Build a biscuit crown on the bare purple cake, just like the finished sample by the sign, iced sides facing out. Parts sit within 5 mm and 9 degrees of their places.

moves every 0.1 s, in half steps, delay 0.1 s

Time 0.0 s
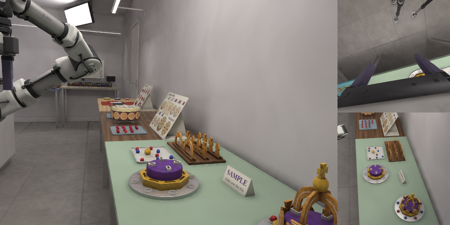C509 R405517394500600501481500598110e429494472

hold
R500502500
Re502496502
Re506488504
Re508484506
Re508482506
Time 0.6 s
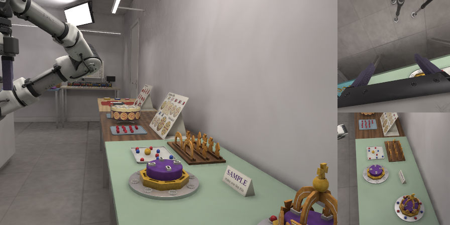C509 R405517394500600501481499598110e430493473

Re506482506
Re506480506
R500500500e506482504
R500498500e506486502
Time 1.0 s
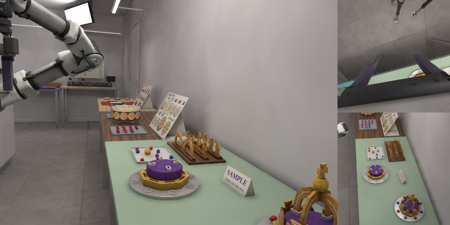C509 R405518394500600501481499598110e431488474

Re504492502
hold
hold
hold
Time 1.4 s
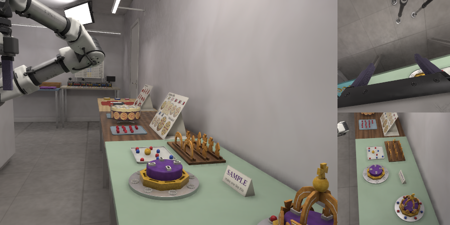C509 R405517394500600501481500598110e432486474

B503503501
B511508502
B522516504
B532524506
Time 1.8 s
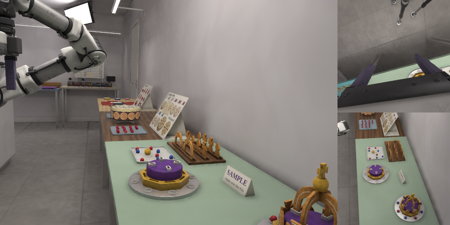C509 R407517397501600501481499598110e434486476

B540530507
B545534508
B549537509
B551539510
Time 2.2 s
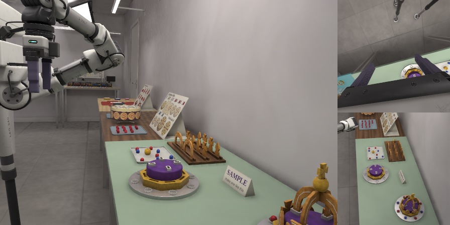C509 R420517413501600501479499598110e446486494

B551538510
B548536509
B543532508
B536528506
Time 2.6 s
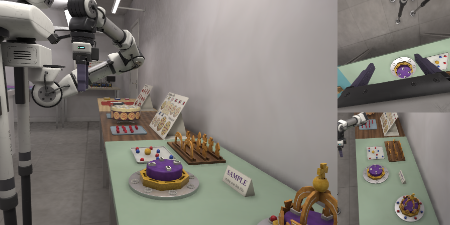C509 R442517440500600500476500597110e463486519

B528521505
B519514504
B509506502
hold
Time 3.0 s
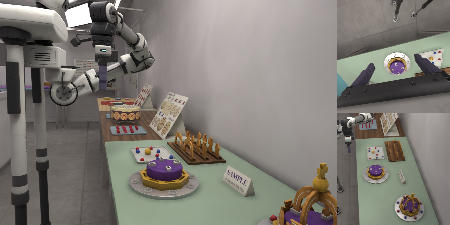C509 R451517452500600500474500597110e472486534

hold
hold
hold
hold
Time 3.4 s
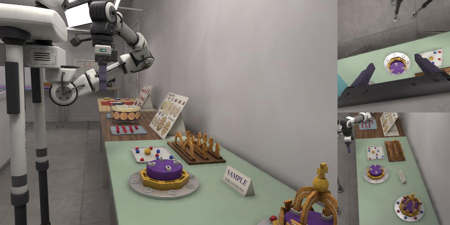C509 R450517452500600501474500597110e473486534

hold
R504506506
R509514516
R523534541
R538554563500500500460e492550576
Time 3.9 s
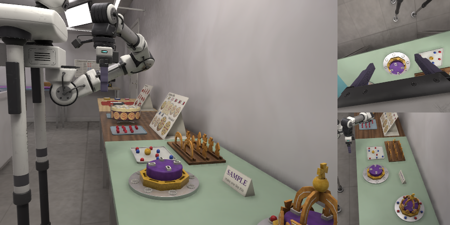C509 R451519454500600501474499597110e473488536

R547568582500500500460e469542603
R553574590500498500460e446530616
R553578594e436532612
R553580594500500500460e427526604
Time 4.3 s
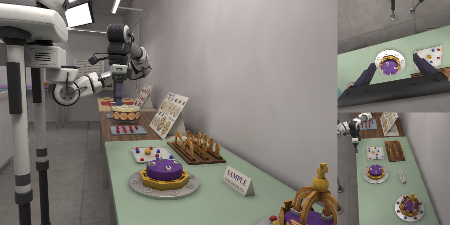C509 R461532470500600500474500597095e467497556

R555578594500500498460e429536592
R555578596500498498461e438556576
R555578594e442570568
R555578594e440566558
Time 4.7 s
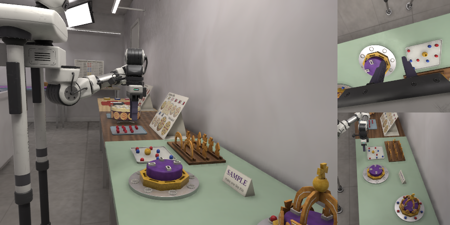C509 R472550490500600500473500596037e452506576

R555578594
R553578594
R555578594
R553578592
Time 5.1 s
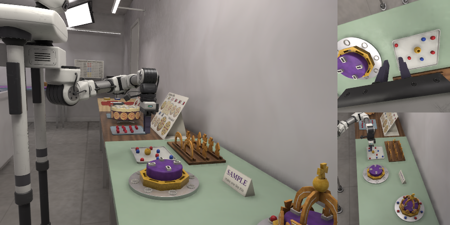C509 R483567510500600499473501596027e439520588

R546572577
R536562561502498500500
R523542535
R510522514
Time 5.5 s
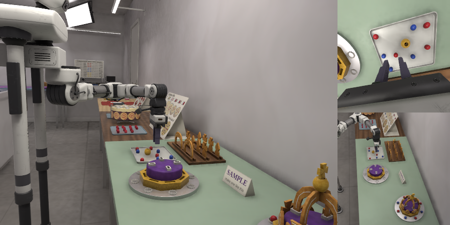C509 R492581526500600499473500596027e430529592

R504506504
hold
hold
hold
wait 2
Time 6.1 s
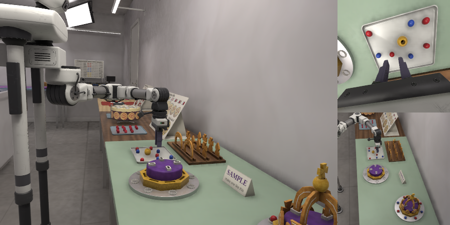C509 R494585529500600500472500596027e430530592

R500500498
hold
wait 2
R498504498
R496510496
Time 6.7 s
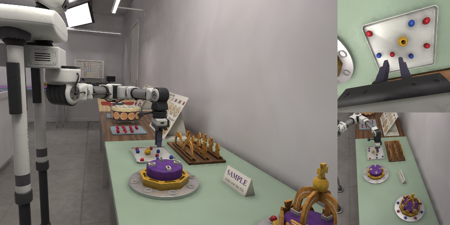C509 R494585529500600500472500596027e430530592

R494526494500500498500
R496538494
R496544496
R498542498
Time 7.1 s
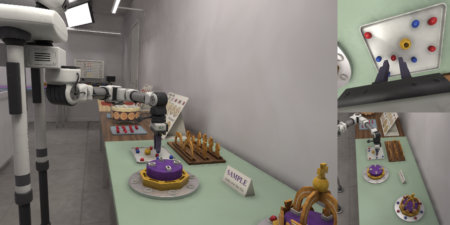C509 R493591528501600500472500596027e430532592

R500530500
R500516500
hold
hold
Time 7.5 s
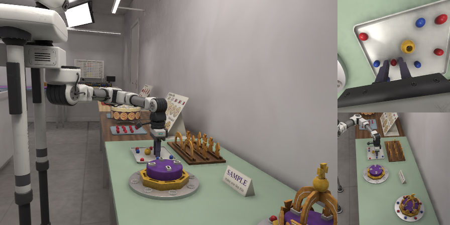C509 R493597527500600500472500596027e430536592

R500500500500500500486
hold
hold
hold
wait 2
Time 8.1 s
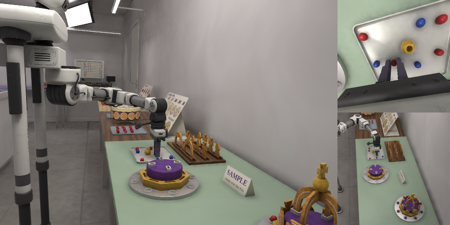C509 R493597527500600500472500596016e430536592

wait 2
R500490498
R500478496500496500500
R503464482500480500500
R503458462500460500500e530494487
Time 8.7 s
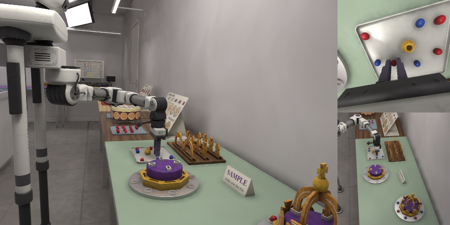C509 R493595527501600500471500596015e430534592

R504468440500434500500
R504486422500416500500
R507496412498406502500
R507498410498402500500
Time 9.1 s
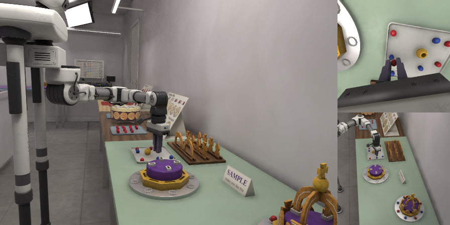C509 R494588518501600500439500579015e440534587

R505500410500402500500e570512448
R505500412500404500500e566514446
R505500420500412500500e558512448
R504500434500426500500
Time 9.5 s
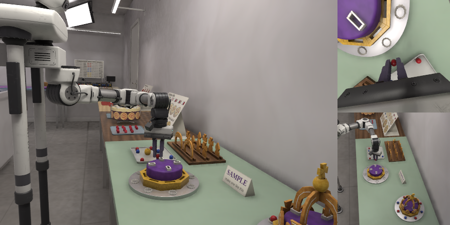C509 R495588496500600501401500511015e455536576

R503500458498452500500
R503500480498476500500
R500500494
hold
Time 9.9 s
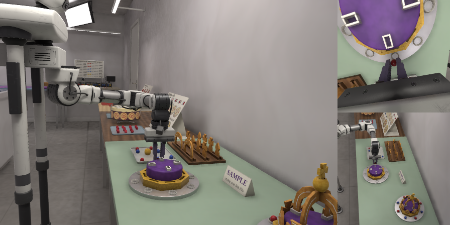C509 R496588486500600500404500473015e462537569

hold
hold
R498506498
R496512498
R496522498
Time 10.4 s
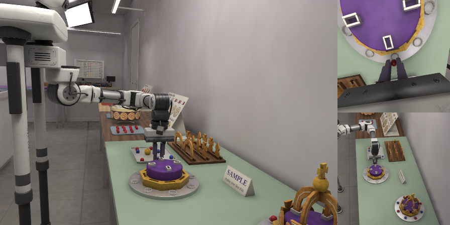C509 R496588486500600500404500472015e462537569

R498530500
R498528500
R500518500
hold
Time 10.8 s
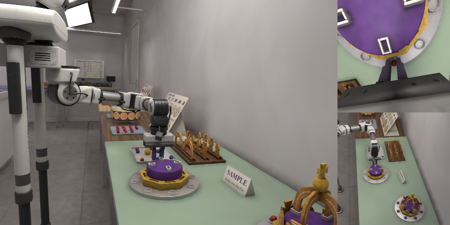C509 R495594486500600500404500473015e461539569

hold
hold
hold
R500502500
R500504500
hold
hold
R500502500500500500511
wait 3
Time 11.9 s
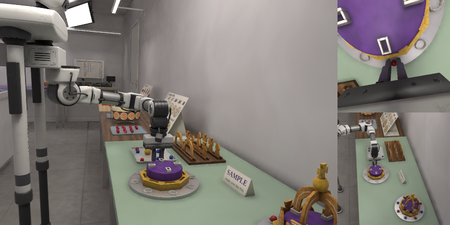C509 R495595486500600500404500473015e461540569

hold
hold
hold
hold
R502492500
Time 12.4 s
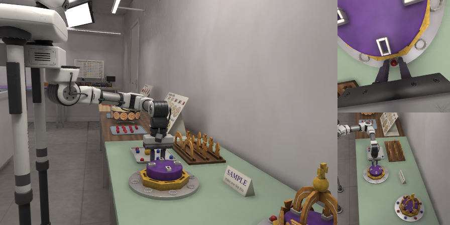C509 R495595486500600500404500473027e461540569

R500480502
R499460516
R499446538
R500454574e450484552
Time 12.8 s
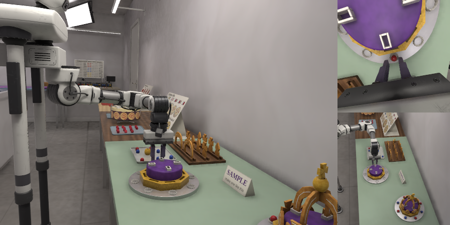C509 R495589488500600500404500473026e461537570

R499476604e426496568
R498504612e416506567
R499524600
R498528568
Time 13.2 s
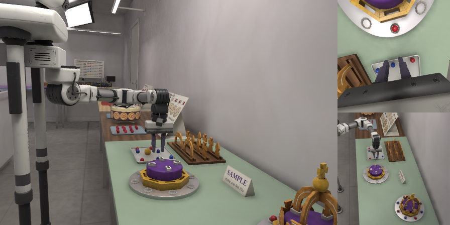C509 R495586509500600500404500473026e447536582

R499522534
R500512512
R500506504
hold
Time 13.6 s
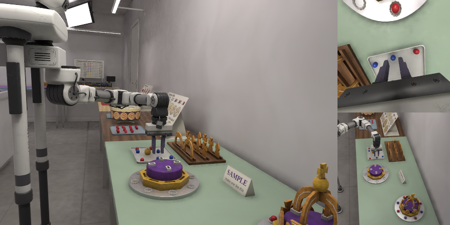C509 R494589516500600500404500473026e439538587

hold
R502504498
R502512500
R502526500
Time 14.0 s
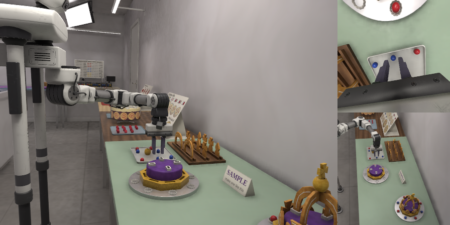C509 R494590516500600500404500473026e439538587

R502534500
R502528500
R500516500
R500508500
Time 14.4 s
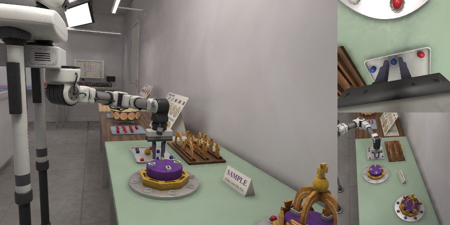C509 R495596516500600500404500473026e439540586

hold
hold
R500500500500500500487
hold
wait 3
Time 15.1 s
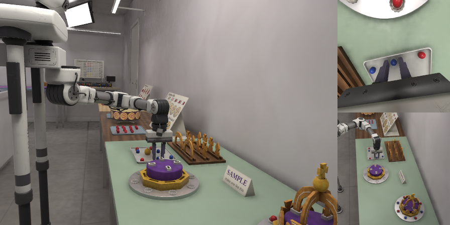C509 R495597516500600500404500473026e439541586

hold
hold
hold
R500492500
R498480496
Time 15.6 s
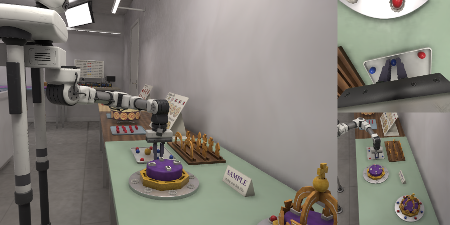C509 R495597516500600500404500473015e439541586

R495460484500492500500
R487442464500480500500
R474444431500464500500e545486473
R463458401500448500500
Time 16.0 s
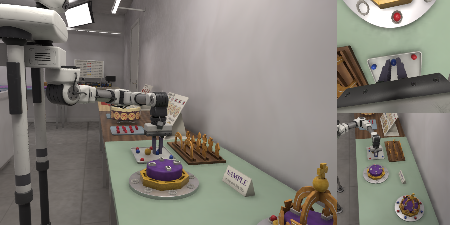C509 R493587511500600500407500463015e442537585

R456480383500438502500
R456498379500436502500
R458520385500440500500
R463534401500446500500e560528430
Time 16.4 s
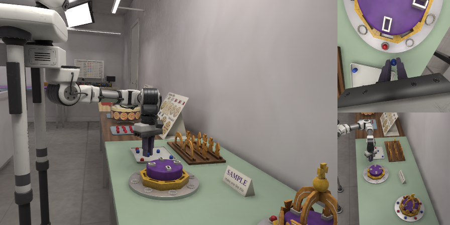C509 R485583489500600501428500430015e458536573

R474532435500464500500
R487522468500482500500
R494512488498492500500
hold
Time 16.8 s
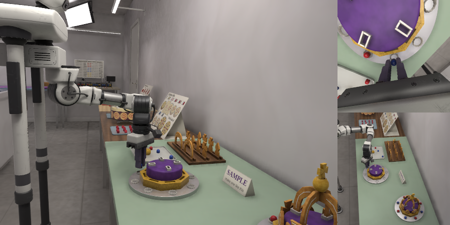C509 R479590474500600501451501413015e467540562

hold
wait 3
R502498500
hold
hold
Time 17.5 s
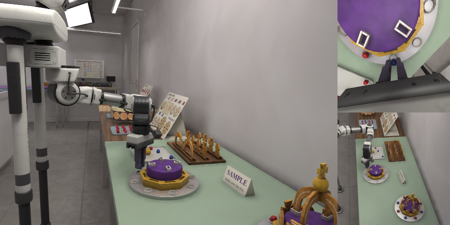C509 R479590473500600500451500413015e467541562

hold
R500504502
R502508502
R502516500
R500522500
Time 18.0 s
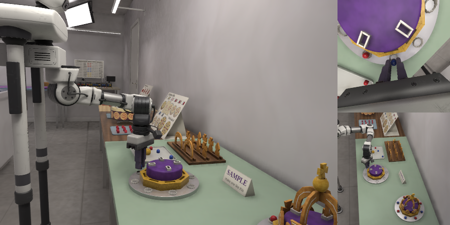C509 R480591474500600500451500413015e467541562

R500518500
R500512500
hold
hold
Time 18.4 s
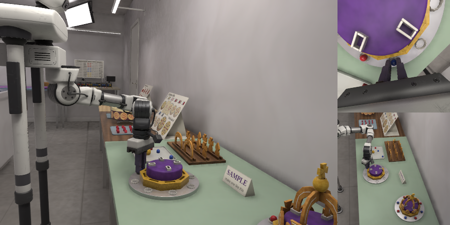C509 R480594474500600500451500413015e466543562

hold
hold
hold
R500502498500500500510
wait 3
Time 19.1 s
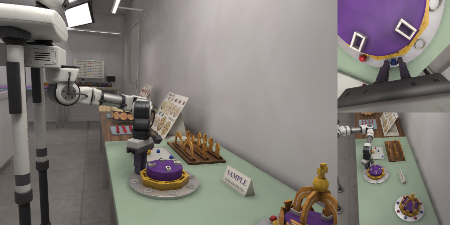C509 R480594473500600500451500413025e466543562

hold
hold
R500490500
R500478502
R498460508
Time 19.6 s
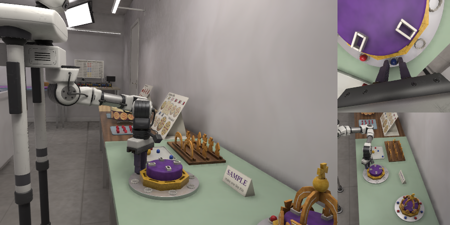C509 R480593473500600500451500413025e466543562

R495450520500502500500
R494460552500506500500
R489480584500508500500e440460574
R485492606500510500500e413460593
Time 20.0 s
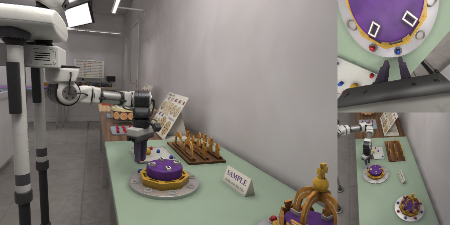C509 R479585481500600500449500414025e464538567

R482498617500512502500
R482500621500512502500
R482500621502512500500
R482500621502512500500
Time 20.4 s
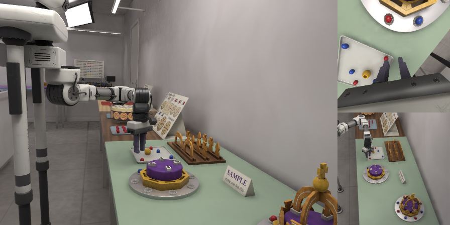C509 R475584503500600500443500418025e441533586

R482500621500512500500e366504548
R484500622500512500500e369506536
R484502620502512500500e381498522
R485512610502510500500e394500513
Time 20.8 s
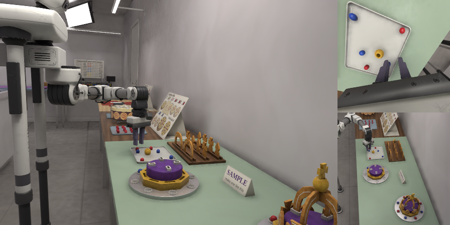C509 R471584532500600500435500424025e412533597

R485522592502508500500e412510505
R490524560502506500500
R495522530
R500512510
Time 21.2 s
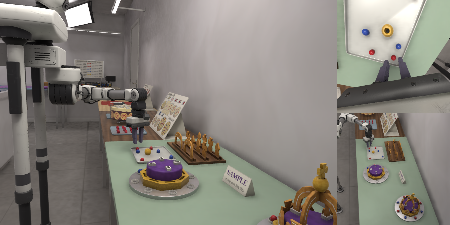C509 R468588549500600500430500428025e393535598

R500504502
R500500500500500500500
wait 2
R502504498
R500512498
R500524498
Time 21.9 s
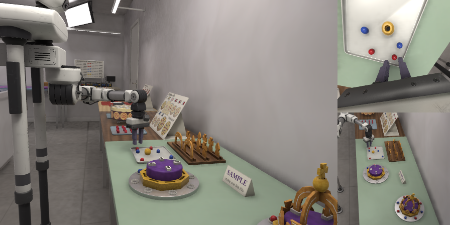C509 R468590550500600501430500428025e393535598

R498534498
R500528498
R500518498
hold
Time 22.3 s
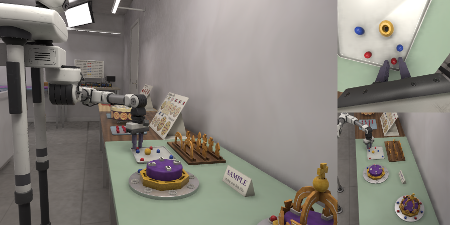C509 R468596549500600500430500428025e392538598

R500502500
hold
R500500500500500500488
hold
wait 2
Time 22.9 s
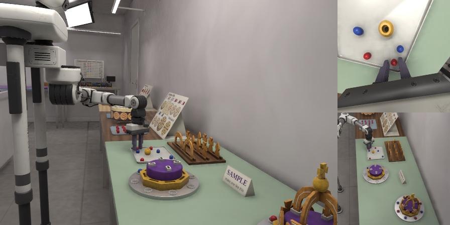C509 R468597549500600501430500428025e393538598

hold
hold
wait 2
R500492500
R500480498
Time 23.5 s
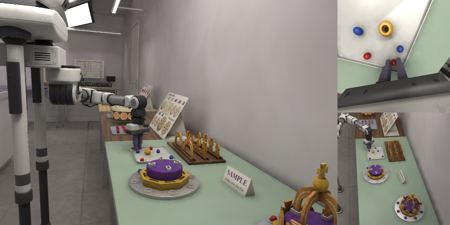C509 R468597549500600501430500428016e393538598

R501458482500494500500
R503440462498488500500
R508444426500478500500
R511460394500468502500
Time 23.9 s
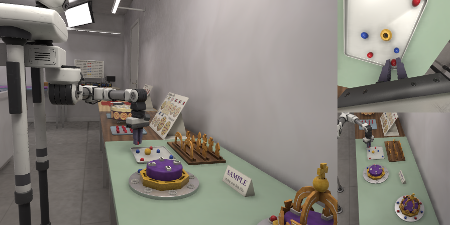C509 R468588545500600500434500425016e396535598

R512480374500460502500e629494482
R512492368500458500500e637502470
R512498366500458500500e644502455
R512500364498458500500e644500437
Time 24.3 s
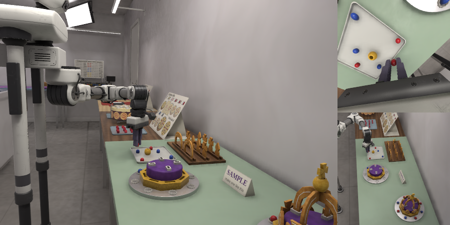C509 R471583517500600501460500409016e422532595

R512502364498456500500e641498420
R512502366500456500500e635500404
R512500366500456500500
R512500366498458500500
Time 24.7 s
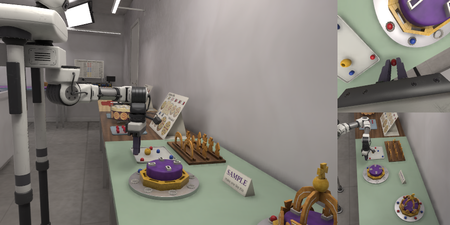C509 R474583491499600501486501401016e453532578

R512502368498458500500
R512506376498460500500
R509520400500468498500
R508534432500478498500
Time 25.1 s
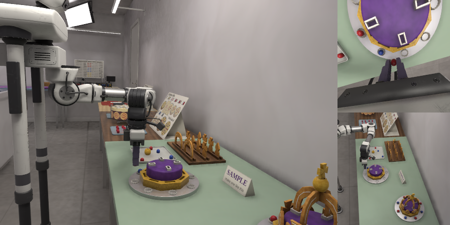C509 R477584460499600500520500402016e474531553

R505534464498488500500e513522466
R502524488e502520490
Re498512502
hold
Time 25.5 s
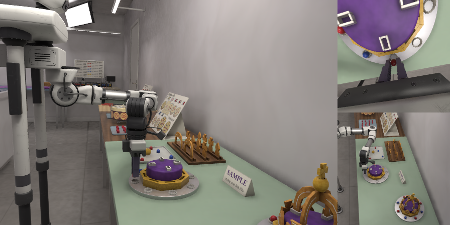C509 R478590454499600500527500404016e479534543

hold
R500502500
hold
hold
R500504502
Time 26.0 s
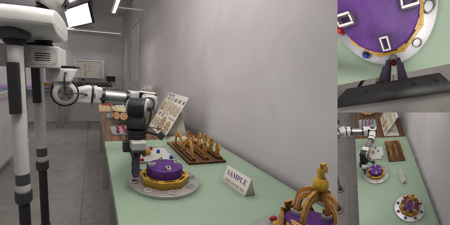C509 R478590454499600500527500404016e478535544

R500510502
R502516502
R502522502
R502518500
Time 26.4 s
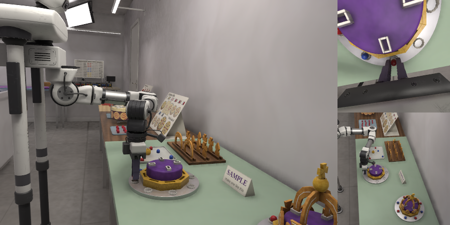C509 R478592454499600500527500404016e478536544

R500512500
hold
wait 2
R500502500500500500510
hold
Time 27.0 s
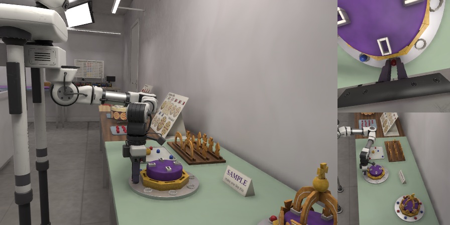C509 R478594454500600500527500404016e478537544

hold
hold
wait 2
R500496500
R500490502
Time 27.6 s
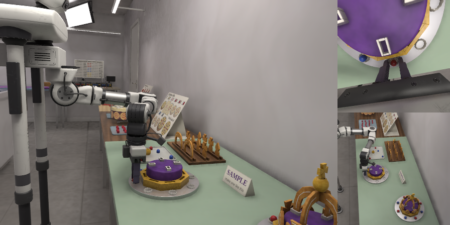C509 R478595454500600500527500404026e478537544

R500476504
R500464512
R497460538
R494464568
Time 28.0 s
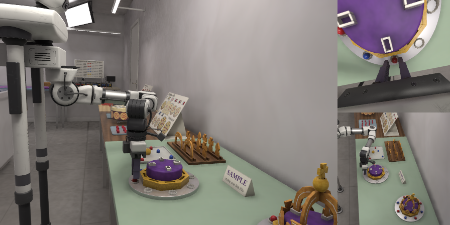C509 R478590455500600500527500404026e478534545

R491476596
R490490614e429502606
R490498622
R490500624
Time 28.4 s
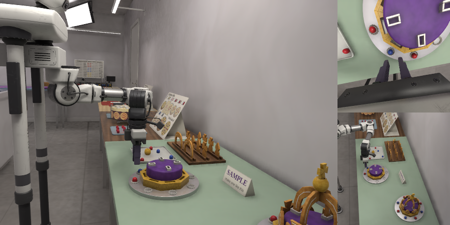C509 R476585474500600500527500404026e467532564

R488500624
R488500624
R490500624e374504576
R490500624
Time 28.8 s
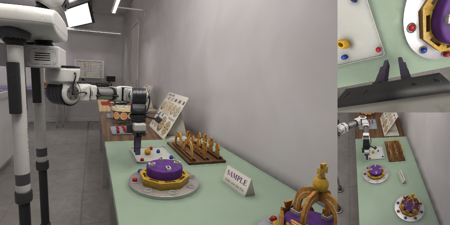C509 R473584501500600499527499404026e442532585

R490504624
R488508620
R491516604502498500500
R493522584
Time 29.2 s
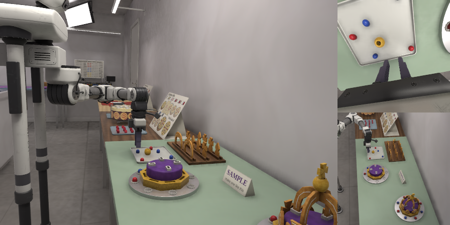C509 R471585524500600499527499404026e414533597

R496520552e450512506
R497514522
R500506506
hold
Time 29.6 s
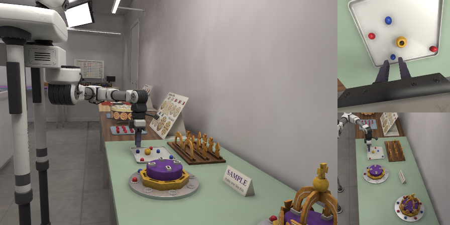C509 R469589539500600500528500404026e402535598

hold
R502506500
R502514500500502498500
R502526500
R502532502
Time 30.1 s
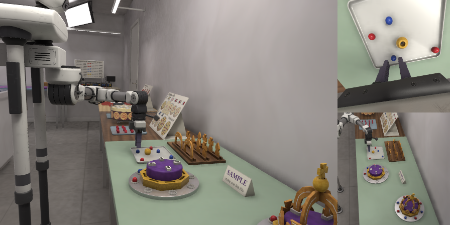C509 R470591539500600500527500404026e402535598

R500528502
R500518500
R500508500
hold
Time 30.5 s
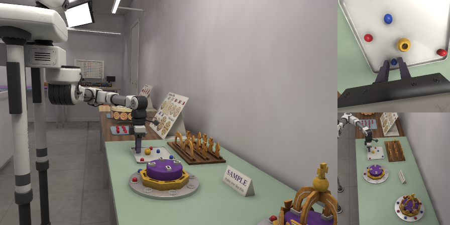C509 R470596540500600500527500404026e401538598

hold
R500500500500500500487
hold
hold
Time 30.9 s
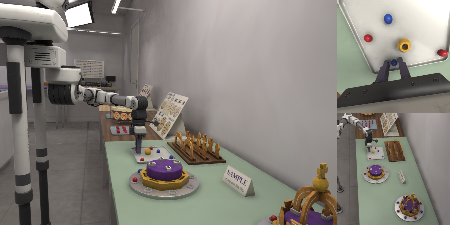C509 R470597540500600500527500404023e401538598

hold
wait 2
R500494498
R500484492
R505464472500496500500
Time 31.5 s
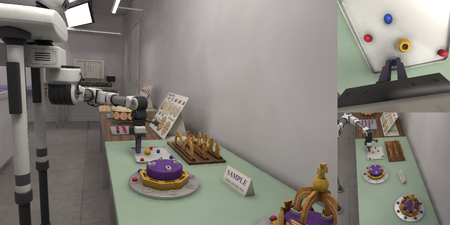C509 R470596540500600500527500404015e401538598

R512446446500490500500
R519432413500484502500
R522424385500480502500
R524420371500478500500e650460453
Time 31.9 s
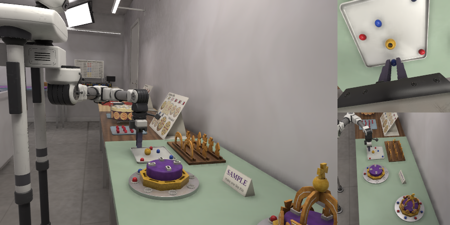C509 R472586528500600500534500406015e414533597

R524422367500478500500e652456435
R524436367500476500500
R526452367500476500500
R526474367498478500500
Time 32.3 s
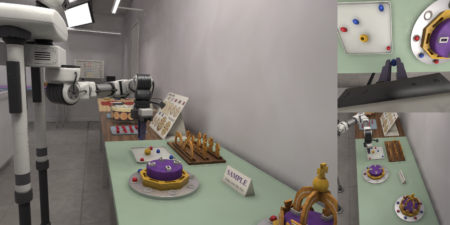C509 R478569501500600501549501413015e446523583

R526490367498478500500
R524508367498476500500e592490383
R524524369500476500500
R526544369498478500500
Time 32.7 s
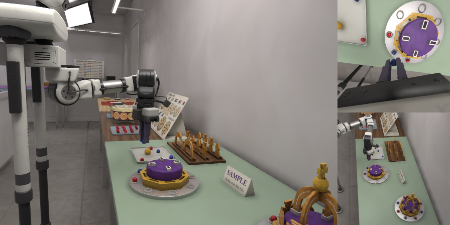C509 R483567472500600501563501423015e469516560

R526558373498478500500
R521568391498480500500
R519570415500484498500
R514564450
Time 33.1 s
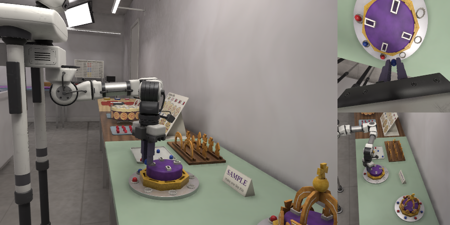C509 R488578445499600501575501434015e482519534

R507556478498496498500e507536482
R504538496
R502522502
hold
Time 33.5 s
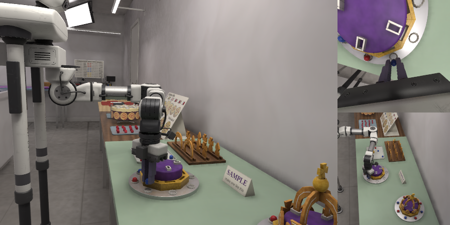C509 R490588438499600501578501437015e484526527

R500504500
hold
R500500500
hold
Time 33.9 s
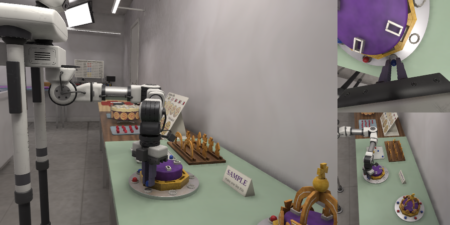C509 R490590438500600500578500437015e484526527

R500502502
R500508502
R500518502
R500522502
R502518502
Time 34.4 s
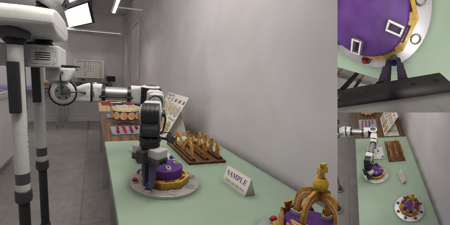C509 R490593438500600500578500437015e484527528

R500512502
hold
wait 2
R500502498
R500502498500500500511
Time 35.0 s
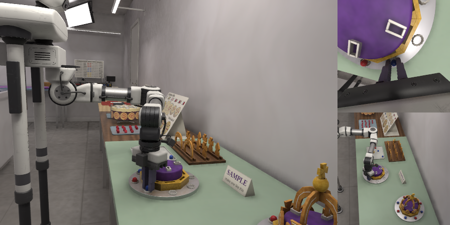C509 R490595439500600500578500437015e484528528

hold
hold
hold
hold
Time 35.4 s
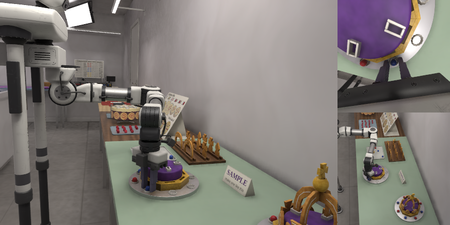C509 R490595439500600500578500437026e484528528

hold
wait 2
R500494500
R500482500
R500456504500502500500
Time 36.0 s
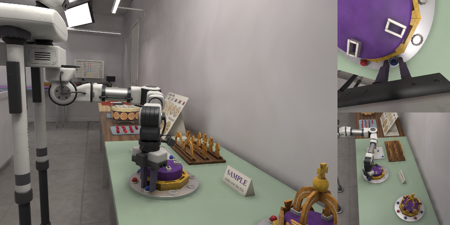C509 R490594439500600500578500437026e484528528

R500432512500506500500
R499422540500516500500
R498428570500528500500
R497452598500540500500
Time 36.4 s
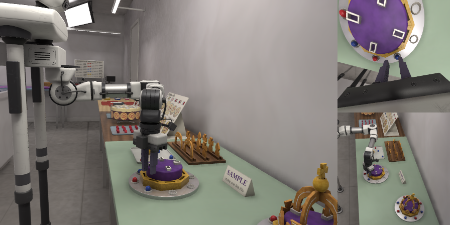C509 R490580445500600500572500431026e483521532

R496476616500548500500e455500609
R496492626502550502500e444510612
R496498628502552502500e434512610
R496500628500552500500e423510608
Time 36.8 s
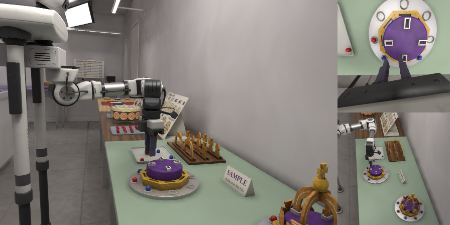C509 R489575469500600500544500410026e473520554

R494502626500552500500e415512601
R494502626502552500500e409512593
R496500626502552500500e403516585
R496500628500552500500
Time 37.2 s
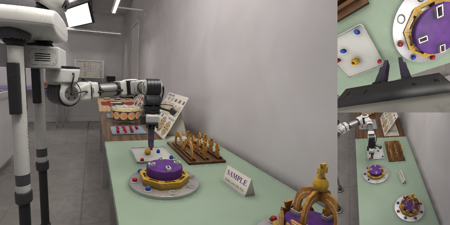C509 R487575497500600500506500400026e455522577

R496502628500552500500
R496502626502552500500
R494506626502554500500
R494524626502554500500
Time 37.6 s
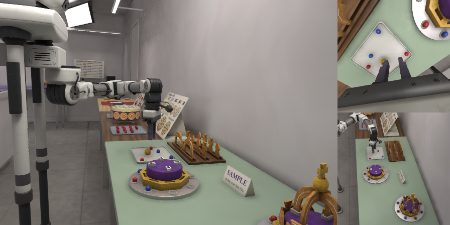C509 R486575521500600500473500404026e432526591

R496544624502550500500
R496556612502546500500e419536517
R497560592502538500500
R498544558502524500500
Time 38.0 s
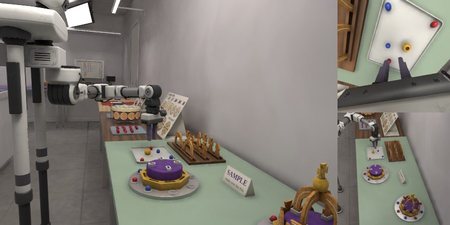C509 R485585549500600500437500422026e411531597

R499524528500512500500
R500510510
hold
hold
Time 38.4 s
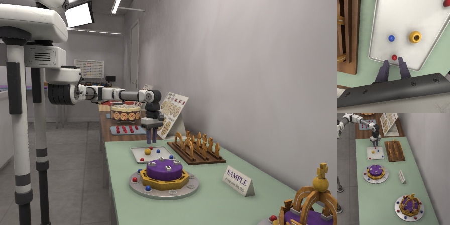C509 R485590555500600500431500428026e406534598

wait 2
R500506498
R498512496502502500500
R498524496
R498532498
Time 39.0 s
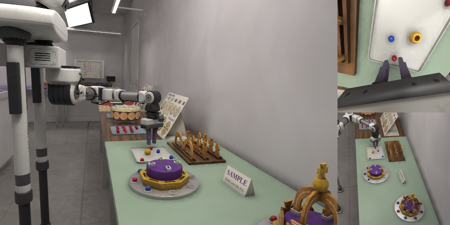C509 R484591554500600501430500428026e406535598

R500528500
R500518502
R500508500
hold
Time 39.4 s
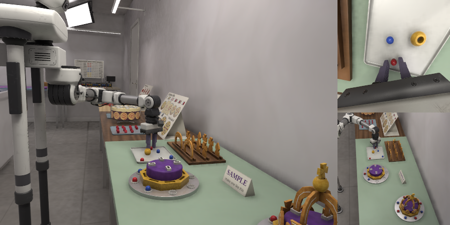C509 R484596554500600501430501429026e406537598

hold
R500500500500500500487
hold
hold
hold
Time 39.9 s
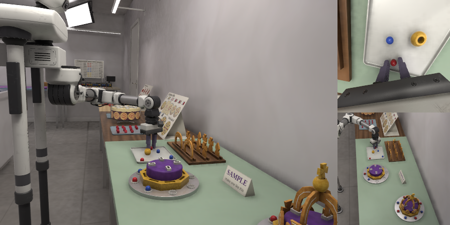C509 R484597554500600501430501429024e406537598

hold
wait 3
R500492500
R502482494
R505456472500502500500
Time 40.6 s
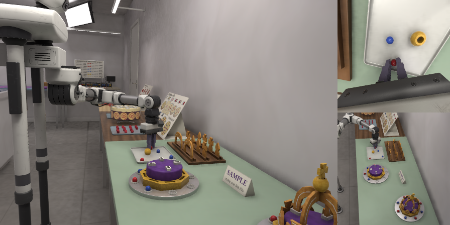C509 R484596554500600501430501428016e406537598

R512432444500506500500
R519422411500512500500
R524424385500516502500e599468479
R526446373500516502500
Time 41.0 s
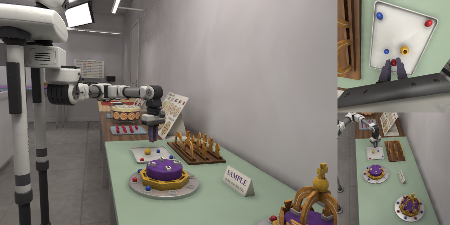C509 R487581540500600501426501433016e415531597

R526470369500516500500
R526488367498516500500
R526498367498516500500
R528502369498516500500
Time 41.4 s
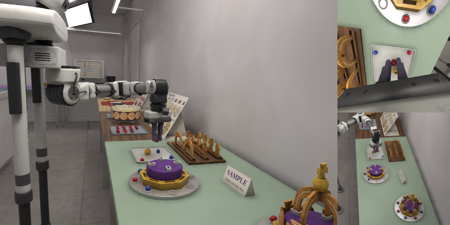C509 R493575512500600501418500442016e440526587

R528500369500518500500e603498415
R526500369500518500500e597498403
R526500369498516500500e587500397
R526500369498516498500e577496390
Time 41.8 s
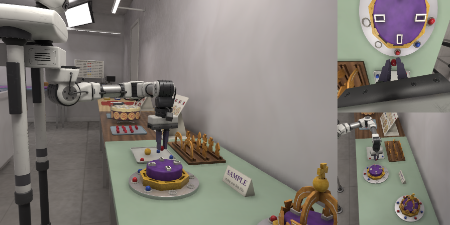C509 R499576483499600501412500453016e463524568

R528500369500516498500e568494388
R528500369500516498500e560498380
R528500371498516500500
R524502383498516500500
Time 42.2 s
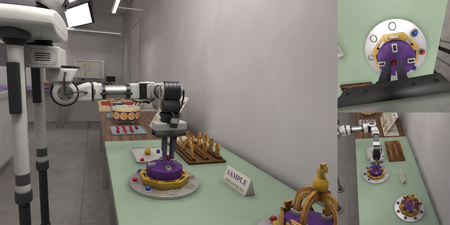C509 R506575455500600501407500464016e479524543

R521508403498514498500
R516524436498508498500
R509542468500504498500
R504556490
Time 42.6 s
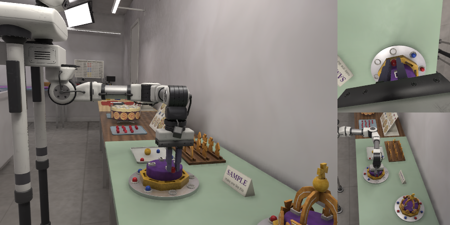C509 R509579437500600501404500472016e485524523

R502560500
R502546502
R502524500
R500508500
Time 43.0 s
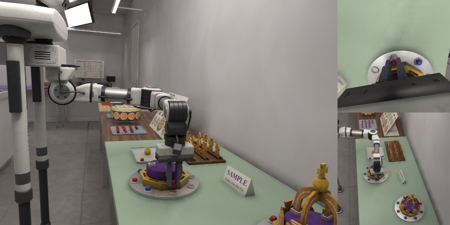C509 R510589436500600501404500473016e485529522

hold
hold
hold
R502504502
R502508502
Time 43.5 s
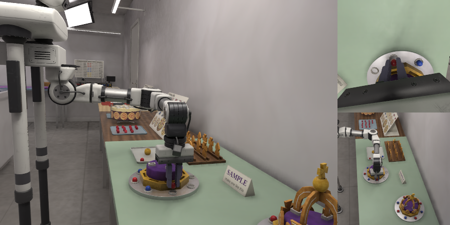C509 R510590436500600501404501472016e485530522

R500516500
R500522500
R500520500
R500512500
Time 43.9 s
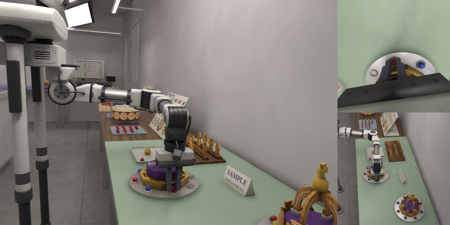C509 R510594436500600501404501473016e485531522

hold
hold
hold
R500500500
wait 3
R500500500500500500510
hold
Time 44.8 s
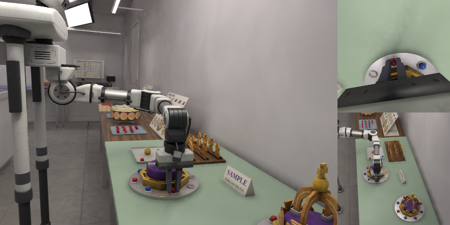C509 R510595436500600501404501473015e485532522

hold
hold
hold
hold
R500494500
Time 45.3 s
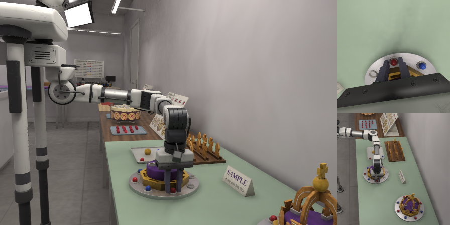C509 R510595436500600501404501473025e485532522

R500484500
R500458504
R498432512
R495416540500496500500
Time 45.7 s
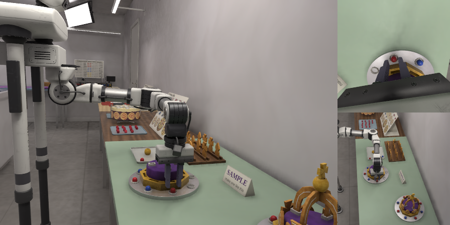C509 R510588437500600501404501473025e485530522

R490416572500494500500
R485436604500492502500
R482462623500492502500
R482484633500492502500e450504620
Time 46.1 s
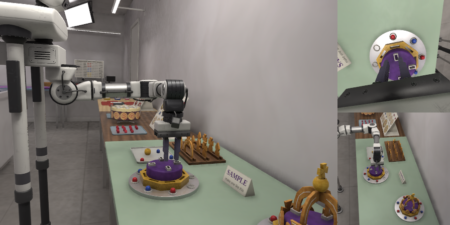C509 R508574451501600501405501469025e481521536

R482496635500490502500
R482502635500490502500
R482502635500490500500
R482502633500490500500
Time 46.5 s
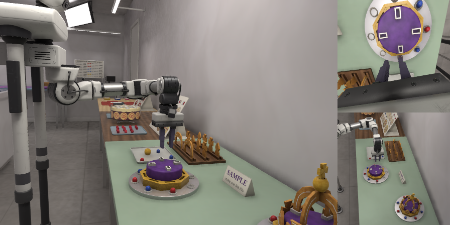C509 R503572483500600500408500462025e469522561

R482502633502492502500
R482508633502492502500e405516581
R482516633500490500500
R482538633500490500500
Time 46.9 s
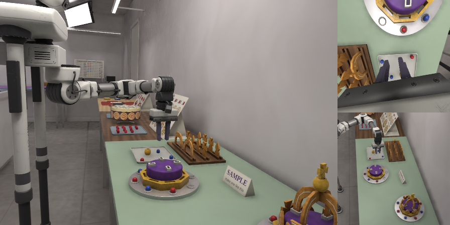C509 R499573511500600500410500456025e449524581

R482558631502490502500
R484566616502492502500
R487564596500494500500
R492546560500496500500
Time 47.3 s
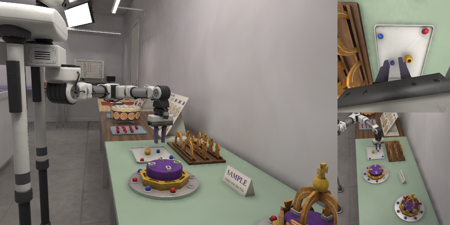C509 R495583535499600500413500450025e427530593

R495524528
R500508508
hold
hold
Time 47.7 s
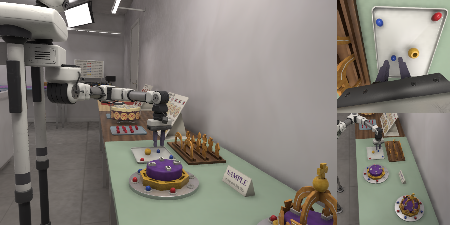C509 R494589543499600500414499449025e420533595

R500506500
R500514500502500498500
R500526502e498518498
R500534502
R500530500
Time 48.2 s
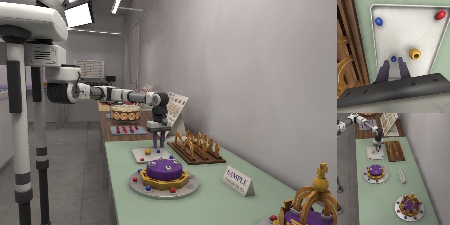C509 R494592543500600501414501449025e420535595

R500518500
hold
hold
R500500500500500500488
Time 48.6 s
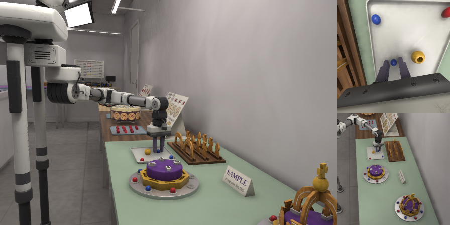C509 R494597544500600501414501449025e420537595

hold
hold
hold
hold
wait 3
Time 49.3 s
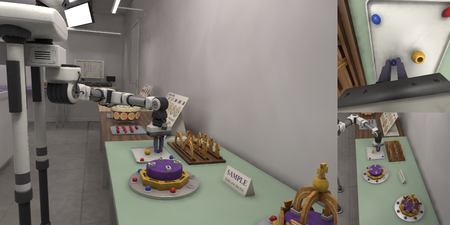C509 R494597543500600501414501449016e420537595

R500494500
R502486494500498500500
R509466474500496500500
R516446450500492500500
R527430421500488500500
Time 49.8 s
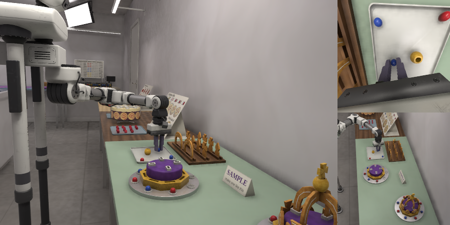C509 R495593541500600501415501447016e422535594

R533422395500484500500
R538420383500482500500
R538424379498482500500e606464437
R538436379498482500500
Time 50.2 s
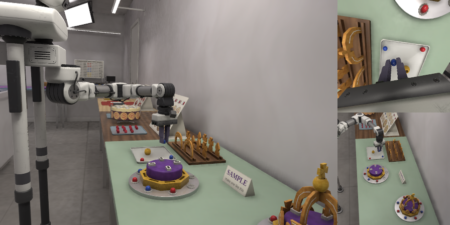C509 R501577521500600501421501438016e441527586

R538454381500480500500
R538474381500480500500
R538492379500482500500
R538510381498482500500e575502402
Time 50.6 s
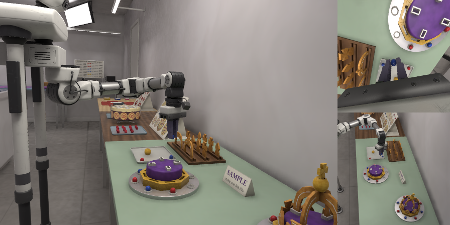C509 R509567499500600501430501429016e462520570

R538524381498482500500e565510402
R538544381500482498500e557520400
R540558385500482498500
R535566393498484498500
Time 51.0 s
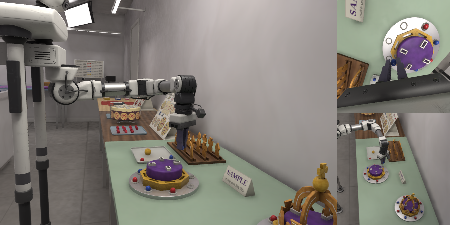C509 R518571470499600501442500419016e477522548

R531570409500486498500
R522564439500490498500
R511556468
R504540490498498498500
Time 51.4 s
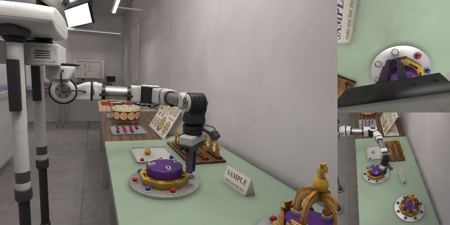C509 R525585450499600501451501413016e483527529

R502520498
R502508502
hold
hold
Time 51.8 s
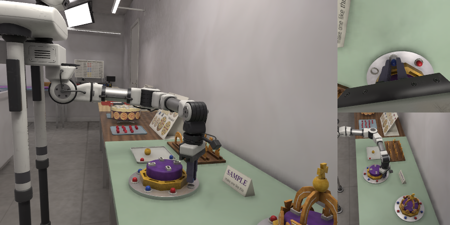C509 R525591449500600501451501413016e484530528

hold
R500504500
R500508500
R500514500
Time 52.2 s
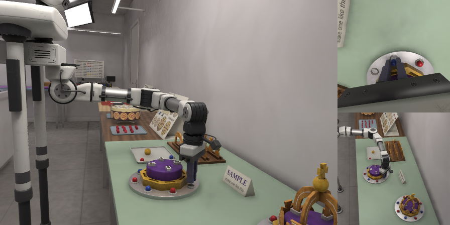C509 R525591449500600500451501413016e483530528

R500518502
R500516500
R500510500
R500506500
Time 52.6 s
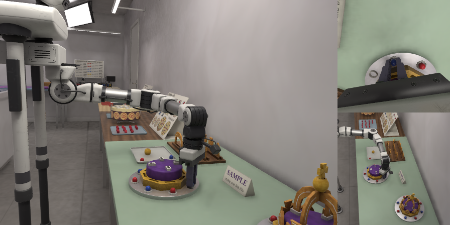C509 R525594449500600500451500413016e483532528

hold
hold
R500500500
hold
hold
hold
R500500500500500500510
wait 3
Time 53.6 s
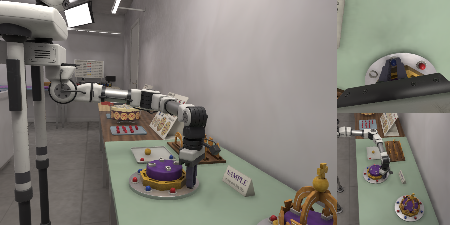C509 R525595449500600500451500413016e483532528

hold
hold
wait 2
R500494500
R500486500
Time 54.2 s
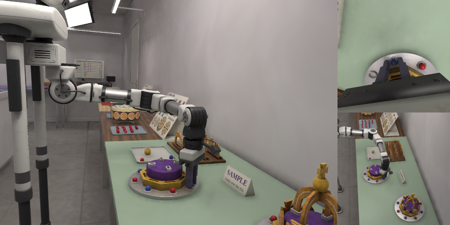C509 R525595449500600500451500413026e483532528

R500466502
R496444506500502500500
R483426521500508500500
R467422543500516502497
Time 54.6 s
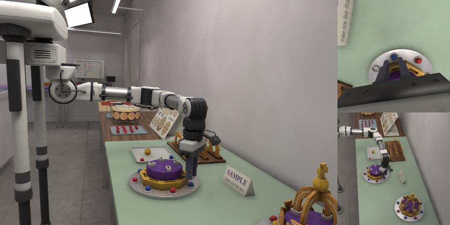C509 R524586450500600500450501413026e483528529

R446434570500526502500
R429450594500534502500
R421472606502538502500
R419492607502540502500e440508610
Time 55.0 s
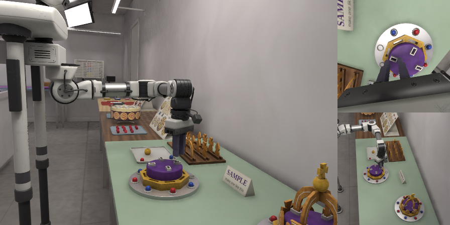C509 R514573463501600500436500423023e478521545

R417512607500540502500
R417526609500538502500
R417546609502538502500
R419560607502540502500
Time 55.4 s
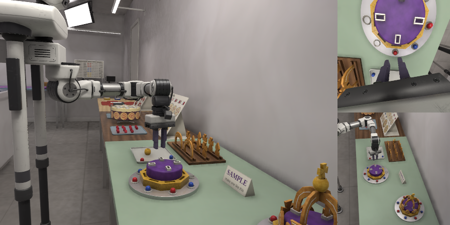C509 R494575489501600500415501447023e463524569

R425564598502536502500e393538583
R435556584500530502500
R456538555500520502500
R477520527502512502500
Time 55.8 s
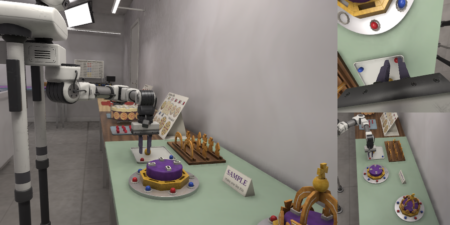C509 R479588508500600500405500470023e440531587

R492510510
hold
hold
hold
R502506500498500500500e496512504
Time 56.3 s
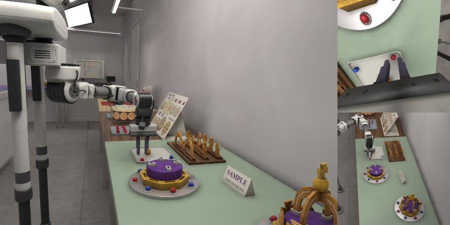C509 R477590510500600501404500473023e435532589

R502512500e498516500
R502524500
R502532498
R500530498
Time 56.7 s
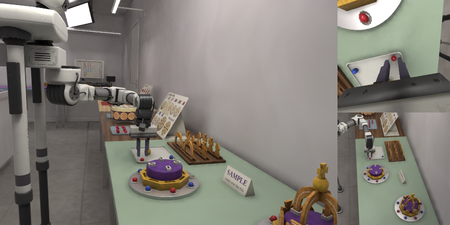C509 R478592510500600500404500473023e435534589

R500518500
R500508500
hold
hold
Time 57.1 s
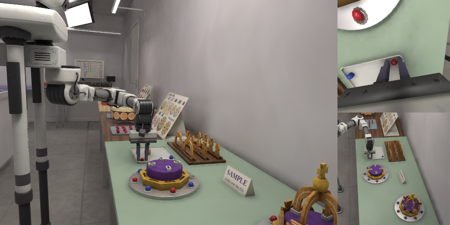C509 R478597510500600500404500473023e435537589

R500500500500498500490
hold
hold
hold
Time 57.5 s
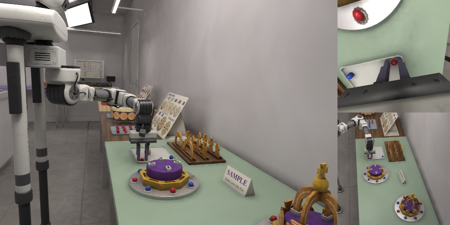C509 R478597510500600500404500472023e435537589

hold
hold
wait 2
R500492500
R502480498
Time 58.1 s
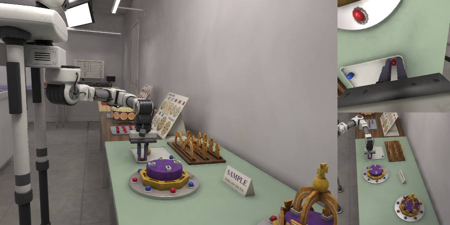C509 R478597510500600500404500472015e435537589

R512456488500488500500
R529432475500474500500
R556414452500450500500
R580410430500428500500
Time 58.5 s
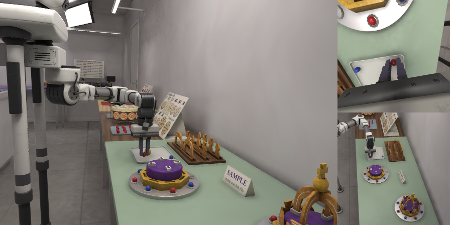C509 R480590508500600500406500466015e439532587

R595424419500414500500
R601446413500408500500e597466411
R603480411500406500500
R603516413500406498500
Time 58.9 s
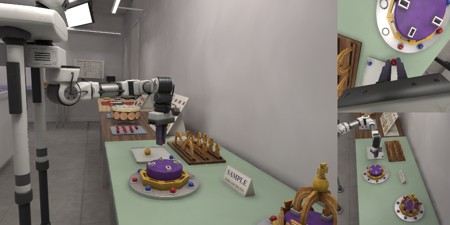C509 R500572492499600500444500417015e461523571

R601548417500410498500
R592570423500416498500
R572578442500436498500
R547572463500458498500
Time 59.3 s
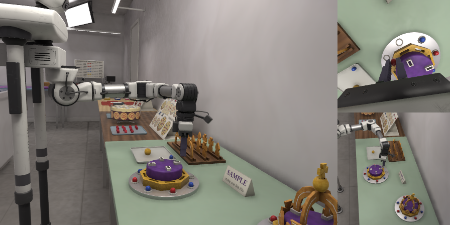C509 R521579474499600500507500400015e476524550

R522550485500480498500
R508528496
R500512502500500498500
hold
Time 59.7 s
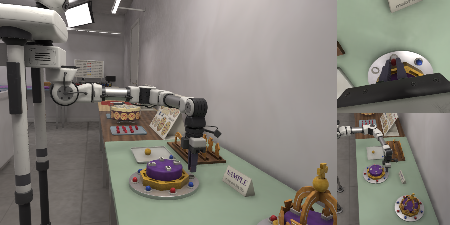C509 R528589469499600500527501404015e479529543

hold
hold
hold
R500504500
R500508498
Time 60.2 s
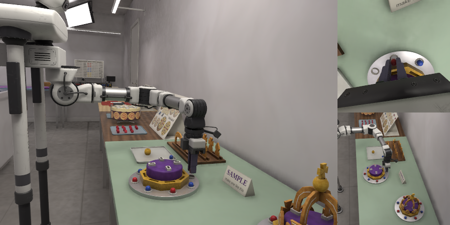C509 R527590469500600500527500404015e479529544

R500516498
R498520500
R498518500
R500512500
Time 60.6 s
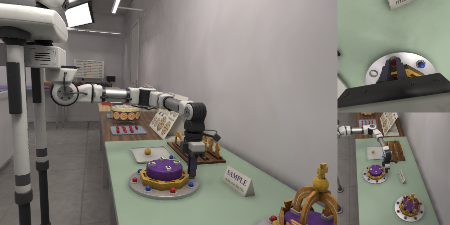C509 R527594469500600500526500404015e479531544

hold
hold
hold
R500502500500500500511
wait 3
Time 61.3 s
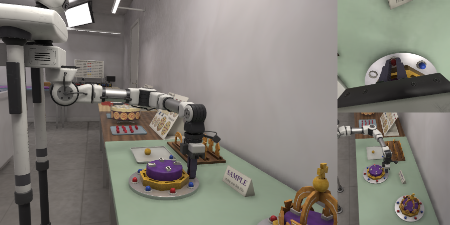C509 R527595469500600500526501404015e479531543

hold
hold
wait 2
R500496500
R500490500e498502504
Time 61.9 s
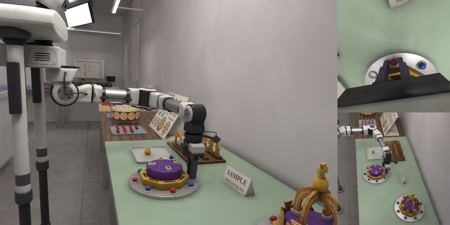C509 R527595468500600500526500404026e479531544

R500476504500506500500
R498464512500516500500
R493460526500540500500
R487466540500566500500
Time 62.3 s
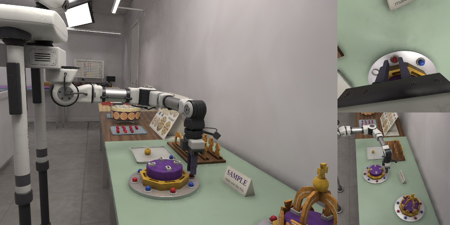C509 R527591469500600500523500403026e478530545

R482480551500584500500
R482490557500594500500
R482498559500598500500
R482500559500598500500
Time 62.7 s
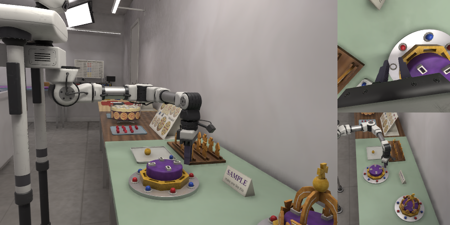C509 R524585478500600500473500404026e473527554

R482500559500598500500
R482500559502598500500
R482500559502598500500
R482500561500598502500
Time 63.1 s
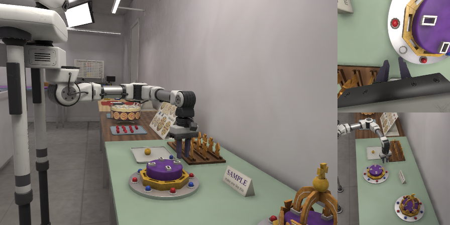C509 R520585491501600500415500447026e466526565

R482500561500598502500
R482502559502598500500e461506541
R480502559502598500500e457508541
R482500559500598500500
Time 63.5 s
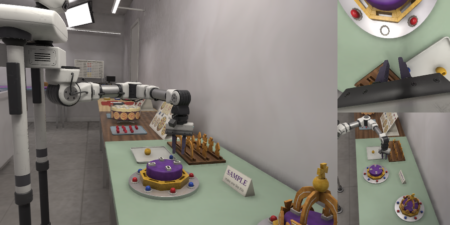C509 R516585506500600500403500526026e458526574

R482500559500598500500
R482506557502594500500
R484514548502580500500
R489522536500562500500
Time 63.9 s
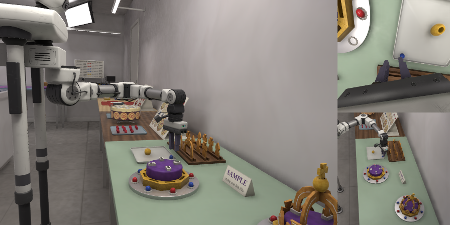C509 R511586518500600500445500583026e448526582

R493520520500536500500
R498514508500514500500
hold
R500502502
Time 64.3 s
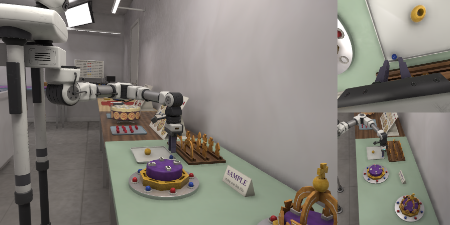C509 R510589523500600500472500596026e444528585

hold
hold
R498506500
R498514500
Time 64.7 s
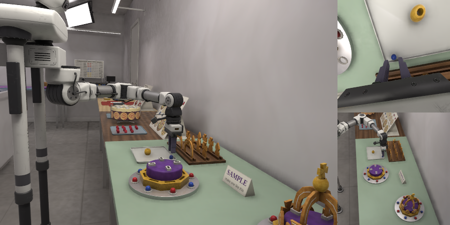C509 R510590523500600500472500596026e444528585

R498526500502502500500
R498534500
R500528500
R500518500
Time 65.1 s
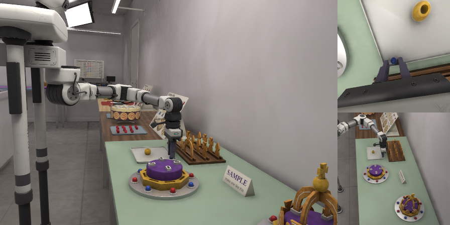C509 R509596523500600501473499596026e444530585

hold
R500502500
R500500500500500500487
hold
hold
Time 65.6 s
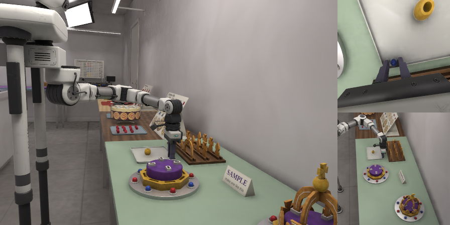C509 R509597523500600501473499596026e444531585

hold
hold
hold
R500490500
R500478496500496500500
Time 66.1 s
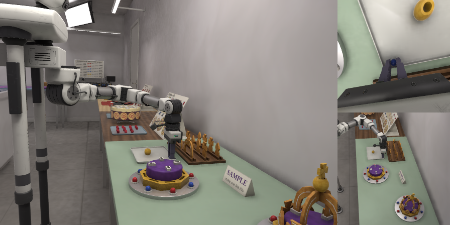C509 R509597523500600501473499596015e444531585

R503470476500486500500
R506470452500474502500e531498479
R510482424500458502500e551506462
R515494402500444500500e564502450
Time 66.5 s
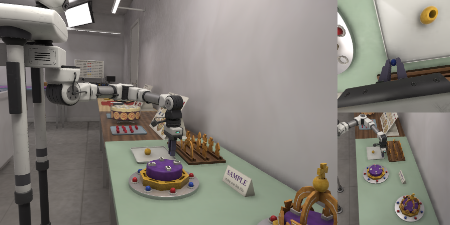C509 R510592520500600501466499594015e447529582

R515500390500438500500e570506438
R515498390500438500500
R511500400498444500500
R511502418498452500500
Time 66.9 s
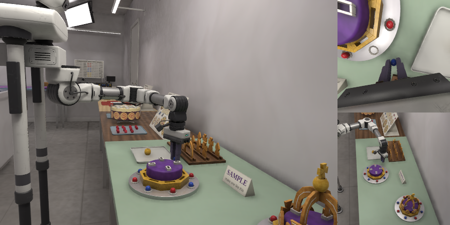C509 R513591496499600501427499569015e462530569

R508500450500470500500
R503500476500486498500
hold
hold
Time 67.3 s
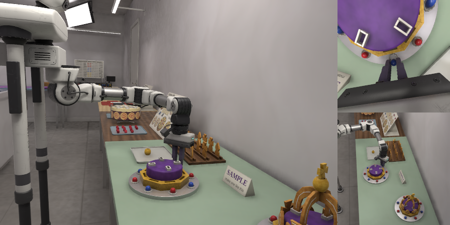C509 R515591485499600501413499550015e469531561

hold
hold
R500502498
R498506498
R498514498
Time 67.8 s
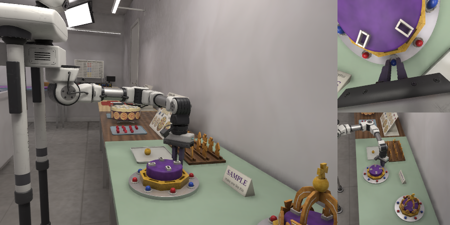C509 R515591484500600500413500549015e469531561

R498518498
R500516500
R500510500
hold
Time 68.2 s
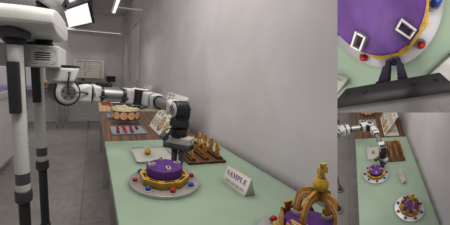C509 R515594484500600500413500549015e469532561

R500502500
hold
hold
R500500500
hold
hold
hold
R500500500500500500511
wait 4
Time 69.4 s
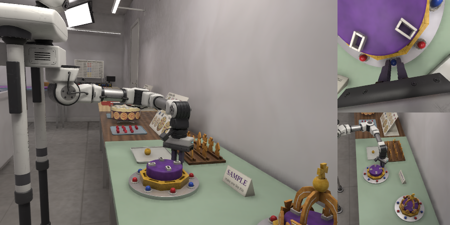C509 R515594484500600500413500549024e469533561

hold
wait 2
R500496500
R502490502500494500500
R506476510500480500500
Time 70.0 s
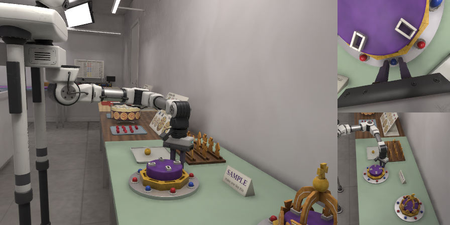C509 R515594484500600500413500549026e469532561

R509460518500462500500
R515448530500438500500
R519442541500420502493
R523440545498410502500
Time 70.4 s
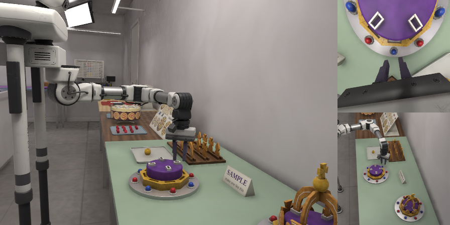C509 R517585489500600500401500515026e468529563

R523440545500408500500
R523446547500406500500e485476518
R523456547500406500500e490482512
R525474547500406500500
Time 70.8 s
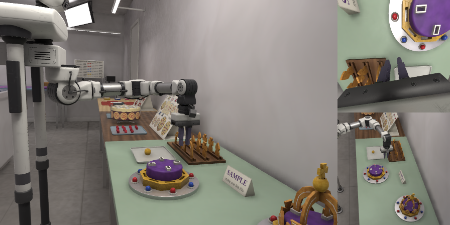C509 R522573499500600499415499448019e465522567

R523488545500408500500
R523496547500408500500
R523500547500406500500
R525500545500406500500
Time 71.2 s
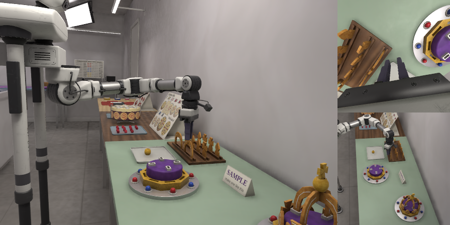C509 R527570509500600499468499405019e462520570

R525500547500408500500
R523500547500408500500
R523500545500406500500e492500508
R523500545500406500500e492504508
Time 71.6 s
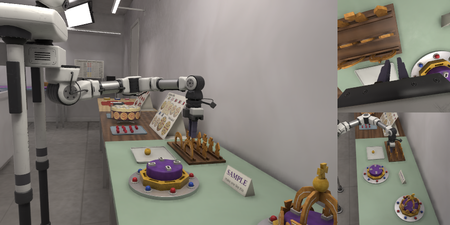C509 R531570518500600499528499404019e459519572

R523500547500406500500
R523500547500406500500
R525500547500408500500
R525500547500408500500
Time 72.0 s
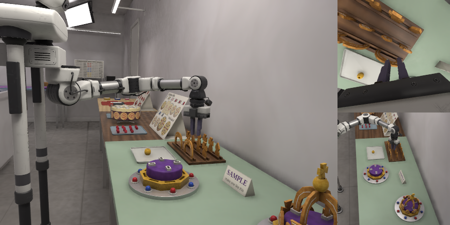C509 R537570529500600499588499453019e458518573

R523500545500410500500
R519506541500420500500
R515512532500434500500
R509514520500458500500
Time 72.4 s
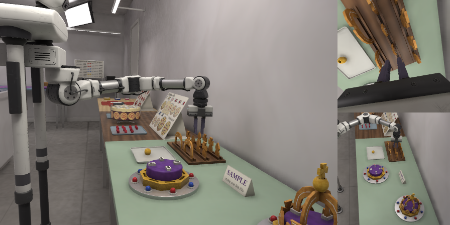C509 R541571538500600500599500513019e458518573

R506512508500480500500
hold
R500502500
hold
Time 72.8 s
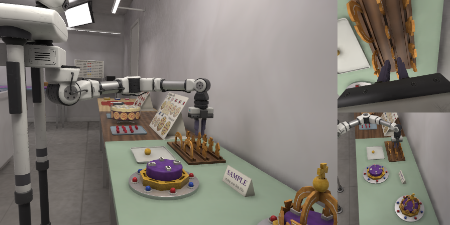C509 R542573540500600500596500528019e458518573

hold
R500504502
R500508504
R498518504502500502500
R498528504
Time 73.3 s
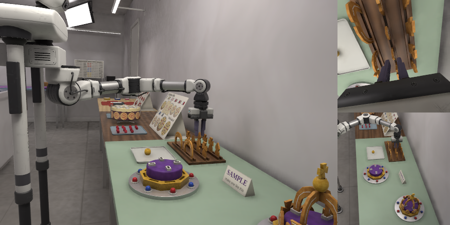C509 R542574541500600500596500527019e458519573

R498534502
R500532502
R500522500
R500512500
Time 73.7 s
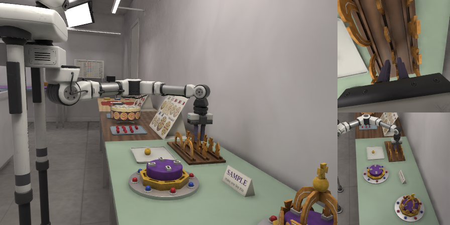C509 R542581541499600501596500527019e458522573

hold
hold
R500500500500500500487
hold
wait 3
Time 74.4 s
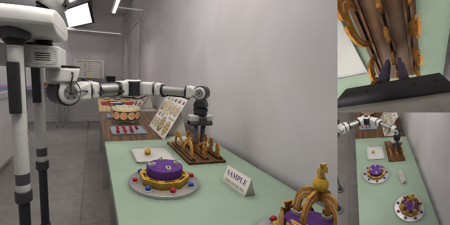C509 R542582541499600501596500527019e458522573

hold
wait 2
R500492500
R500480500
R500456498500502500500
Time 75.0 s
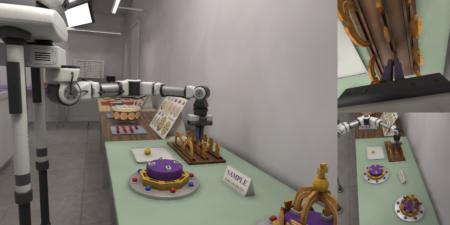C509 R542581541499600501596500527006e458522573

R496432494500506500500e500474498
R487414474500518500500
R476412451500534500500
R459430419500556500500
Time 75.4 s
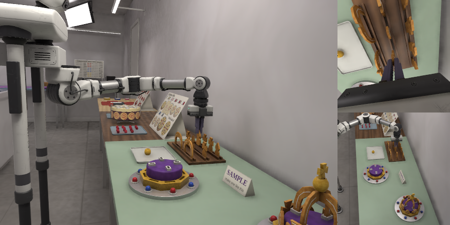C509 R540568539500600501598500521006e458517573

R445454396500574502500
R440478384500582502500
R440492382500584500500
R438500380500586500500
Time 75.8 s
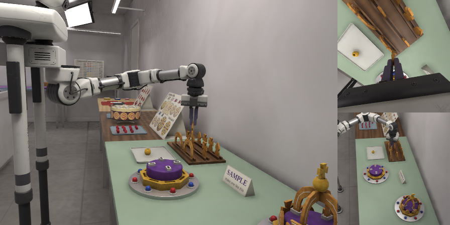C509 R530557518500600501596500472006e459511571

R438502380500586502500
R438502380498586502500e537510457
R438500380498584502500e542514449
R438500380500584500500
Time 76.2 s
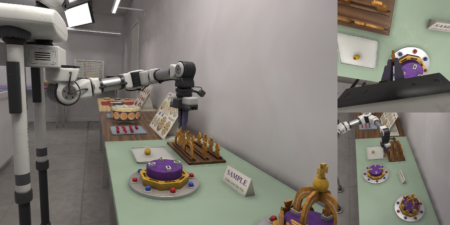C509 R517557492500600501559501420006e465512564

R438500380500586500500
R438500380498586502500
R440502382498582502500
R443506392500576500500
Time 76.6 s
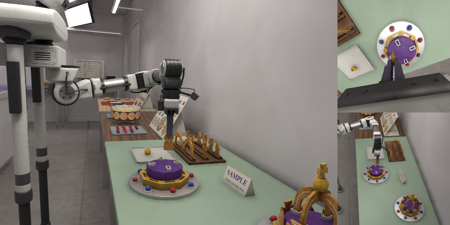C509 R504557466500600501499501400006e475512550

R451514408500566500500
R468534441500542500500
R485556472498520502500e511536478
R496566490498508500500e506544494
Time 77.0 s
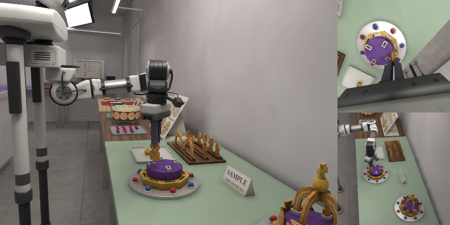C509 R494561447500600501454501411006e481514535

R500564498e502536502
R500544500
R500524502
hold
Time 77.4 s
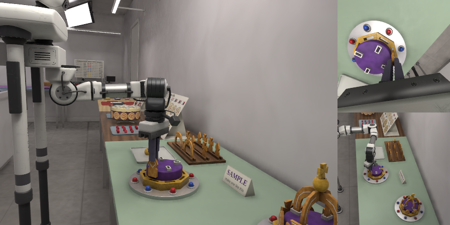C509 R493573446500600501451501413006e482522534

R500504500
hold
hold
hold
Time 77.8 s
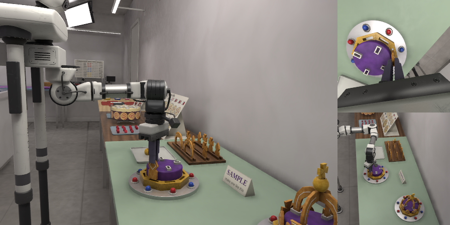C509 R493574446501600500451501413006e482522534

R504500500
R508504502
R506508502
R502510500
R500510500
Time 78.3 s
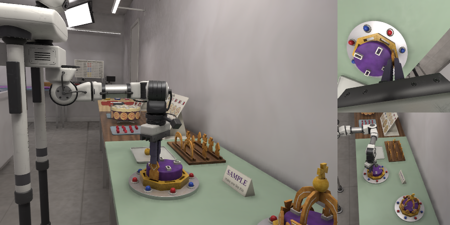C509 R494575446500600500451500413006e482522535

R500510500
R500512500
R500512500
R500512500
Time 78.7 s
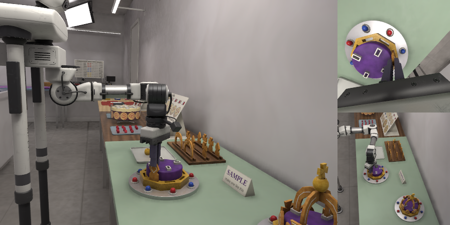C509 R494578446500600500451500413006e482524535

R500510500
R500510500
R500512500
R500512500
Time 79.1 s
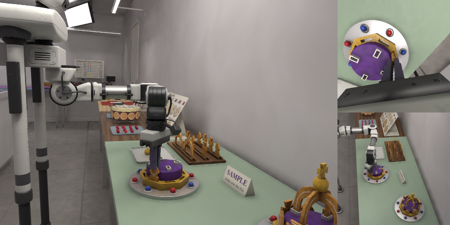C509 R494580446500600500451501413006e482525535

R500510500
R500506500
hold
hold
R500504500500498500513
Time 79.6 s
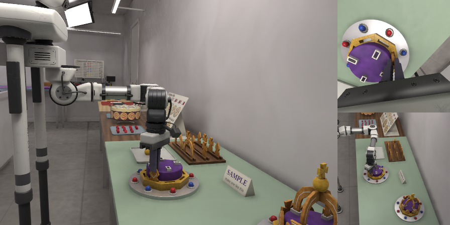C509 R494582446500600500451500413006e482526535

hold
hold
hold
hold
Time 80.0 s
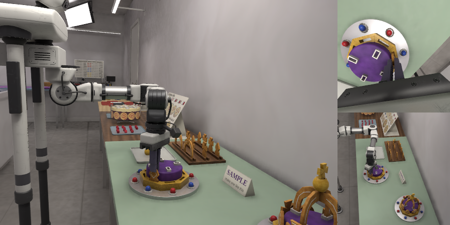C509 R494582446500600500452500413006e482526535

hold
hold
hold
R500490500
R500478500
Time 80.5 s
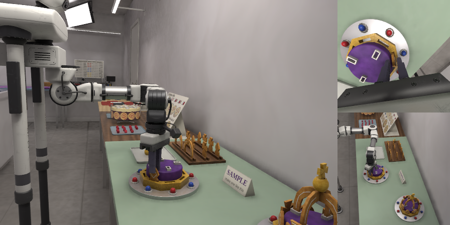C509 R494582446501600500452500413019e482526535

R502464504500498500500
R508456510500492502500
R525468535500470502500
R542484561500446500500
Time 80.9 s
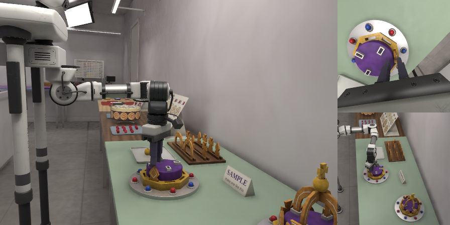C509 R495575447500600500454500411019e482522535

R559496586500426500500e474502567
R571500602500412500500e470502569
R575500610502404500500e466504571
R574500612502402500500e468498559
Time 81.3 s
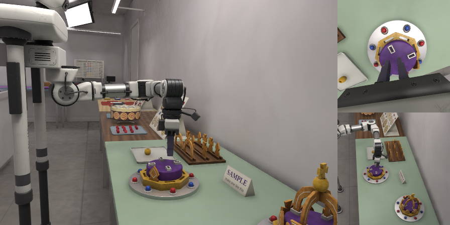C509 R509573467500600500513500401019e476522548

R575502610500404500500
R577500610500404500500
R577500610500404500500
R577500610500402500500
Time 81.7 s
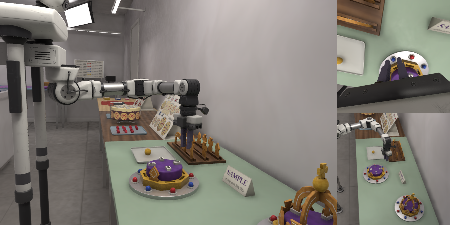C509 R525573491499600500576501435019e470521560

R575500610502402500500
R573498608502406500500
R565498598502418498500
R554500580502432498500
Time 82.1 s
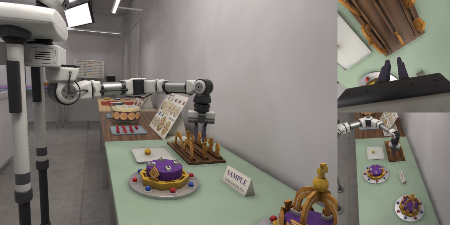C509 R540573515499600500600501500019e466520564

R534500549500458500500
R515500520500480500500
R504500506
hold
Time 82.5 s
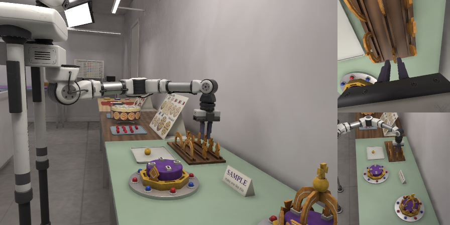C509 R546574524499600499596501527019e467520564

hold
hold
R502504498
R502510498502502500500
R502522498
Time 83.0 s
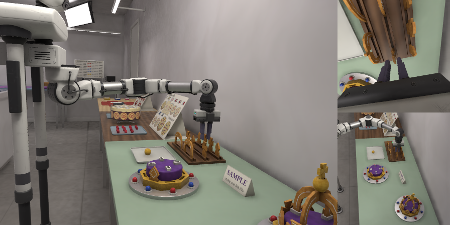C509 R547574524499600500596501527019e467520564

R500528500e504522498
R500524500
R500516500
hold
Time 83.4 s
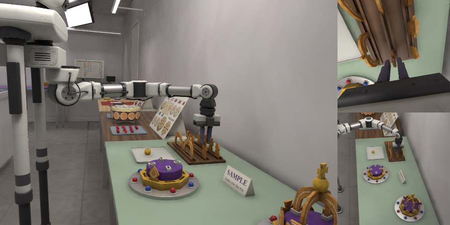C509 R547579524499600501596501527019e467523564

hold
R500500500500500500487
hold
hold
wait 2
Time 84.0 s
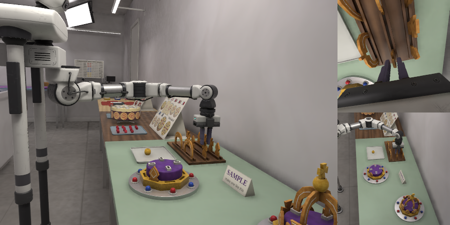C509 R547580524499600501596501527019e467523564

hold
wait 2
R500494500
R500482500
R500456498
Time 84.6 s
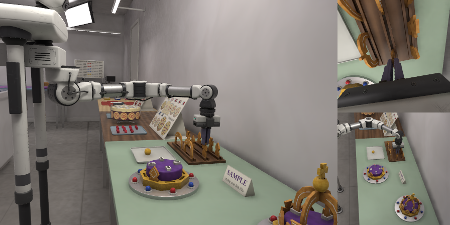C509 R547579524499600501596501527006e467523564

R496432494500504500500
R487418476500514500500
R476422449500528500500
R461442419500546500500
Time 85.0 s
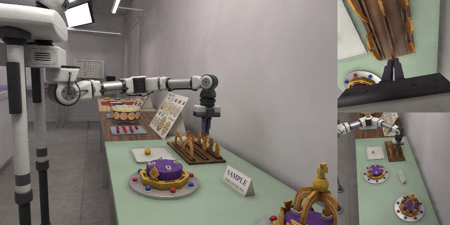C509 R546569523499600501597501525006e467517563

R447468396500558500500
R442488384500566500500
R440496380500568500500
R440500378500568500500
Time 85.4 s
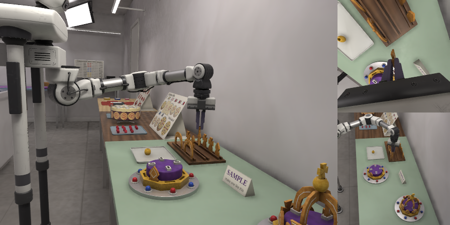C509 R535558501500600501598500482006e469512559

R440500380498568502500
R440500380498568502500e532508445
R440500380498566500500e534512437
R440500380500566500500e532508431
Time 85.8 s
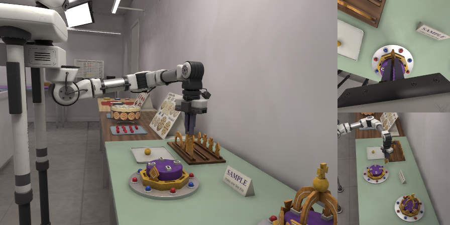C509 R523558475500600501577500436006e475513549

R442502384500566502500e528500427
R449502400498556502500e524500429
R458506421498544500500
R475522453498526500500
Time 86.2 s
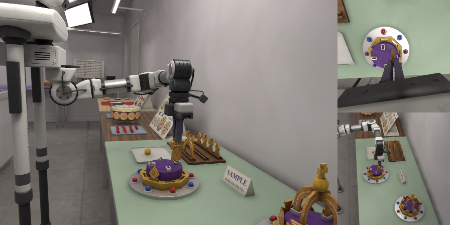C509 R511558451500600501540501408006e481513534

R491542480500512500500
R498556496
R500560500
R502544500
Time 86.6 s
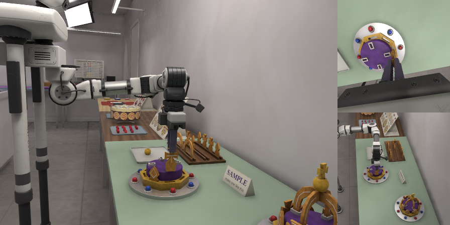C509 R507566444500600501527501404006e483517530

R500524500
R500510500
hold
hold
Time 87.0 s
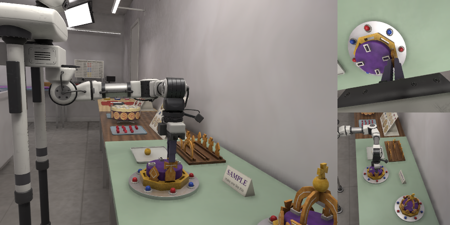C509 R507572444500600500527500404006e483520530

hold
R500502502
R500504504
R500508504
R500510502
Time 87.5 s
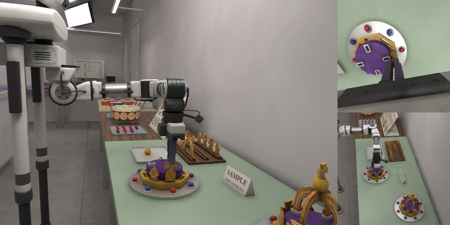C509 R508573445500600500528500404006e483520531

R500510500
R500510500
R500510500
R500510500
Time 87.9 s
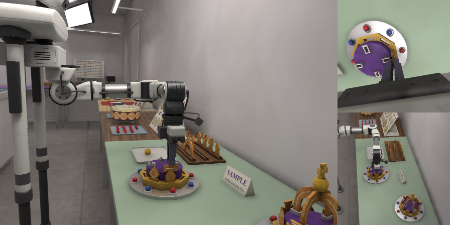C509 R508575445500600500527500404006e483521531

R500510500
R500512500
R500512500
R500510500
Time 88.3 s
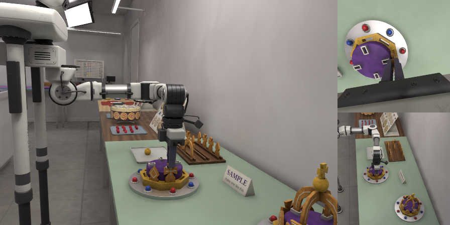C509 R507577445500600500528500404006e483522531

R500510500
R500510500
hold
hold
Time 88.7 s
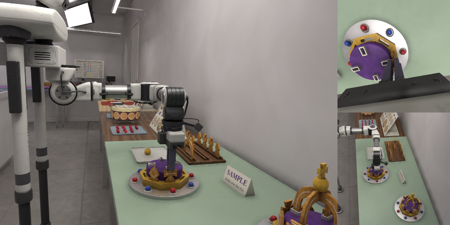C509 R507579445500600500528500404006e483524531

hold
R500502500500500500513
hold
hold
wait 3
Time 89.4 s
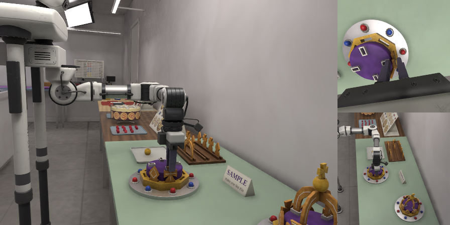C509 R507580445500600500528500404019e483524531

hold
hold
R500490500
R500478502
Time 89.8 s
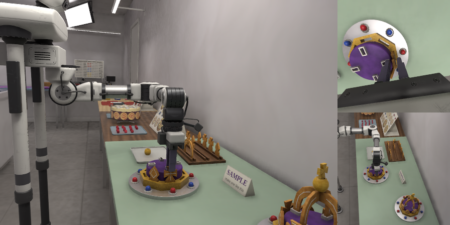C509 R507580445500600500528500404019e483524531

R504470510500496500500
R511468522500490500500
R526478551500478500500
R542492579500464500500e482506557
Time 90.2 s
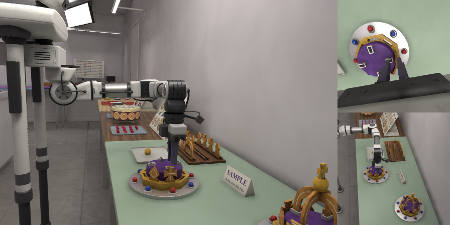C509 R509573448500600500533500405019e482521533

R553500604500454500500e474510573
R558502616500450500500
R560500620500448500500
R560498620500446500500
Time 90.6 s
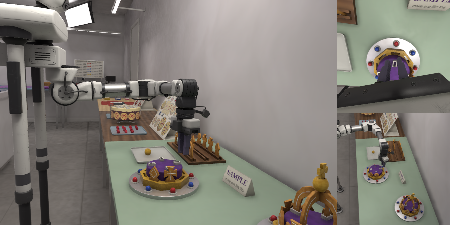C509 R520573471500600500563500422019e477521547

R562500620502446500500
R562500620502446500500
R560500620500446500500
R560500620500446500500
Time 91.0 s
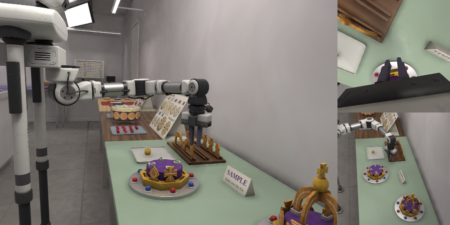C509 R533573497500600500589500453019e470521559

R560500620502446500500
R562500620502446500500
R562500620502448500500
R558500616500448498500
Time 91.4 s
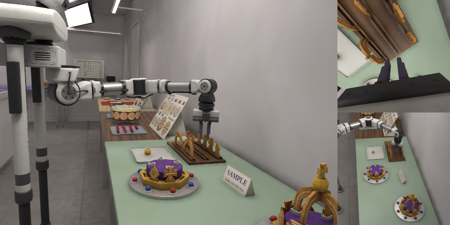C509 R546573523499600500600501492019e467520563

R553500604500454498500
R543500585502462500500
R528500553502476500500
R515500524502488498500
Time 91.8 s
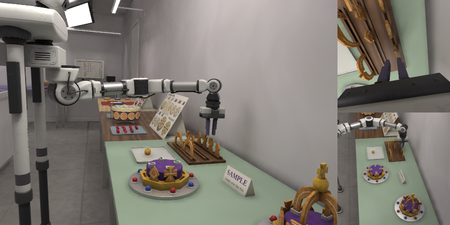C509 R555573542498600500598502522019e469520561

R506500506
hold
R500500500
hold
hold
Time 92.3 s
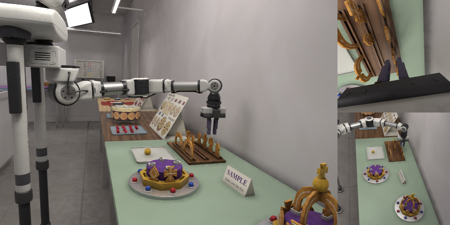C509 R557573546499600501596501527019e469520560

R500504498500500502500
R500512496
R500524496
R498532500
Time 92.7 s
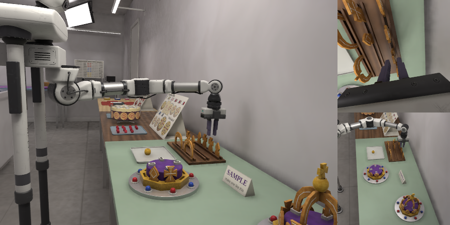C509 R557575545498600501596501527019e470520560

R498526500500500502500
R500516500
R500508498
hold
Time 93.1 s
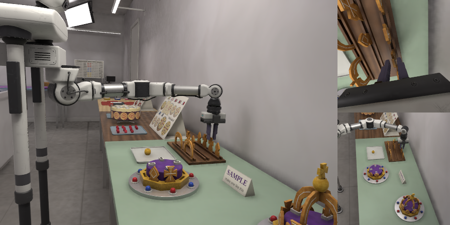C509 R557580545497600501596502527019e470523560

hold
R500500500500500500487
hold
hold
hold
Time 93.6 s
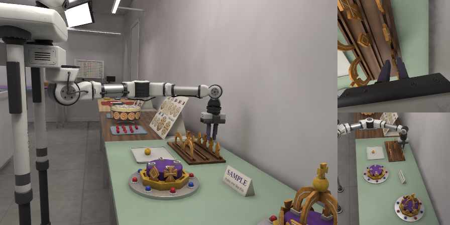C509 R557580545497600501596502527019e470523560

hold
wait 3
R500492500
R500480500
R500456500500502500500
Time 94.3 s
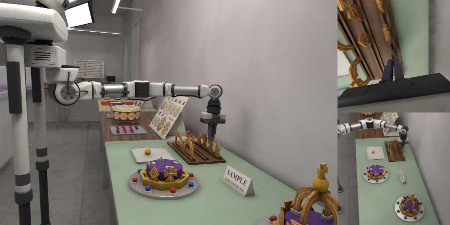C509 R557580545497600501596502527006e470523560

R496432496500506500500
R485412480500520500500
R467406461500540500500e486460514
R448416436500564500500e477468523
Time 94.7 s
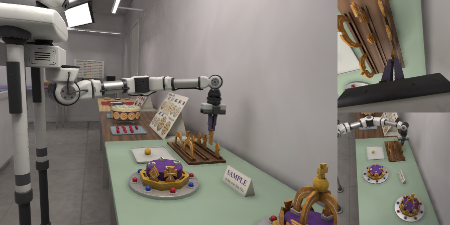C509 R556566543498600501598502520006e469516560

R433434418500584500500
R425462408500594500500
R423484406498598500500e479476519
R423498404498598502500e482476513
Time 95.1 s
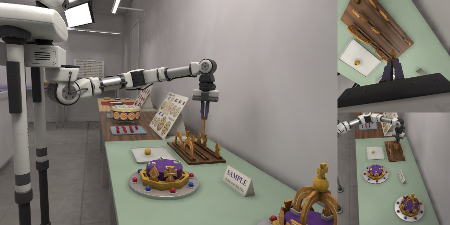C509 R545552530499600502596501472006e464510565

R421500403500598502500e492490506
R421502401498598502500e502508500
R421502403498600502500e510512492
R421502403498600502500e510494486
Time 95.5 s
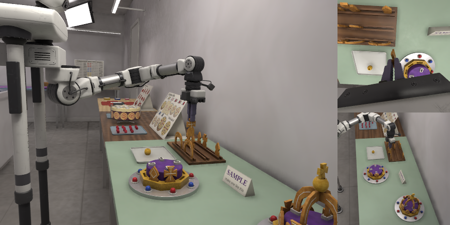C509 R526551507500600502545501411006e462507567

R421502401498598502500e513480478
R421500401498598502500
R421502401498598502500
R421502403500598500500
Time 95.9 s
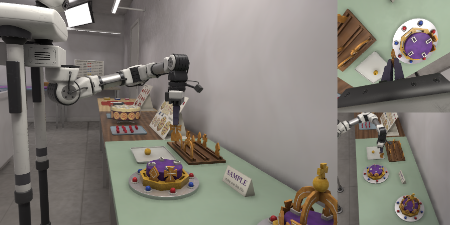C509 R509551486501600501474501404006e465505563

R421504405500596500500
R425514410498592502500
R434530420498582502500
R454554443500560502500
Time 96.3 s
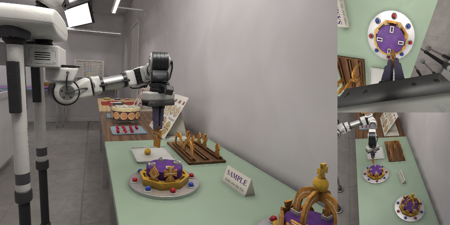C509 R495551468501600501421501438006e473508552

R473570465500534502500
R488574486500514500500e510546492
R496566496498504500500
R498546500
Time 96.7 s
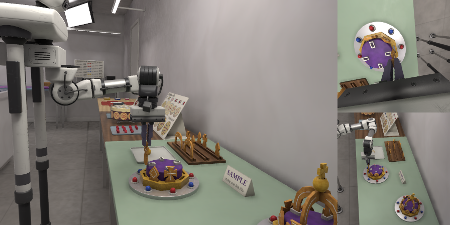C509 R486564457500600501404500472006e477515546

R500524500500500500500
hold
hold
hold
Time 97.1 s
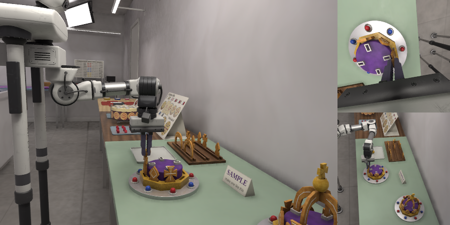C509 R486572457500600500404500473006e477519546

R500500500
R500504498500498500500
R500506496
R500508498
R500510500
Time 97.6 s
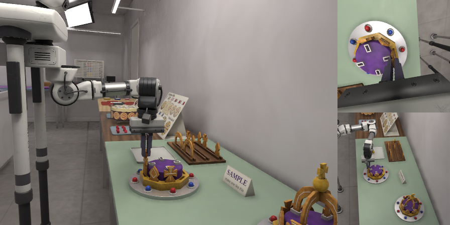C509 R486573456500600500404500472006e478519546

R500512500
R500512500
R500510500
R500510500
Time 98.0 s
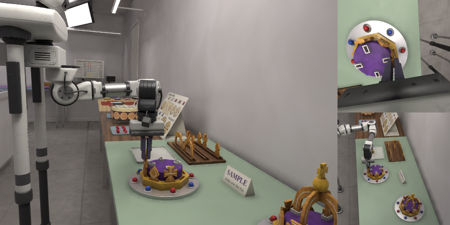C509 R486576456500600500404500473006e478521546

R500510500
R500510500
R500510500
R500512500
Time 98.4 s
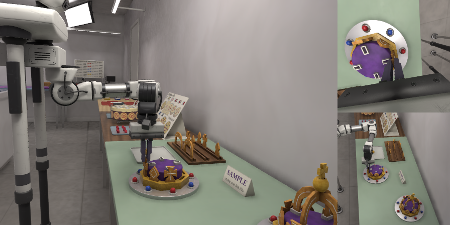C509 R486578456500600500404500473006e478521546

R500512500
R500508500
hold
R500502500
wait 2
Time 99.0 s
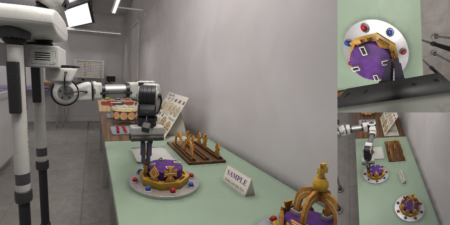C509 R486579456500600500404500473006e478522546

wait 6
R500502500500500500513
hold
hold
hold
hold
hold
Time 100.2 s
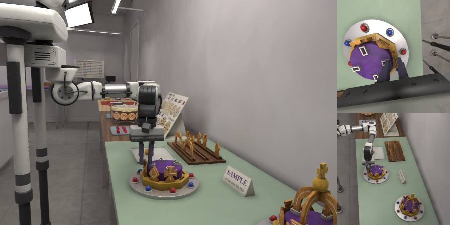C509 R486580456500600500404500472019e478523546

hold
hold
hold
hold
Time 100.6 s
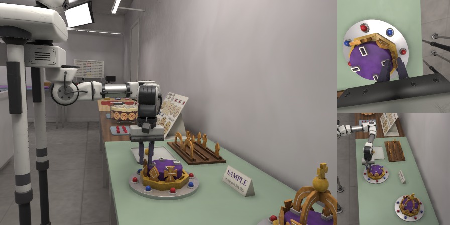C509 R486580456500600500404500473019e478523546

hold
R500490500
R502480500
R508472506
R515472516
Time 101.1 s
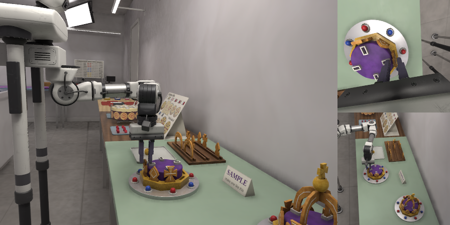C509 R486578456500600500404500473019e478522546

R539482537
R562494558
R580500575
R587502583
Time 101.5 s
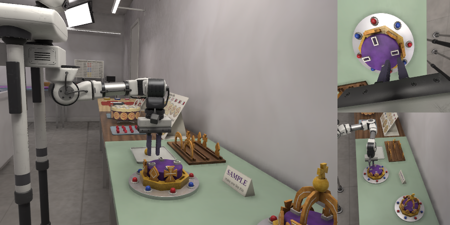C509 R494574464500600500404500472019e475520551

R591500585
R593500585
R593500587e485506522
R591500587e490508516
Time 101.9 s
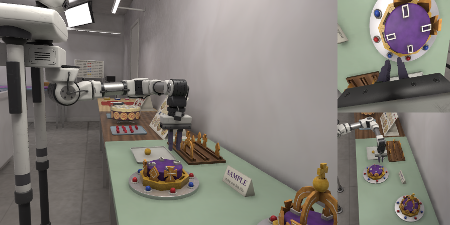C509 R513574482499600500404499473019e469520560

R591500585
R591500587502500498500
R591500585
R593498585
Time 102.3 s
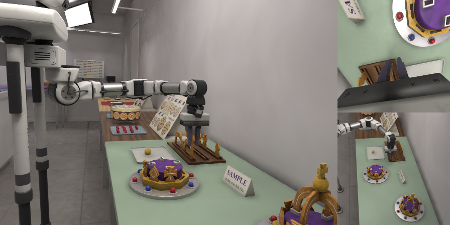C509 R533574501499600500404499473019e468521562

R593498585
R589500583
R580500573502500498500
R568500560
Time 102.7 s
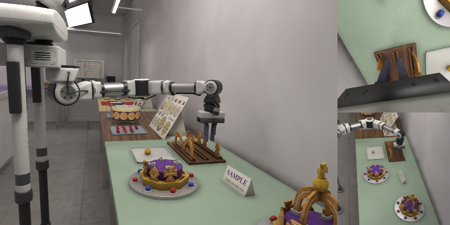C509 R550574517499600500404499473019e471521557

R543498537
R520498515
R508498502
hold
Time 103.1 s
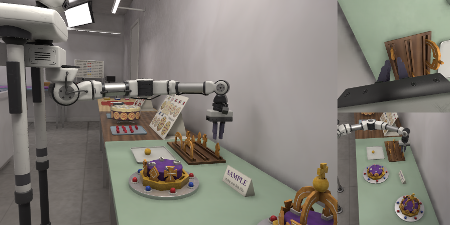C509 R562574529499600500404499473019e475520551

hold
hold
R500504500
R500508498
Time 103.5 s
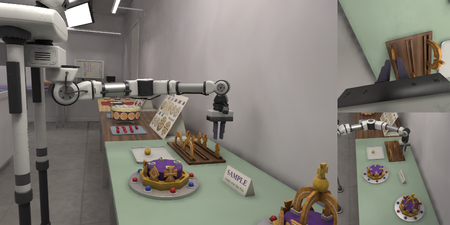C509 R562574529499600501404500473019e475520550

R500518498
R502526498498500500500
R502530500
R500528500
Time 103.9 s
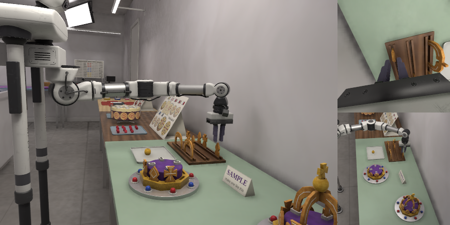C509 R562577528499600501404500473019e475522550

R500520500
R500510500
R500504500
hold
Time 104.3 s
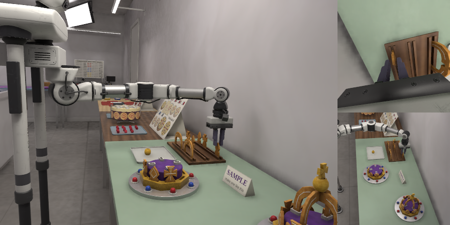C509 R562582528499600500404499473019e475524551

R500500500500500500487
hold
hold
hold
hold
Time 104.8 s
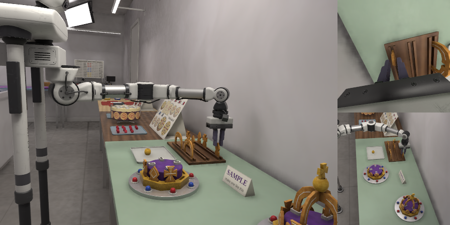C509 R562582528499600500404499473019e475524551

hold
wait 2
R500492500
R500480500
R500458498
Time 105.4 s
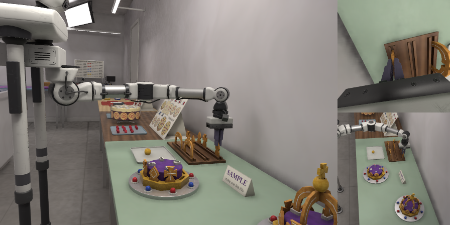C509 R562581528499600500404499473006e475524551

R498444492500502500500
R497452470500508500500
R496468442500514500500
R491486406500522500500
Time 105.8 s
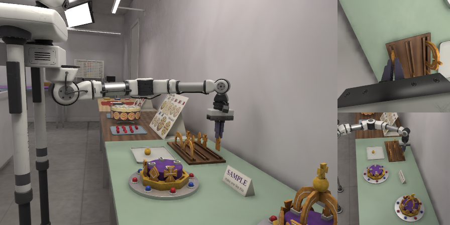C509 R562573527500600500404500474006e476519550

R482496381500528500500
R470500373500530500500
R462500375500532500500
R452500380500534500500
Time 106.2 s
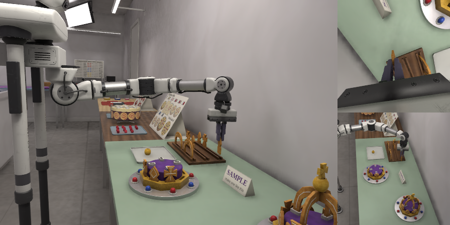C509 R558570502500600500400500494006e479518543

R442500386500534500500
R431500392500532500500e507508482
R421500397500532500500
R411502403500532502500
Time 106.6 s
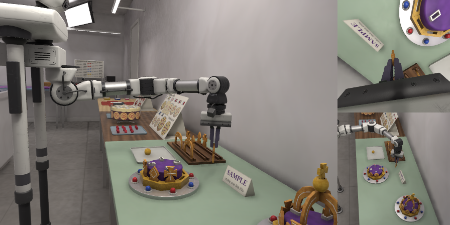C509 R548570480500600501401500516006e481518538

R405502409500532502500
R404508423498530500500
R412516437498526500500
R439522460500516502500
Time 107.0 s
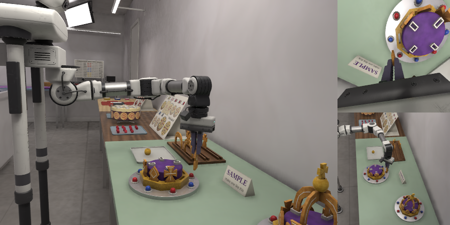C509 R527570458501600501409501541006e481519535

R467522479500508502500
R488514494
hold
hold
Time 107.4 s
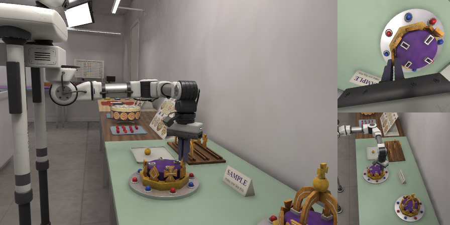C509 R518574452501600501413500549006e482521534

hold
R500500500
R498502502
R496504502500502500500
R498506502
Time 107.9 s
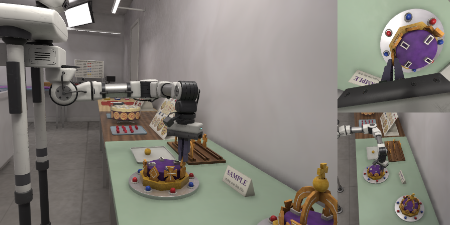C509 R518574452501600500413500548006e482521534

R500510500
R500512500
R500510500
R500510500
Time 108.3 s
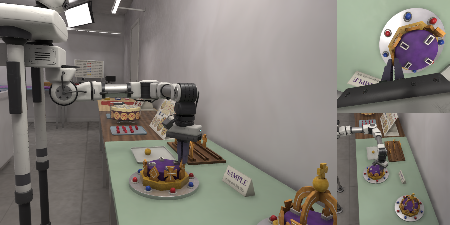C509 R517576453500600500413500549006e482522535

R500510500
R500512500
R500512500
R500510500
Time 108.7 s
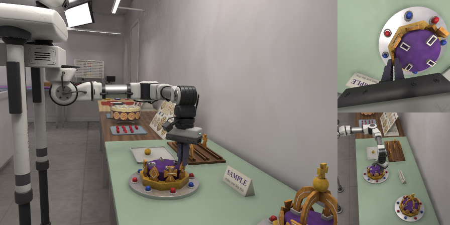C509 R517578453501600500413500549006e482523535

R500510500
R500510500
R500510500
R500506500
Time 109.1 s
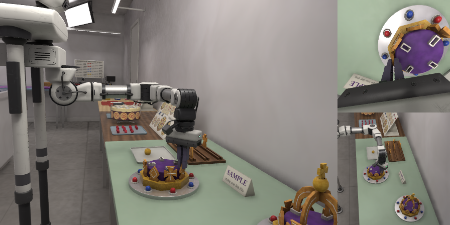C509 R517581453500600500413500549006e482524535

hold
R500500500
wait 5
R500500500500500500513
hold
hold
hold
hold
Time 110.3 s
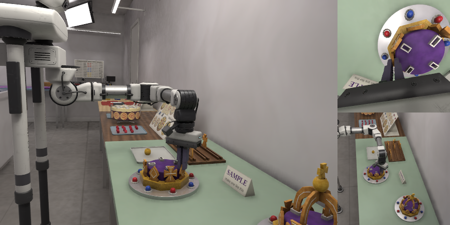C509 R517582453501600500413500549006e482524535

hold
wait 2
R500496500
R500490500
R500476502
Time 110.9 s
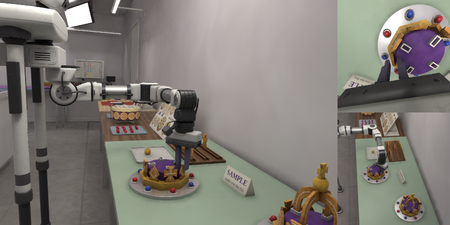C509 R517581453500600500413500549019e482524535

R502462506500498500500
R505458528500494500500
R510460554500488500500
R517472589500480500500
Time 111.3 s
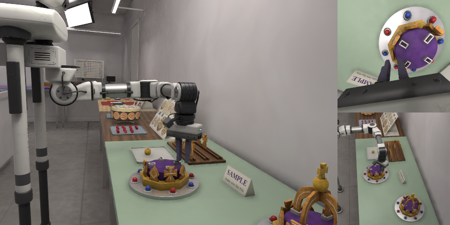C509 R518575455501600500412500547019e481521537

R522486615500476502500
R526496629500472502500
R526500631500472500500
R526500631500472500500
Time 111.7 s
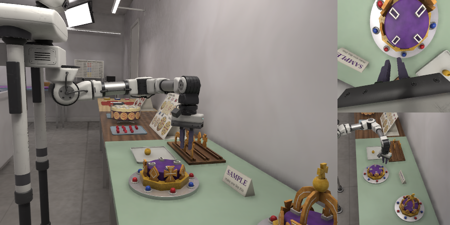C509 R522571478500600500405500532019e474519553

R526500633500472500500
R526500633500472500500e452508561
R526500631502472502500
R528500631502470502500
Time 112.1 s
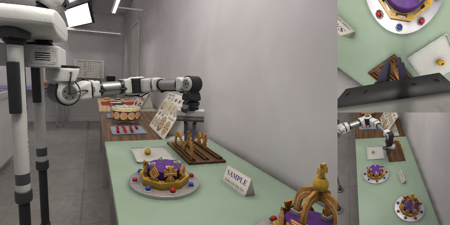C509 R527570506500600500401500511019e463519569

R528500633500470500500
R526500633500472498500
R524502629500472500500
R522508619502474500500
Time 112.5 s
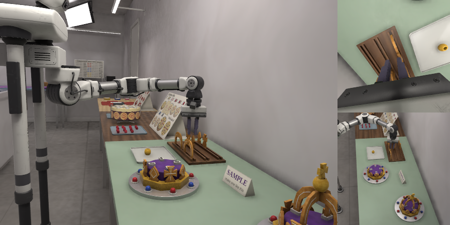C509 R533571535500600499401500489019e454520577

R521514601502478500500
R514514566500486498500
R507512534500492498500
R502506512
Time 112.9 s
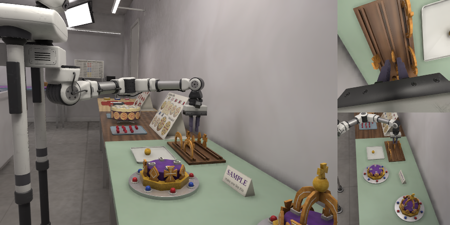C509 R537573556500600499404499474019e450520580

hold
R500500500
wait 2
R500502500
R500508498
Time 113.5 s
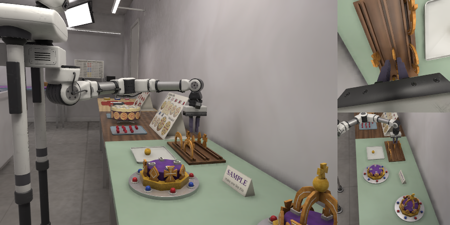C509 R537574558500600500404500472019e450521580

R500518498500502502500
R498526498
R498530500
R500528500
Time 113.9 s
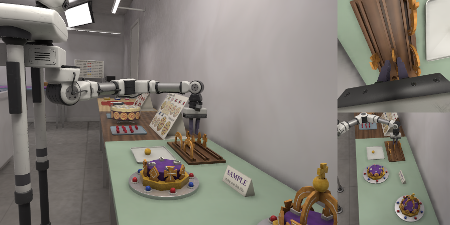C509 R537577557499600500404499473019e450522580

R500520500
R500512500
hold
hold
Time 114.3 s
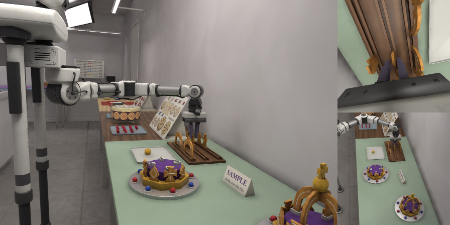C509 R537582557499600500404499473019e450525580

R500500500502500500487
hold
R500500500500500500500
hold
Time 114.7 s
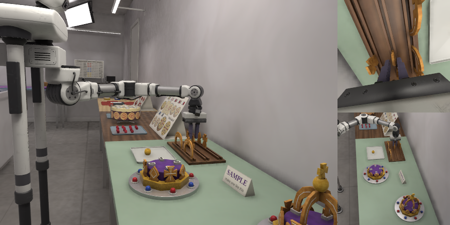C509 R537582557499600501404499473014e450524580

hold
hold
R500492500
R500480500
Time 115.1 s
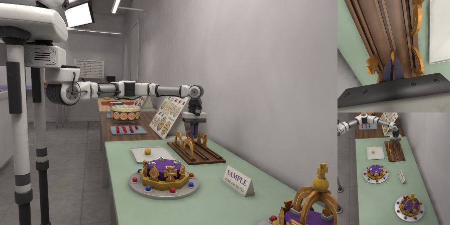C509 R537582557499600500404499473006e450525580

R498456498
R494432496500496500500
R477412483500482500500e490464506
R453406465500464500500
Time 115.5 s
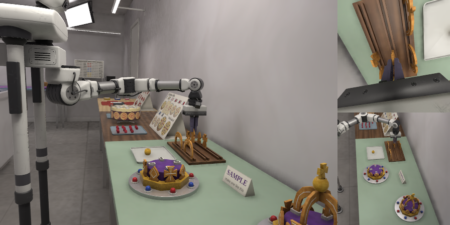C509 R536571557499600500405500470006e450520580

R428416442500442500500
R408434423498424502500
R403462411498416502500
R405484403498412502500
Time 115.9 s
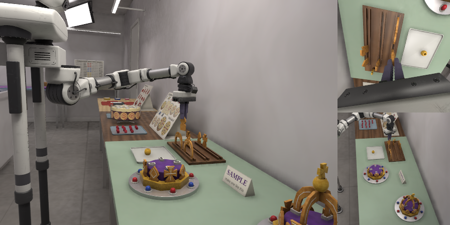C509 R522555546500600500422500437006e443511584

R413496397498412502500
R421500391498412502500
R430502388498412502500
R438504384498410502500
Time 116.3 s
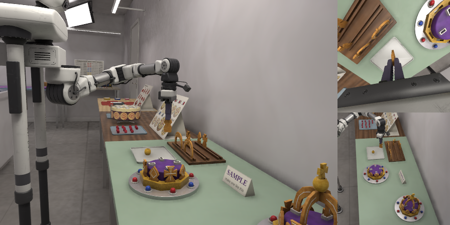C509 R502553521500600500484500401006e439505585

R446516378498410502500
R452530372498412502500
R460554369498412502500
R468572369498414502500e585490415
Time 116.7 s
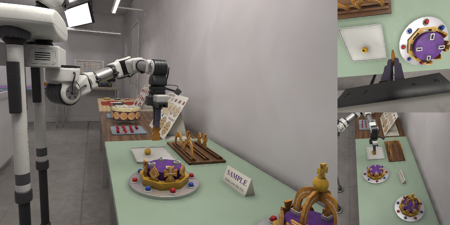C509 R491558495500600500548500412006e447495576

R478576381500424502500e591532421
R485568399498438502500e576540428
R492548436498460500500e548524449
R497524470498482500500
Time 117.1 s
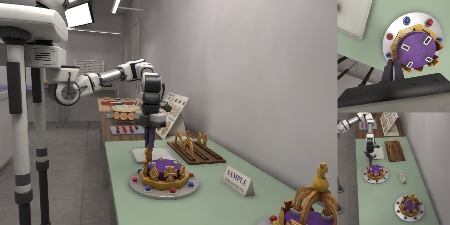C509 R487571474499600500583501444006e465498560

R498508490498494500500
R500504498
hold
hold
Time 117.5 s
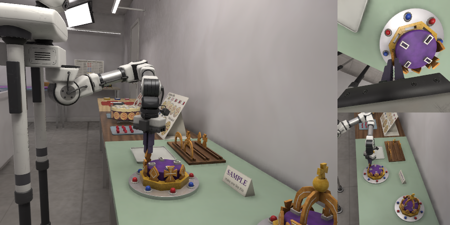C509 R487574470499600499587500452006e467499556

hold
R500502498
R500504498500502500500
R500508500
R500510500
R500510500
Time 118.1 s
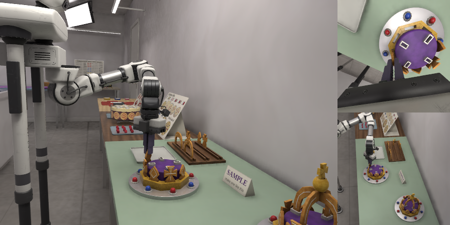C509 R487575470499600499587500451006e468500556

R500510500
R500512500
R500512500
R500510500
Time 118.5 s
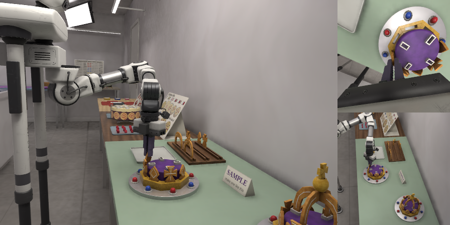C509 R487578470499600499587500451006e468501556

R500510500
R500510500
R500512500
R500512500
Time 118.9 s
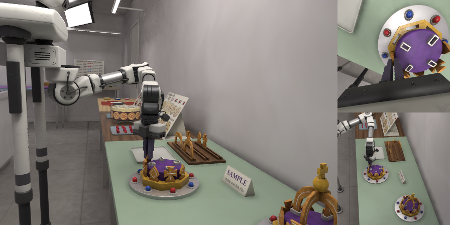C509 R487580470499600499587500451006e469502556

R500510500
R500506500
R500500500
hold
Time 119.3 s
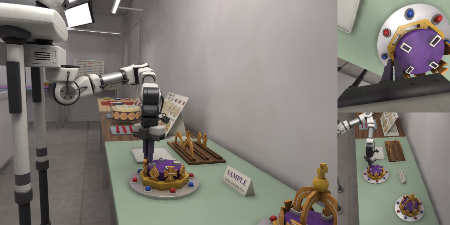C509 R487582470499600499587500451006e469503556

hold
hold
hold
hold
R500500500500500500513
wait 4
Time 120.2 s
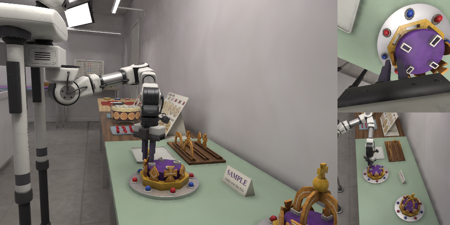C509 R487582470499600499587500451017e469503556

hold
R500490500
R502478502
R506460508500506500500
R513448518500514500500
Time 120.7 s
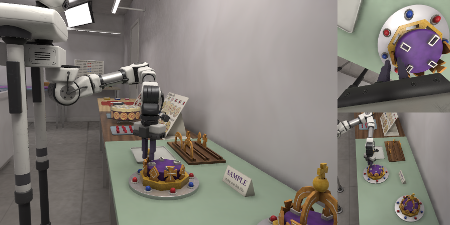C509 R487580470499600499587500451019e469502556

R533456545500534500500
R554472574500554498500
R569488594500568498500
R577498604502576498500
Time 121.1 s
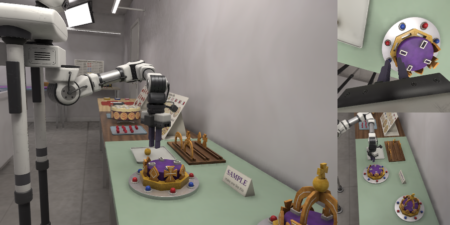C509 R494571479500600499573500431019e463500563

R579502609502580500500
R579500611502582500500
R579500611500582498500
R579500609500582498500
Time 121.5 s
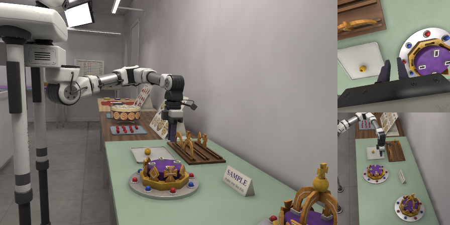C509 R510570502499600500523500403019e456506573

R579500609502582498500
R579500609502582498500
R579500609500582498500
R581500609500582498500
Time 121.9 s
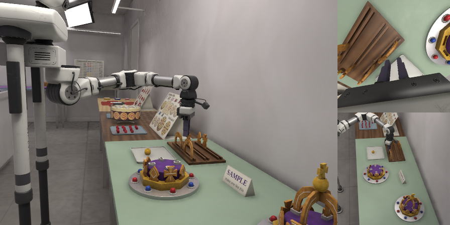C509 R525570523499600500471500404019e453511577

R581500609502582498500
R579500605502580498500
R571502594500572498500
R558504580502560498500
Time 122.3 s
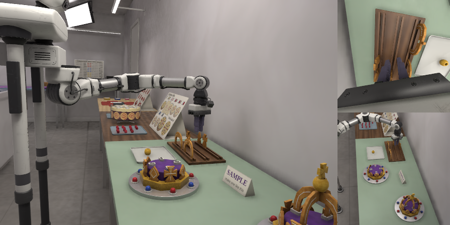C509 R543570550499600499417499444019e457515574

R538510549502538496500
R521514521502520498500
R508510506
R502504500
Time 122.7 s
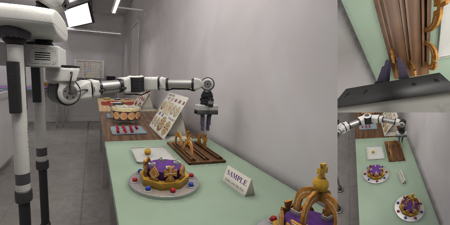C509 R552572562499600499404499472019e462517569

R500500500500500498500
hold
hold
R502506498
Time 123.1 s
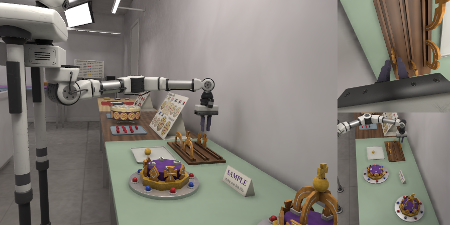C509 R552573562500600499404500473019e462517569

R502512500
R502524500
R502530500
R502526500
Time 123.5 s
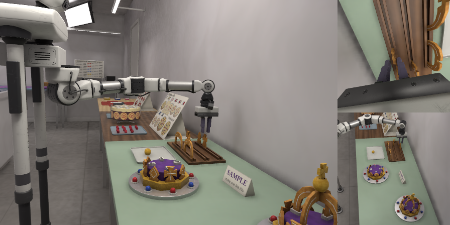C509 R552576562500600499404500473019e463519569

R500516500
R500508500
hold
hold
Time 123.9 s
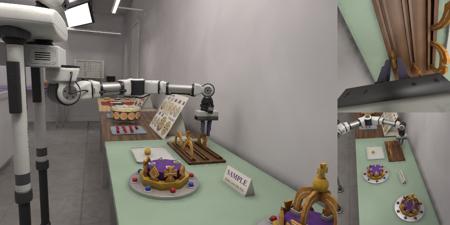C509 R552580562500600499404500473019e463521569

R500500500500500500487
hold
hold
hold
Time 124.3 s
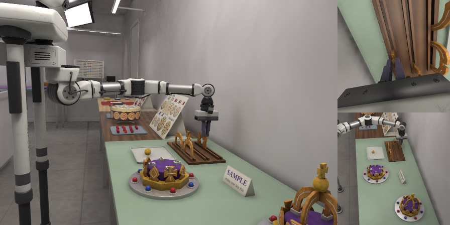C509 R553580562500600499404500473009e463521569

hold
hold
R500496500
R500490500
R498474498
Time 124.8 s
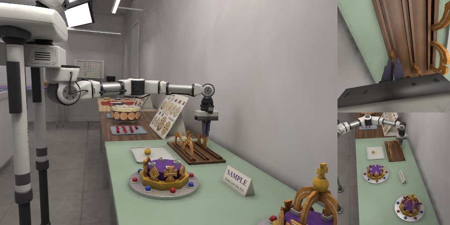C509 R552579562500600499404500473006e463521569

R496458494
R491448474
R484444447
R471442415
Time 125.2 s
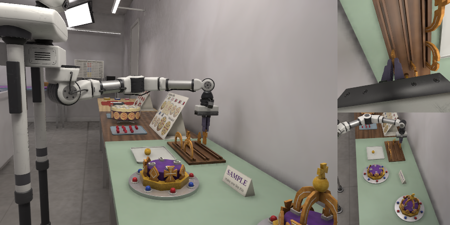C509 R552572559500600499404500472006e462517569

R461444389
R456454377500502502500
R454468374
R454484372
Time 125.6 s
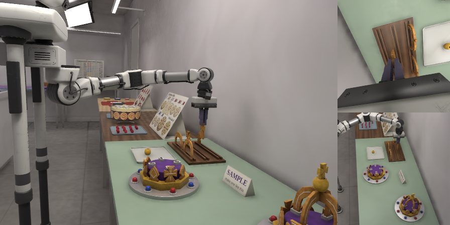C509 R544560538500600500404500473006e460510569

R454494370
R454502370e525500471
R456508373e529504465
R456520373
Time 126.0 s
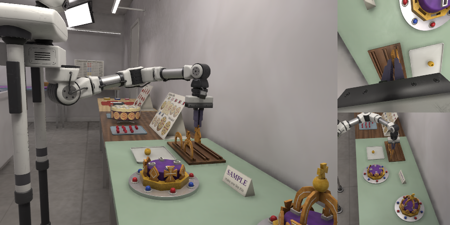C509 R535558510500600500404500473006e464507565

R454530374
R454540374
R458546379
R465544401
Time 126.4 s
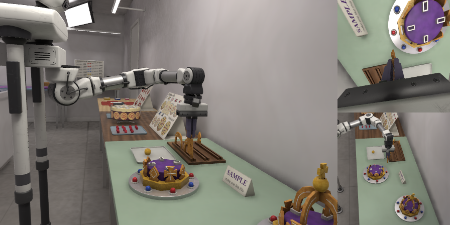C509 R525564483500600500404500473006e471509555

R472538427
R483524459
R495512484500500500500
R500506496
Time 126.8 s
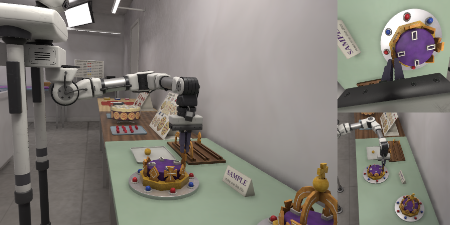C509 R519572466500600500404500473006e477512545

hold
hold
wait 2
R500502500
R498506500
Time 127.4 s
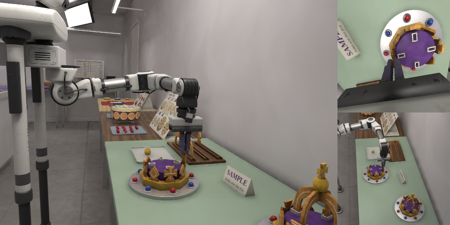C509 R519573466500600500404500473006e477512545

R498508500
R500510500
R502510500
R500510500
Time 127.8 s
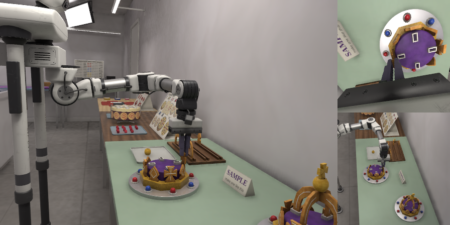C509 R519574466500600500404500473006e477513545

R500510500
R500510500
R500510500
R500512500
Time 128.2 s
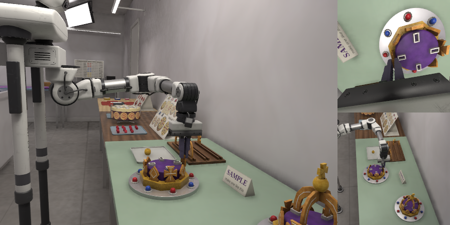C509 R519577466500600500404500473006e477514545

R500512500
R500510500
R500510500
R500508500
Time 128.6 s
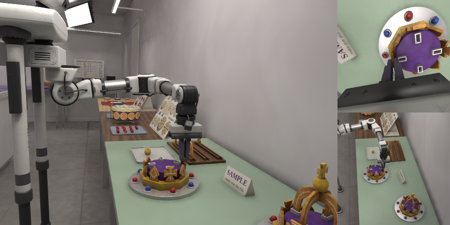C509 R519579466500600500404500473006e477515545

R500504500
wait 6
R500502500500500500513
hold
hold
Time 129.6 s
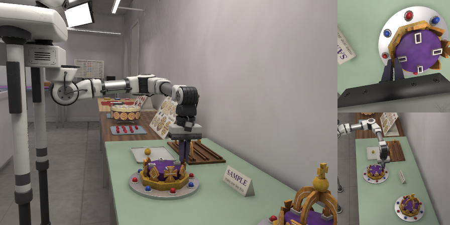C509 R519580466500600500404500473006e477515545

hold
hold
hold
hold
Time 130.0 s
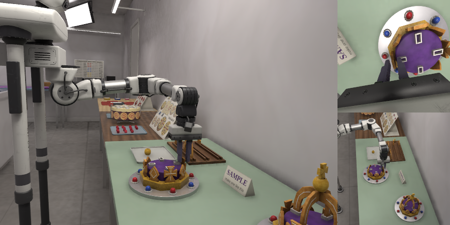C509 R519580466500600500404500473019e478516545

hold
hold
R500496500
R500488502
R502476508
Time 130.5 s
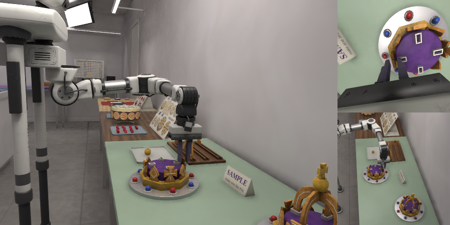C509 R519580466500600500404500473019e477515545

R503466522
R506464556
R511468590
R514480617
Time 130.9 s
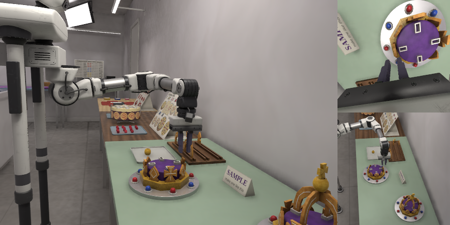C509 R520572474500600500404500473019e475512549

R516492629
R518498633
R518500633e446514568
R518500635500498500500e446512560
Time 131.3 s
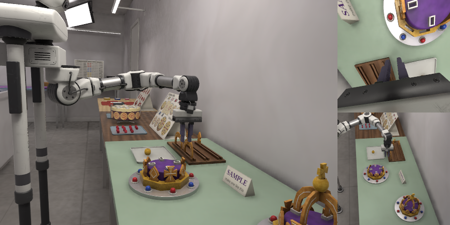C509 R523570498500600500404500473019e464511566

R518502635
R516500633
R516500633
R518500635
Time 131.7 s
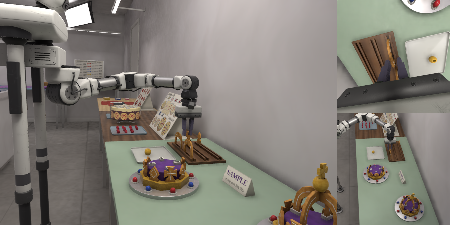C509 R526570527500600499404500472019e452513578

R518500635
R518500633
R516502627
R513506606
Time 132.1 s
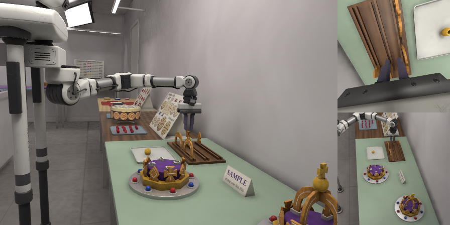C509 R530570556499600499404499472019e444514584

R509510580
R507512546
R503512520
hold
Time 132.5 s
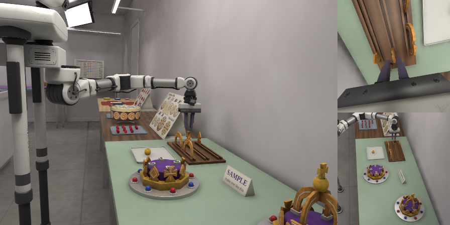C509 R532572574499600499404499472019e443516585

hold
hold
R500506498
R500512496
R500522496
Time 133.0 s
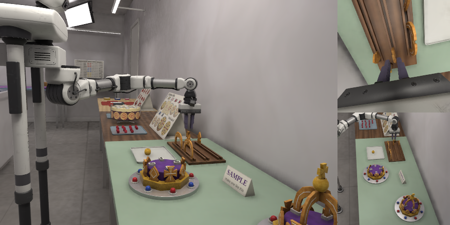C509 R532573574500600500404500472019e443517585

R500530498
R500526500
R500516500
hold
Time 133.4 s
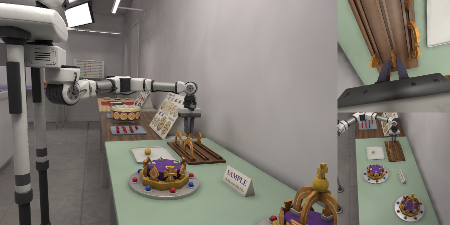C509 R532579574499600500404499472019e443519585

R500502500
R500500500500500500487
hold
hold
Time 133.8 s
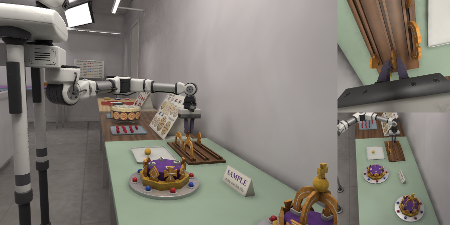C509 R532580574500600500404500472019e443520585

hold
hold
hold
R500496500
R500488500
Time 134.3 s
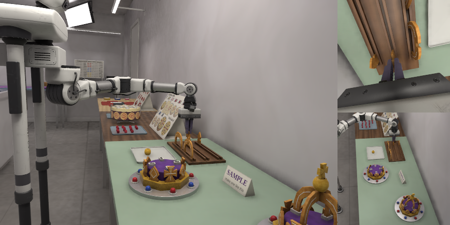C509 R532580574500600500404499472006e443519585

R500468498
R498448494500498500500
R491434474500488500500
R480428447500476500500
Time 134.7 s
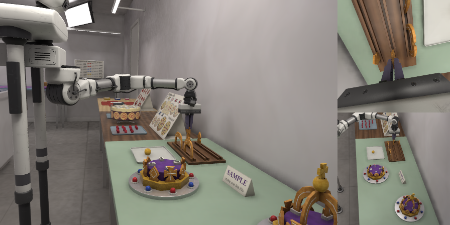C509 R532573573500600500404500472006e443516585

R469426415500460500500
R459428391498448500500
R456440379498442502500
R454454374498440502500
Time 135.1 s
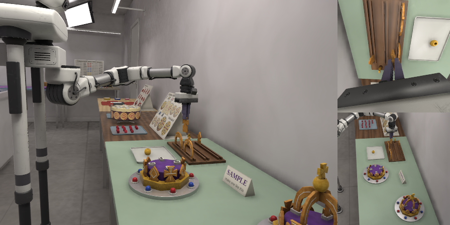C509 R524556553500600500418500442006e440507585

R454472372500440502500e513468482
R452490370500440502500
R454506370498440500500
R454520372498440500500
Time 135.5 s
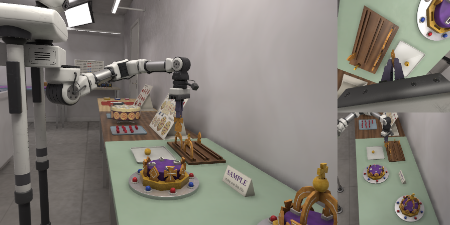C509 R516551529500600501446501416006e443499581

R454538372498440502500
R454552372498442502500e553506460
R454560374498442502500e563528456
R456560379498442500500e566526446
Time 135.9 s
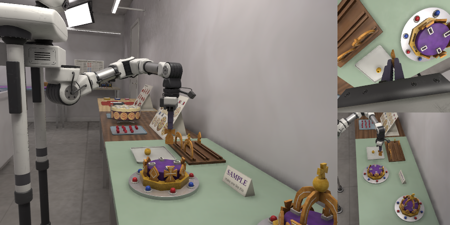C509 R505560499500600500493500400006e451496573

R463556399500452500500e556514446
R470548425500464500500e541506453
R483532457498478500500
R495518484
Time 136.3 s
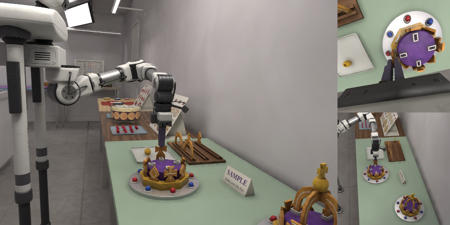C509 R498570480500600501523501403006e464499562

hold
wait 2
R500500500
R500502500500498500500
R500506500
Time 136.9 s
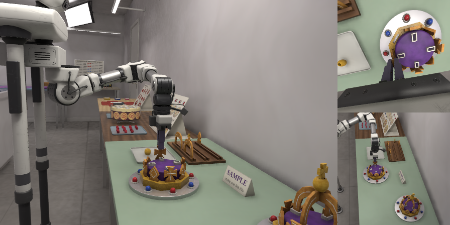C509 R498573478500600500526500404006e465500561

R500508500
R500510500
R500510500
R500510500
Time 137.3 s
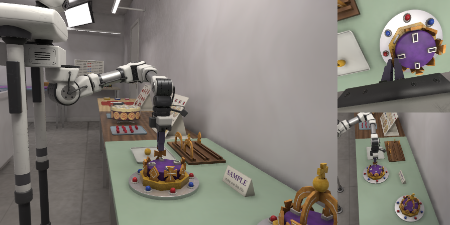C509 R498574478500600500527500404006e465501561

R500510500
R500512500
R500512500
R500510500
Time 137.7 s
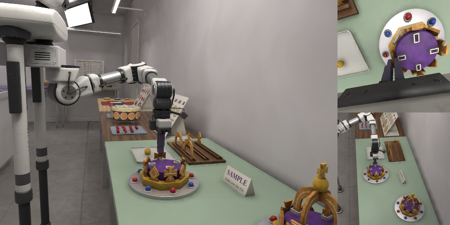C509 R498576478500600500527500404006e465502561

R500508500
R500510500
R500510500
R500508500
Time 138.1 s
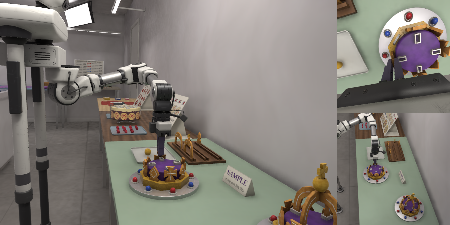C509 R498578478500600500527500404006e466503561

hold
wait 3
R500502500500500500513
hold
hold
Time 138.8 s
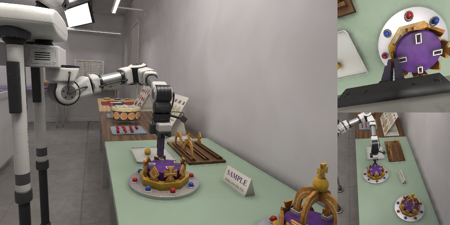C509 R498580478500600500527500404006e466503561

hold
hold
hold
hold
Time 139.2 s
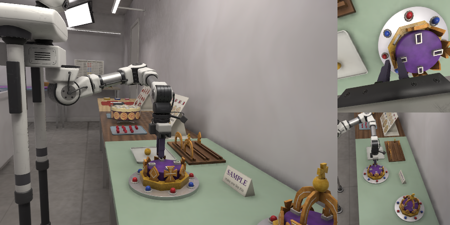C509 R498580478500600500527500404019e466503560

hold
hold
hold
R500490500
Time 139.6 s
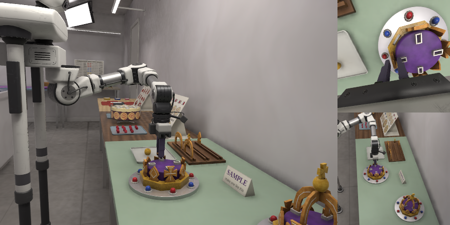C509 R498580478500600500527500404019e466503561

R500478502
R504462508500504500500
R511454520500510500500
R526464551500522500500
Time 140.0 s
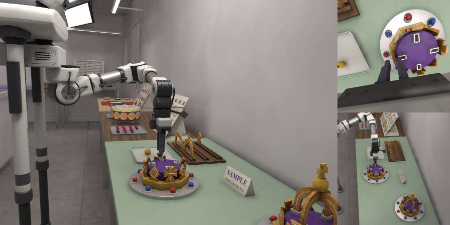C509 R498574479500600500525500403019e465501561

R541482581500536500500
R553496604500546500500
R558500616502552500500
R560500620502554500500
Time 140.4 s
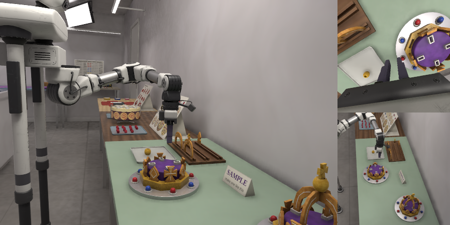C509 R507570498500600500497500400019e457502570

R560500620500554500500
R560500620500554498500
R560500620502556498500
R560500620502556498500
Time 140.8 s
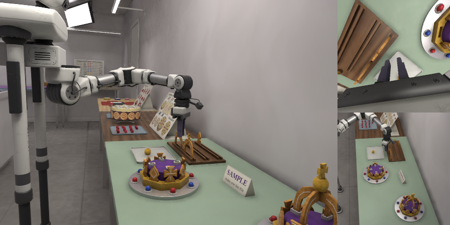C509 R520570524500600499458499409019e450507578

R562500620502554500500
R562500620502554500500
R560500620502556498500
R560500618500556498500
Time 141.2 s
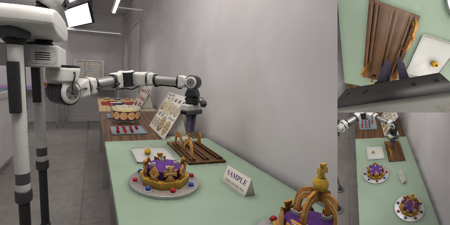C509 R533570550499600500426499433019e448511580

R560500616502554498500
R555504604502548498500
R545510583502538498500
R528516551502524498500
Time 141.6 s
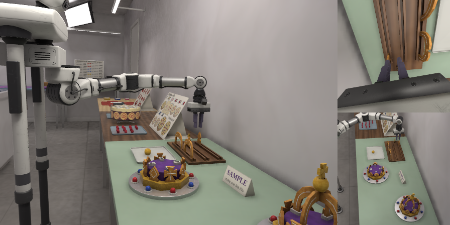C509 R544571574500600499407499465019e454515577

R513518522502512498500
R506510506
hold
hold
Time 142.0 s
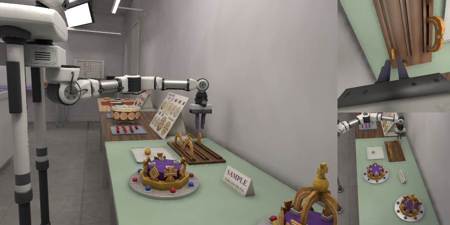C509 R547574579500600500404500472019e457517574

hold
R500504498
R502508498500502502500
R502518498
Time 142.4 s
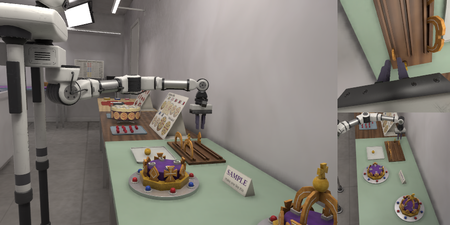C509 R547574578500600500404500472019e457517574

R502526498
R500530498
R500528500
R500520500
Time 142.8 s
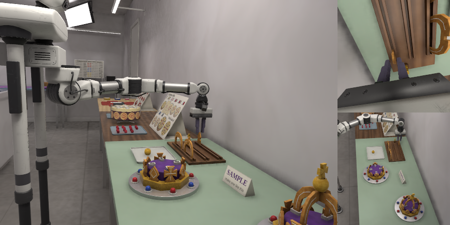C509 R547580578499600500404499473019e458519574

R500512500
hold
hold
R500500500500500500487
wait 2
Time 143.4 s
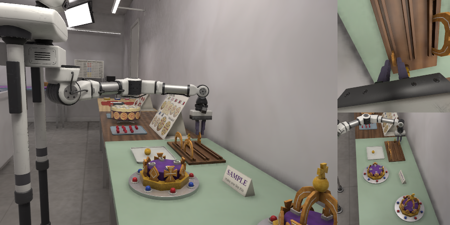C509 R547582578500600500404499473019e458521574

hold
hold
hold
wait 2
R500494500
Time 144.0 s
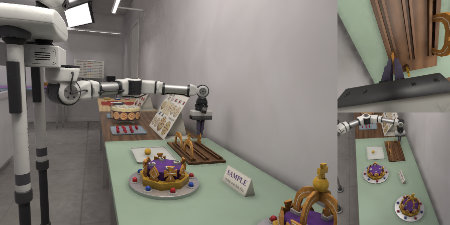C509 R547582578500600500404499473006e458521574

R500488500
R500472500
R498456494
R491442474500494500500
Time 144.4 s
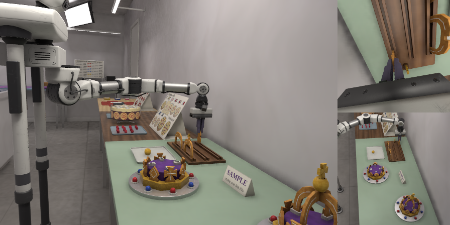C509 R547578578499600500404499473006e458519574

R482436451500488500500
R470434421500482500500
R461436397500478502500
R458438385498476502500
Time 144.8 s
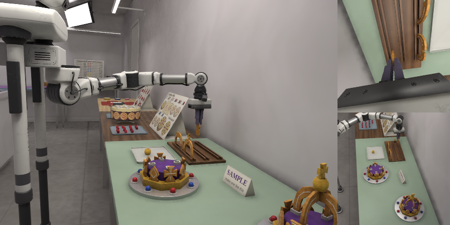C509 R543564565500600500407500463006e454512576

R458444383498474500500
R456460381498472500500
R456476379498472502500
R458490379498474502500
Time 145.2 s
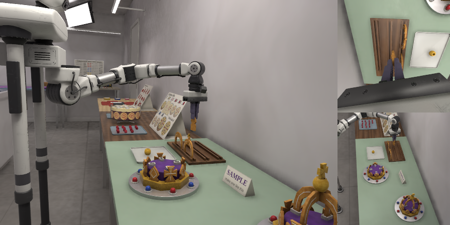C509 R534554540500600500416500446006e451504576

R458504381500474502500
R456518381500474502500
R456532381498474500500
R456544381498474500500
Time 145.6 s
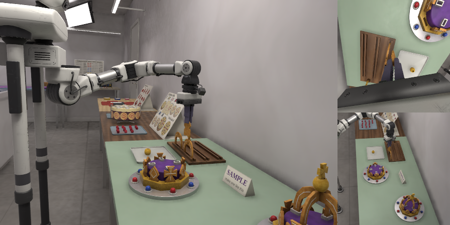C509 R526555517500600501426500432006e455500572

R456550383500474502500
R458554383500474502500e545516453
R460554387498474500500
R467550409498478500500
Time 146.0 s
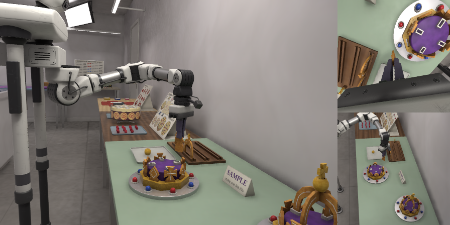C509 R515567489499600501443500418006e463501563

R476540435500484500500
R485528464
R494514486
R500506498498500500500
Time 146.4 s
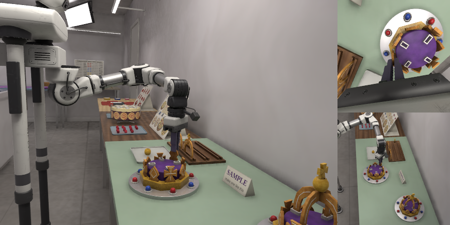C509 R511574477499600501451500413006e470504555

hold
hold
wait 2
R502502500
R502506500
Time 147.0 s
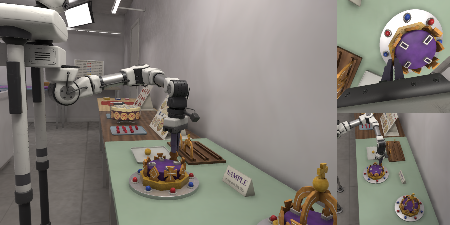C509 R511575476499600500451500413006e470505555

R500510500
R500510500
R500510500
R500510500
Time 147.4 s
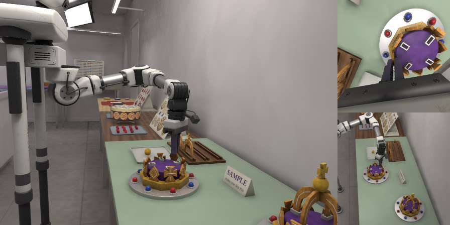C509 R511577476499600500451500413006e470505555

R500510500
R500510500
R500512500
R500512500
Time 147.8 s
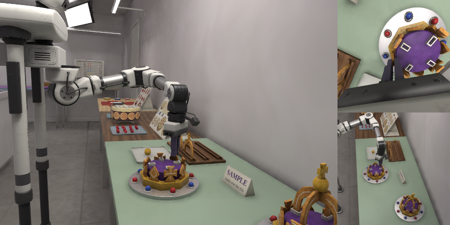C509 R511579476499600500451500413006e470506555

R500510500
R500510500
R500510500
R500508500
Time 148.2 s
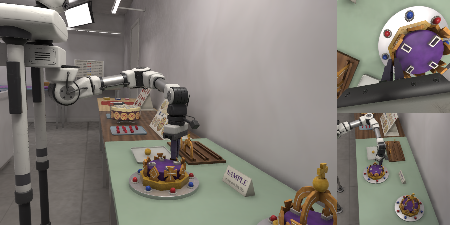C509 R511581476499600500451500413006e471508555

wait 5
R500502500500500500513
hold
hold
hold
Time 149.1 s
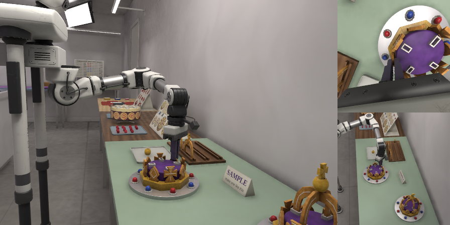C509 R511582476499600500451500413006e471508555

hold
hold
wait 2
R500490500
R500478502
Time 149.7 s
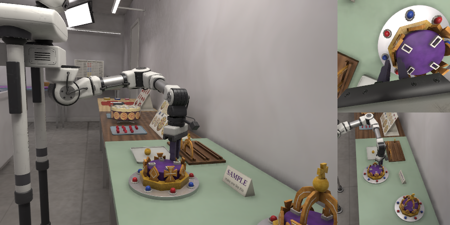C509 R511582476499600500451500413019e471508555

R500460510500502500500
R501448524500506500500
R506458556500514500500
R509476590500524500500
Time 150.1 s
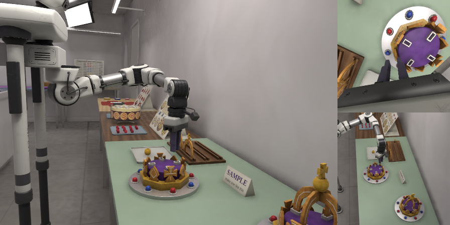C509 R511573480500600500448500415019e469504557

R510490616500530500500
R512498628500534500500
R512502632500536500500
R514500635502536498500
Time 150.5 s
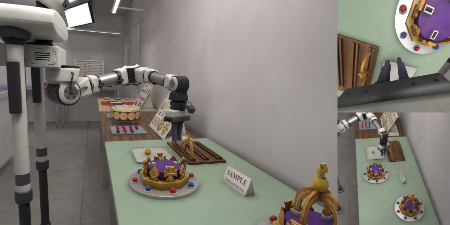C509 R513571502500600500432499426019e457504571

R514500635502534498500
R512500634500534500500
R512500634500536500500
R514500633502536500500
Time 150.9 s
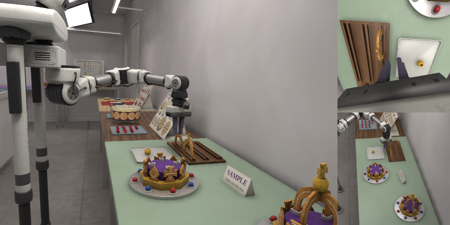C509 R516571534500600499414500449019e443507583

R512500620502532500500
R509502604500528500500
R506506570500520500500
R503508536502510500500
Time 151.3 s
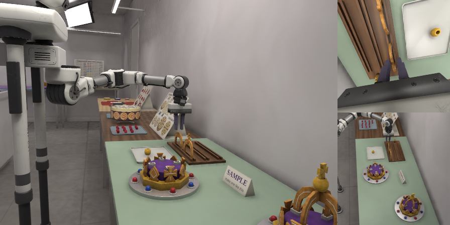C509 R518571559500600499405500470019e434510589

R502506512
hold
hold
R500504500
R502508500
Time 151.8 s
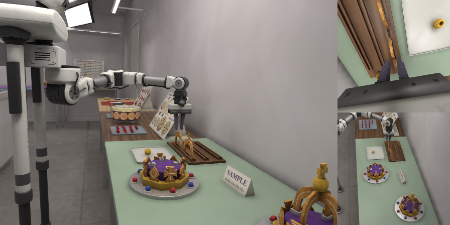C509 R518572562500600500404500472019e433511589

R502520498
R502530498
R500536500498502500500
R500534500
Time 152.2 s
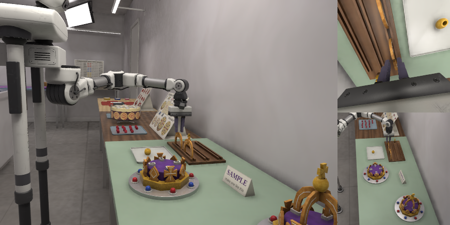C509 R518575561500600500404500472019e433513590

R500522500
R500512500
hold
hold
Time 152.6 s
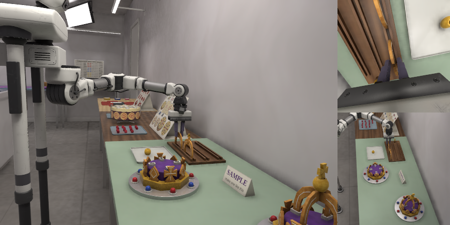C509 R519581561500600499404500473019e434516590

R500500500500500500487
hold
hold
hold
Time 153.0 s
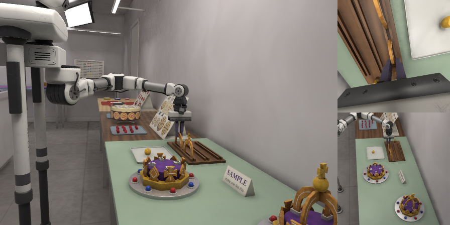C509 R519582561500600499404500473012e434516590

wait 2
R500494500
R500482500
R500456498
R498430494500502500500
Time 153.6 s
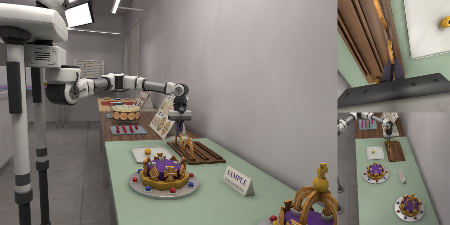C509 R519580561500600499404500473007e433515590

R495410472500512500500
R490404446500524500500
R485408411502540500500
R480420383502552500500
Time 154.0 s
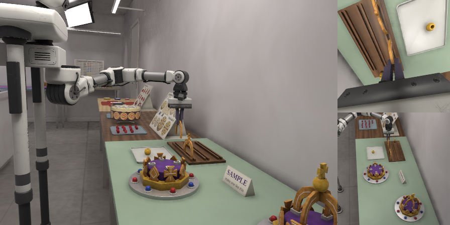C509 R517562555500600499402500482006e434506588

R478446369500558500500
R478472367498560500500
R476490367500560500500
R476498367500558502500
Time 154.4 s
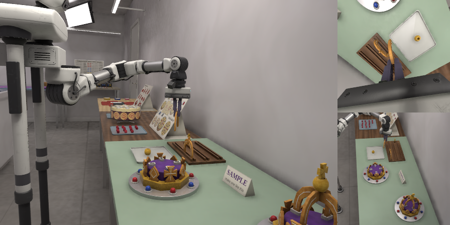C509 R513550529501600500403501523006e441500582

R476500367500558502500
R476502367500560500500
R476502367498560500500
R478506367498560500500
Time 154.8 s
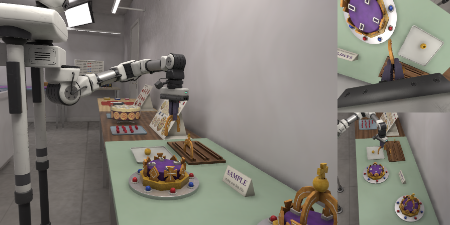C509 R509550504500600500419500558006e455500572

R478522369500558500500
R478540375500556500500
R481554395498546500500
R486558422498534498500
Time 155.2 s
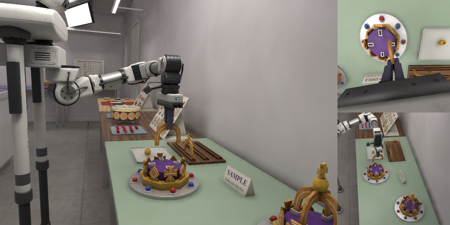C509 R504554472500600501457499590006e470502555

R491544456498520498500
R497524484
R500510496500502500500
hold
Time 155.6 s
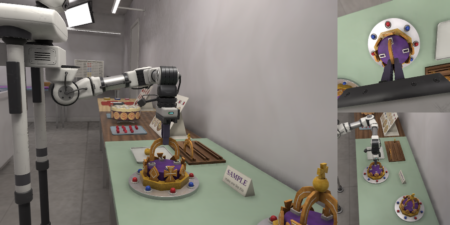C509 R502564461501600500472500596006e475507547

hold
hold
hold
hold
R500500502
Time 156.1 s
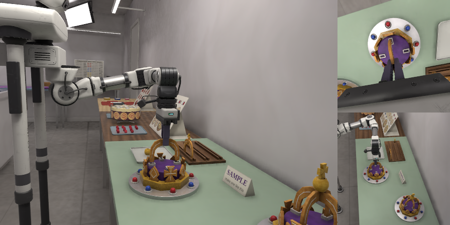C509 R502564461500600500473500596006e475507547

R500502502
R500504502
R500508502
R500508500
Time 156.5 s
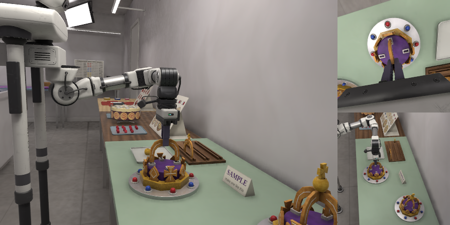C509 R502565461500600500473500596006e475508547

R500510500
R500510500
R500510500
R500506500
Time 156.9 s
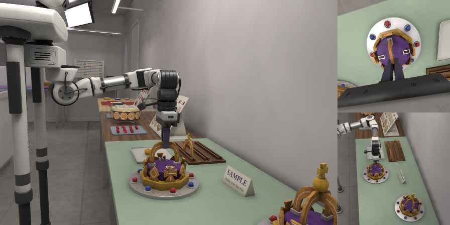C509 R502566461500600500473500596007e475509547

R500504500
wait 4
R500500500500500500513
hold
hold
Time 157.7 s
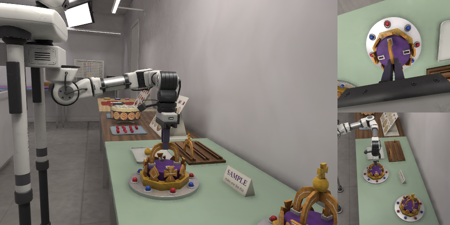C509 R502567461500600500473500596007e475509547

hold
hold
hold
hold
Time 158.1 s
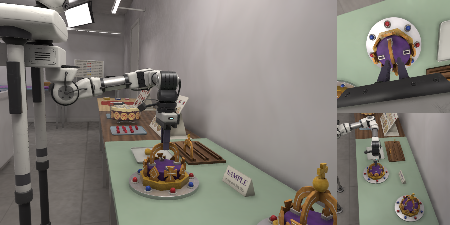C509 R502567461500600500473500596020e475509547

hold
hold
hold
hold
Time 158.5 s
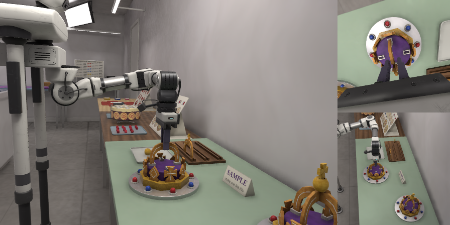C509 R502567461500600500473500596020e475509547

hold
R500490500
R500478502
R502460504500496500500
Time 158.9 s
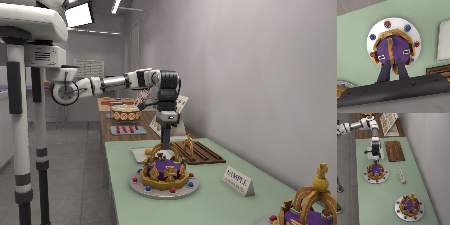C509 R502566461500600500473500596020e475509547

R506450512500492500500
R515460538500476500500
R524476569500456500500
R535492599500438502500
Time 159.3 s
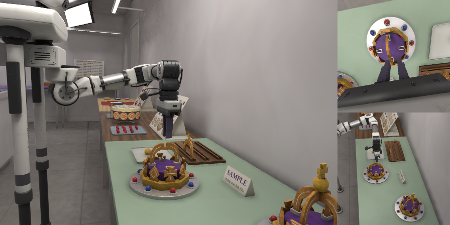C509 R504558467501600500460500592020e473504550

R542498617500426502500
R546500626500420500500
R546500628500418500500
R546500628500420500500
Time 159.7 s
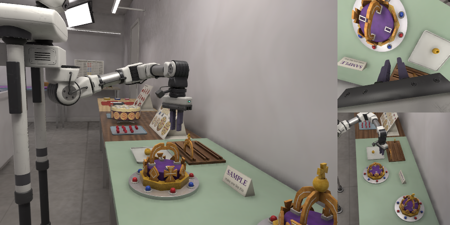C509 R513557492500600500418500557020e463503564

R546504626500420500500
R546518624500420500500
R544536619500424500500
R535550597500440500500
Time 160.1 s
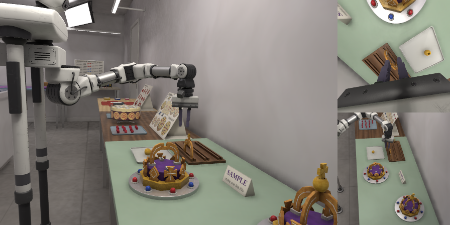C509 R521558516500600499400500507020e453502574

R526556569500456500500
R515544536500476500500
R506526514
R500510502502498498500
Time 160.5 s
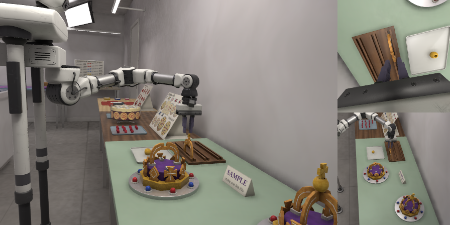C509 R527570532500600499404499473020e450507578

hold
hold
hold
R502504500500502500500
R502510500
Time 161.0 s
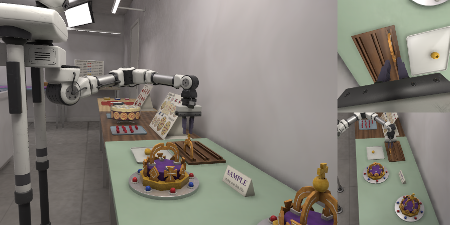C509 R527570532500600500404500472020e450507579

R502522500500502502500
R500534500
R500542500
R500540500
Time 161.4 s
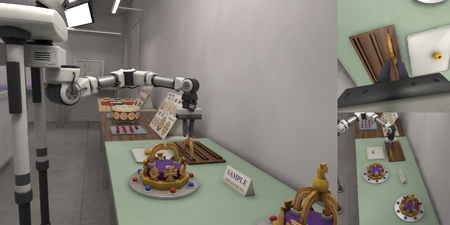C509 R527575532499600500404499473020e450510578

R500528498
R500514498
R500506500
hold
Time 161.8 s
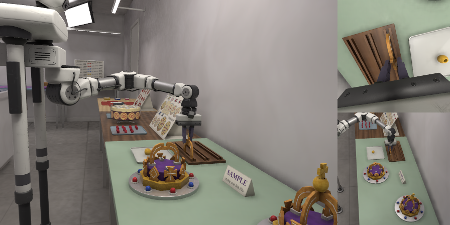C509 R527581532499600499404499473020e451513579

hold
R500500500500500500487
hold
hold
hold
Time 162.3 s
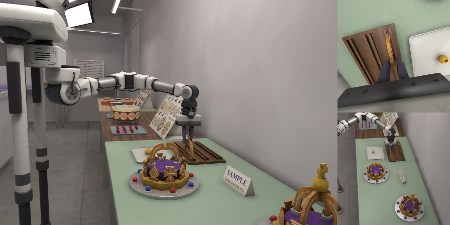C509 R527581532500600499404499473020e451513579

hold
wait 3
R500494500
R500484500
R500464498
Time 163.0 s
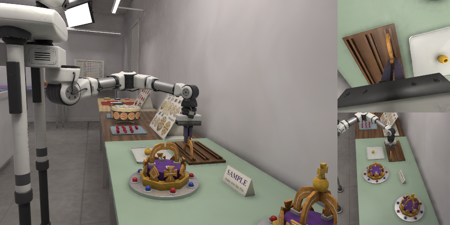C509 R527580532499600499404499473006e451513579

R502444494
R505428472
R510420444
R509416412
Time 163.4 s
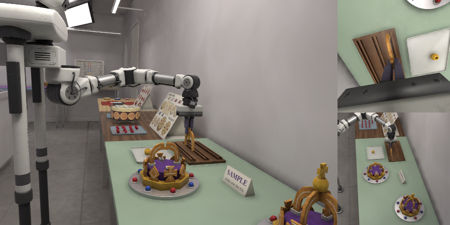C509 R528568528500600499404499473006e451507577

R505418390
R496426382
R484436383
R469456389
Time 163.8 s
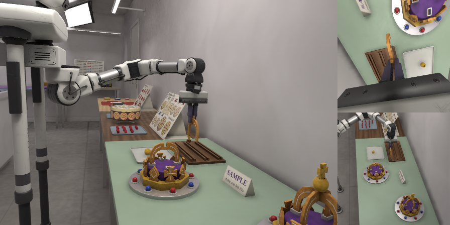C509 R528551505500600500404500473006e460498566

R457478393
R445496398
R435510404500500500500
R423528412e519504475
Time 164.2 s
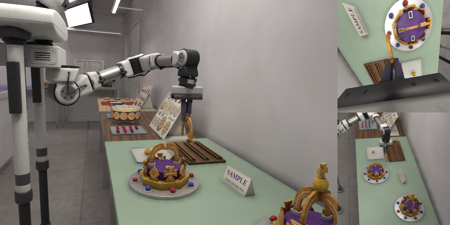C509 R518547482500600500404500473006e465493556

R416544421e527536483
R430552442e524546491
R451550462
R473534481
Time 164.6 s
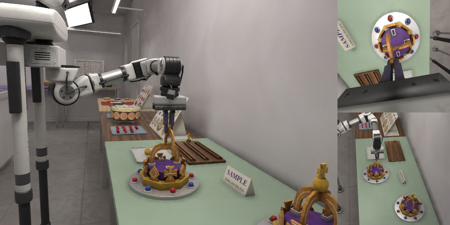C509 R503556467500600500404500473006e470498551

R488518494
R498508500
hold
R502500500
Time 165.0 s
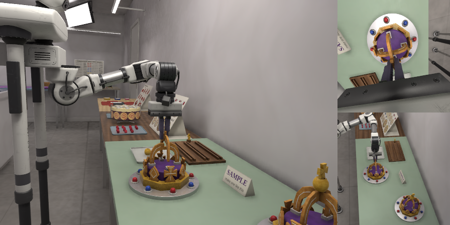C509 R501560466500600500404500473006e471500551

hold
R500500500500498500500
R502502498
R504504498
R502506498
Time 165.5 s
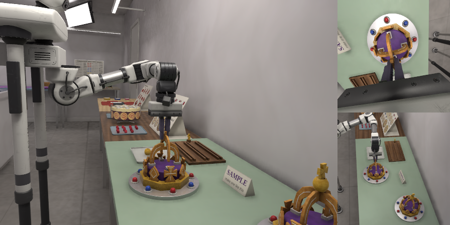C509 R501560466500600500404500472006e471500550

R500510500
R500510500
R500510500
R500510500
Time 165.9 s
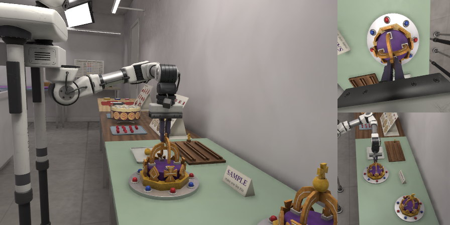C509 R501562465500600500404500472006e472501550

R500510500
R500510500
R500510500
R500510500
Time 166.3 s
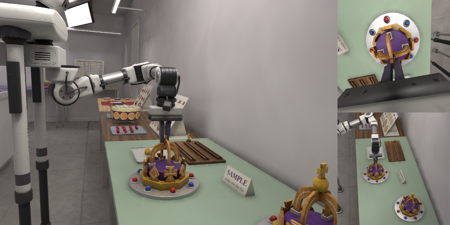C509 R501564465500600500404500472006e472502550

R500510500
R500510500
R500510500
hold
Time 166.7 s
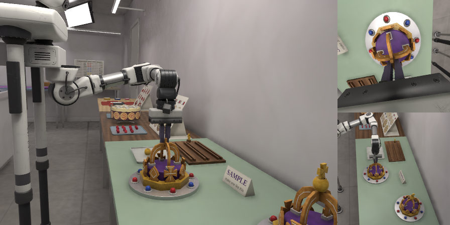C509 R501566465500600500404500472006e472503550

R500502500
hold
hold
R500500500500500500513
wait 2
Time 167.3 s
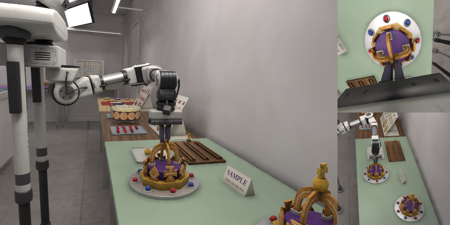C509 R501567465500600500404500472006e472503550

hold
hold
hold
R498500510
R493500524500500500521
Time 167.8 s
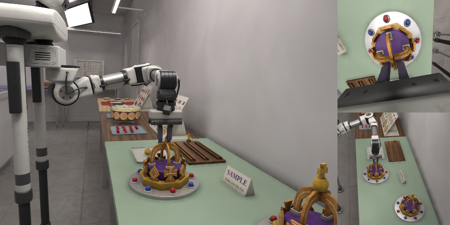C509 R501567465500600500404500472019e472503550

R484502558
R475504589
R468510615
R466520627
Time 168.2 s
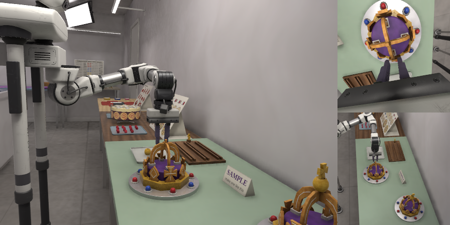C509 R498568477500600500404500472029e466503561

R466534633
R464544633
R464550633
R464550631
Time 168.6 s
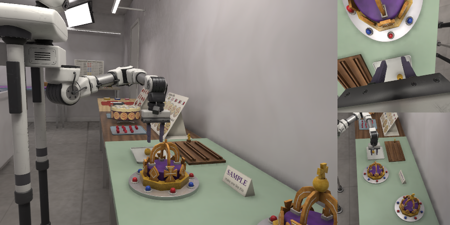C509 R491573501500600500404500472040e444507582

R466546621
R471540603e405526539
R482526569
R491514538
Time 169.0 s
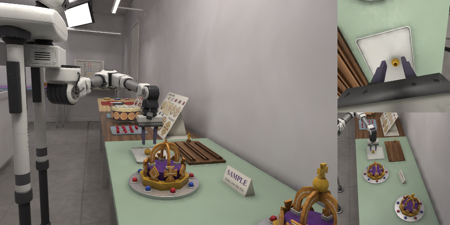C509 R483584530500600500404500473040e421513594

R497506516
hold
hold
hold
R500502498
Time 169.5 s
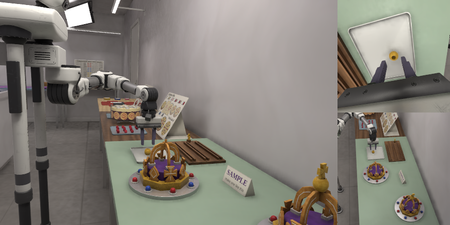C509 R481586535500600500404500473040e416514596

R500508496502500500500
R500520496
R500532498
R500536500
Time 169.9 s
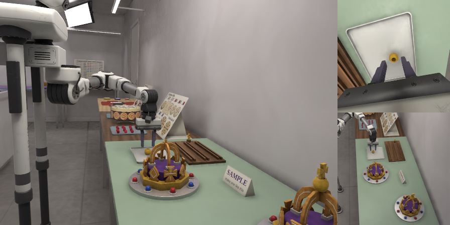C509 R481588535500600501404500473040e417514596

R500534500
R500524500
R500512500
R500504500
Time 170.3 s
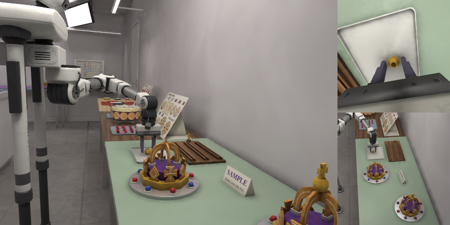C509 R481595535500600501404500473040e418518596

hold
R500500500500500500486
hold
hold
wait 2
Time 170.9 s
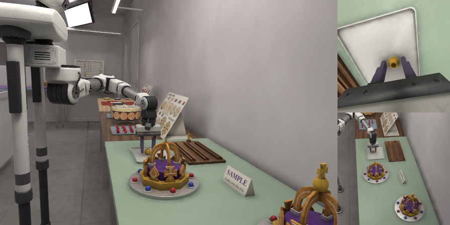C509 R481595535500600501404500473038e418518596

hold
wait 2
R500494498
R502484494
R507464476
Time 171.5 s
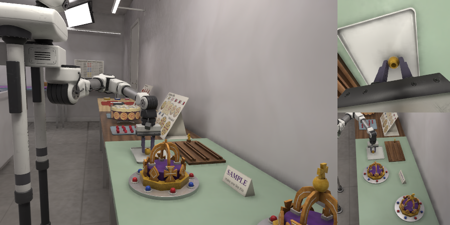C509 R481594534500600501404500472030e418518596

R511442454
R520426427
R527418405
R529414393
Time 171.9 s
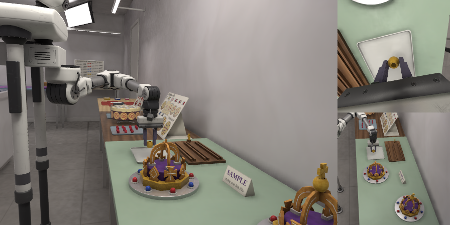C509 R485581523500600501404500472030e426512592

R529414391
R529414391
R530416389
R530424389
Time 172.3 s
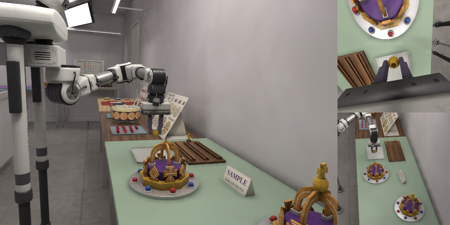C509 R491565502500600501404500472030e446502580

R529438391
R529462393
R529484395
R525504405
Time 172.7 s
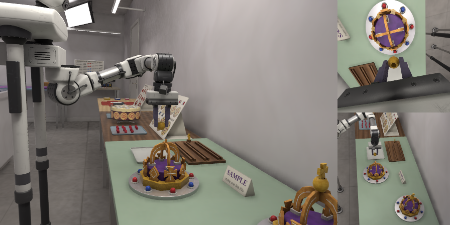C509 R497552479500600501404500472030e463494561

R523516421
R514520448
R507516476
R504510494
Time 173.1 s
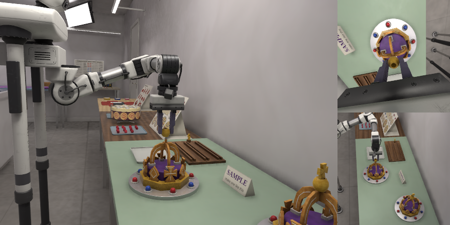C509 R502554462500600502404500473030e472495546

hold
R500500500
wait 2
R500502502
R500504504
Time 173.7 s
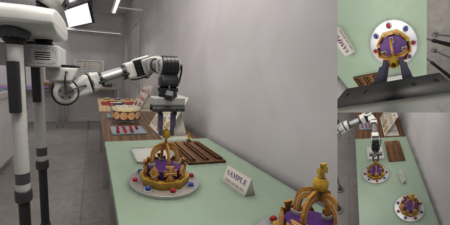C509 R502555461500600501404500472030e473495545

R500508504
R500510502
R500510500
R500510500
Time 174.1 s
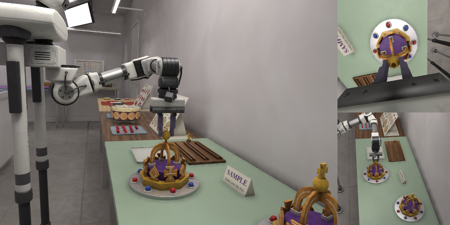C509 R502556461500600501404500473030e473496545

R500510500
R500510500
R500510500
R500510500
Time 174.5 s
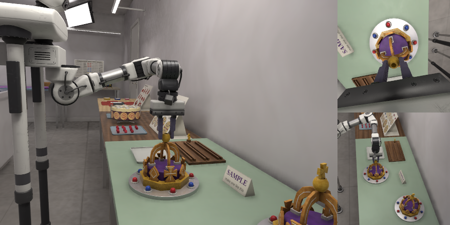C509 R502559462500600501404500472030e473497546

hold
R500500500
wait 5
R500500500500500500512
hold
hold
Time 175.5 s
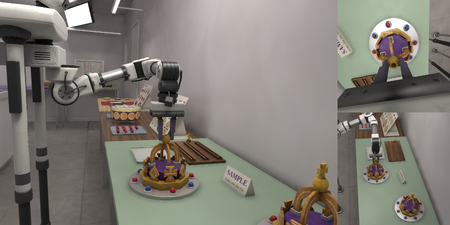C509 R502560462500600501404500472030e473497546

hold
hold
hold
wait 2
R500496500
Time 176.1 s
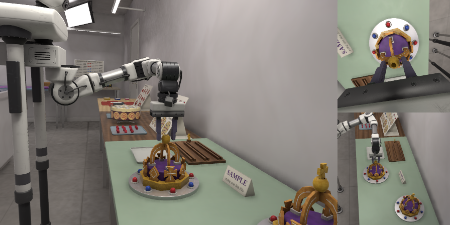C509 R502560462500600501404500472042e473497546

R500490500
R500476500
R502462506
R507454526
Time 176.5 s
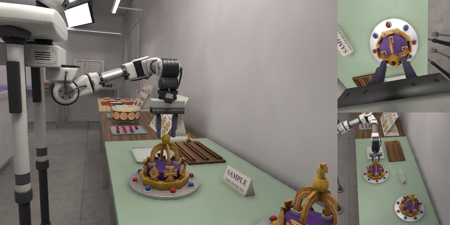C509 R502556462500600501404500473042e473496546

R512454554500500500477
R523466587
R530478613
R534490627
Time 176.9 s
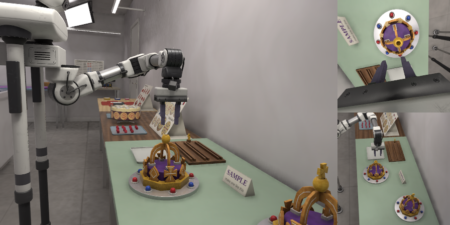C509 R506548476500600501404500473032e467493553

R534498629
R534502629
R534504631500500500500
R534516631
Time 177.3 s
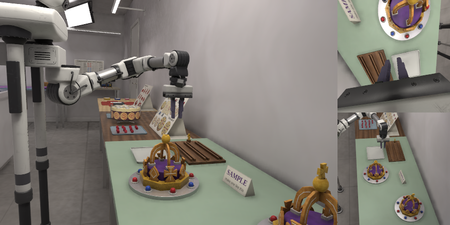C509 R513547504500600500404500473019e456496569

R534528631
R534542629
R534550629
R534554631
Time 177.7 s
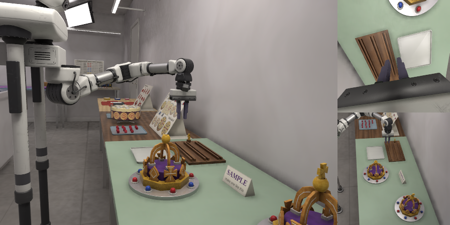C509 R520554532500600500404500473019e446502580

R534556631
R534556629
R536556629
R536554629
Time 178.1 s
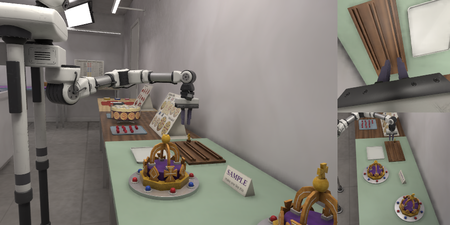C509 R527566560499600500404499473019e441510585

R534554627
R530550613
R525544591
R516528557
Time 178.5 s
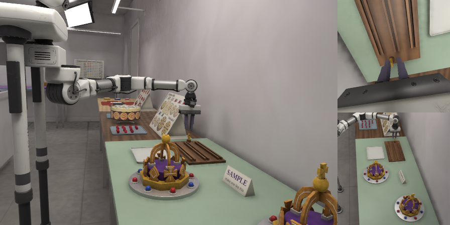C509 R533577586499600499404499473019e443517585

R509514526
R506504506
hold
hold
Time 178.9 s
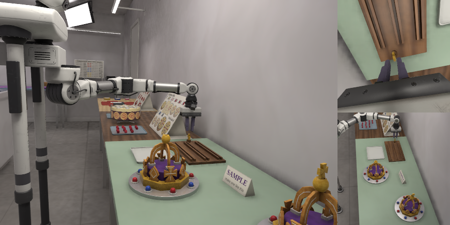C509 R535580591499600500404499473019e446520584

hold
R500502498
R498508498
R498520498
R498528500
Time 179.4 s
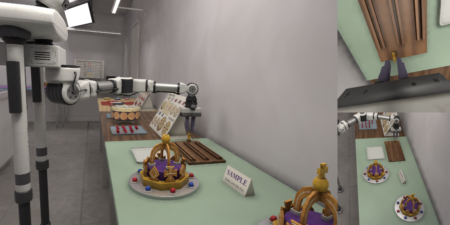C509 R535581591500600500404500473019e445520584

R498532500
R500532500500500498500
R500524500
R500512500
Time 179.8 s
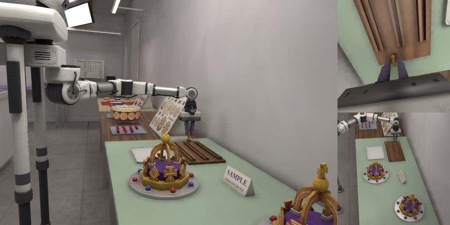C509 R534587591500600500404500473019e445523584

hold
hold
R500500500500500500488
hold
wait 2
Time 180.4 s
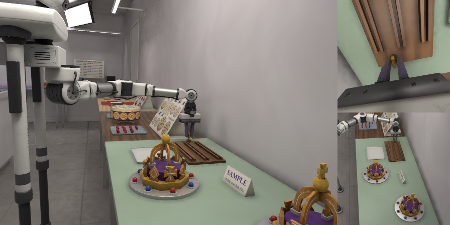C509 R534589591500600500404500473019e445524584

hold
hold
hold
hold
R500496500500500500497
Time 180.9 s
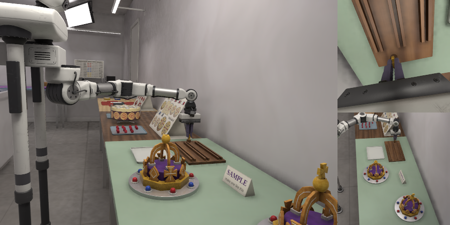C509 R534589591500600500404500473006e445524584

R500488500
R500470498
R498454494500500500507
R493444474
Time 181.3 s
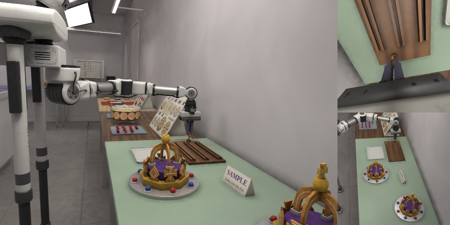C509 R534584591500600500404500473006e445523584

R486436446
R477434411
R472434387
R468434373498500502500
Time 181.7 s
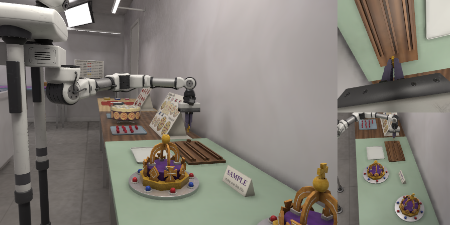C509 R531571576501600501404501473006e441515586

R466434369
R466432367
R466432367
R466434367
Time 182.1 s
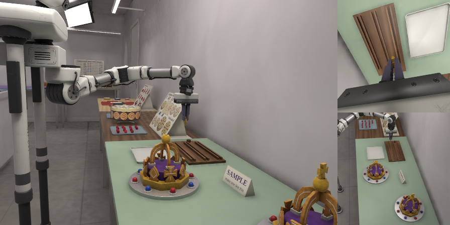C509 R524556549501600500404501473006e441506584

R466438367
R466448367498502502500
R466462367
R466480369
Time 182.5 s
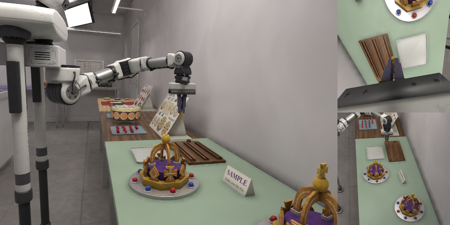C509 R517544520500600500404500473006e447497578

R468494369
R468498369
R466500369
R466502369
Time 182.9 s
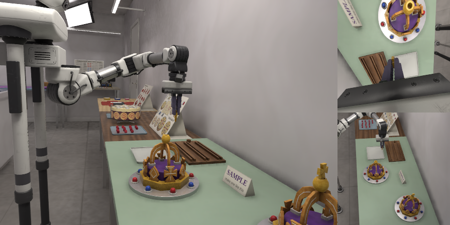C509 R510542492500600500404500473006e457492566

R466504373e560512426
R471512389e560532430
R477520409e546526439
R486518444
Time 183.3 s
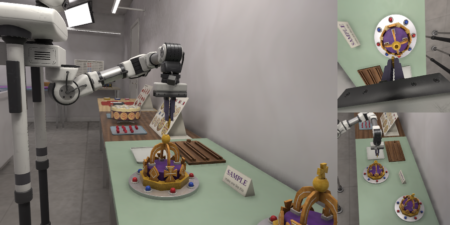C509 R504544467500600500404500473006e469494551

R493512474
R498506492
hold
hold
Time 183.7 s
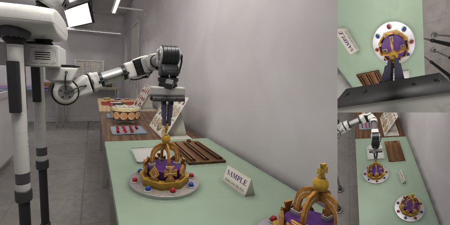C509 R502547461500600500404500473006e472495545

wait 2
R502502502500498500500
R502506502
R500510500
R500510500
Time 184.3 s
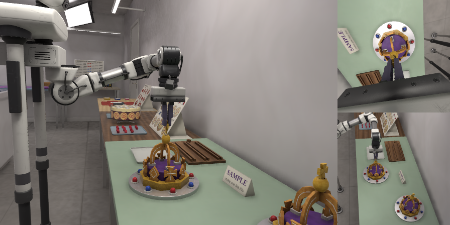C509 R503547461500600500404500473006e472495546

R500510500
R500510500
R500510500
R500510500
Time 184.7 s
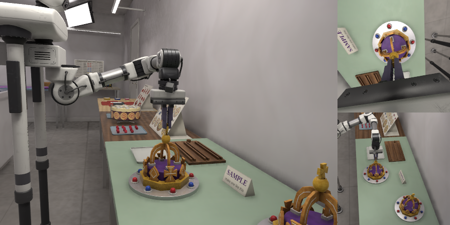C509 R503549461500600500404500473006e473496546

R498510500
R498508500
R500504500
hold
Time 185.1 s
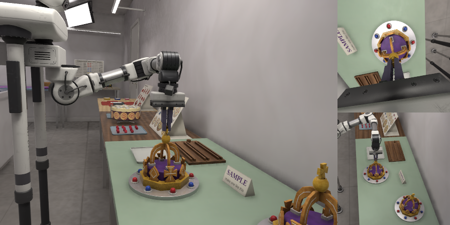C509 R502551461500600500404500473006e473497546

hold
R500502500500500500513
hold
hold
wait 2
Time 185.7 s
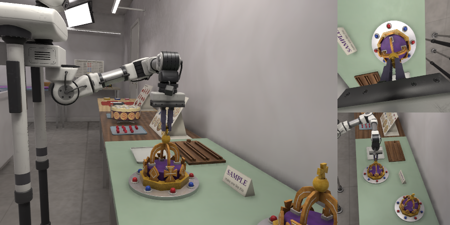C509 R503551461500600500404500473017e473497546

hold
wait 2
R498496510
R493490524500500500521
R482476553
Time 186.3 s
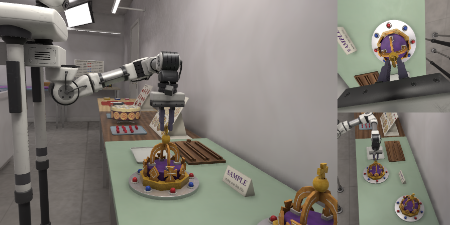C509 R502551463500600500404500473019e473497547

R471462585
R462452611
R460448621
R462456613
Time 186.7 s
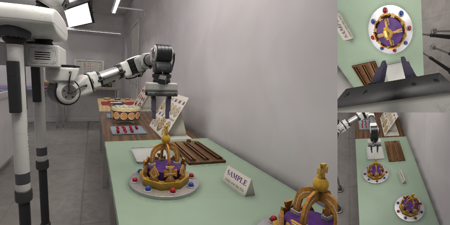C509 R496543482501600499404501473040e462495561

R469468593
R480482559
R491494528502500502500
R496500510
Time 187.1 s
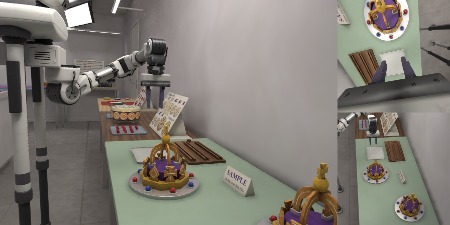C509 R490537498501600499404501472040e448494576

hold
hold
hold
hold
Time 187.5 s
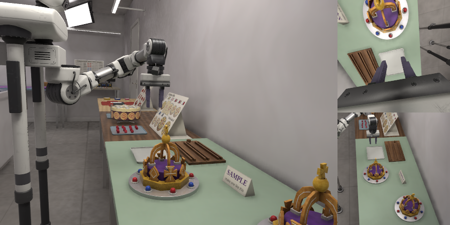C509 R489537499500600500404500473040e447495576

hold
hold
hold
hold
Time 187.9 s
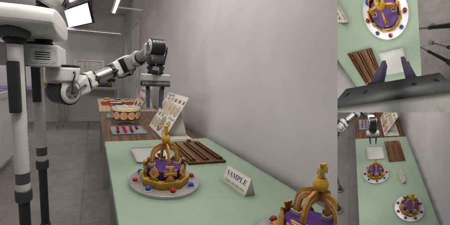C509 R489537499500600500404500473040e447494576

hold
hold
hold
hold
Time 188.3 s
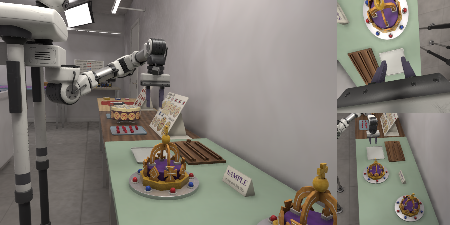C509 R489537499500600500404500473040e447494576

done
